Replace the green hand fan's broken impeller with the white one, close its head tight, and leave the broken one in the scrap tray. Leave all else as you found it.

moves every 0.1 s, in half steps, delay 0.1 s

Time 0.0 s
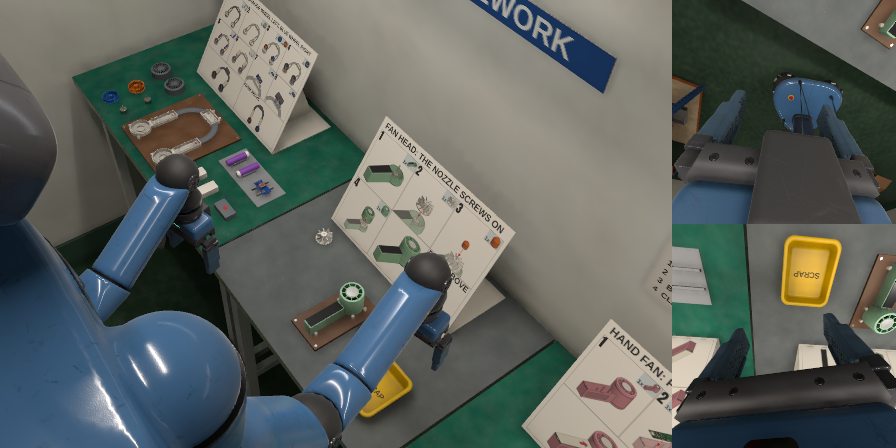C549 R548798430500600500423500564094e500745366 L440791479500600500577500436094e399756414

hold
R496500496
R489500491
R478500484
R469498479
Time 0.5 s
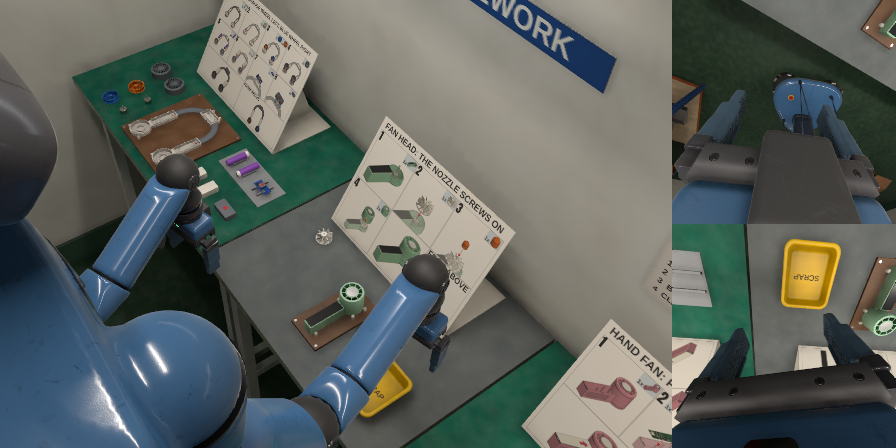C549 R545798428500600500423500564094e498746364 L440791479500600500577500436094e399756414

R472498481
R480500486
R489500493
hold
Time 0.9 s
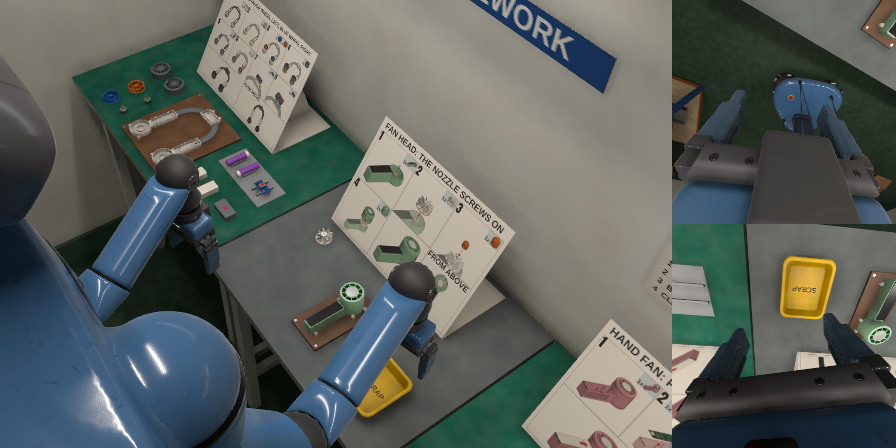C549 R541798425500600500423500564094e495749361 L440791479500600500577500436094e399756414

hold
hold
R500500498
B501501500
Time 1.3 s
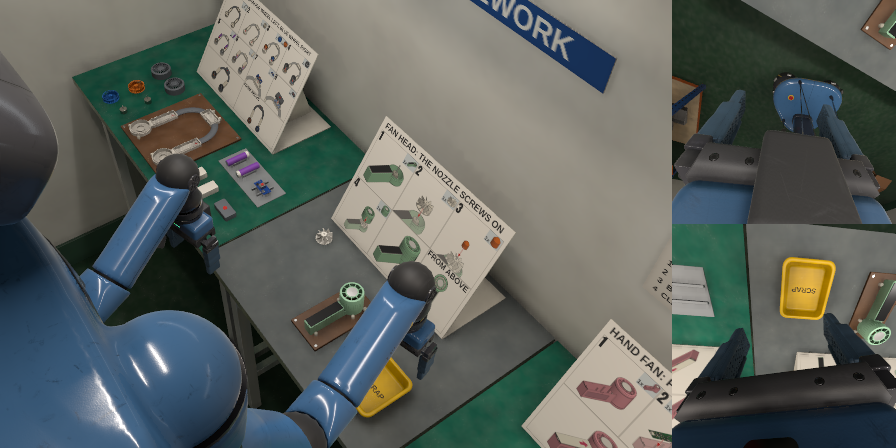C549 R541798425500600500423500564094e494749361 L440791479500600500577500436094e399756414

B505503500
B511506500
B516510500
B520513500
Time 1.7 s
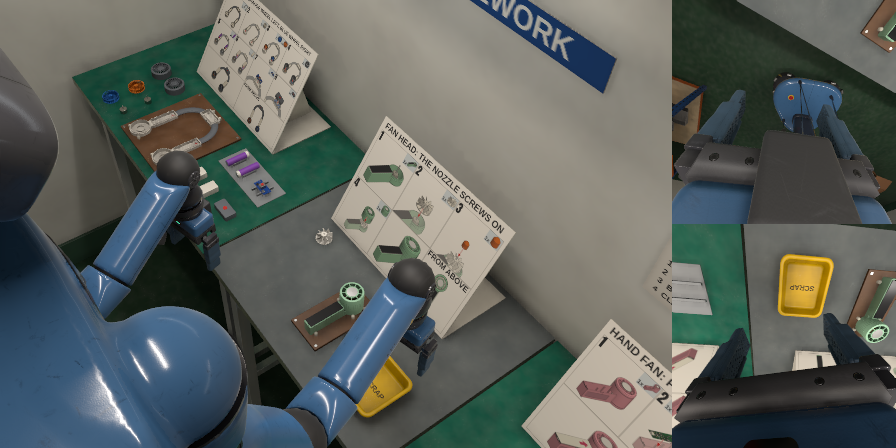C549 R541797428500600501423500564094e495749363 L441791482500600501577501436094e400756417

B524516500
B528518501
B531519501
B533520500
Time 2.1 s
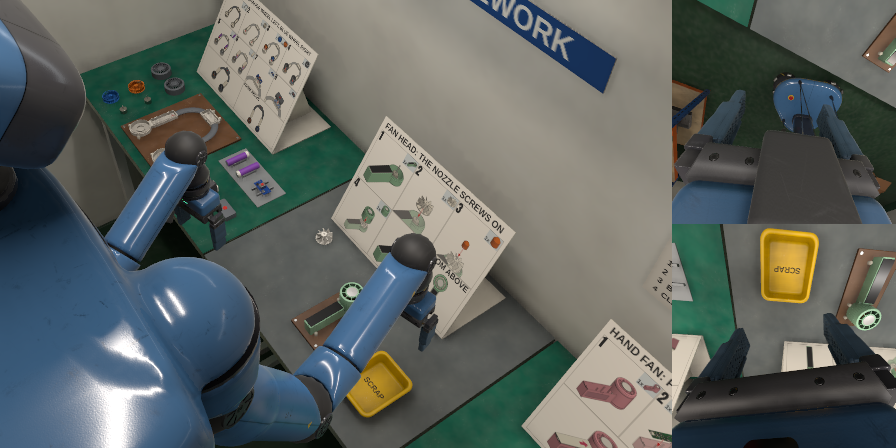C549 R543798442500600500423500564094e496749375 L442791496500600500577500436094e401756429

B534521500
B534521500
B533520500
B532520500
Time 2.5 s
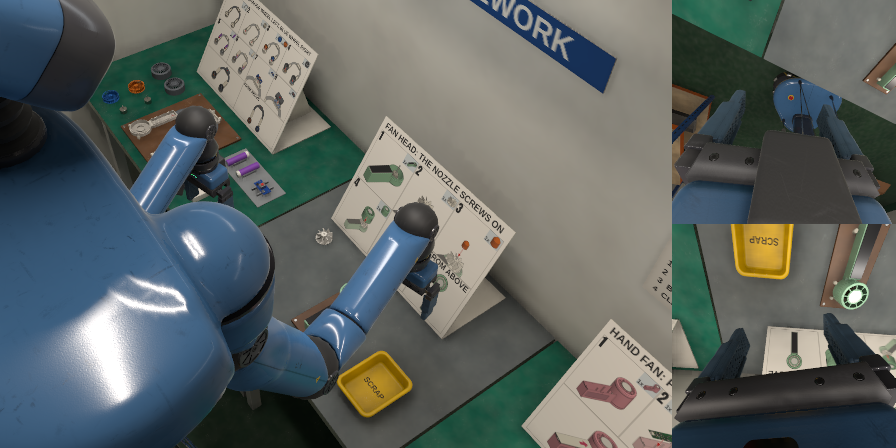C549 R546798462500600500423500564094e499749397 L445791516500600500577500436094e404756451

B530519500
B528517500
B524515501
B520513501
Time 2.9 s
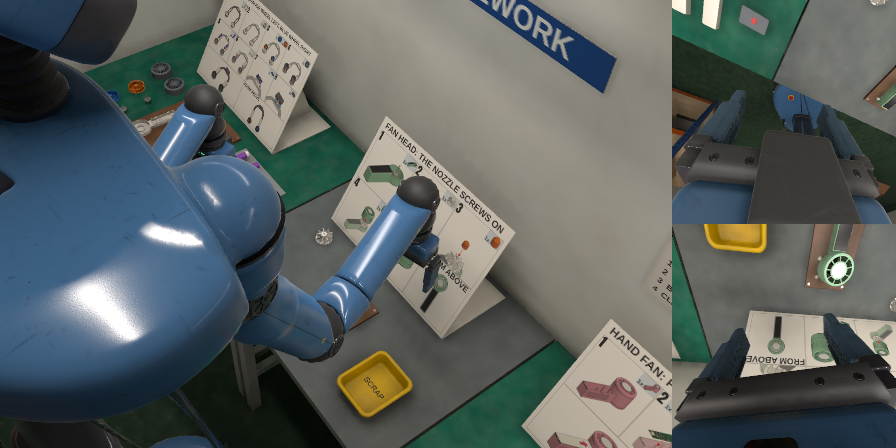C549 R547798477500600500423500564094e501749411 L447791530500600500577500437094e406756465

B515510500
B510506500
hold
hold
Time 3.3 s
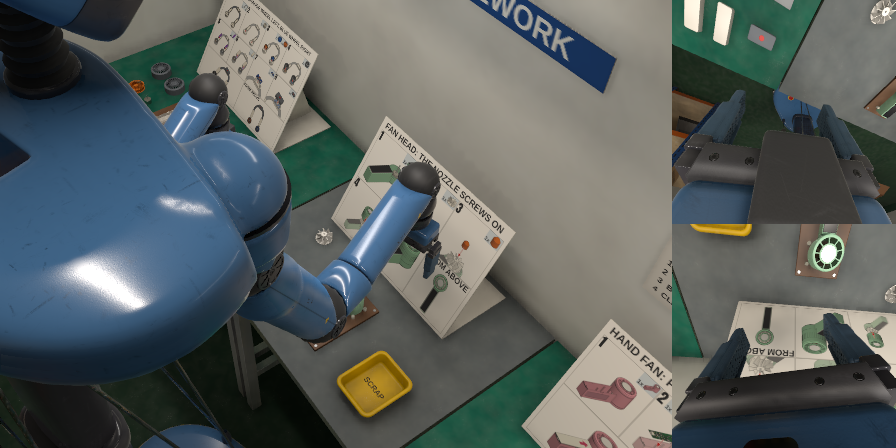C549 R548798483500600500423500564094e502749417 L447792536500600500577500437094e407756470

hold
hold
hold
hold
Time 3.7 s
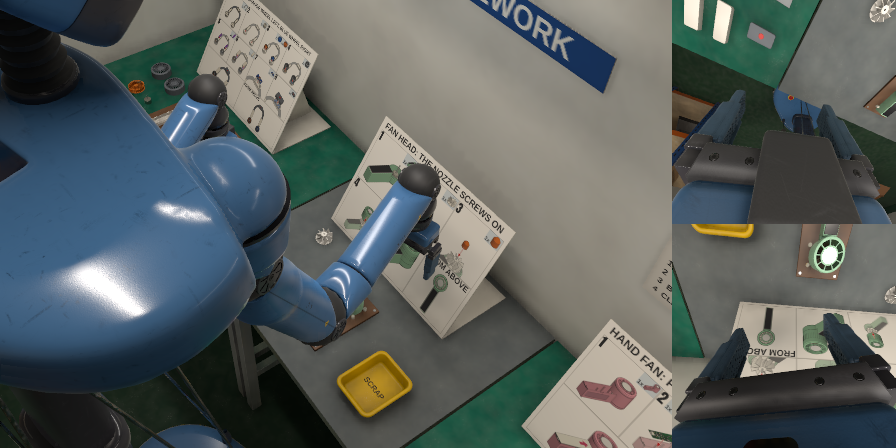C549 R548798481500600500423500564094e502749417 L447791535500600501577501437094e407756470

hold
hold
hold
hold
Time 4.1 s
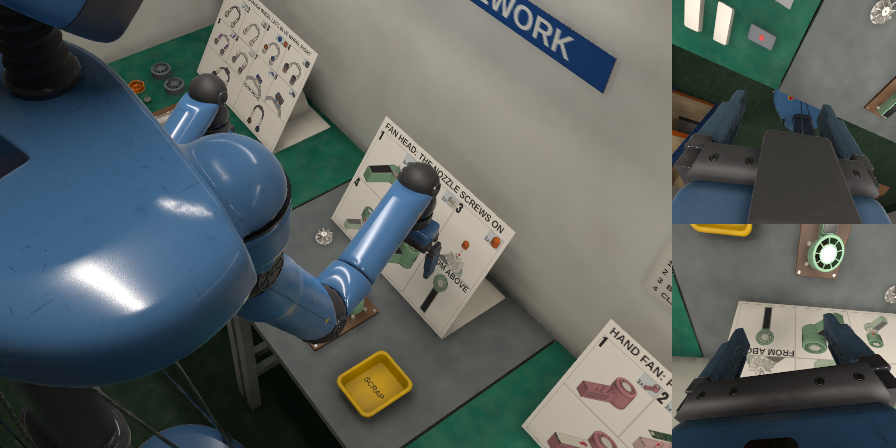C549 R548798482500600500423500564094e502749417 L447791536500600500577500437094e407756470

R500504498 L500504498
R500518500e500518500 L500518500e500518500
R500534502e500536500 L500534502e500536500
R500546502e500544500 L500546502e500544500
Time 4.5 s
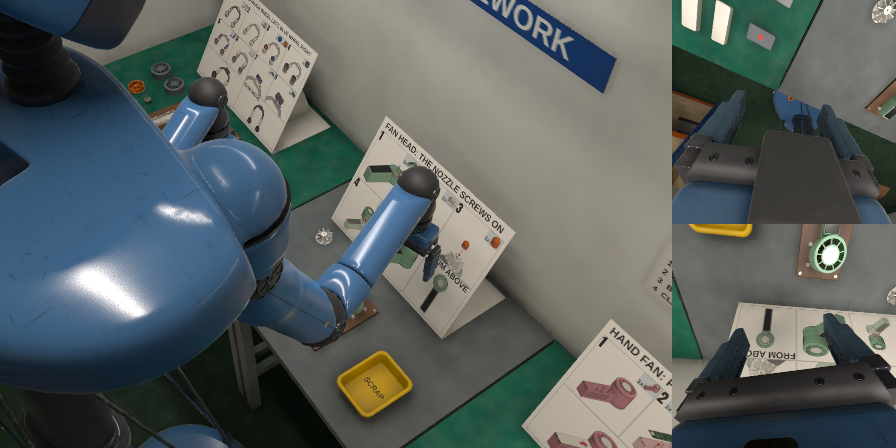C549 R548802481500600500423500564094e502753417 L447796535500600500577500437094e407759470

R500550502e500542500 L500550500e498542498
R500548500e500542498 L500548498e498542498
R500542498e500542498 L500542498e500542500
R500538498e500542500 L500538500e500540500
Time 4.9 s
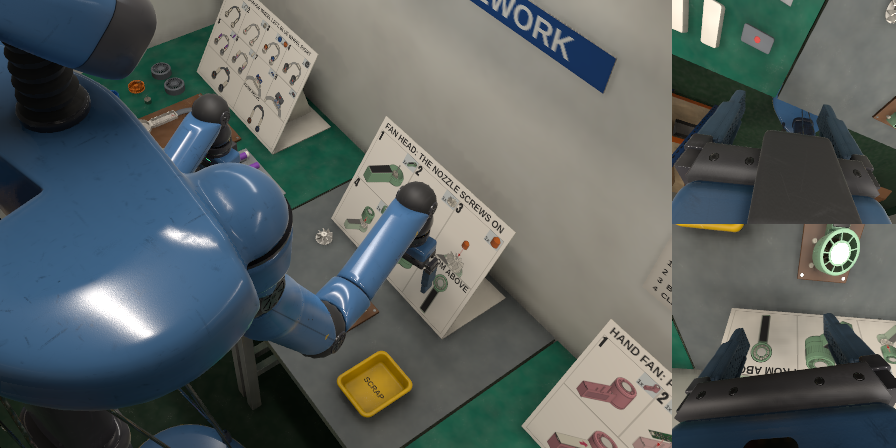C549 R548813482500600500423500564094e502762417 L447806535500600500577500437094e406769470

R500538498e500540500 L500538500e500540500
R500538500e500540500 L500538500e500540500
R500530500e500540500 L500530500e500540502
R500514500e500528502 L500516500e502528504
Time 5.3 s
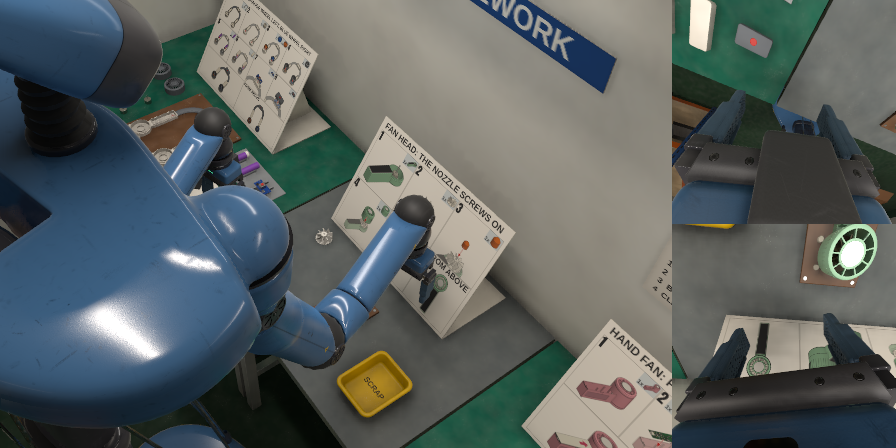C549 R548821482500600500423500564094e502771417 L447814535500600500577500437094e407778470

hold
hold
hold
hold
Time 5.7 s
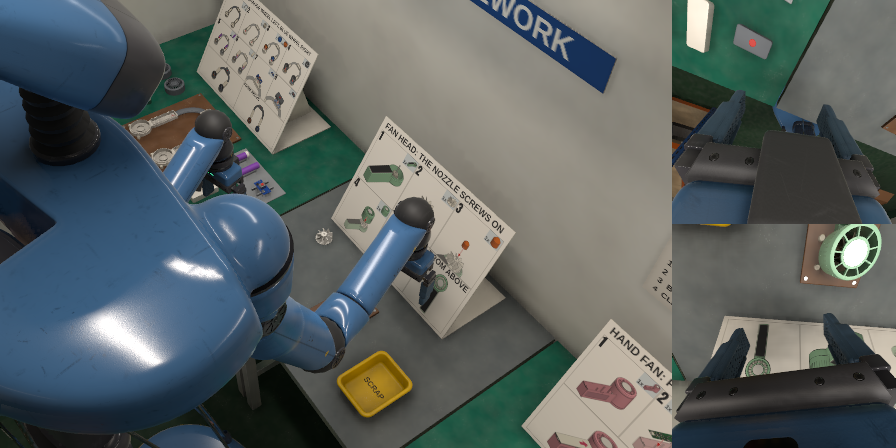C549 R548821482500600500423500564094e502772417 L447815535500600500577500437094e407779470

R488504501500508500478
R474504503500520500500
R454506503500538500500
R436508505500552500500
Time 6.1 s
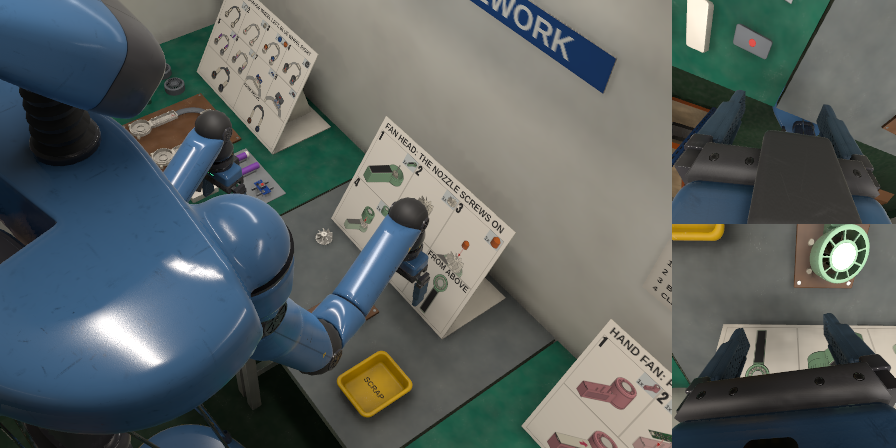C549 R542822482500600500434500575084e499773416 L448815535500600500577500437094e407779470

R426510504500558500500
R426508504500560500500
R434510503500556500500
R444510504500548500500
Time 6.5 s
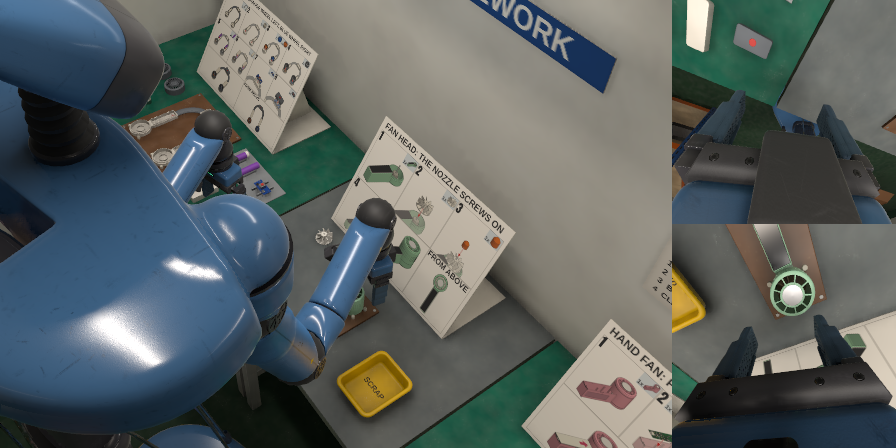C549 R527824483501600500472500596072e492776412 L447815535500600500577500437094e407779470

R460508503500534502500
R474506501500520502500
R486504502500510500500
hold
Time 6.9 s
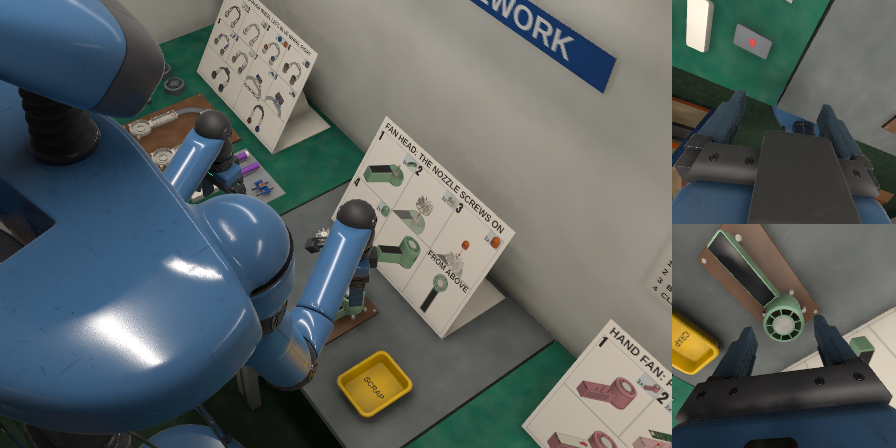C549 R520826484500600500490500600072e490777411 L447815535500600500577500437094e407779470

hold
hold
R502508498
R502516498
R502522498
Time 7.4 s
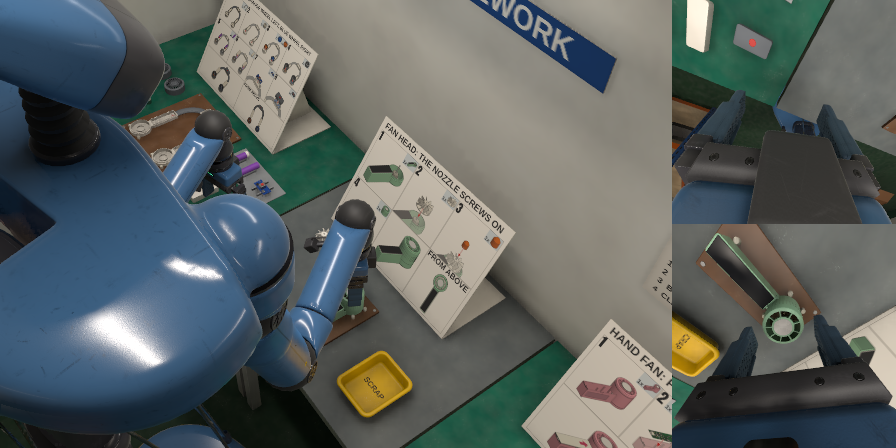C549 R520827484500600500490501600072e490777410 L447815535500600500577500437094e407779470

R502524500
R500520498
R500514500
hold
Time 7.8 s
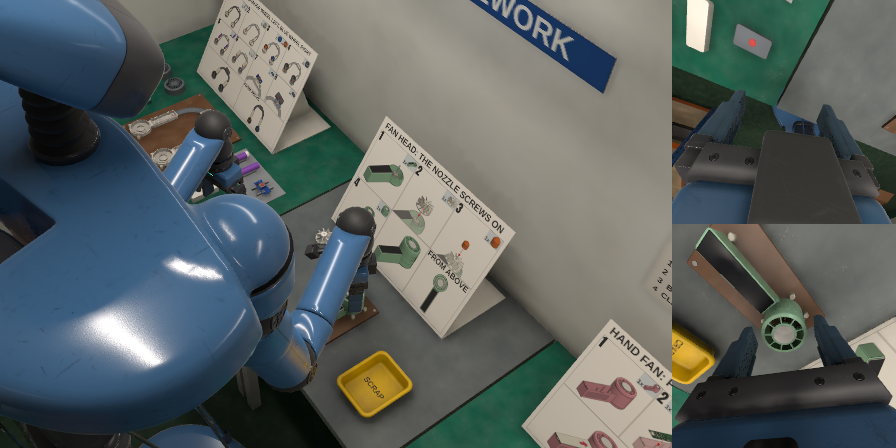C549 R521831484500600499490501600072e490777410 L447815535500600500577500437094e407779470

R500502500
R500500500502500500470
hold
hold
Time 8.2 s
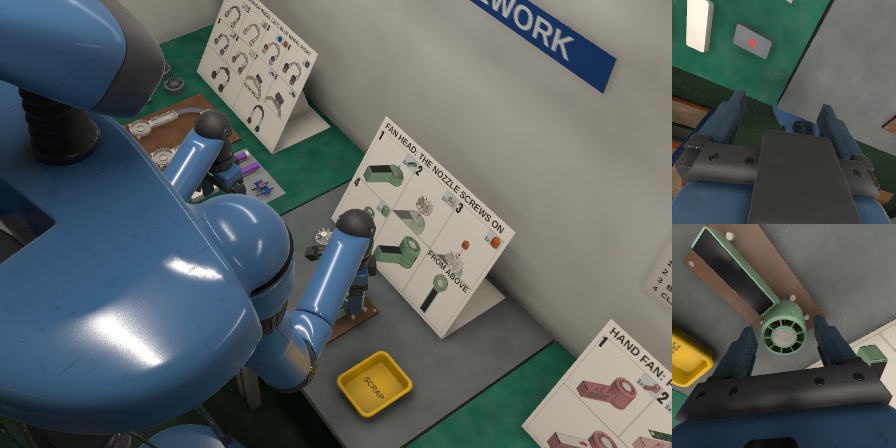C549 R521832484500600500490500600072e490777410 L447815535500600500577500437094e407779470

hold
hold
hold
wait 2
R500500500500484500500
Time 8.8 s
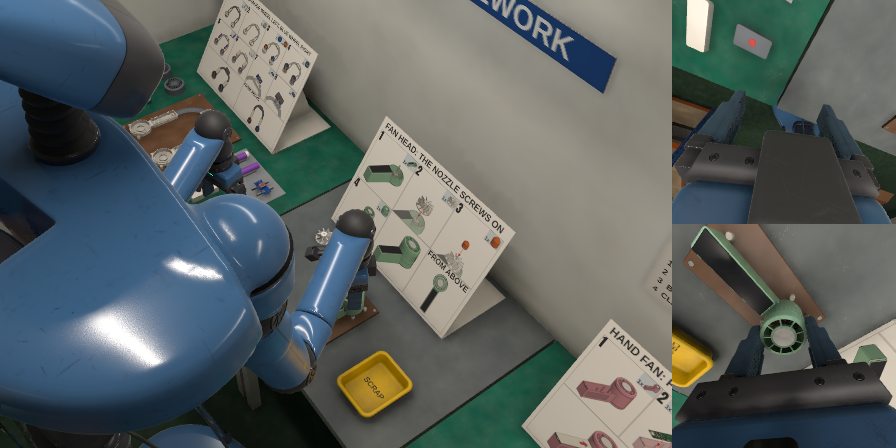C549 R521832484500600500490500600053e490777410 L447815535500600500577500437094e407779470

R500500500500462500500
R500500500500430500500
R500500498498404500500
R500500498498392500500
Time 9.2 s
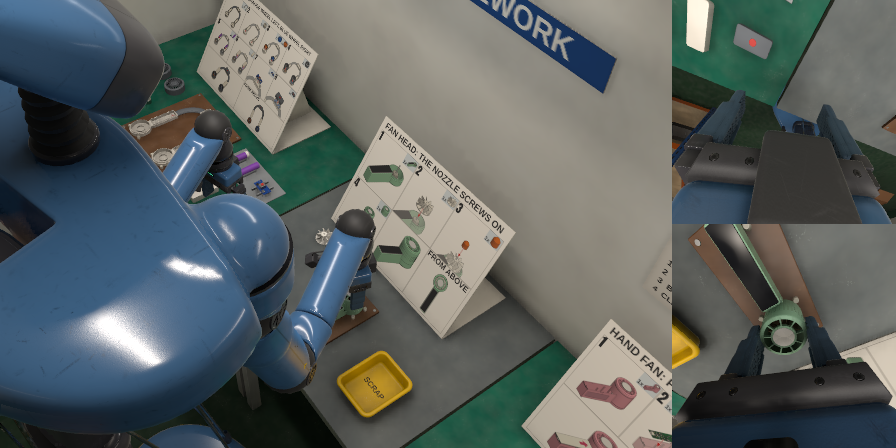C549 R520832484500600501462500593053e490777410 L447815535500600500577500437094e407779470

R500500498500390500500
R500500498500392500500
R500500500498392500500
R500500500500392500500
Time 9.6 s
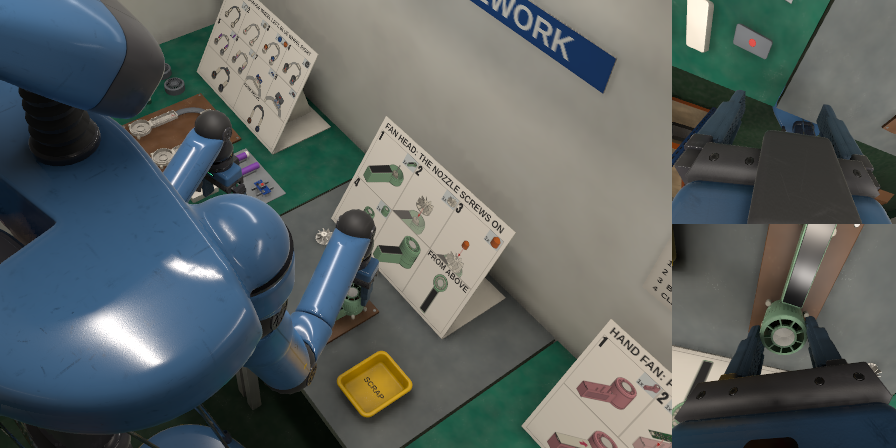C549 R521832484500600501406500535053e490777410 L447815535500600500577500437094e407779470

R500500500500392500500
R502500500500392500500
R502500500500392500500
R500500500500392500500
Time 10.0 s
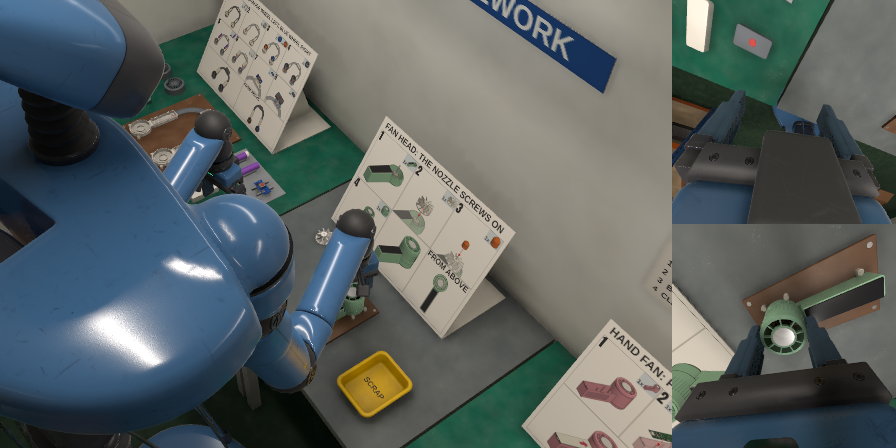C549 R521832484500600500411500455053e490777410 L447815535500600500577500437094e407779470

R500500500500392500500
R500500500500390500500
R502500500500390500500
R502500500500392500500
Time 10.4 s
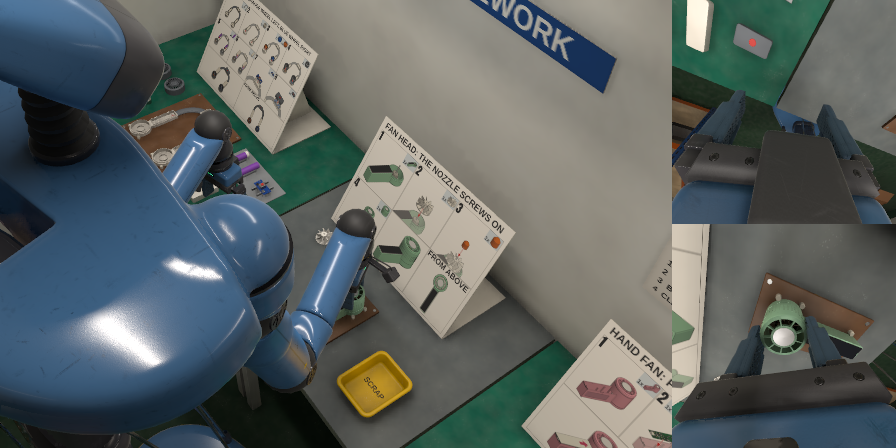C549 R520832484500600500483500401053e490777410 L447815535500600500577500437094e407779470

R502500500500392500500
R500500500500392500500
R500500500502396500500
R500500500502424500500
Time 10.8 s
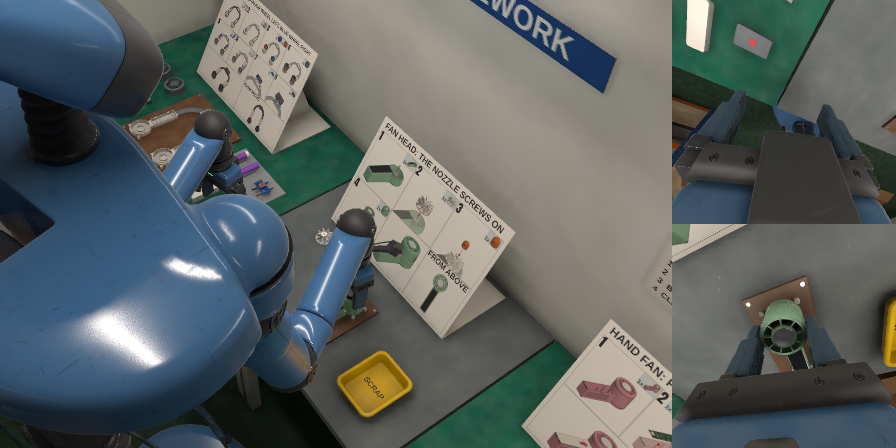C549 R520832484500600500561500420053e490777410 L447815535500600500577500437094e407779470

R500500500500456500514
R500500500500480500512
R500500500500494500500
hold
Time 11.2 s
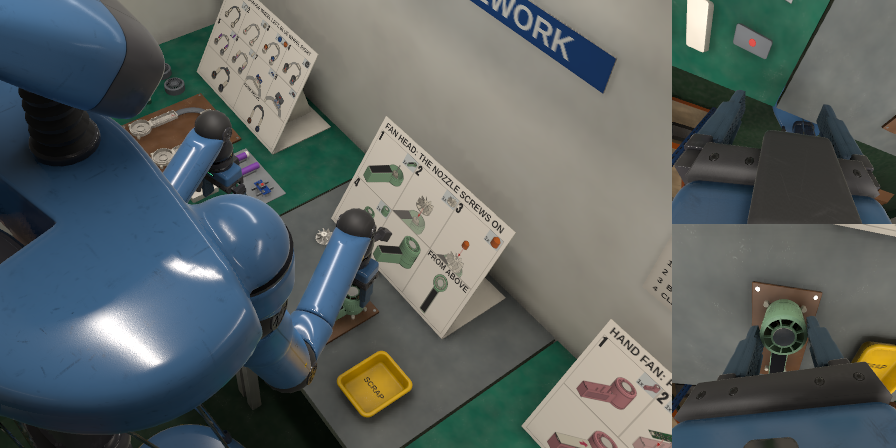C549 R521832484500600500581500442067e490777410 L447815535500600500577500437094e407779470

R500500500500504500500
R500500500500528500500
R500498500500556500500
R500498500500580500500
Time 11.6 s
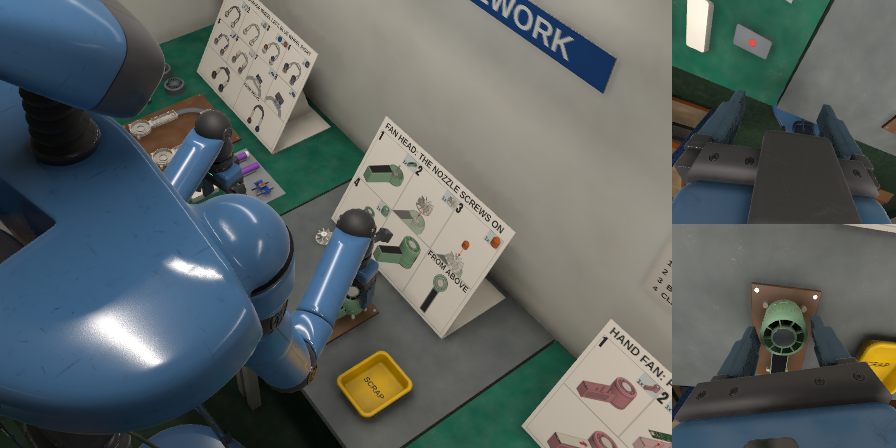C549 R521832484500600500572500431065e490777410 L447815535500600500577500437094e407779470

R500500500500594500500
R500500500500600500500
R500500500500602500500
R500500500500602500500
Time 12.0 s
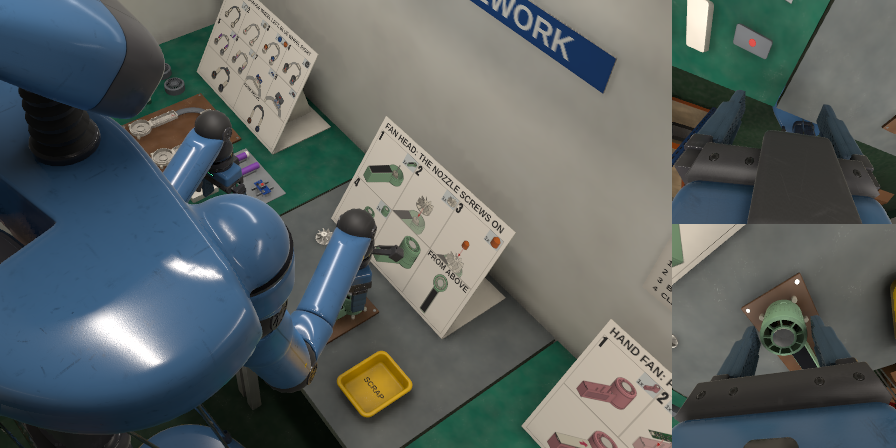C549 R521832484500600500518500402065e490777410 L447815535500600500577500437094e407779470

R500500500500602500500
R500498500500602500500
R500498500500602500500
R500500498498602500500
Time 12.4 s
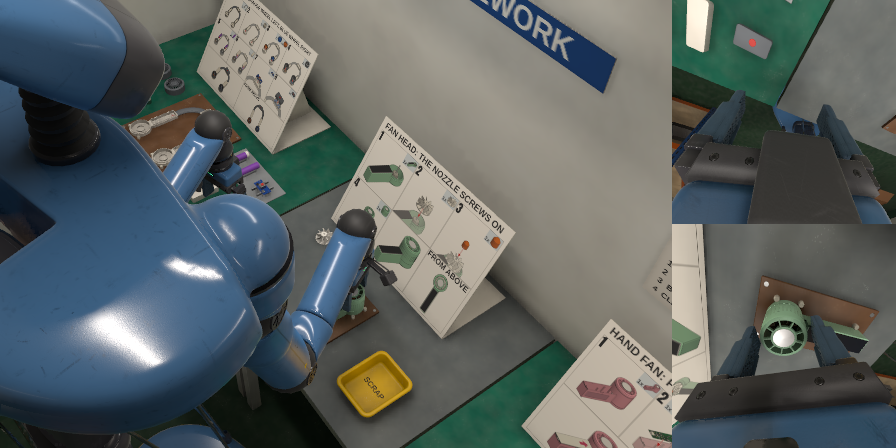C549 R521832484500600501436500423065e490777410 L447815535500600500577500437094e407779470

R500500498498602500500
R500500500500602500500
R500500500500602500500
R500500500500602500500
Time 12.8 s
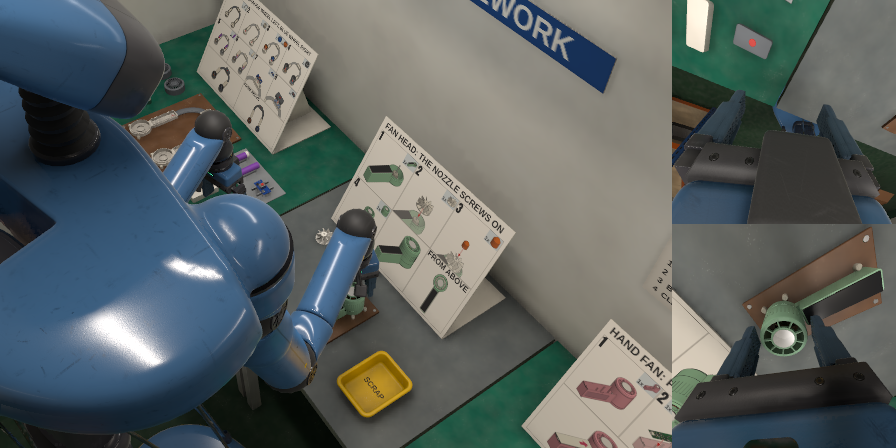C549 R521832484500600500400500490065e490777410 L447815535500600500577500437094e407779470

R500498500500602500500
R498498500500602500500
R498500500500602500500
R500500500500602500500
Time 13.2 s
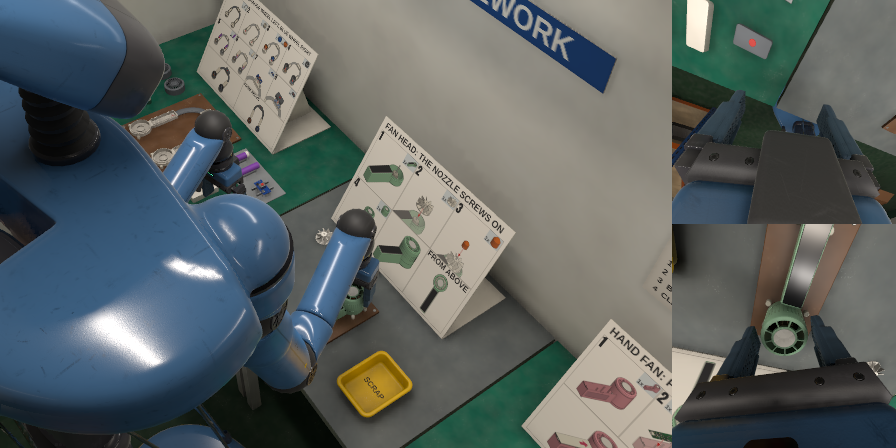C549 R521832484500600500417500555065e490777410 L447815535500600500577500437094e407779470

R500500500500602500500
R500500500500602500500
R500498500500602500500
R500498500500602500500
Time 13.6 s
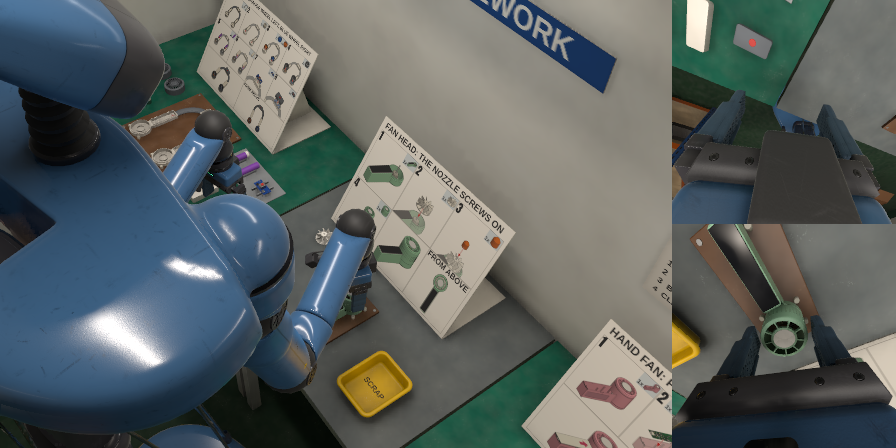C549 R521832484500600500480500598065e490777410 L447815535500600500577500437094e407779470

R500500500500602500500
R500500500500602500500
R500500500500602500500
R500500498500604500500
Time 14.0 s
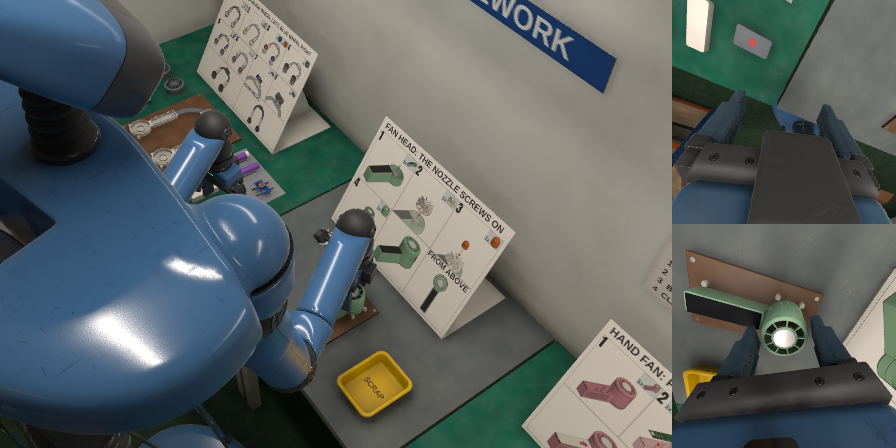C549 R521832484500600500562500578065e490777410 L447815535500600500577500437094e407779470

R500498498500602500500
R500498500500602500500
R500500500500598500500
R500500500500572500500
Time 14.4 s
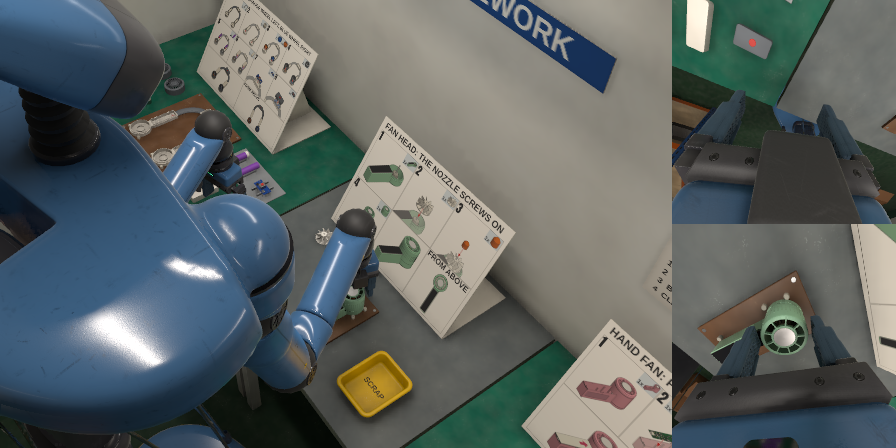C549 R521832484500600500599500512065e490777410 L447815535500600500577500437094e407779470

R500500500500542500500
R500500500500520500500
hold
hold
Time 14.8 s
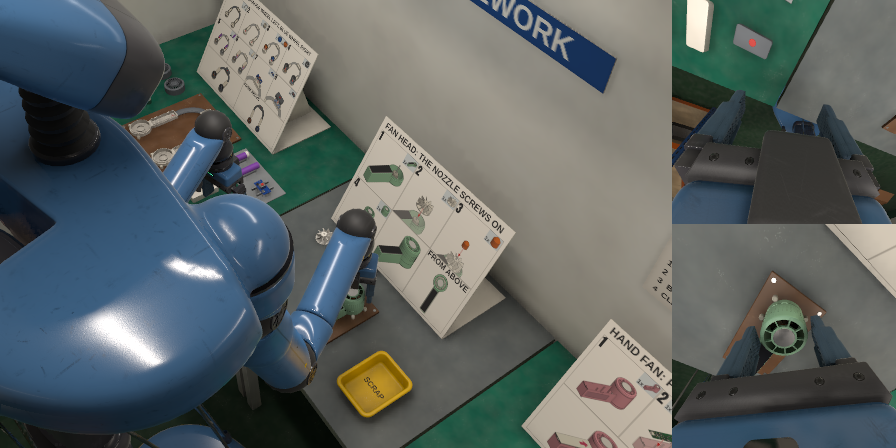C549 R521832484500600500598500482065e490777410 L447815535500600500577500437094e407779470

R500498500500500500477
hold
hold
hold
hold
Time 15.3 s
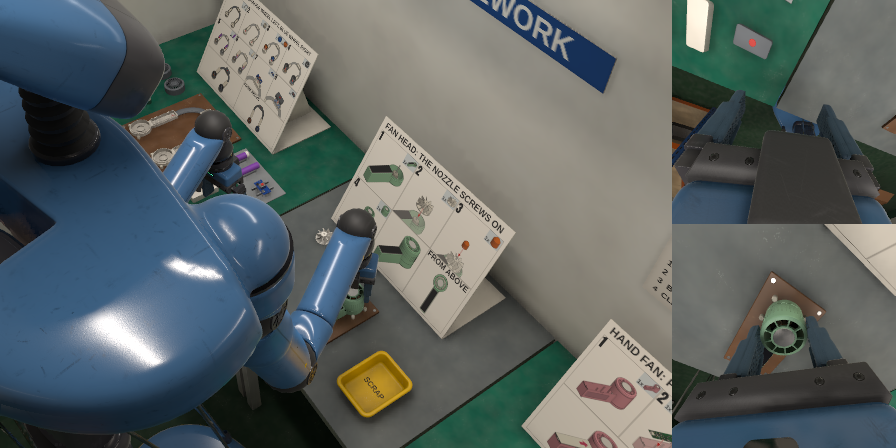C549 R521832484500600500598500482053e490777410 L447815535500600500577500437094e407779470

hold
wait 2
R500500500500478500500
R500500500500452500500
R500500500500426500500
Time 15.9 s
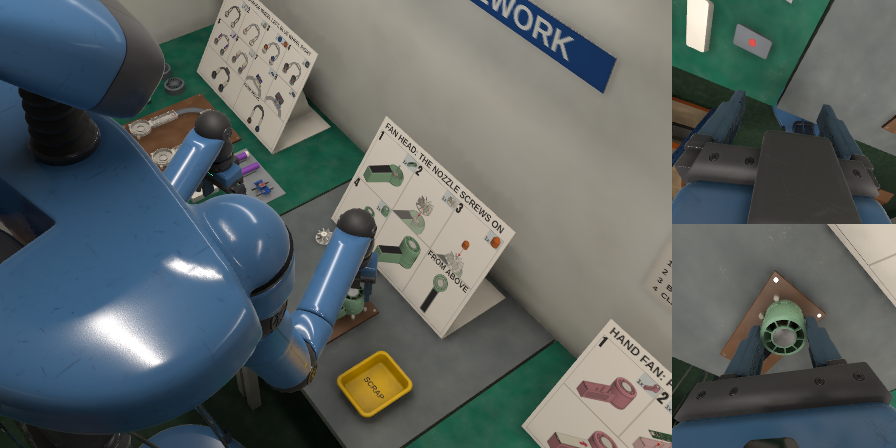C549 R521832484500600500600500494053e490777410 L447815535500600500577500437094e407779470

R500500498500408500500
R500500498500400500500
R500500500500398500500
R500500500500398500500
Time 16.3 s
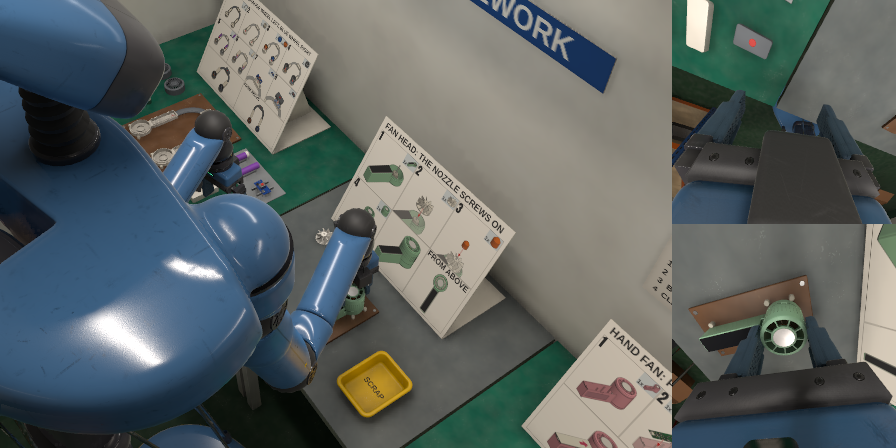C549 R521832484500600500574500567053e490777410 L447815535500600500577500437094e407779470

R500500500500400500500
R500500500500400500500
R500500500500398500500
R500500500500398500500
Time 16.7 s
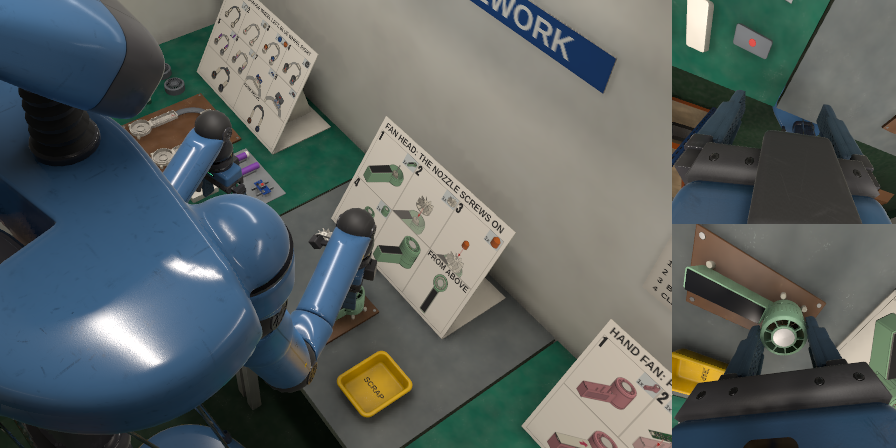C549 R521832484500600500506500600053e490777410 L447815535500600500577500437094e407779470

R500500498500398500500
R500500498500398500500
R500500500500398500500
R500500500500398500500
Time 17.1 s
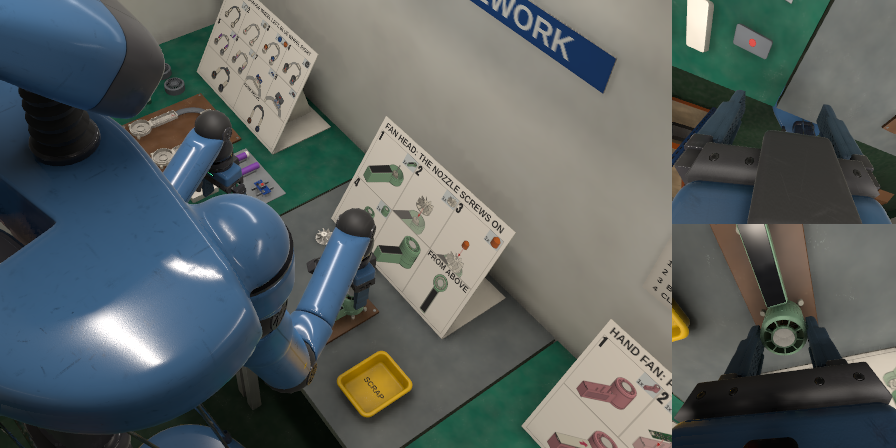C549 R521832484500600500434500576053e490777410 L447815535500600500577500437094e407779470

R500500500500400500500
R500500500500400500500
R500500500500398500500
R500500500500398500500
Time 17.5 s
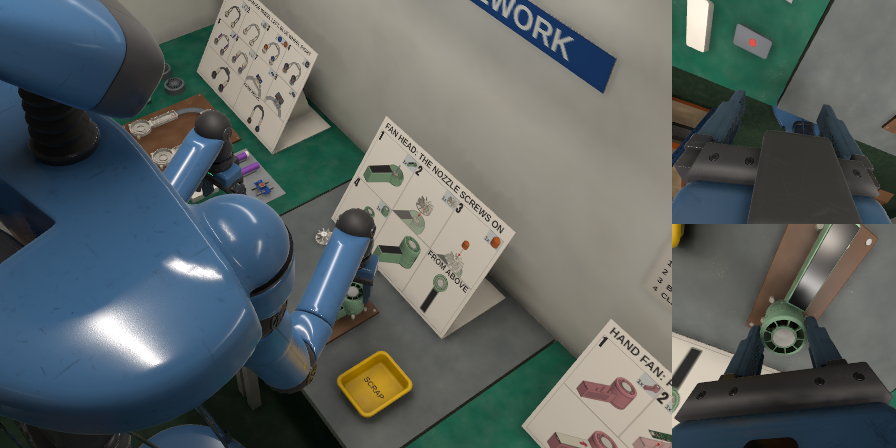C549 R521832484500600500400500508053e490777410 L447815535500600500577500437094e407779470

R500500500500398500500
R500500500500398500500
R500500500500398500500
R500500500500400500500
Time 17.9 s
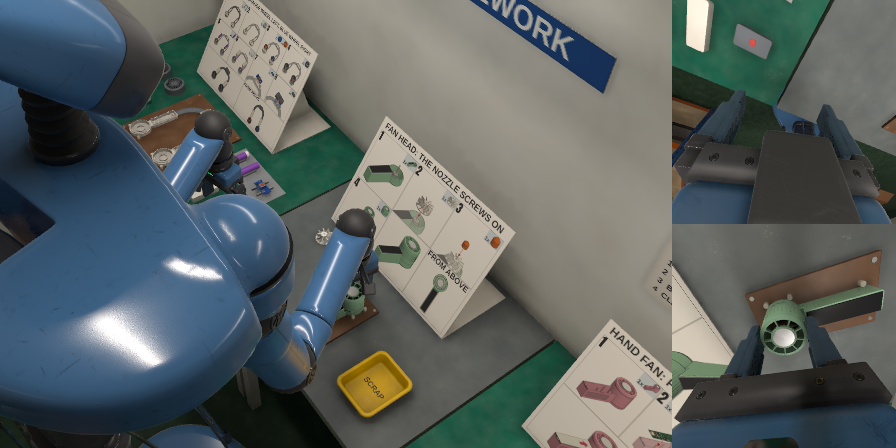C549 R521832484500600500417500444053e490777410 L447815535500600500577500437094e407779470

R500500500500400500500
R500500500500398500500
R500500500500398500500
R500500500500398500500
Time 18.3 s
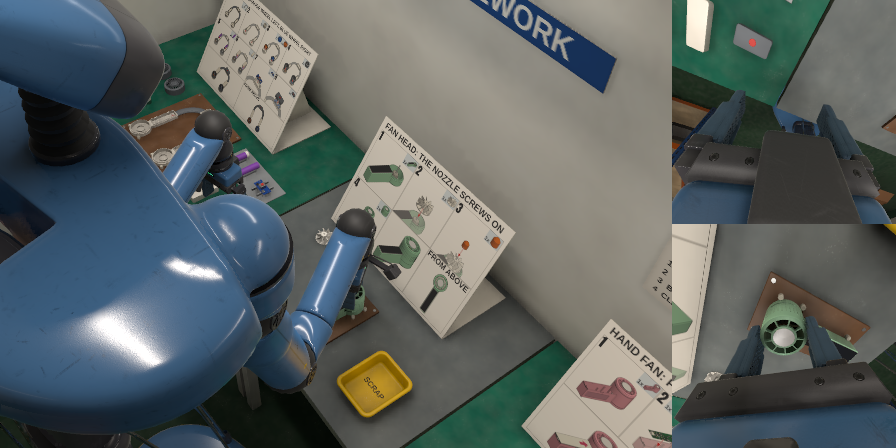C549 R521831484500600500480500402053e490777410 L447815535500600500577500437094e407779470

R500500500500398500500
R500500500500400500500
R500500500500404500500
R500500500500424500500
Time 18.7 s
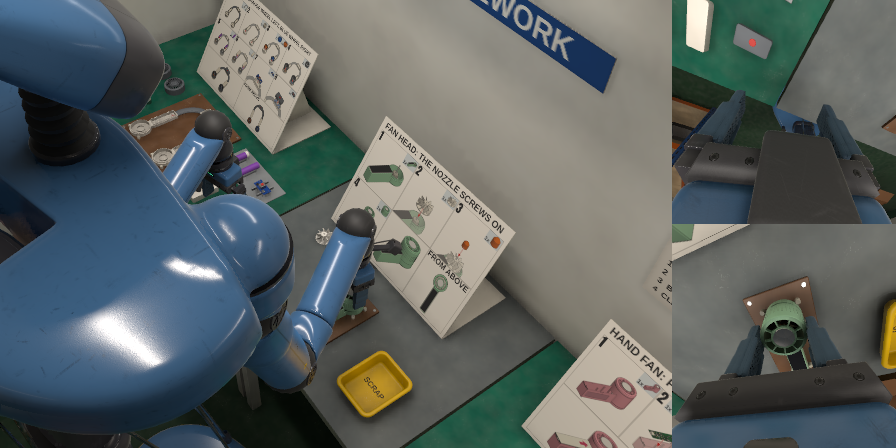C549 R521831484500600500561500421053e490777410 L447815535500600500577500437094e407779470

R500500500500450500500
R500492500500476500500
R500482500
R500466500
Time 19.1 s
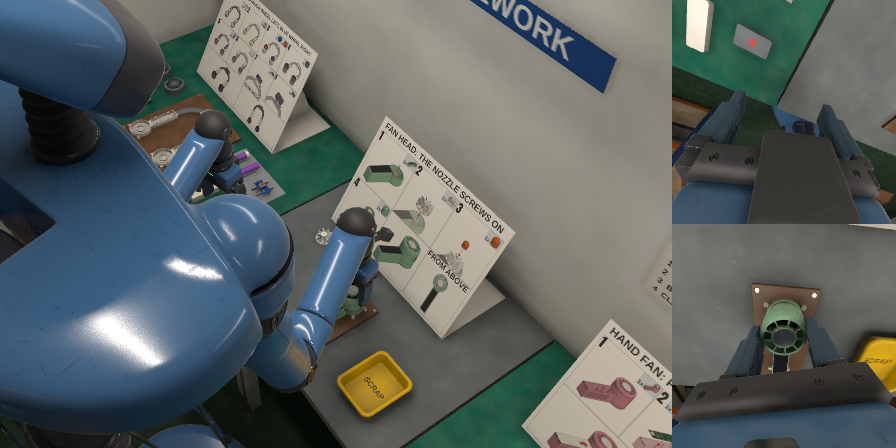C549 R521830484500600500577500437053e490777410 L447815535500600500577500437094e407779470

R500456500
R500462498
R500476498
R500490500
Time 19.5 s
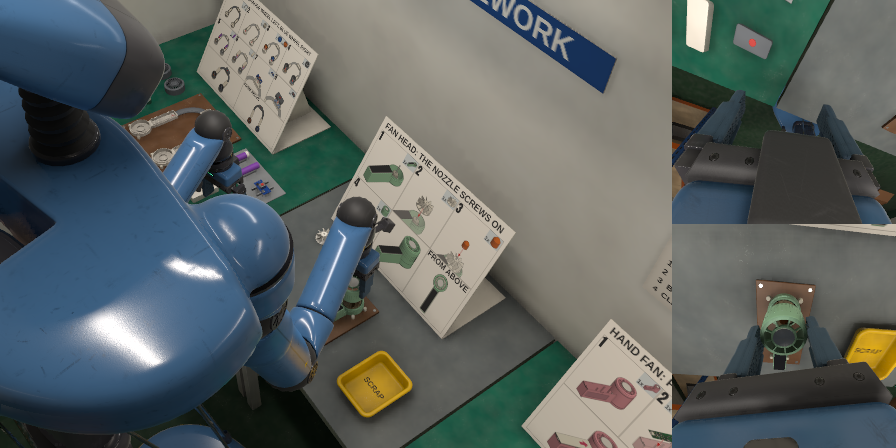C549 R521822483500600500577500437054e490777411 L447815535500600500577500437094e407779470

hold
R500500500
hold
R500498498 L500498498500500500460
R507494491 L509498487504506498460
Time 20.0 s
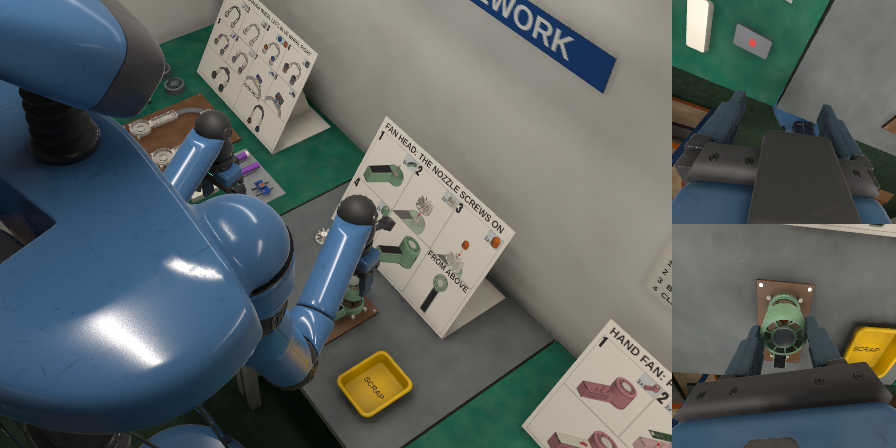C549 R521822484500600500577500437053e490777411 L447815535500600500577500437094e407779470

R516492482500502500500 L521500471507512493460
R532492466500506500500 L538498447515524486500
R549498450500508500500 L558498425522536477500
R552512444500508500500 L570498409523542471460
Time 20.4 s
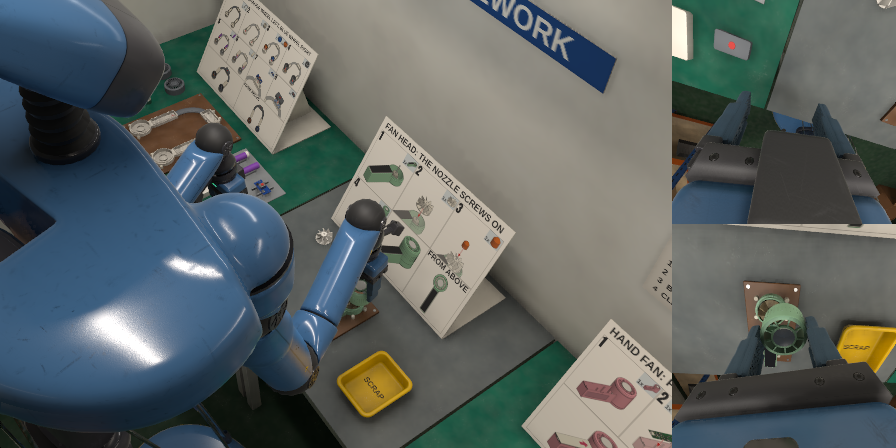C549 R528821477499600500575501434053e491778407 L456815525511599510565501424067e401781459

R548530448500510498500 L575498403522544467460
R536550464498510498500 L579500402518546464460
R522564479498508500500 L583502402516548462462
R509556493500506498500 L585506402514548460500
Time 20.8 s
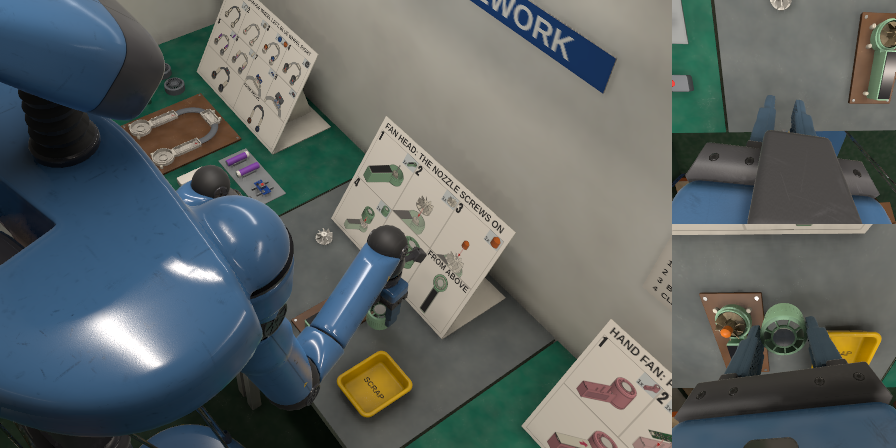C549 R536831468499600499570500429053e491779403 L473815503540590516535501406009e388781447

R504542498502504498500 L588508403509546459500
R500528498 L590512405505546459500
R500520498500502500516 L591518411501546460500
R500510500 L582524428500540464500
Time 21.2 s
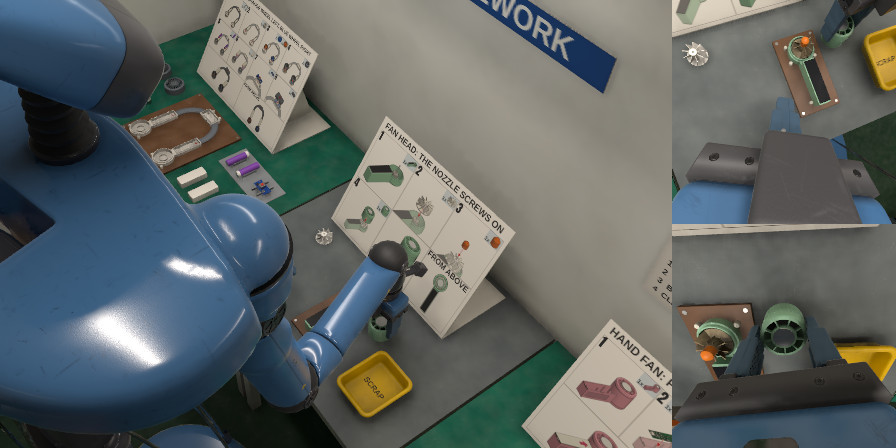C549 R536837468500600500569500427053e491779402 L490817484565576504505501400000e382780445

L569526450499532470500
L549522470498522480500
L531516486497514488500
L514508496
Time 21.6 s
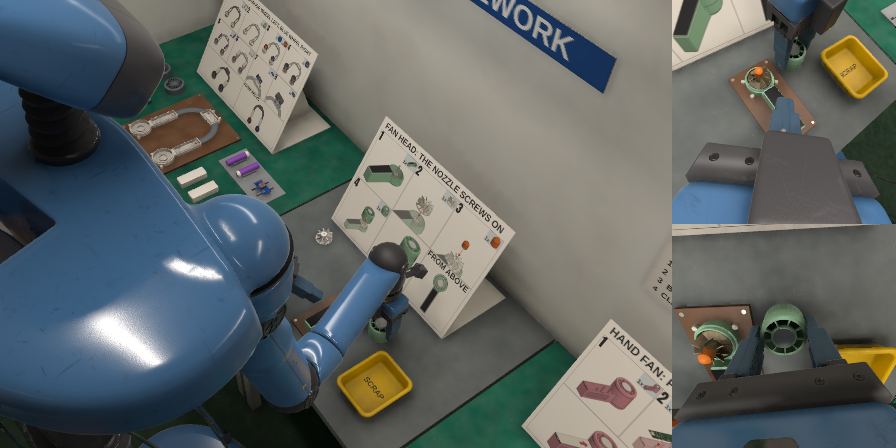C549 R536838468500600500568500427054e491779402 L504822474577562487483500401000e386780449

hold
hold
L500500500
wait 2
R500486500 L508508499
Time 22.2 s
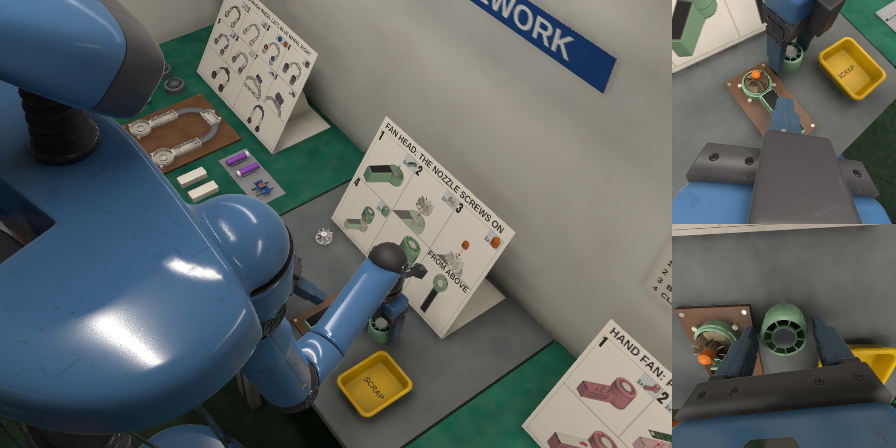C549 R536838468500600500568500427069e491779402 L504823474578562486482500402000e386781449

R498468502500500500463 L518518498
R493452507500504500500 L522526498
R484442516500508500500 L518532496
R466452536500512500500 L510528497
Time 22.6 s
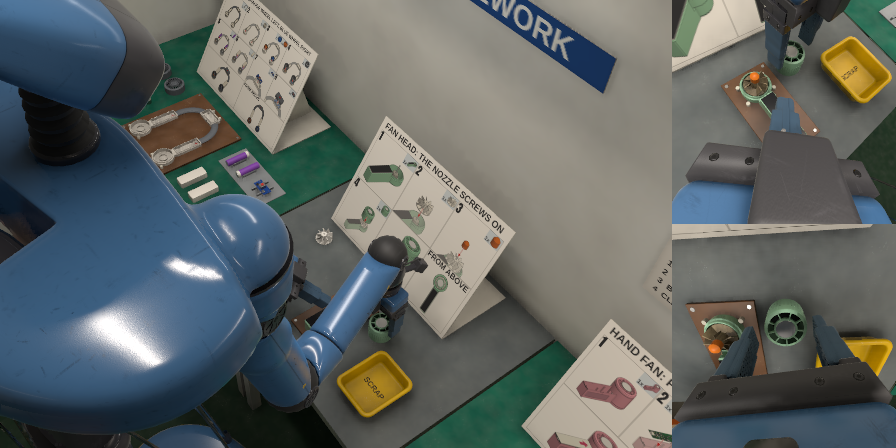C549 R535832468500600500568500426069e491779402 L508826474578562486482500402000e389781450

R448472554500514502500 L502520500
R442490559500514502500 L500516502
R448502552500512500500 L500514502
R466510534500508500500 L498512498
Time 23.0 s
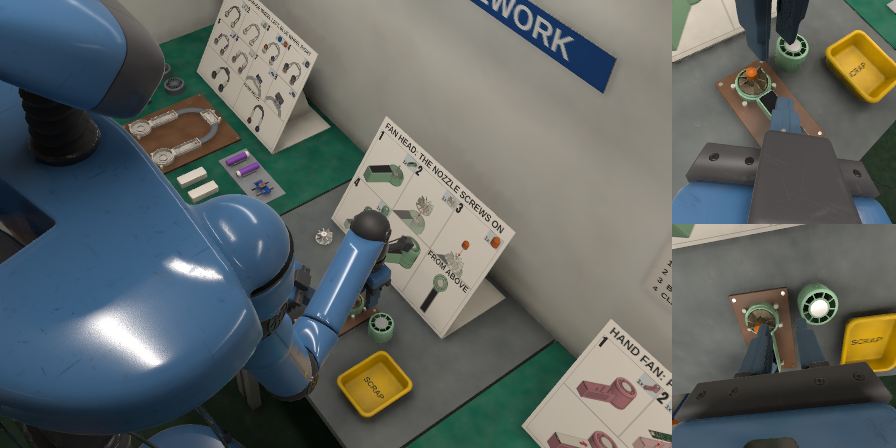C549 R524825480500600500559500419032e490777409 L509831474578561486482500402000e391781451

R484514516
R495510507500502502500
hold
R502500502
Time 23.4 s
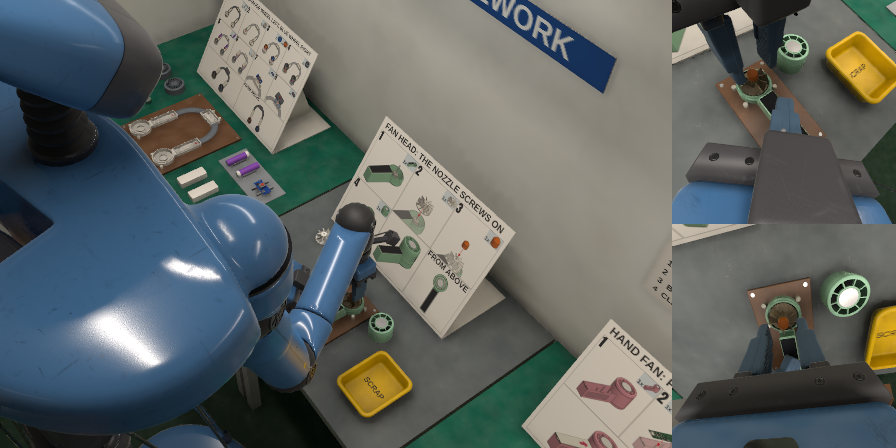C549 R520827483500600500556500417032e490777410 L509831474578561486482501402000e391781451

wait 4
R502500502
hold
hold
hold
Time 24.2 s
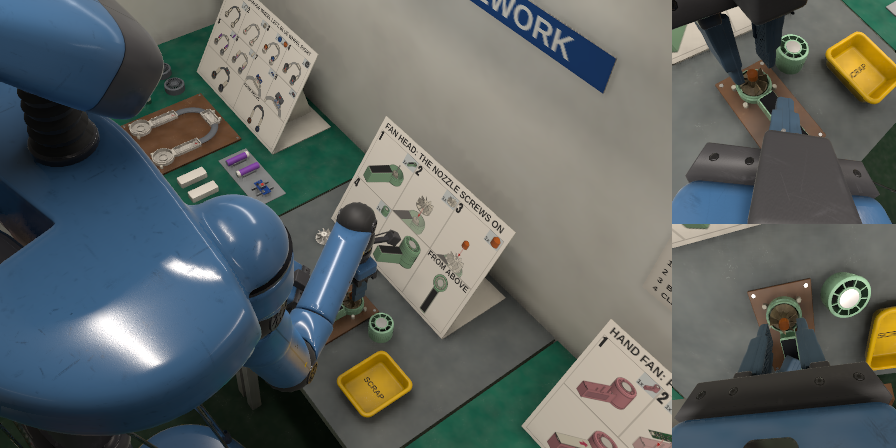C549 R521827484500600500557500418032e490777410 L509831474578561486482500402000e391781451

R502512500
R502522500
R500524500
R500520502
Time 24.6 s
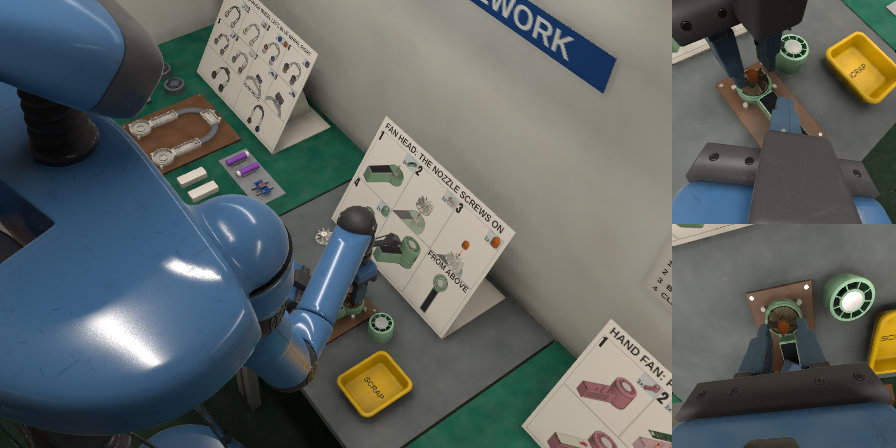C549 R521831484500600500557500418032e490777410 L509831474578561486482500402000e391781451

R500512502
hold
hold
R502500500500500500468
hold
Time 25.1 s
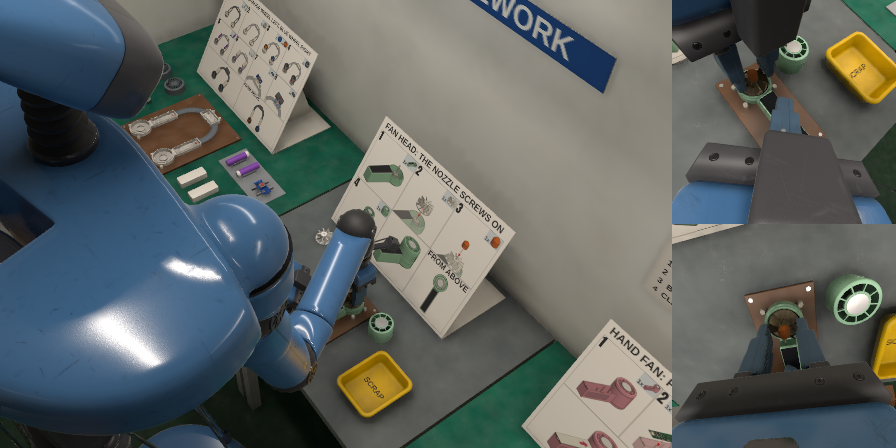C549 R521832484500600500557500418032e490777410 L509831474578561486482500402000e391781451

hold
hold
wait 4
R500498502
R500494502
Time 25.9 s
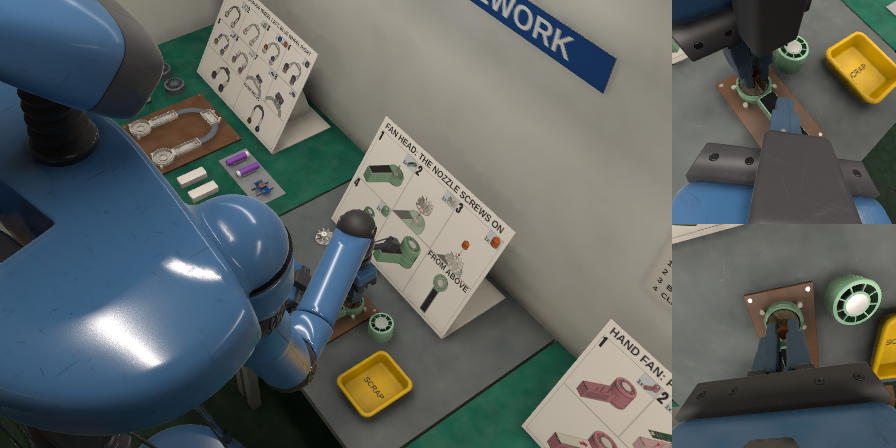C549 R521832484500600500556500417013e490777410 L509831474578561486482500402000e391781451

R500492502
R500490500
R500490500
R502490500
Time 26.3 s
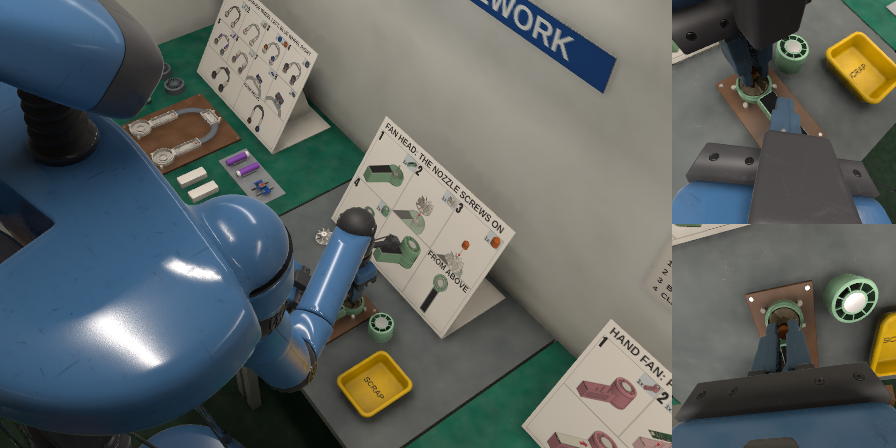C549 R521830484500600500557500418013e490777410 L509831474578561486482501402000e391781451

R502490500
R502492502
R500496502
hold
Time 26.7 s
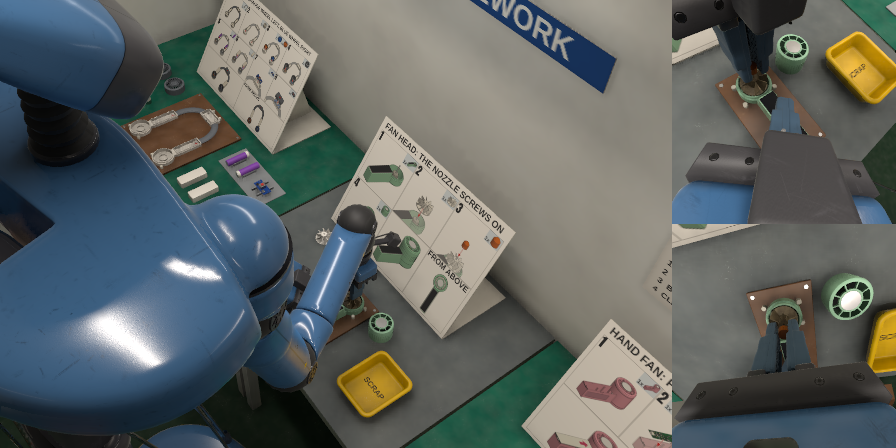C549 R521829484500600500557500418013e490777410 L509831474578561486482500402000e391781451

hold
hold
R501496490
R499494476
R499494452
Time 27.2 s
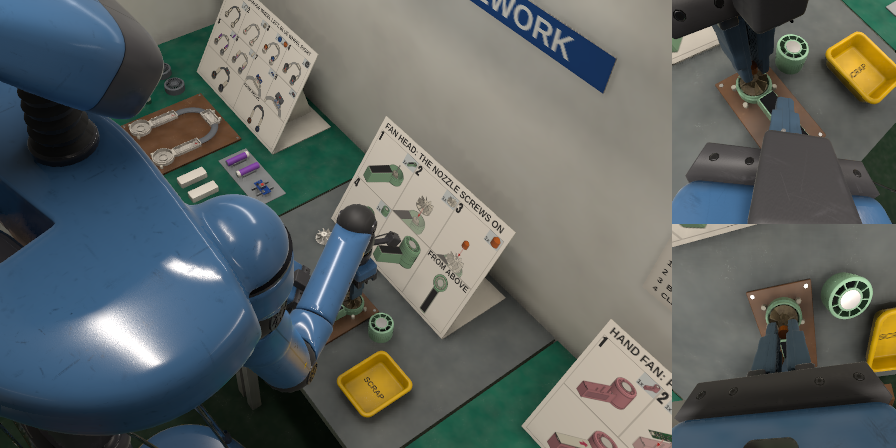C549 R521828482500600500557500418013e489777408 L509831474578561486482500402000e391781451

R496498430 L498510498
R495508420 L496498498
R497522422 L496484502500500504500
R497544440 L500470518501496510500
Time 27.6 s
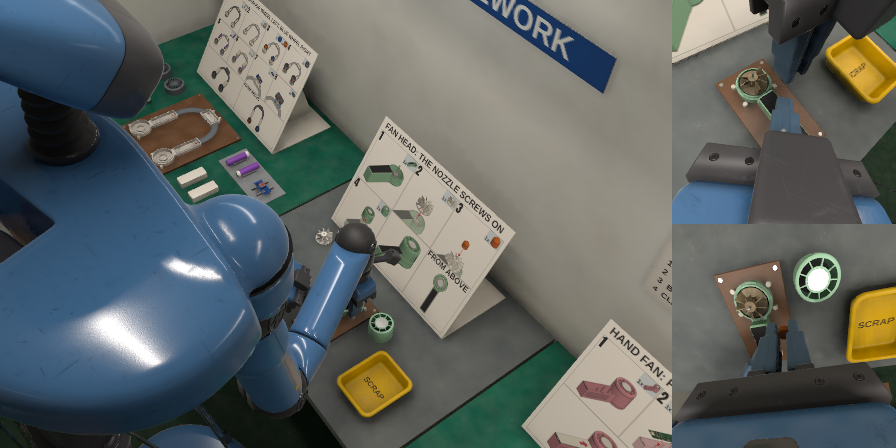C549 R520829467500600500557501418013e484781394 L508830474578561486482500402000e390781451

R497558460 L500470536502490520540
R498554480 L498480557503486526540
R499544494 L496492573503484530540
R500532500 L497498579504484532540
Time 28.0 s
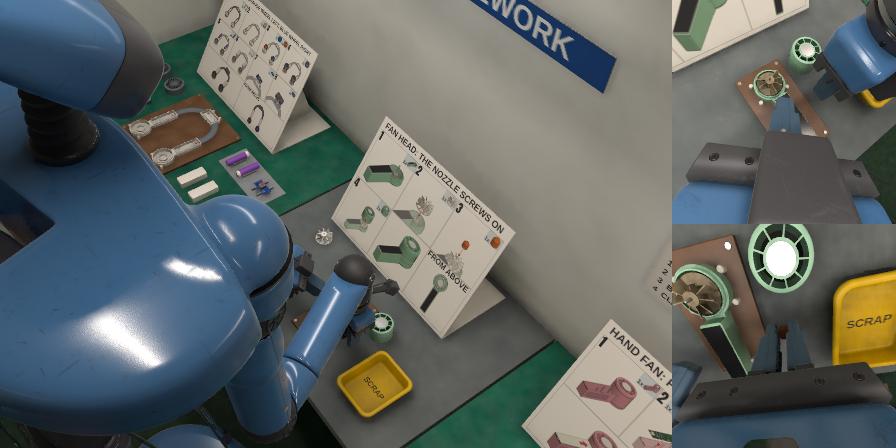C549 R519840459500600500557500418013e482781389 L508825483568573493490500400000e397781454

R500520500500500500516 L497502577502484532540
R500508500 L497504577502484532540
L495504577499484530527
L495502577499482530500
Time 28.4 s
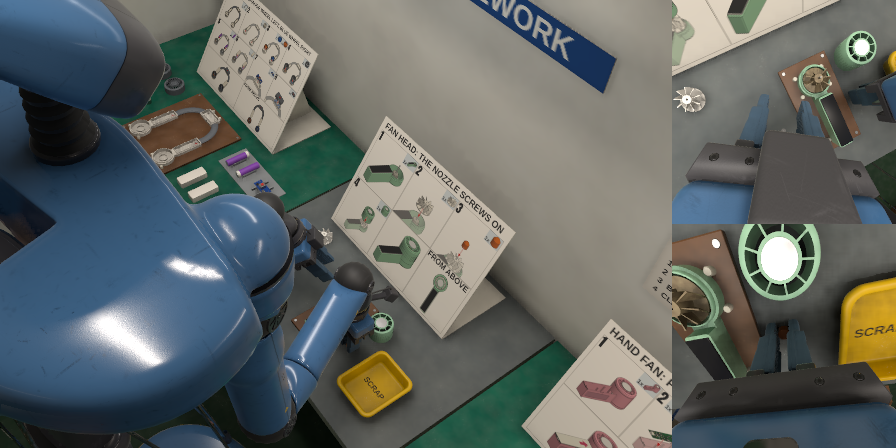C549 R519843459500600500557500418022e482781389 L508825498552585501501500400045e407780459

L494504575498484532500
L494504575498484532500
L494504575495484531500
L494508573495484531500
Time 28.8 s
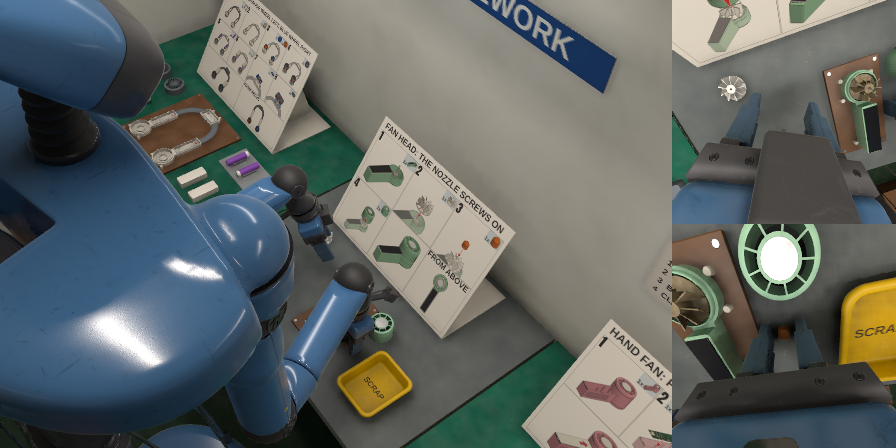C549 R519844459500600500557500417029e482781389 L506826517527596504515500401058e425774473

L496510571495484531500
L495518559495484527500
L495524545495486523500
L497524527496492515500
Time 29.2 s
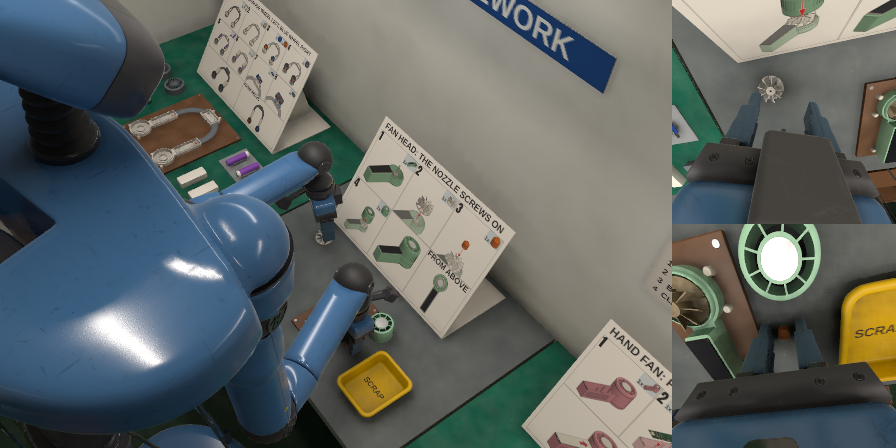C549 R519844459500600500557500417029e482781389 L506829530508600502526500403058e436767482

L497518510499496508500
L498510502
L500502498
L500500498500500500500
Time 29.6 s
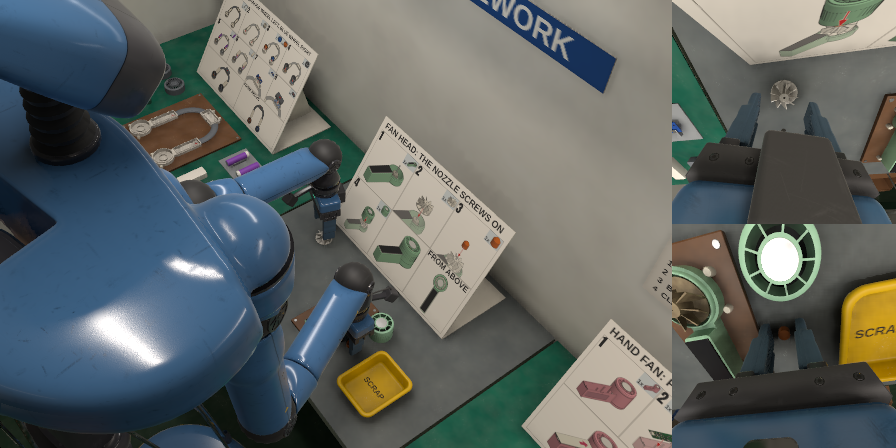C549 R519844459500600500557500418029e482781389 L505833534500600501530501405058e441761487

hold
hold
R500484500 L500510500
R500464502500500500526 L498522500
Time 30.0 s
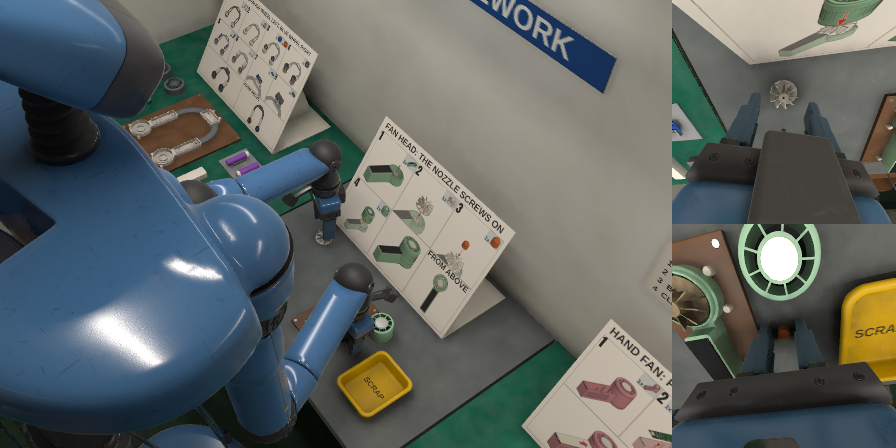C549 R519843459500600500557500418029e482781389 L505834534500600501530501405058e442761487

R501440510 L498530500
R501424526 L500534500
R502436554 L500528500
R505460580 L500518500
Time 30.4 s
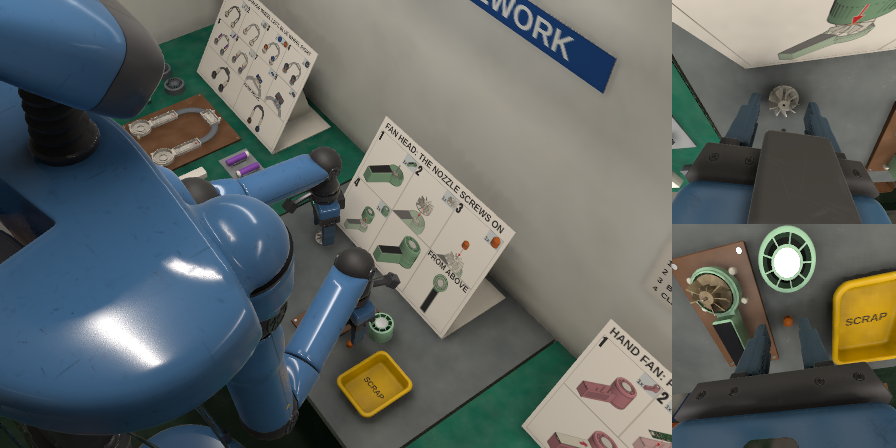C549 R519832462500600500557500418045e483781392 L505840534500600500530501405058e443760488

R506484588
R505500582
R502512554 L500500500
R499514526
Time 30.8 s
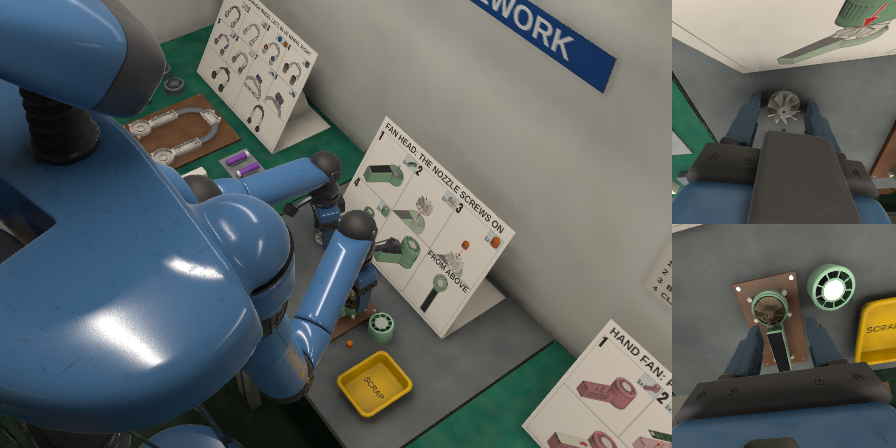C549 R521827482500600499557500418055e490777409 L505842534500600500530500405058e444759488

R499510508
hold
hold
hold
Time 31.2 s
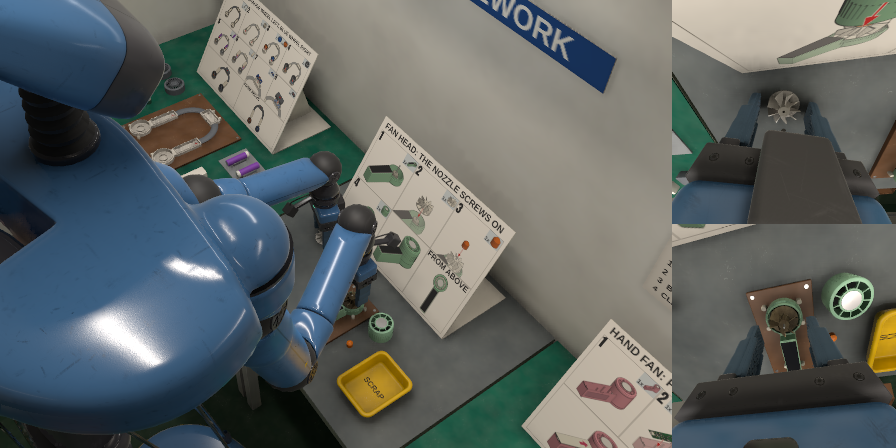C549 R521829483500600500557500417055e490777410 L505842534500600501530501405058e444759488

R500508500 L500500500500500500471
R500516500
R500522500
R500524500
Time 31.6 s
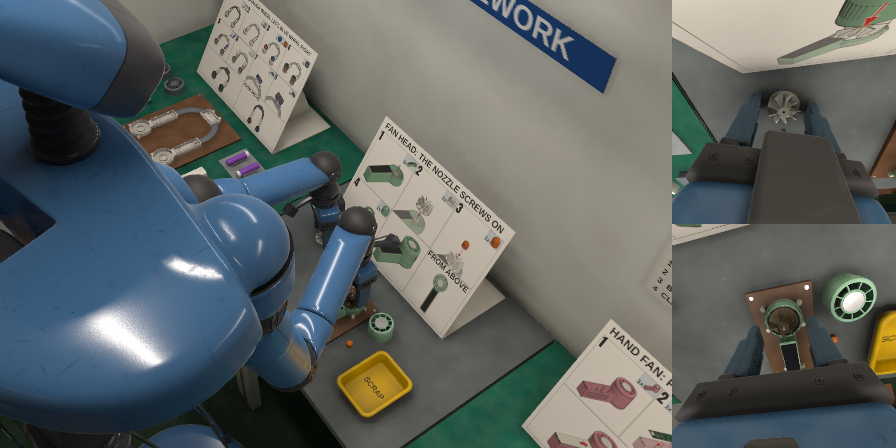C549 R521832484500600500557500417055e490777410 L505842534500600501530501405058e444759488

R500520498
R500514498
R500508500
hold
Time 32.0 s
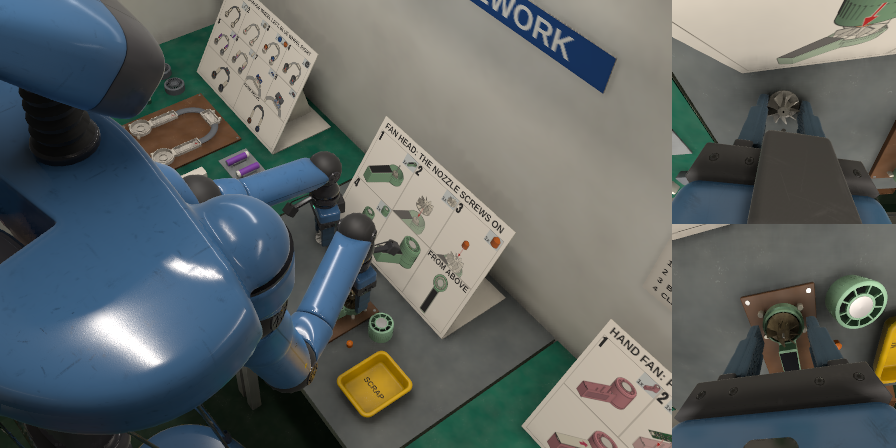C549 R521835483499600500557500418055e490777410 L505842534500600501530501405040e444759488

hold
R500498500500500500474
hold
hold
hold
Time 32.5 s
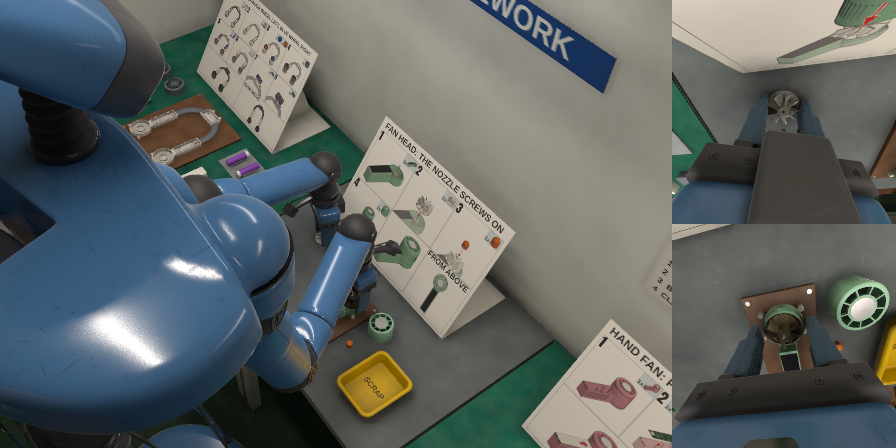C549 R521836484499600500557500417052e490777410 L505842534500600501530501405040e444759488

hold
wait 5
R498498498
hold
hold
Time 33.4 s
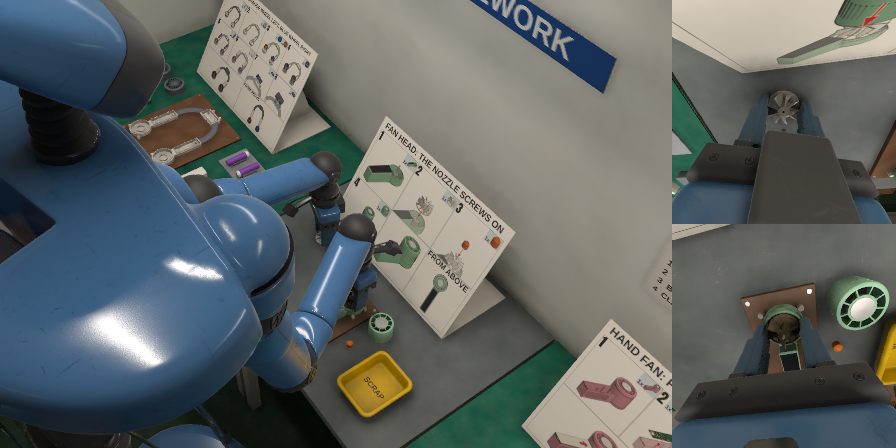C549 R521836483499600500556500417040e490777410 L505842534500600501530501405040e444759488

hold
R500492500 L500492500
R500484500 L500484500
R500472500 L498474500
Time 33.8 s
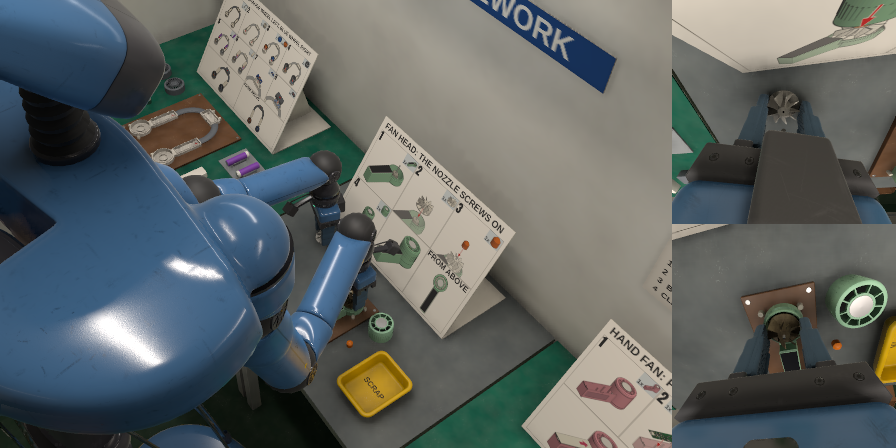C549 R521834483500600500557500417040e490777410 L505841534500600501530501405040e443760488

R498464498 L498468498
R498470498 L500474498
R500482500 L500484500
R500492500 L500492500
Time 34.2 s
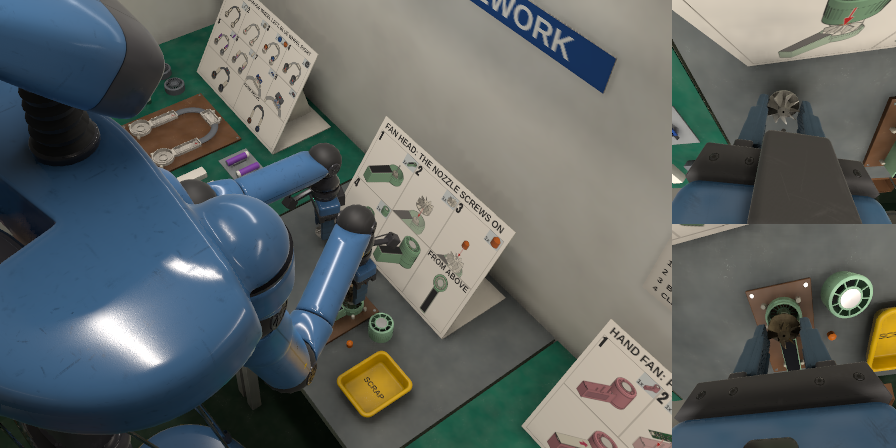C549 R520828483500600500557500418040e490777410 L505835534500600501530501405040e442761487

R500496500
hold
hold
R503496490 L502484496
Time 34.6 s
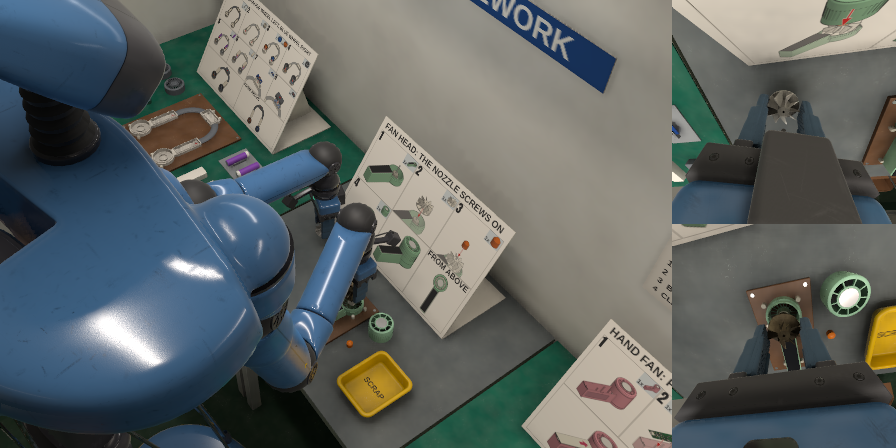C549 R520827483499600500557500417040e490777410 L505835534500600501530501405040e442761487

R505490475 L503468490
R510490450500502500500 L510460463
R516494428 L521458435
R520496413500502500500 L526468414
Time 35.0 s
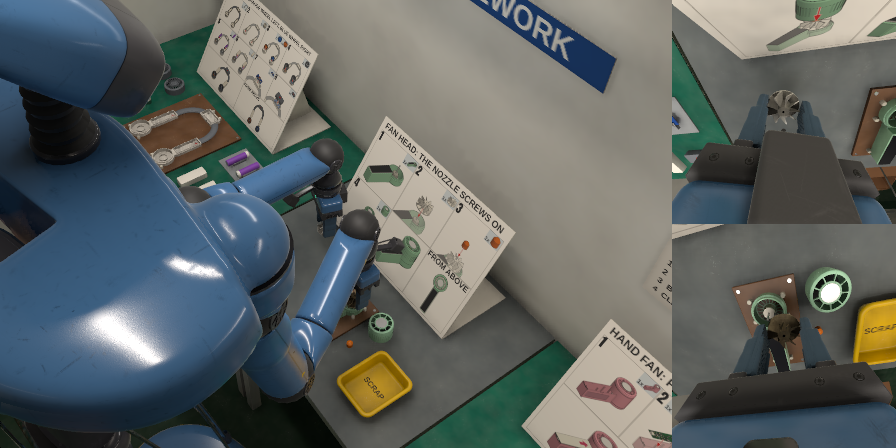C549 R523826473499600500556500417040e488779402 L507827526500600501530501405040e440764482

R522498407500504500500 L529482402
R522500407 L531494400
R522500409498504498500 L531498402
R522504411 L531502402
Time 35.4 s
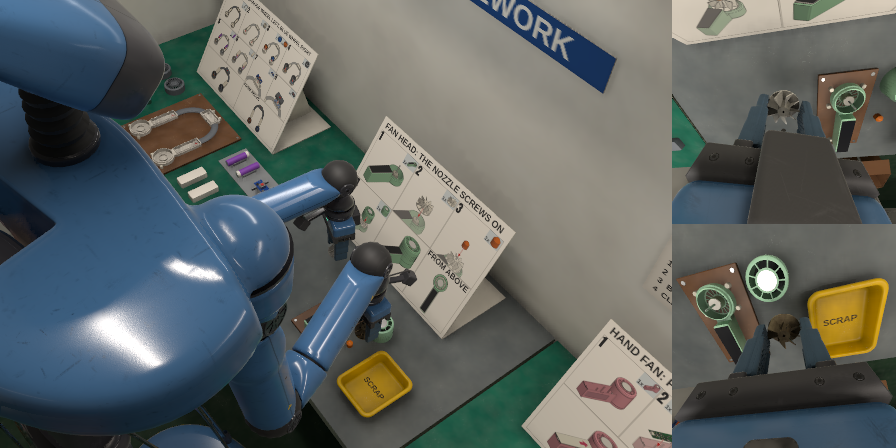C549 R527825455499600501554501416040e484781392 L513825507500600501530501405040e440767475

R520508413500502500500 L531504404
R515516424500502500500 L526506414
R513522440 L520510429
R508524465498502498500 L511514458
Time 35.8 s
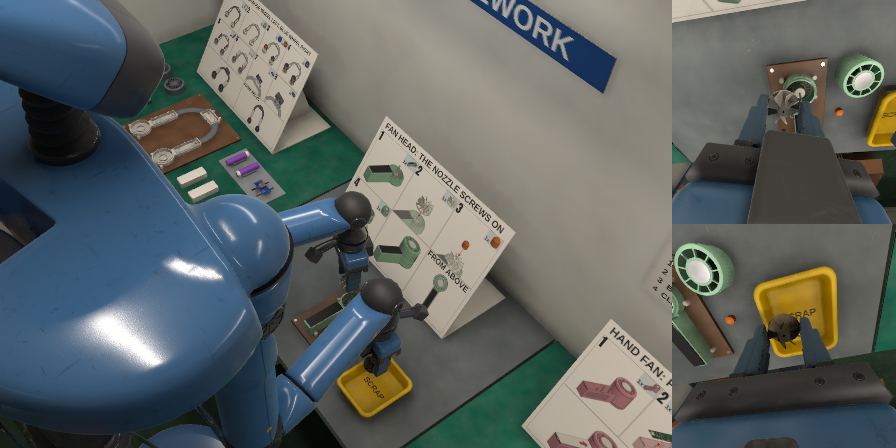C549 R531829436499600501552501415040e475781381 L520826486500600501530501405040e442768465

R502520486 L506516483
R502512498 L502512498
R500504502
hold
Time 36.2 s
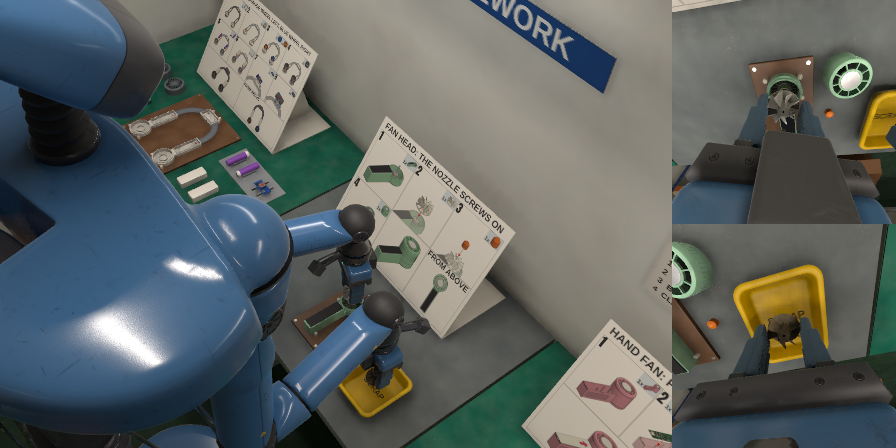C549 R532832435500600500552500414040e474781380 L521829484500600500530500405040e443767465

hold
L500498498
hold
hold
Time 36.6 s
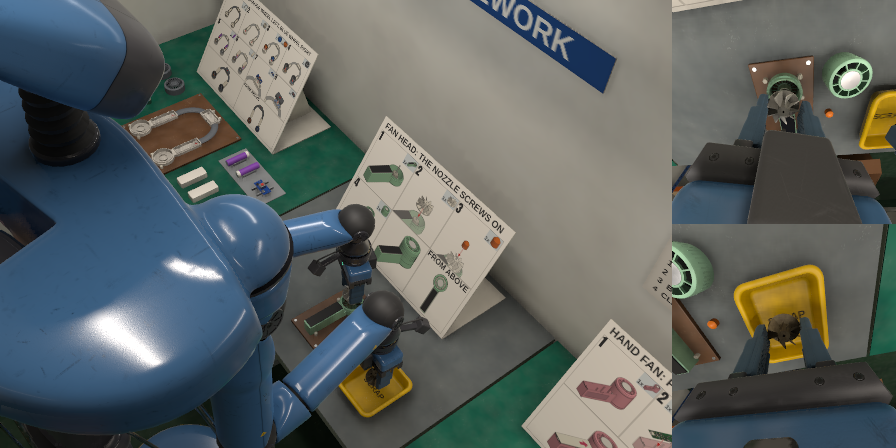C549 R532832434500600500552500414040e474781380 L521829483500600501530501405040e443767465

hold
R500510496 L500502500
R499522492 L502504500
R497534494 L502504500
R500538498 L500504500
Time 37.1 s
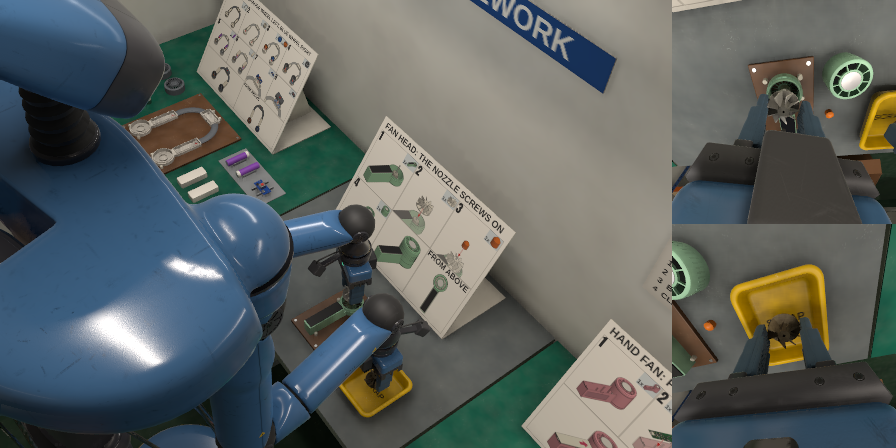C549 R532835434500600500552500414040e473781379 L521829484500600501530500405040e443767465

R500530500 L500506500
R500520500 L500506500
hold
L500500500
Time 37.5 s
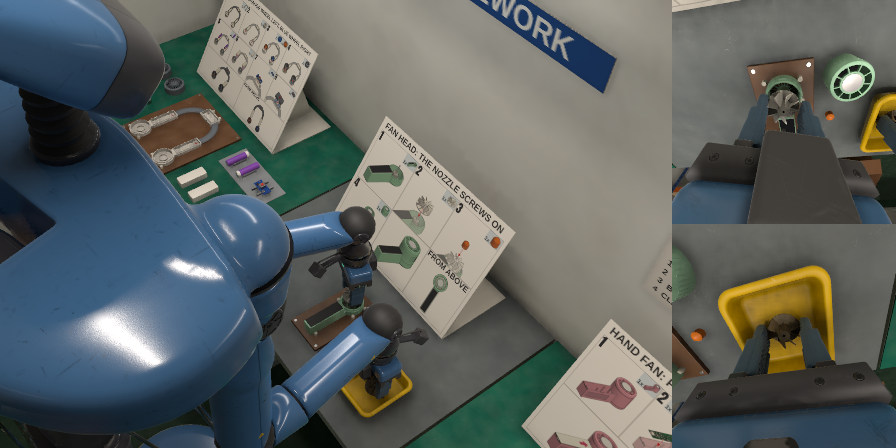C549 R532841433500600500552500414040e473781379 L521830484500600501530500405040e443767465

hold
R500500500
R500500500500500500514 L500502500
R500500500500500500512 L500512500
L500524500
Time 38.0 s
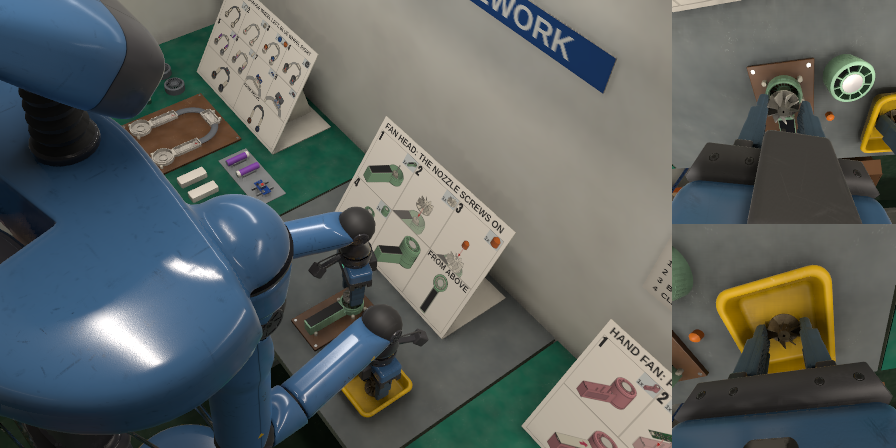C549 R532841433500600500552500414040e473781379 L521831483500600501530501405040e443767465

L500526500
L500518500
L498510500
hold
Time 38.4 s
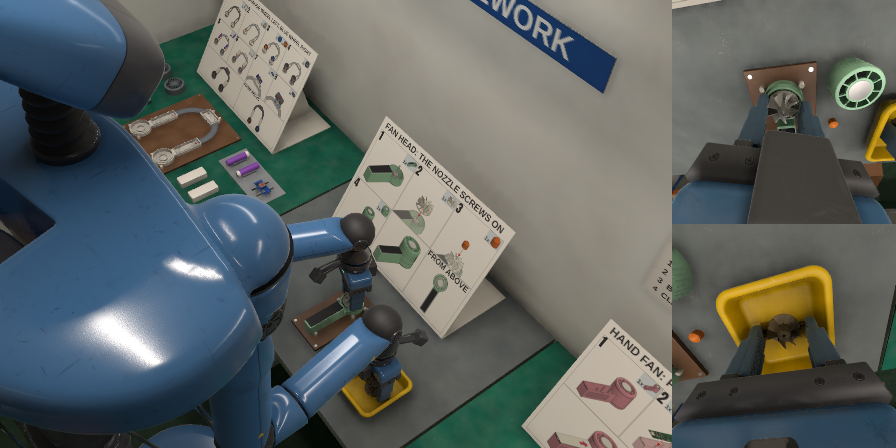C549 R532841433500600500552500414052e473781379 L521836484500600501530500405040e444767465

L498502498
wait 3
L498502500500500500514
L498502500500500500512
hold
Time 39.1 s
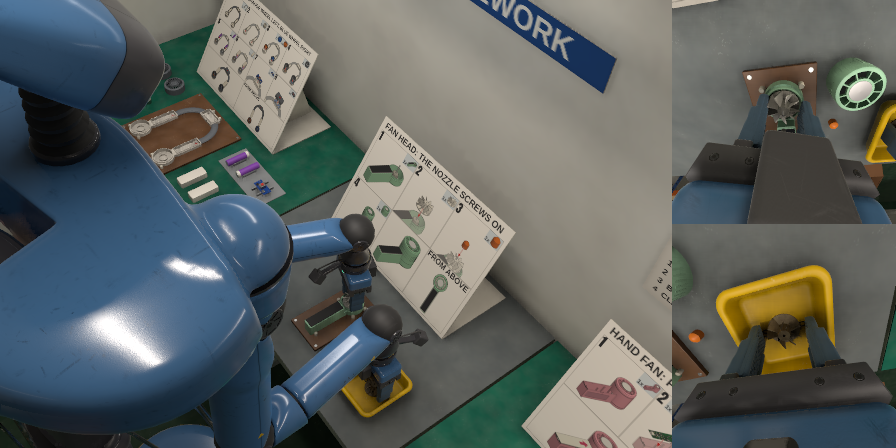C549 R532841433500600500552500414052e473781379 L521836483500600501530500405040e443767465

hold
L500500500
hold
R498492500 L500490500
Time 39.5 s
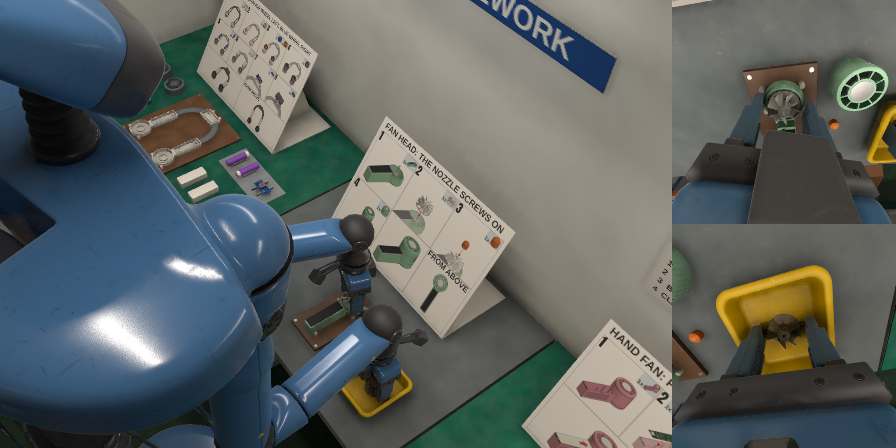C549 R532841434500600500552500414052e473781379 L521836484500600501530500405052e443767465

R498480500 L500476500
R498468502500498500480 L496458504500500500540
R497456506500494500500 L488442515500500500540
R489454523500490500500 L474444537500500500540
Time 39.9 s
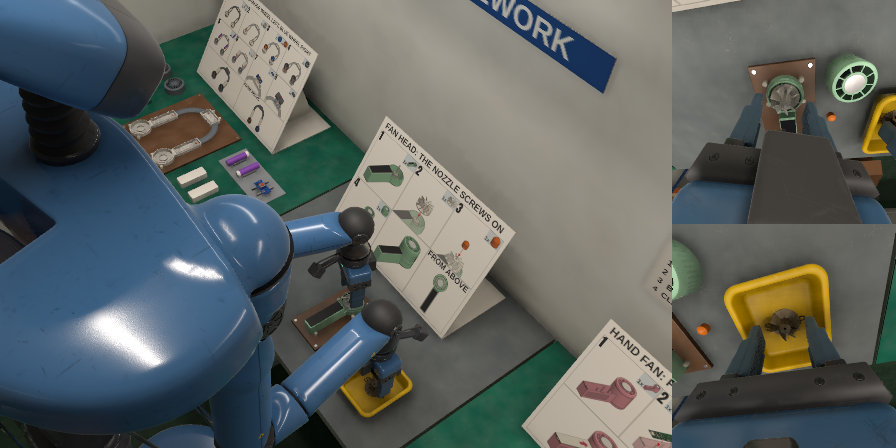C549 R531836434500600500553500415052e473781379 L520829484500600501530501405052e443767465

R474466551500484500500 L455460564500500502540
R464480573500480502500 L441478583498500502531
R461492581500478502500 L438490590
R463502579500478500500 L438498590500500500500
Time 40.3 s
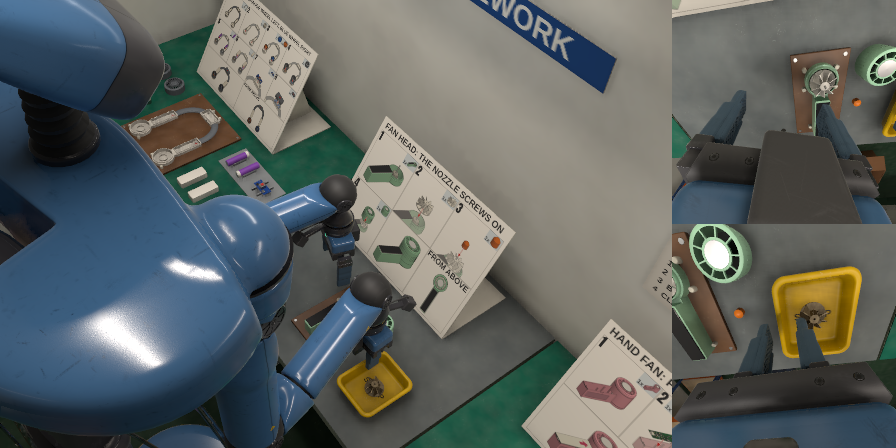C549 R524829448500600500565500424032e479781384 L508821502500600500530500405094e435771470

R467510566500480500500 L440500589
R477516547500484502500 L441500583
R489518523 L448500574
R495514509502496500500 L458500557
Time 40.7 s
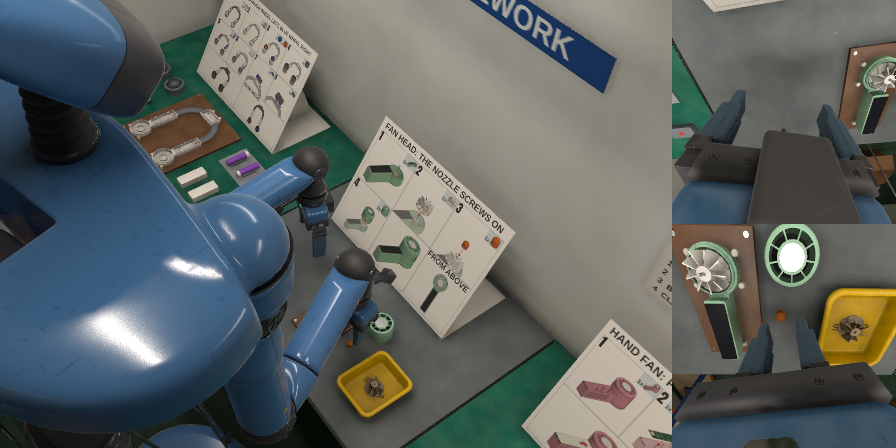C549 R519833459500600499573500432032e482781389 L496821520500600500530500405094e429772476

L472498539
L486498520
L495500507
hold
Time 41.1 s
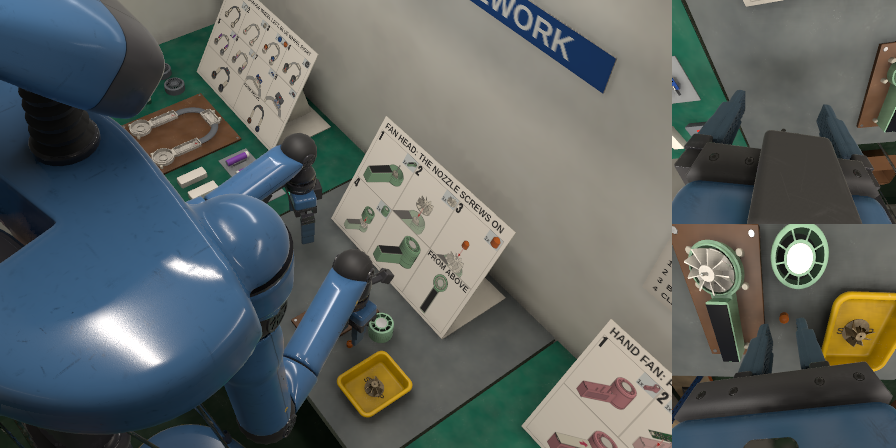C549 R519833459500600500574500433032e481781389 L492821526500600500530500405094e428772478

hold
hold
R500512500
R500526500
R500536500
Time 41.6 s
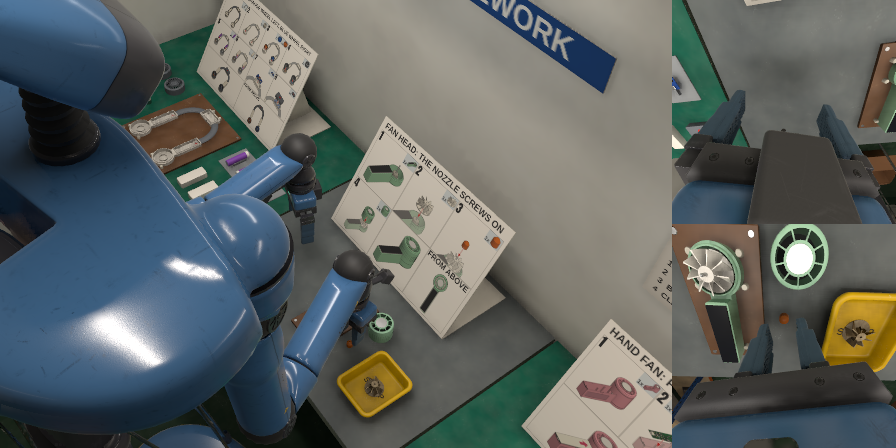C549 R519835459500600500574500433032e481781389 L492821526500600500530500405094e428772478

R500538500
R500530500
R500520500
R500510500
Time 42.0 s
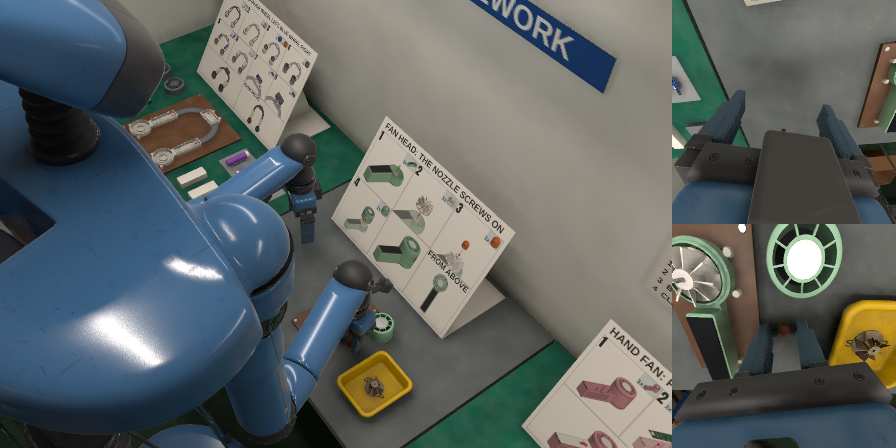C549 R519843459500600500574500432032e481781389 L492821526500600500530500405094e428772478

hold
hold
R500500500500500500468
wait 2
R500498500
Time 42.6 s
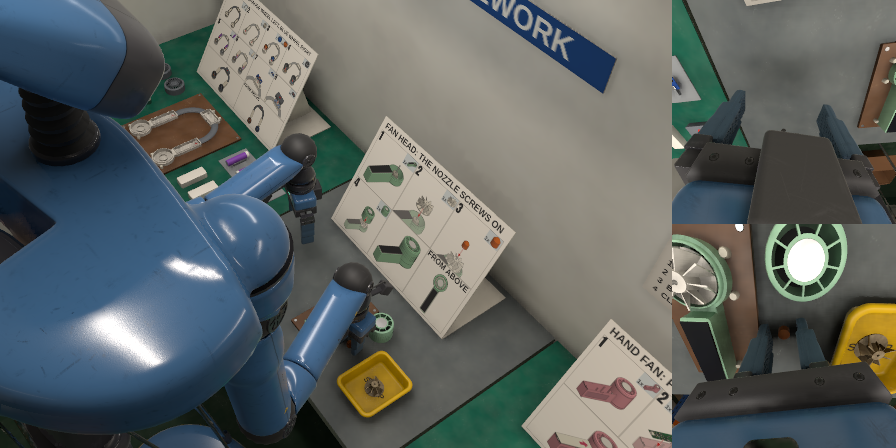C549 R519844459500600500574500433032e481781389 L492821526500600500530500405094e428772478

hold
hold
hold
hold
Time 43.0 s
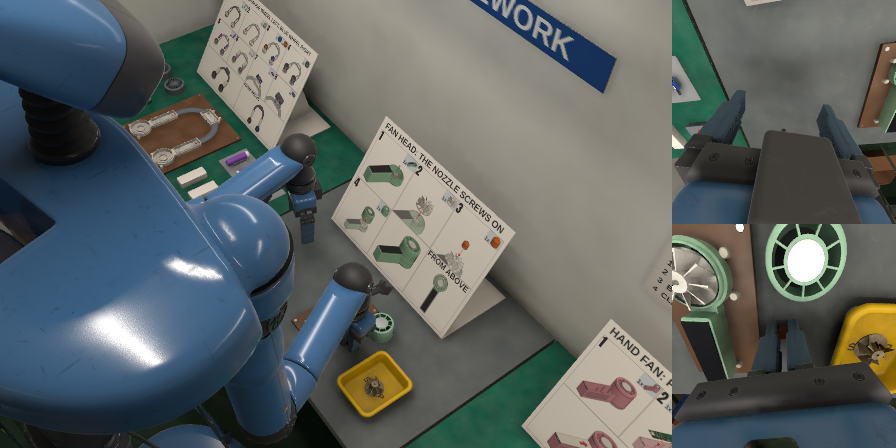C549 R519843459500600500574500432013e481781389 L492821526500600500530500405094e428772478

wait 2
R500488500
R500472500
R500450502500498500500
R499436510500496500500
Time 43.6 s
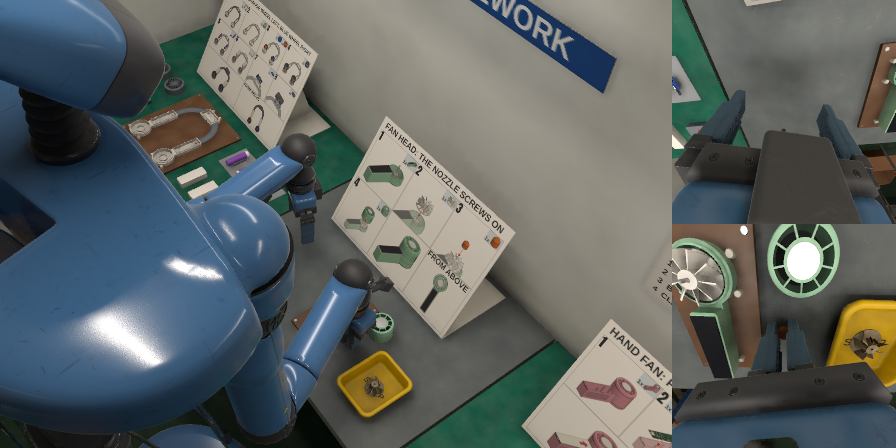C549 R519839459500600500574500433013e481781389 L492822526500600500530500405094e428772478

R502438534500494500500
R504452556498494500500
R504472574498492502500
R505490582500492502500
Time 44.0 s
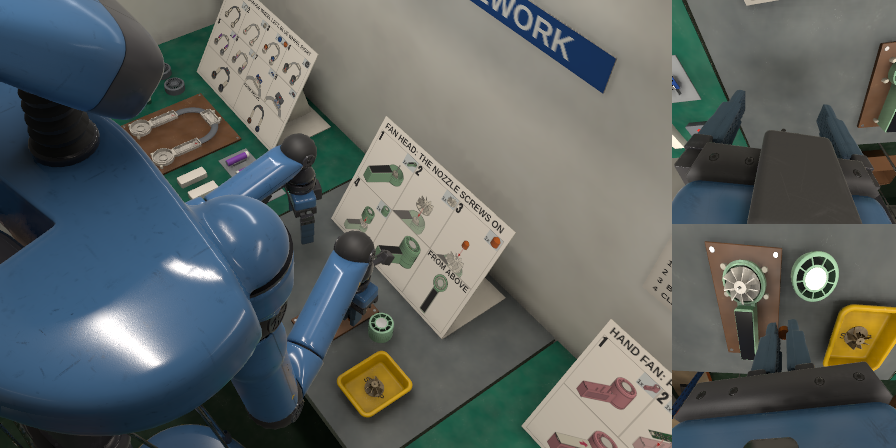C549 R520827468500600500577500436013e484780395 L492821526500600500530500405094e428772478

R504502572500494500500
R502508556502494500500
R501512530502496500500
R499514510
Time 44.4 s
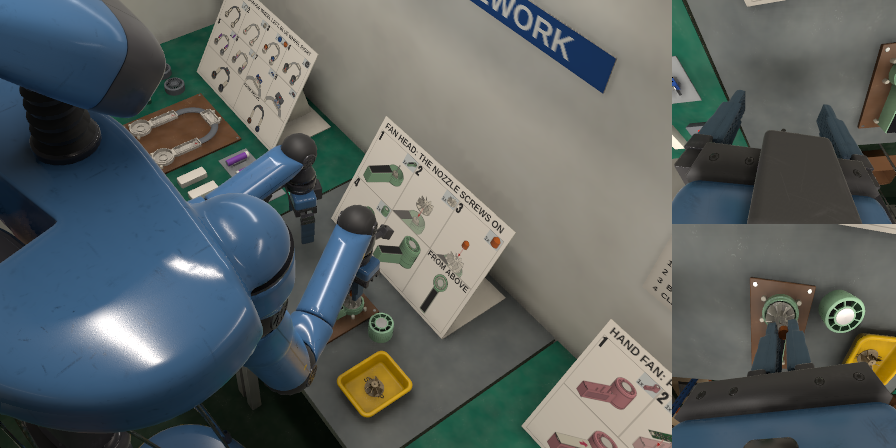C549 R521828483500600500580500440013e490777409 L492822526500600500530500405094e428772478

R500508502
R500502500
hold
hold
hold
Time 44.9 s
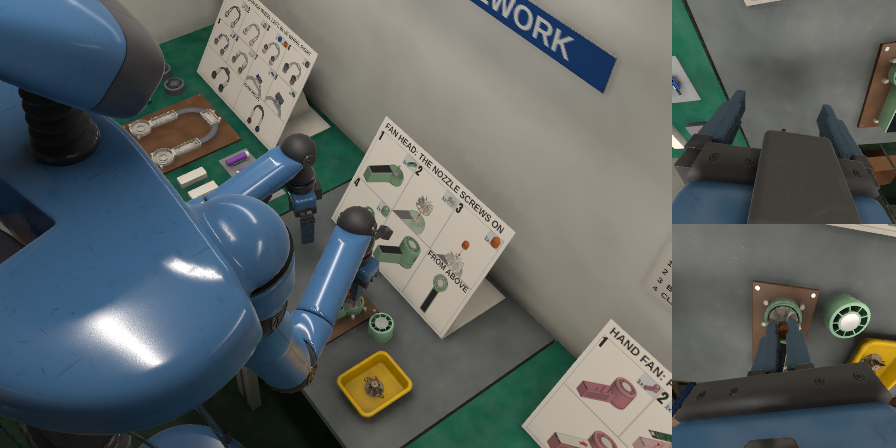C549 R521830483500600500580500440013e490777410 L492822526500600500530500405094e428772478

R500502500
R500504502
R500504502
R500504500
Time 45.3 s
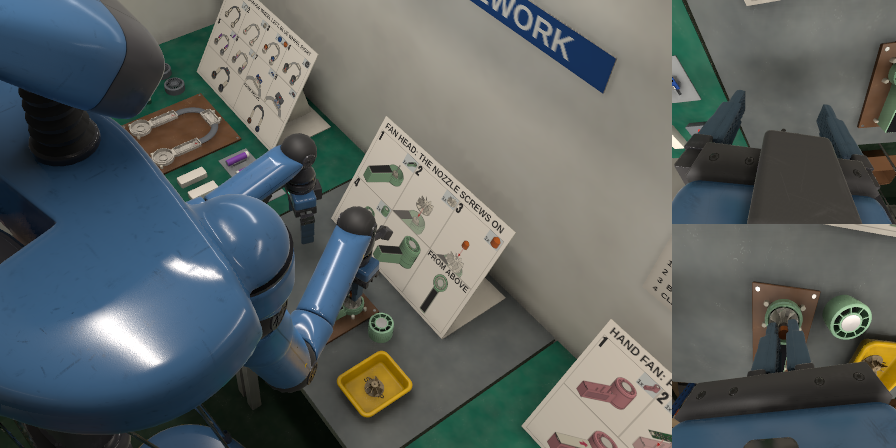C549 R521831484500600500580500440013e490777410 L492821526500600500530500405094e428772478

R500506500
R500506500
hold
hold
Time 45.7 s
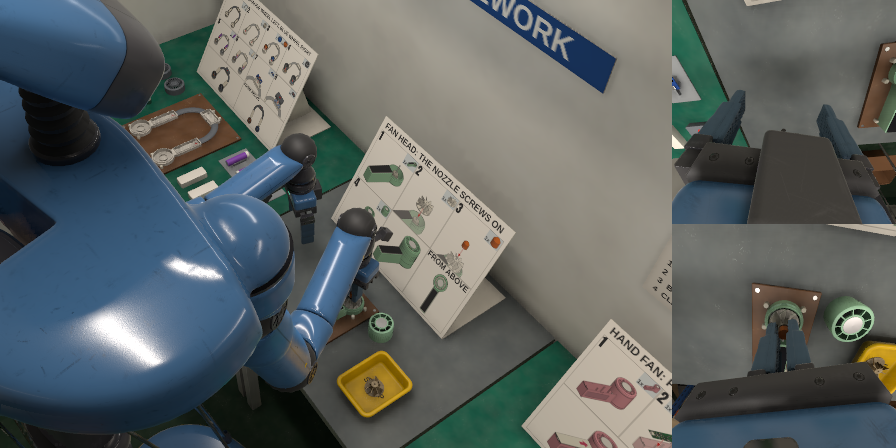C549 R521832484500600500580500440013e490777410 L492821526500600500530500405094e428772478

hold
R500504500
R500508500
R500510500
R500508500
R500508500
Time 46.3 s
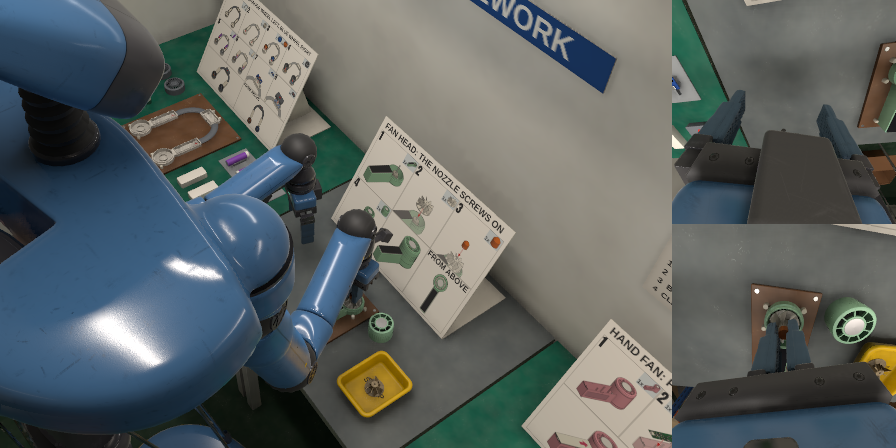C549 R521833484500600500580500440013e490777410 L492821526500600500530500405094e428772478

hold
hold
R500504498
R500500498
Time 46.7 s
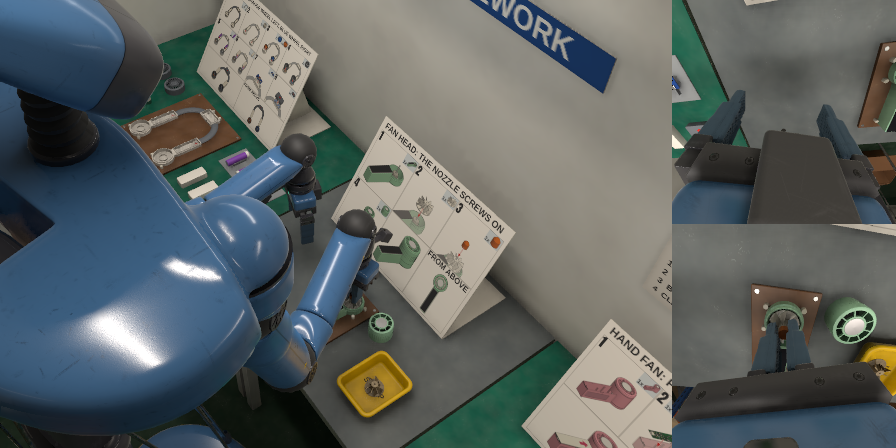C549 R521833484500600500580500440013e490777410 L492821526500600500530500405094e428772478

R500496498
R500494500
R500494500
hold
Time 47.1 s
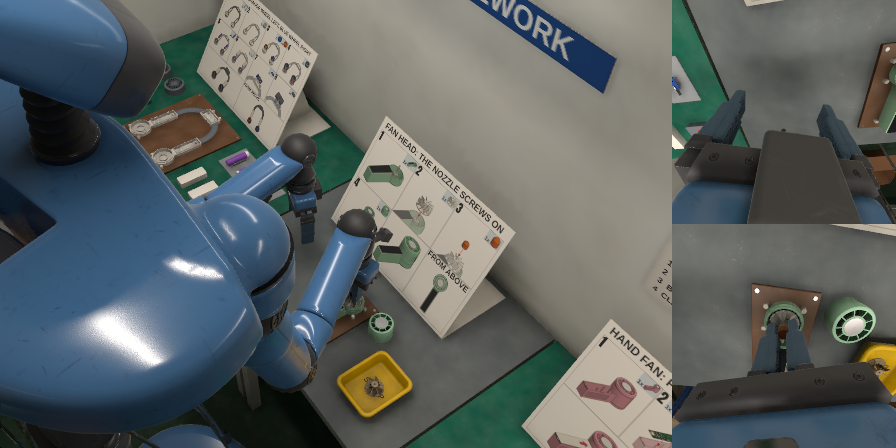C549 R521832484500600500580500440013e490777410 L492822526500600500530500405094e428772478

hold
hold
R500502500
R500504500
R500504500
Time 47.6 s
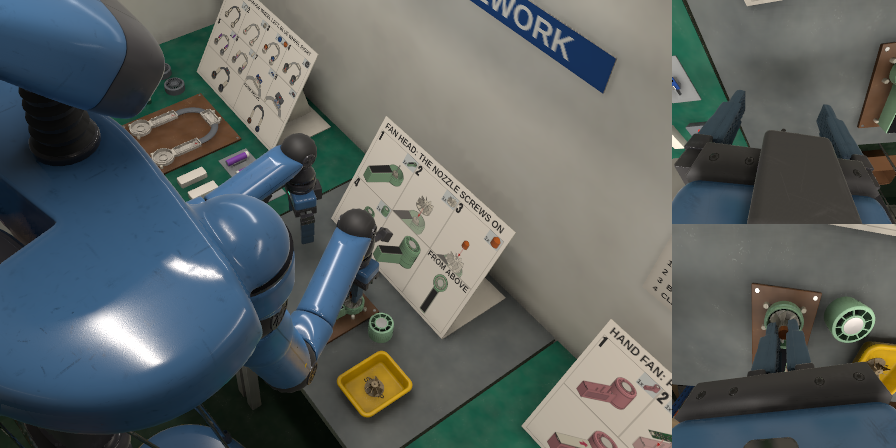C549 R521832484500600500580500440013e490777410 L492821526500600500530500405094e428772478

R500502500500500500517
hold
hold
hold
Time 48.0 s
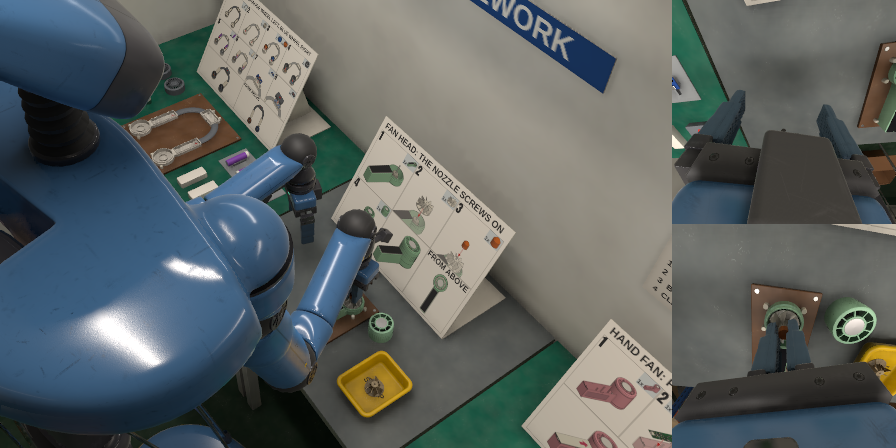C549 R521833484500600500580500440024e490777410 L492821526500600500530500405094e428772478

hold
hold
R498496498500500500540
R498486498500500500540
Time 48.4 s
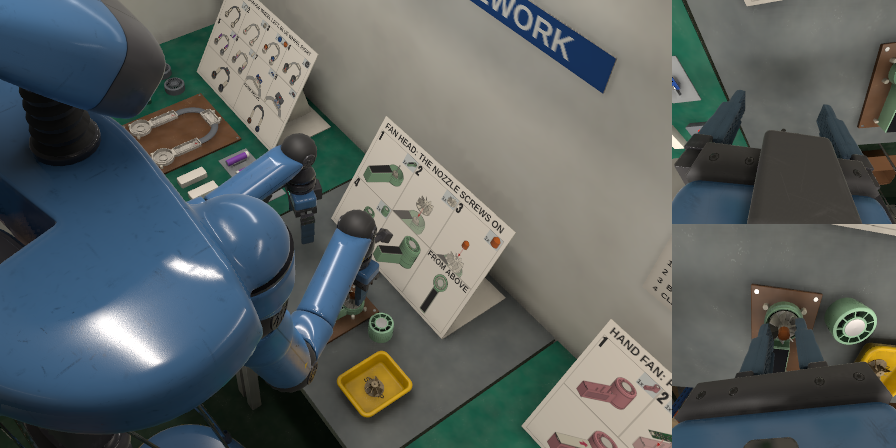C549 R521833484500600500580500440030e490777410 L492822526500600500530500405094e428772478

R502474500500502500528
R507470493500508500500
R515472486500516500500
R523482475500526500500
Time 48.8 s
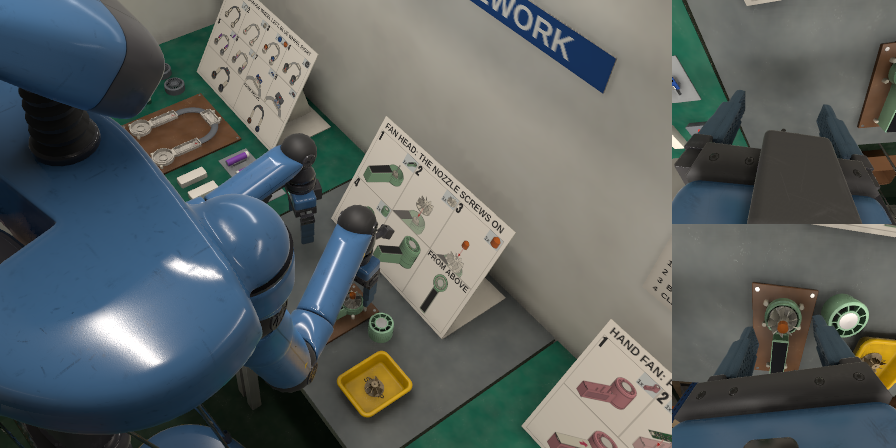C549 R522828483500600500577500437070e490777409 L492822526500600500530500405094e428772478

R531490468500532500500
R534496464500534500500
R534500464500534500500
R534504464498534500500
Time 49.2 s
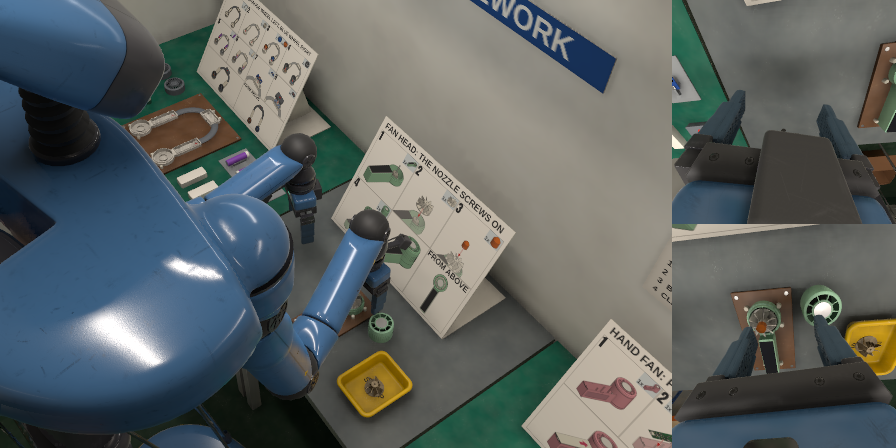C549 R529826476500600501560501420072e491778405 L492821526500600500530500405094e428772478

R534510466498534500500
R527516471500530498500
R520520480500526498500
R511518489500518500500
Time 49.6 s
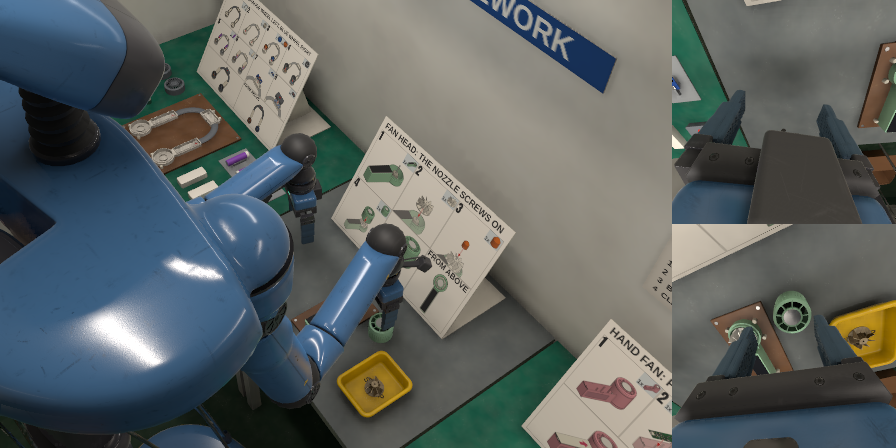C549 R535828469500600500539500408072e491779402 L492822526500600500530500405094e428772478

R504516496500510500500
hold
R500502500
hold
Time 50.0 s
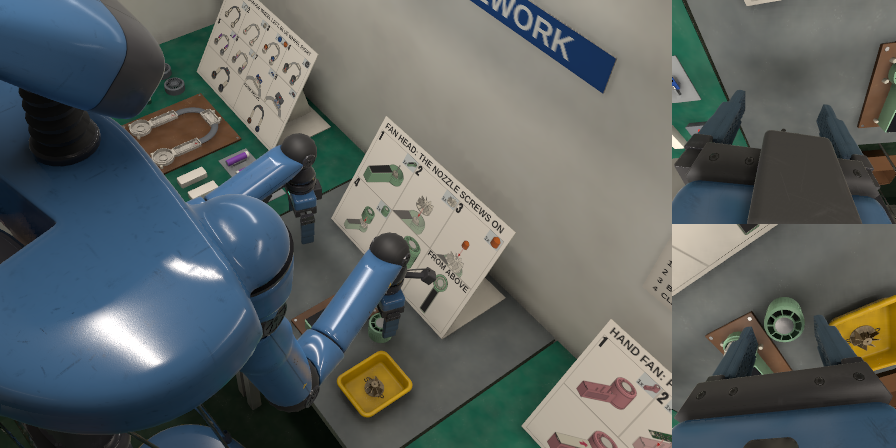C549 R536831468500600500532500405072e491779402 L492822526500600500530500405094e428772478

hold
R500508500
R500518498
R500524498
R500526500
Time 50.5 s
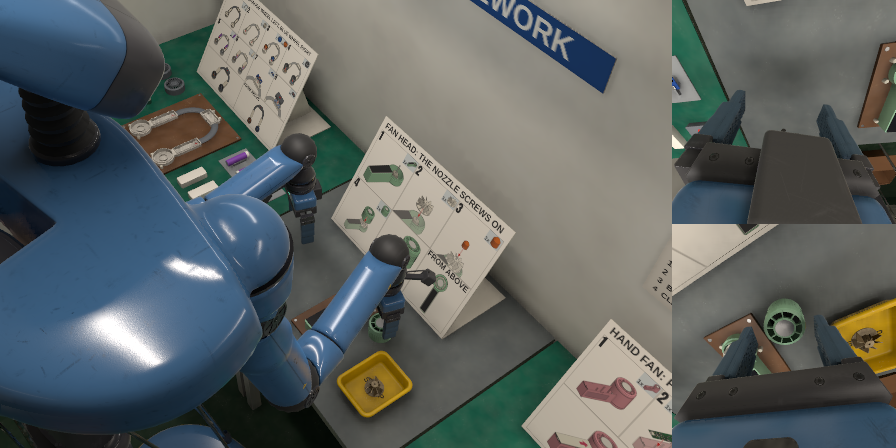C549 R536834468500600500532500405072e491779402 L492821526500600500530500405094e428772478

R500522500
R498514500
hold
hold
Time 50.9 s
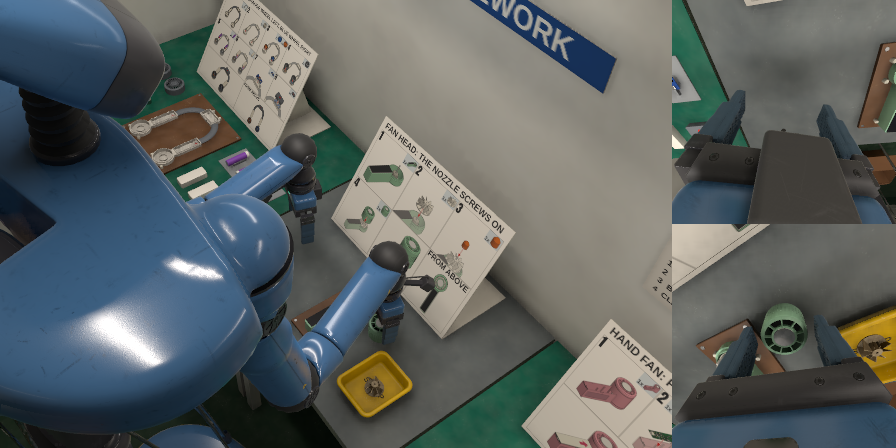C549 R536838468500600500532500405072e491779402 L492822526500600500530500405094e428772478

R500500500
hold
R500500500500500500470
hold
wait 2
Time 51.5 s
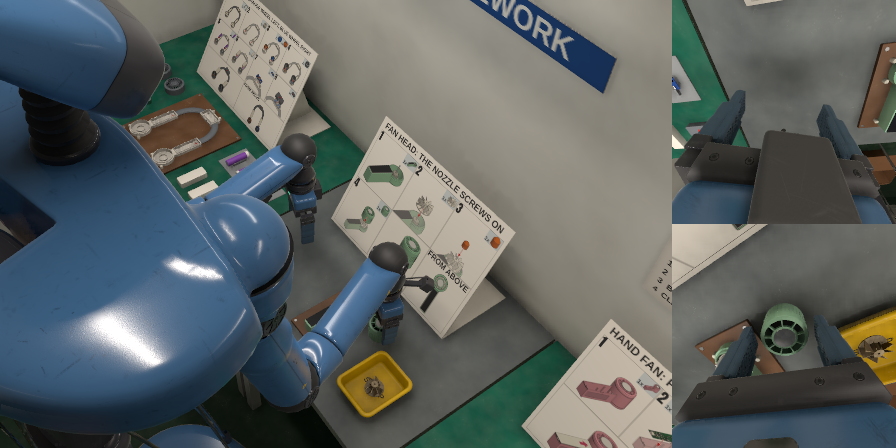C549 R536838468500600500532500405072e491779402 L492821526500600500530500405094e428772478

hold
hold
hold
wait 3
R500484498
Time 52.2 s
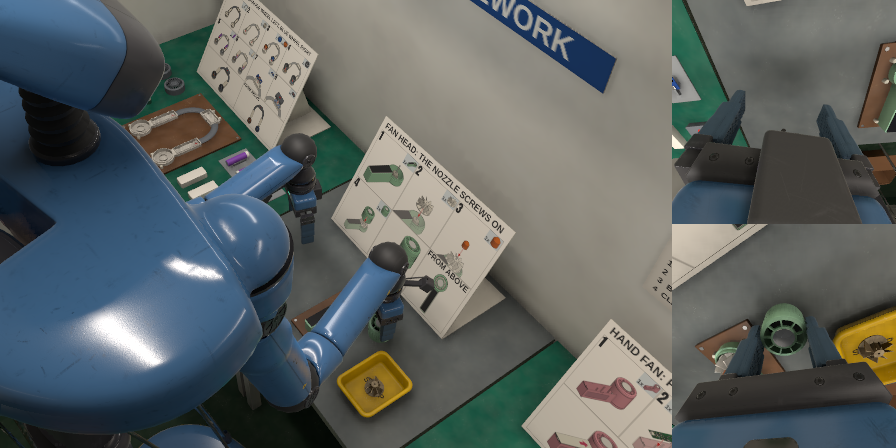C549 R536838468500600500532500405053e491779402 L492821526500600500530500405094e428772478

R500466500
R500444500500494500500
R496430502500486500500
R487436512500476500500
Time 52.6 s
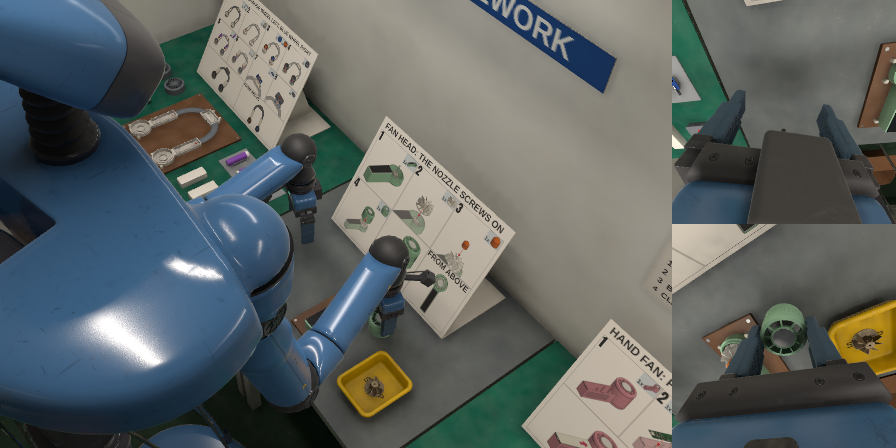C549 R536829468500600500536500407053e491779402 L492822526500600500530500405094e428772478

R478452523498466500500
R469470532498464500500
R462484539500464502500
R460494541500464502500
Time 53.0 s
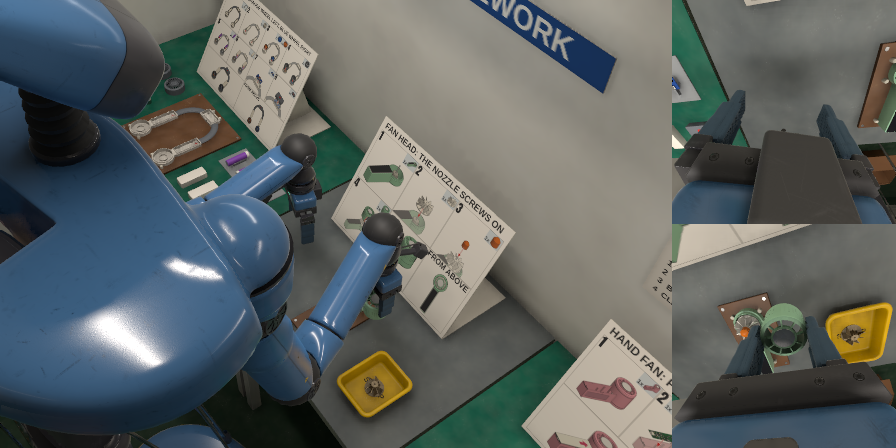C549 R531820473500600500557500418053e491778406 L492821526500600500530500405094e428772478

R460498541500466500500
R464502536500468500500
R471506529502474500500
R482512518502484500500
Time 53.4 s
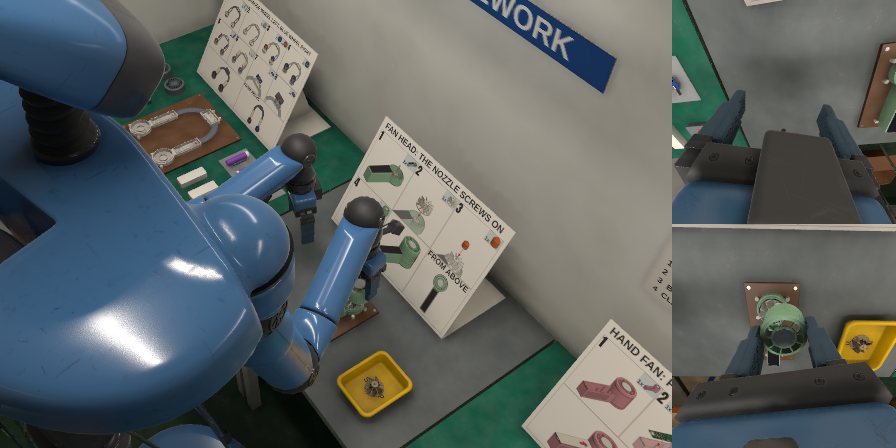C549 R523820481500600499575499434053e491777410 L492821526500600500530500405094e428772478

R491514509500492500500
R498510502500496502500
hold
hold
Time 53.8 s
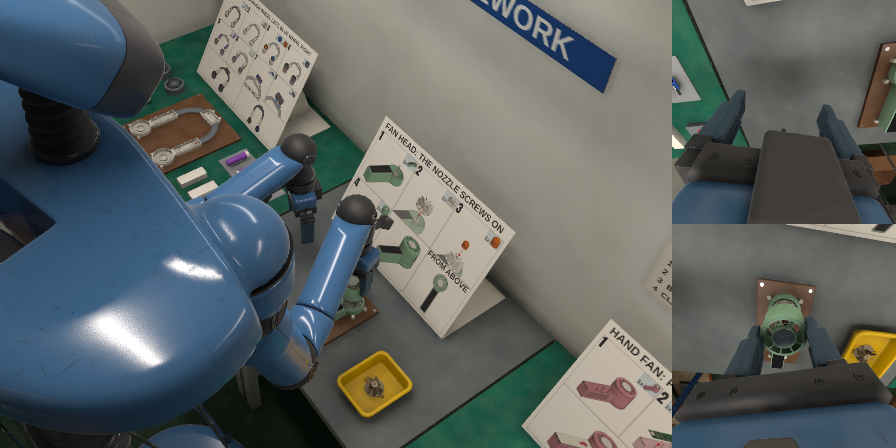C549 R521822484500600500580500440053e490777411 L492821526500600500530500405094e428772478

hold
hold
R500512500
R500524498
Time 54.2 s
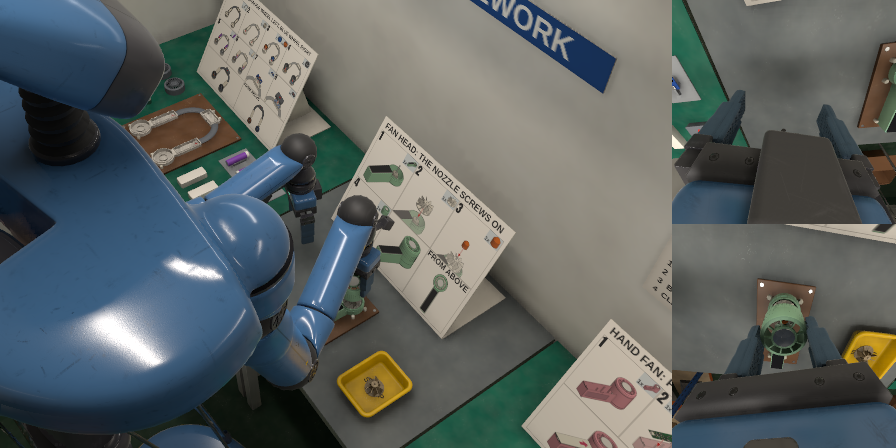C549 R521823484500600500580500440053e490777411 L492821526500600500530500405094e428772478

R500532498
R500536500
R500530500
R500520500
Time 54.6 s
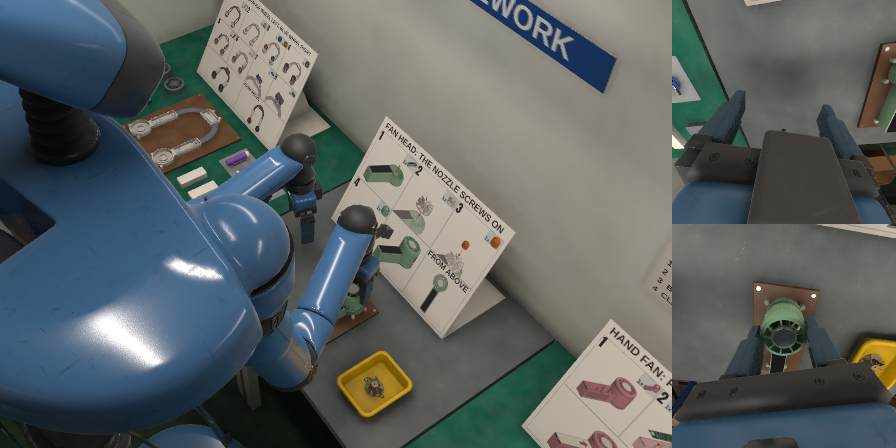C549 R521830484499600500580500440053e490777410 L492821526500600500530500405094e428772478

hold
hold
R500502500
hold
R500502500500502500500
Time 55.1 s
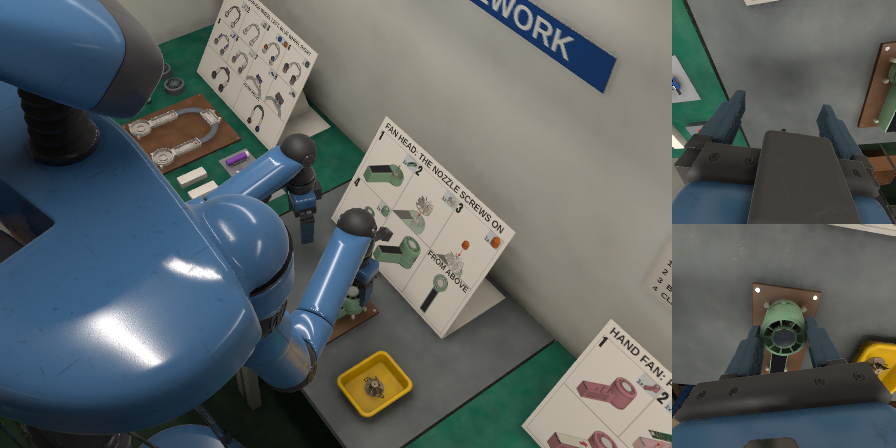C549 R521831484500600500580500440053e490777410 L492821526500600500530500405094e428772478

R500502500500516500500
R500502500500536500500
R500502500500566500500
R500502500500592500500
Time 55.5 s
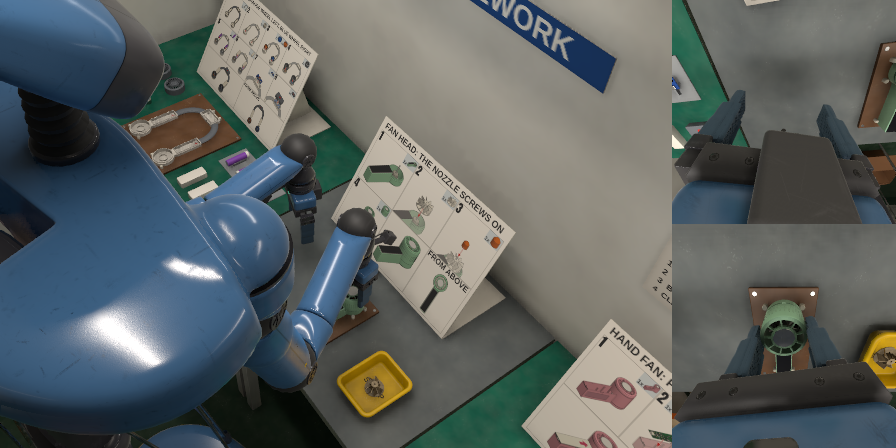C549 R521832484500600500567500425053e490777410 L492821526500600500530500405094e428772478

R500502500500602500500
R500502500500604500500
R500502500500606500500
R500502500500606500500
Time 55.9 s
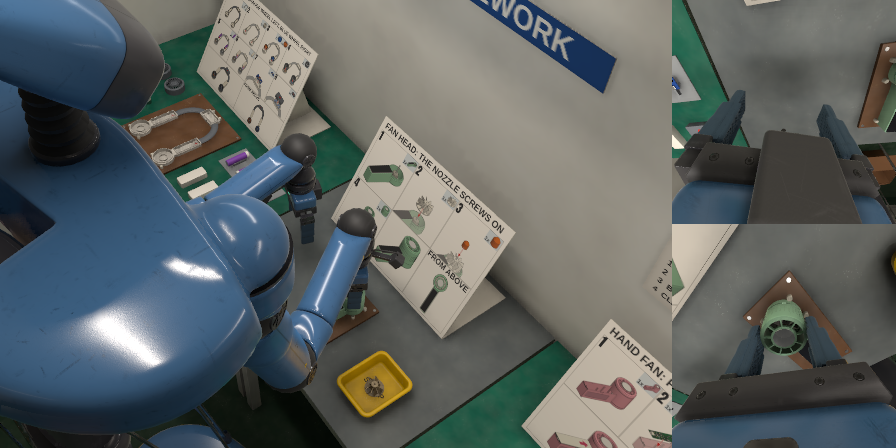C549 R521832484500600500486500401053e490777410 L492821526500600500530500405094e428772478

R500502500500606500500
R500502500500604500500
R500502500500604500500
R500502498500606500500
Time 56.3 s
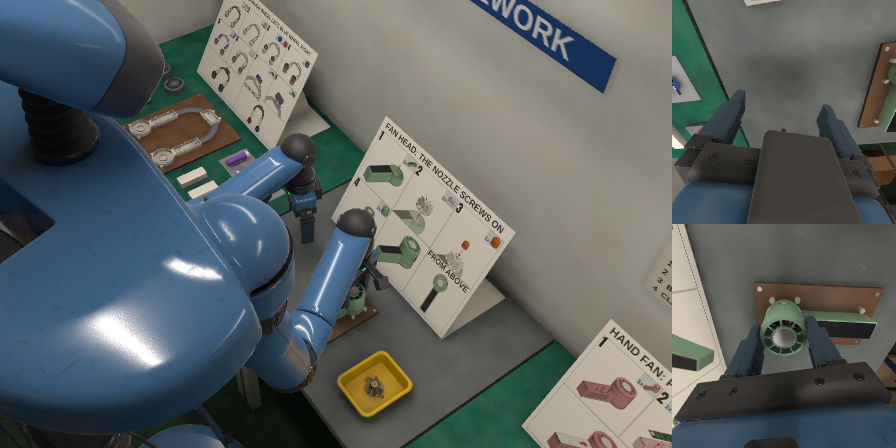C549 R521832484500600500420500440053e490777410 L492821526500600500530500405094e428772478

R500502498500606500500
R500502500500606500500
R500502500500604500500
R500502500500604500500
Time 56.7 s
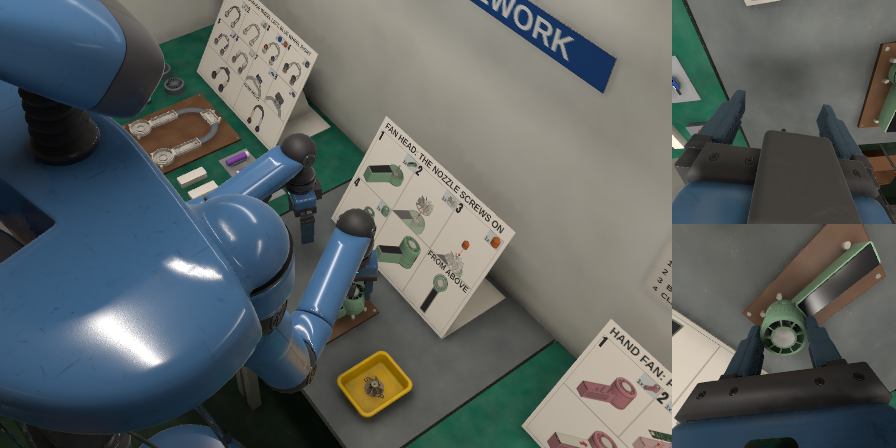C549 R521832484500600500400500505053e490777410 L492821526500600500530500405094e428772478

R500502500500606500500
R500502500500606500500
R500502500500604500500
R500502500500604500500
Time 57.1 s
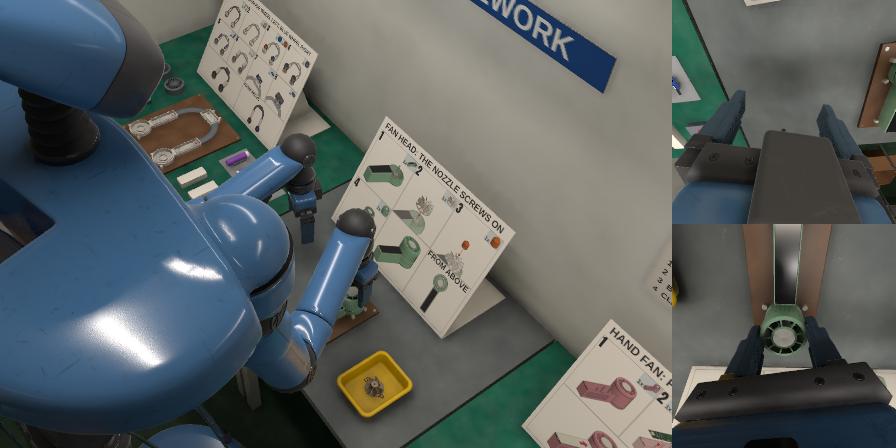C549 R521832484500600500434500575053e490777410 L492821526500600500530500405094e428772478

R500502500500606500500
R500502500500606500500
R500502500500606500500
R500502500500606500500
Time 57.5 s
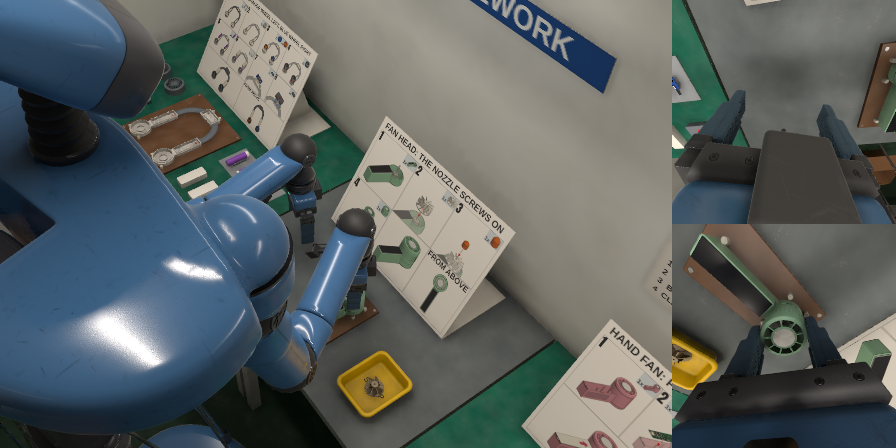C549 R521832484500600500517500599053e490777410 L492821526500600500530500405094e428772478

R500502500500606500500
R500502500500604500500
R500502500500604500500
R500502500500606500500
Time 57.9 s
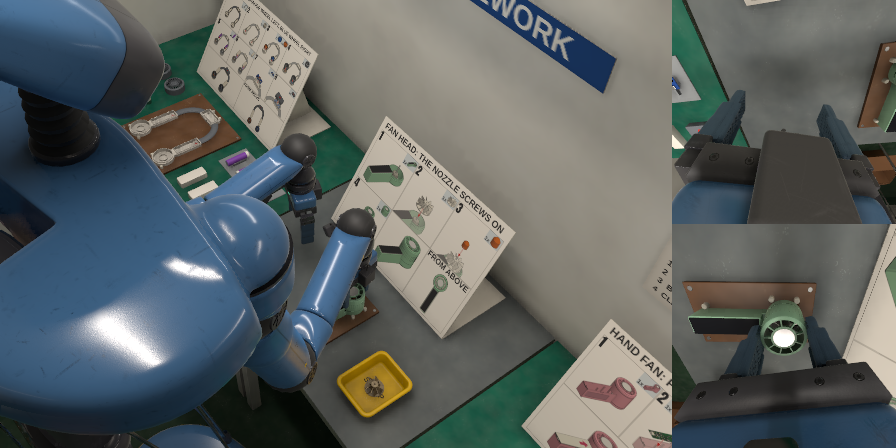C549 R521832484500600500582500557053e490777410 L492821526500600500530500405094e428772478

R500502500500606500500
R500502500500600500500
R500502500500574500500
R500502500500544500515
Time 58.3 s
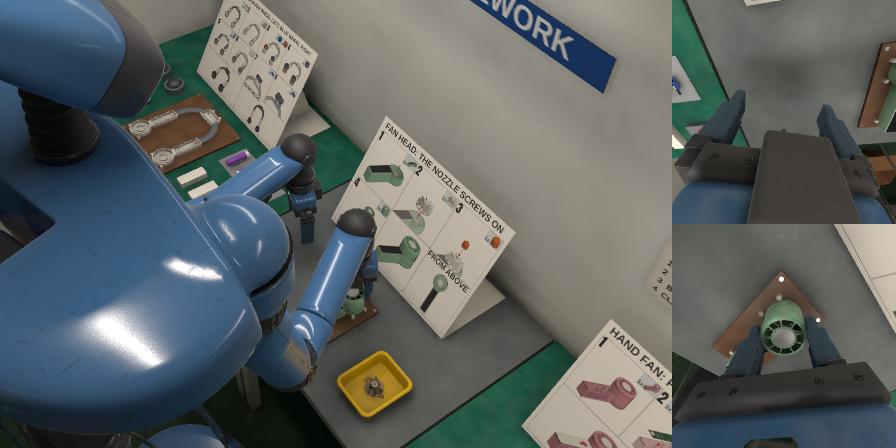C549 R521832484500600500600500492053e490777410 L492821526500600500530500405094e428772478

R500502500500522500512
hold
hold
R500498500500496500500
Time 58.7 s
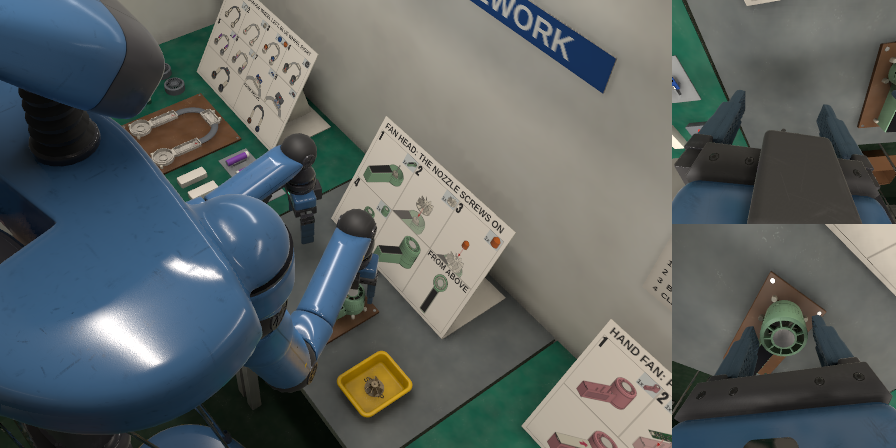C549 R521832484500600500598500482065e490777410 L492822526500600500530500405094e428772478

R500498500500472500500
R500498500500444500500
R500500500500422500500
R500500500500410500500
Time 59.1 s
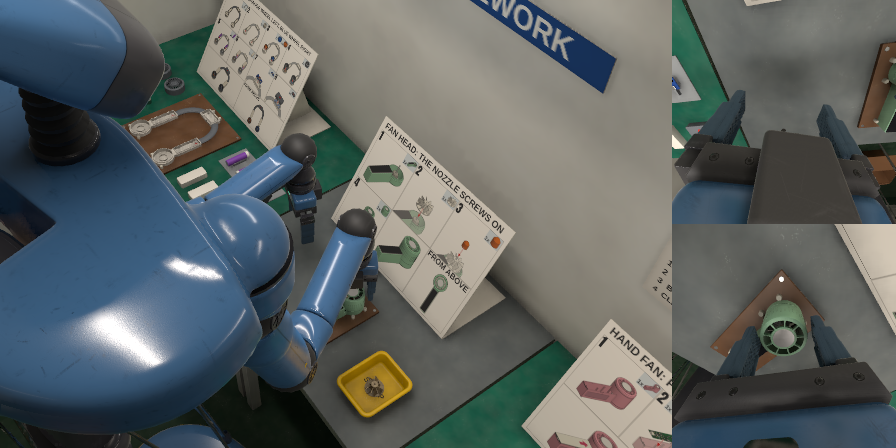C549 R521832484500600500598500520065e490777410 L492821526500600500530500405094e428772478

R500500500500404500500
R500498500500402500500
R500498500500402500500
R500500500500402500500
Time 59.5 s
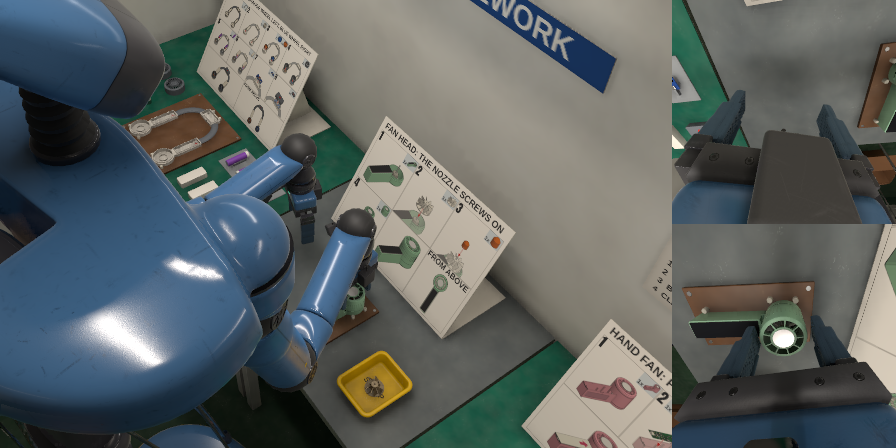C549 R521832484500600500566500575065e490777410 L492821526500600500530500405094e428772478

R500500498500402500500
R500500498500402502500
R500498500500402502500
R500498500500402500500
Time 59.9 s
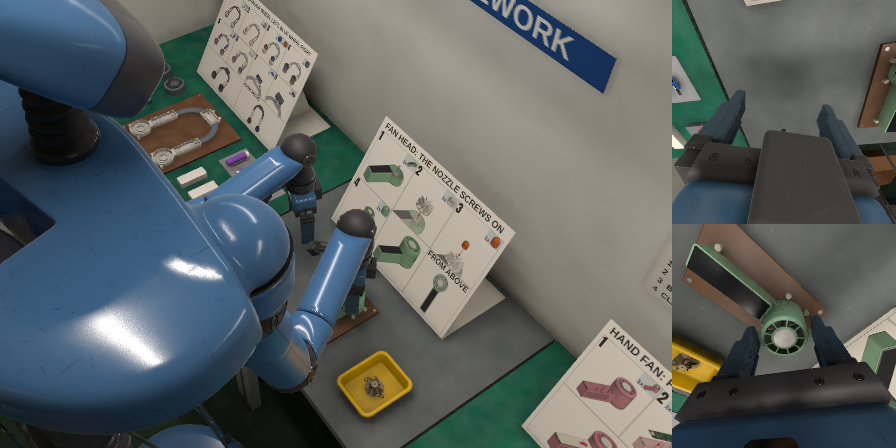C549 R521832484500600500488500599065e490777410 L492821526500600500530500405094e428772478

R498500500500402500500
R498500500500400500500
R500498500500400500500
R500498500500402500500
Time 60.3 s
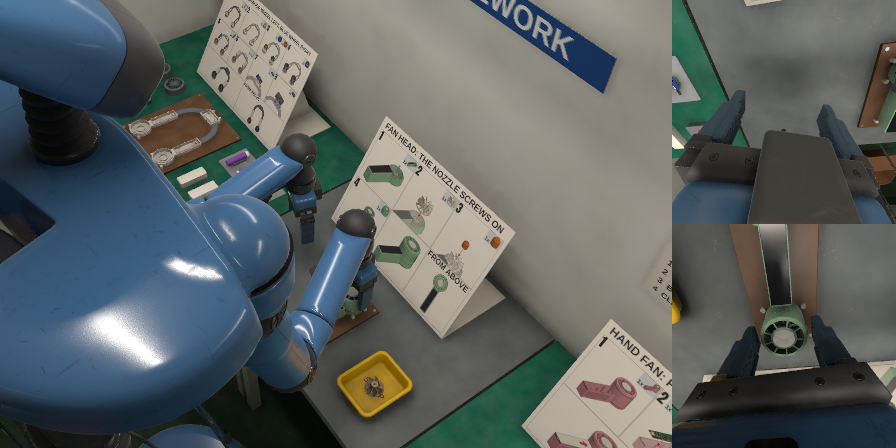C549 R521832484500600500429500571065e490777410 L492821526500600500530500405094e428772478

R500500500500404500500
R500500500500402500500
R500500500500402500500
R500498500500402500500
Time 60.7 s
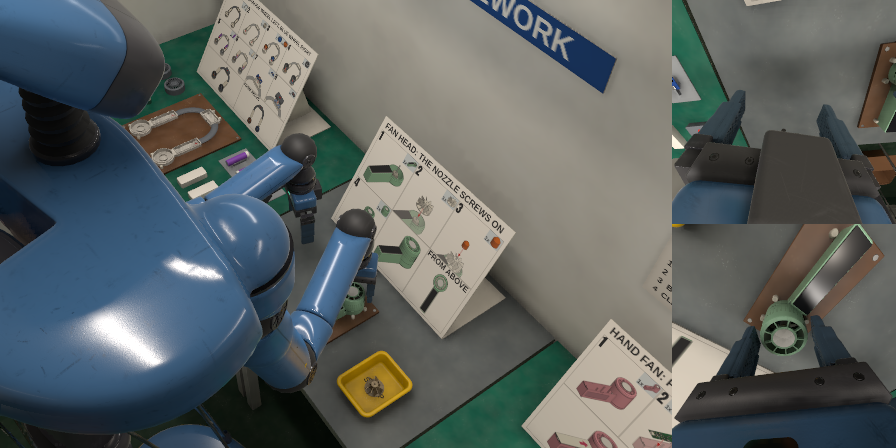C549 R521832484500600500400500495065e490777410 L492821526500600500530500405094e428772478

R500498500500402500500
R500500500500406500500
R500500500500430500500
R500500500500458500500
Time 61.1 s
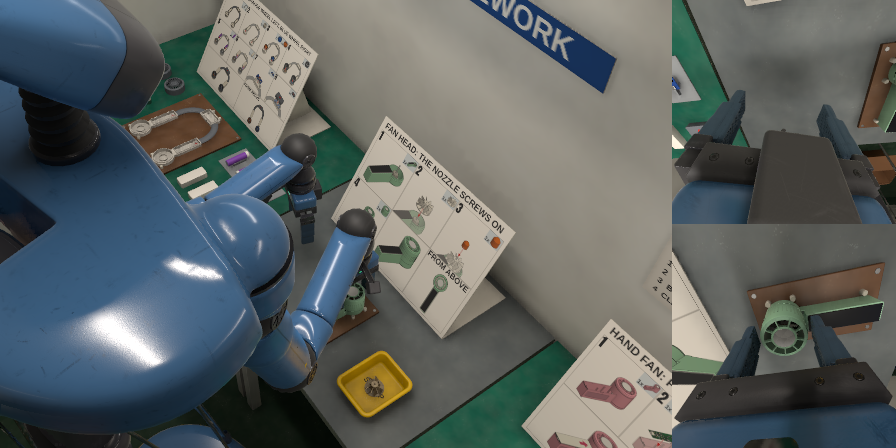C549 R521832484500600500422500438065e490777410 L492821526500600500530500405094e428772478

R500498498500480500500
hold
R500500500
R500500500500500500477
hold
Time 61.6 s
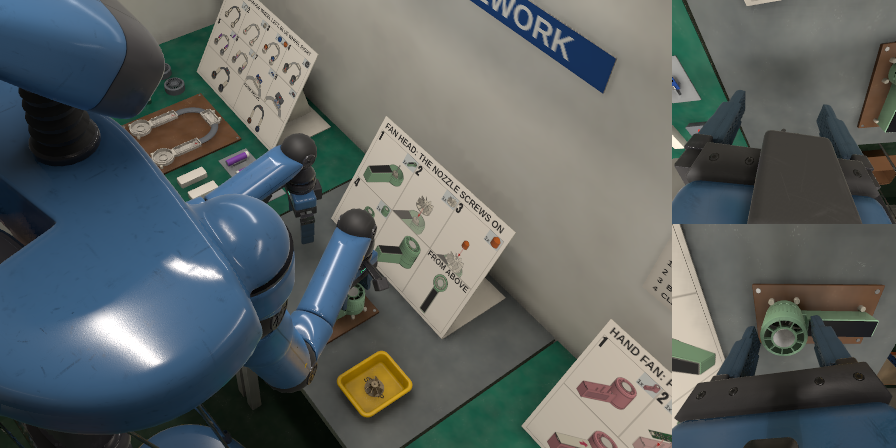C549 R521832484500600500431500428065e490777410 L492821526500600500530500405094e428772478

hold
hold
hold
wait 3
R500500500500524500500
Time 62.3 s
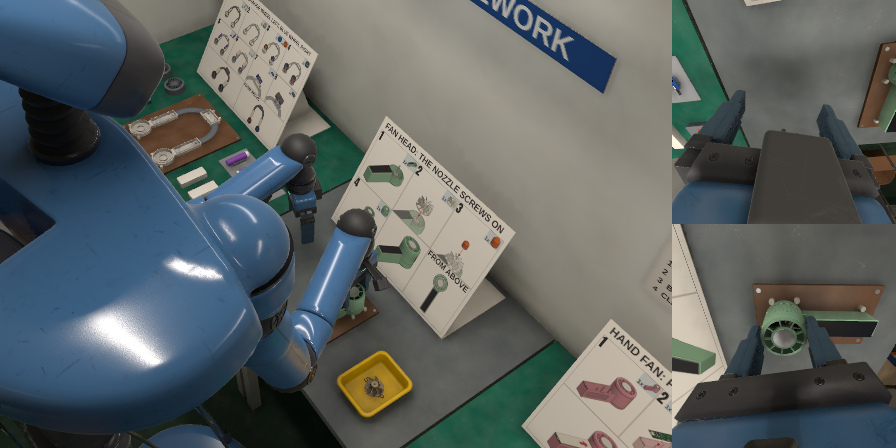C549 R521832484500600500431500428053e490777410 L492822526500600500530500405094e428772478

R500500500500550500500
R500500500500574500500
R500500500500594500500
R500500500500604500500
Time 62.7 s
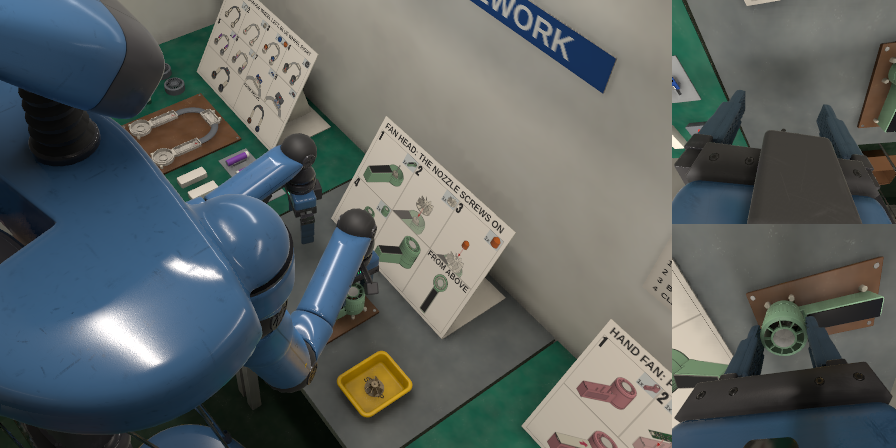C549 R521832484500600500407500464053e490777410 L492821526500600500530500405094e428772478

R500500500500606500500
R500500500500608500500
R500500500500608500500
R500500500500606500500
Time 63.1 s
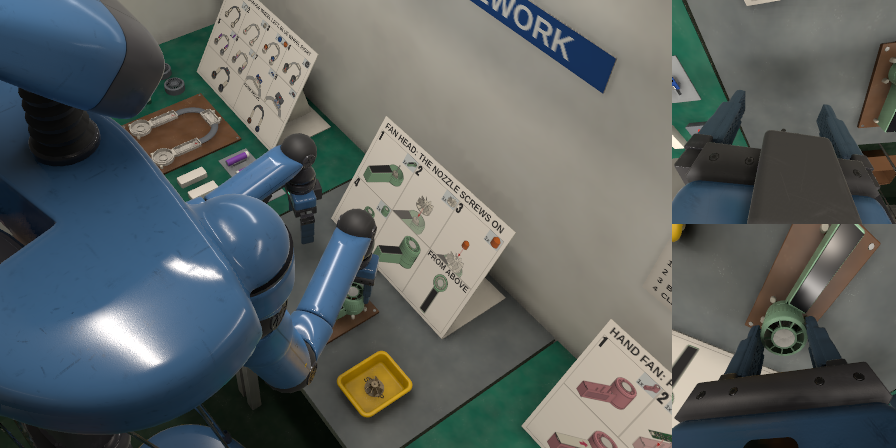C549 R521832484500600500406500534053e490777410 L492821526500600500530500405094e428772478

R500500500500606500500
R500500500500606500500
R500502500500606500500
R500502500500606500500
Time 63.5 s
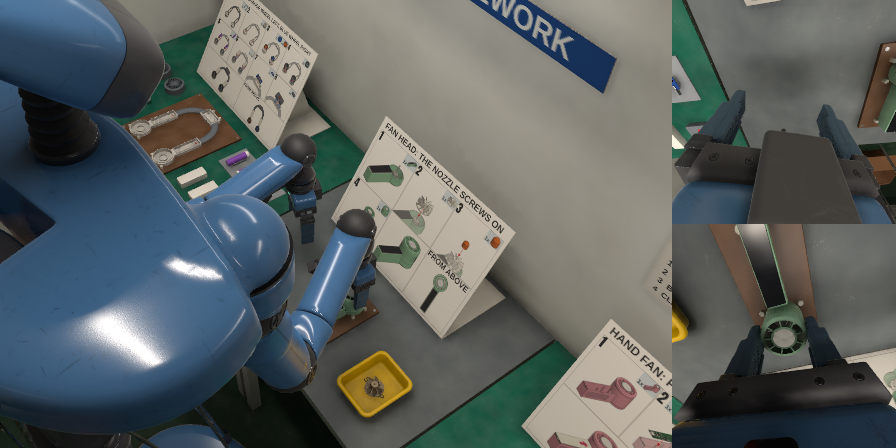C549 R521832484500600500460500591053e490777410 L492821526500600500530500405094e428772478

R500502500500606500500
R500502500500608500500
R500502500500608500500
R500502498500606500500
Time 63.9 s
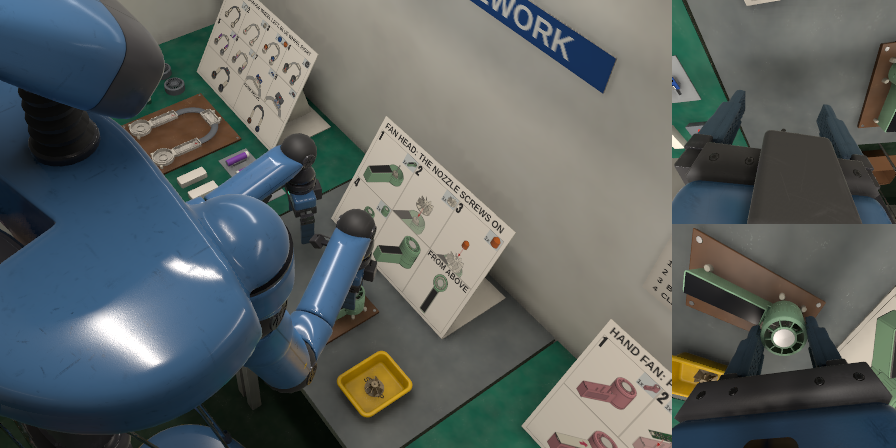C549 R521832484500600500548500588053e490777410 L492821526500600500530500405094e428772478

R500502498500602500500
R500502498498584500500
R500502498498562500500
R500502498500546500500
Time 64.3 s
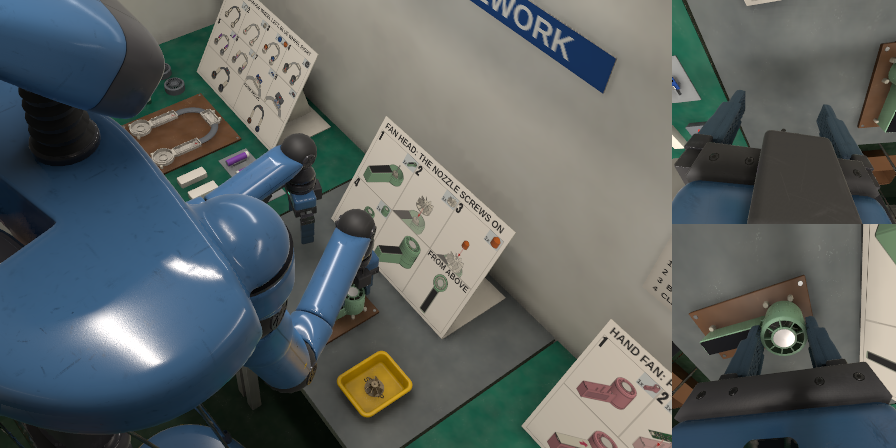C549 R521832484500600500593500538053e490777410 L492821526500600500530500405094e428772478

R500502498500536500500
R500502500500524500500
hold
hold
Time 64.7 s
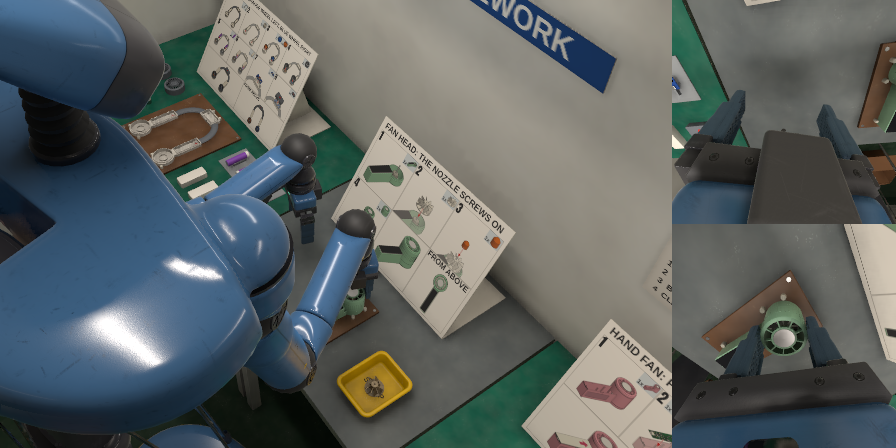C549 R521832484500600500598500519054e490777410 L492821526500600500530500405094e428772478

R500500500500504500519
hold
hold
hold
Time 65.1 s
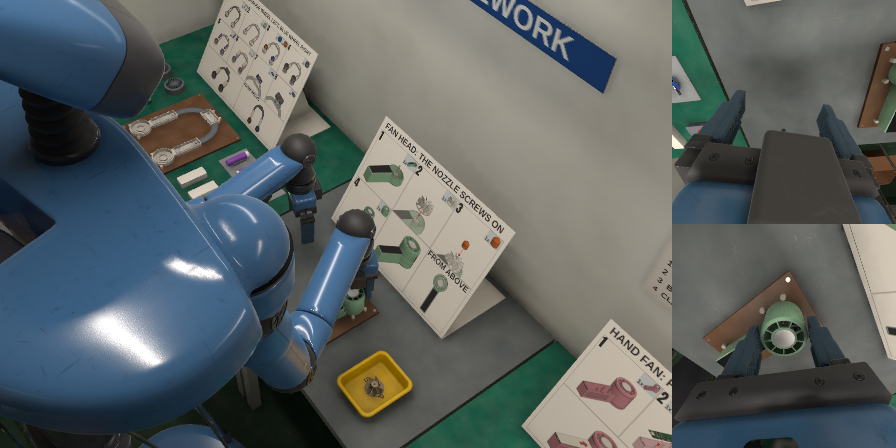C549 R521832484500600500598500518072e490777410 L492822526500600500530500405094e428772478

hold
hold
R500498500
R500486500
R500468498500500500522
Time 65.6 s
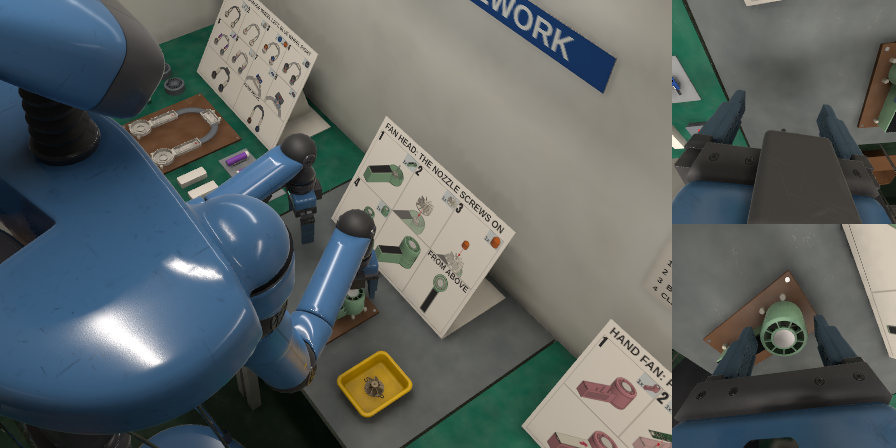C549 R521832484500600500599500517072e490777410 L492821526500600500530500405094e428772478

R501442494
R502422484
R506428461
R509450439
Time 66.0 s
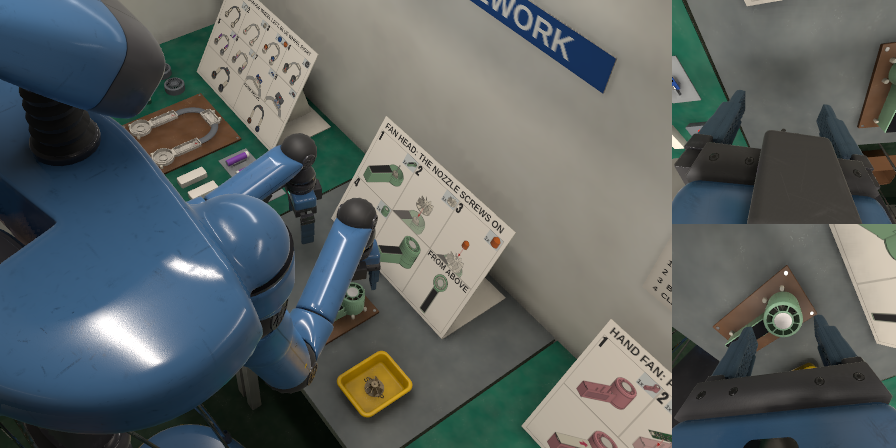C549 R521818481500600501599499517072e490777408 L492822526500600500530500405094e428772478

R512476428
R512494428
R510500445
R506500465
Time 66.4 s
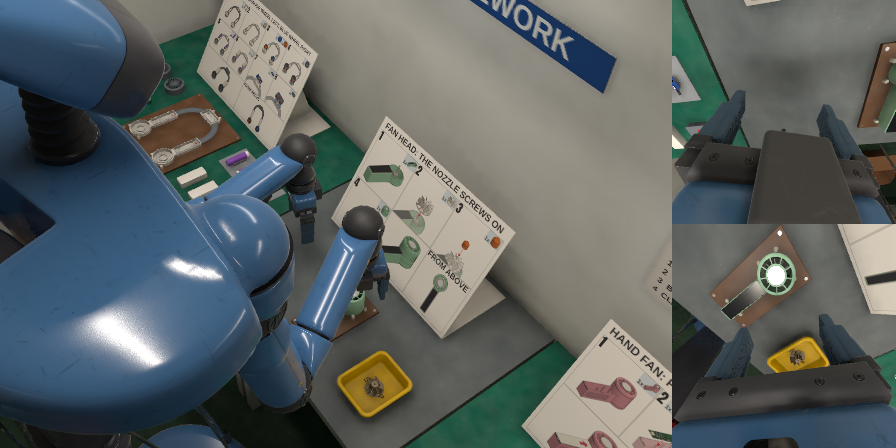C549 R524814466500600501599500517094e487780398 L492821526500600500530500405094e428772478

R502500486
hold
hold
hold
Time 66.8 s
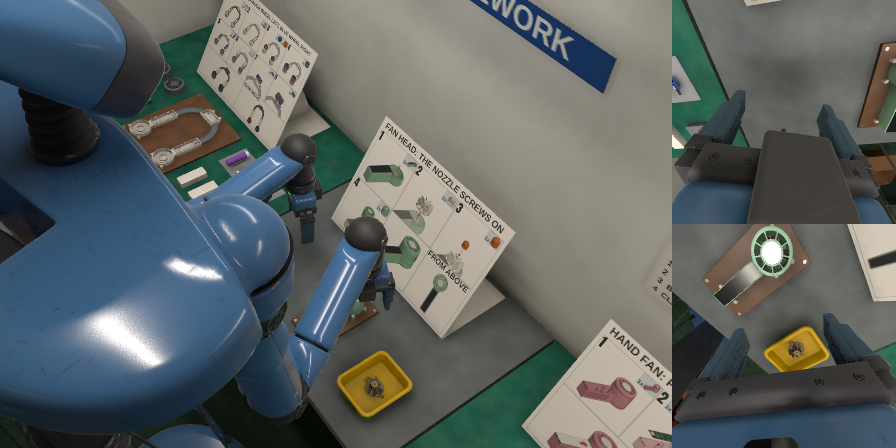C549 R524814463500600500599500517094e486780397 L492821526500600500530500405094e428772478

hold
hold
hold
hold
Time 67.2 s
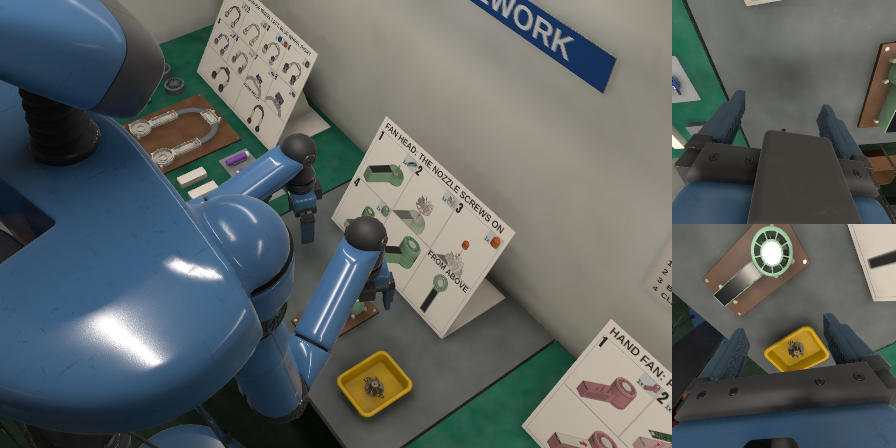C549 R524814463500600500599500517094e486780397 L492821526500600500530500405094e428772478

hold
hold
hold
hold
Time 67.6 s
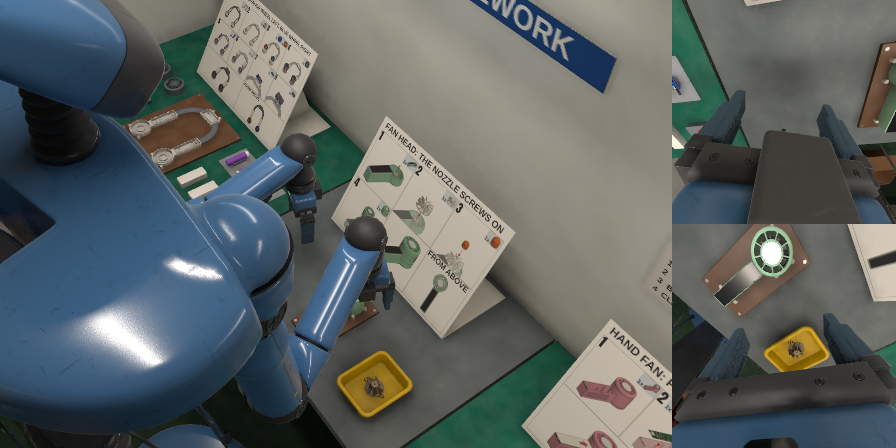C549 R524814463500600500599500517094e486780397 L492822526500600500530500405094e428772478

done
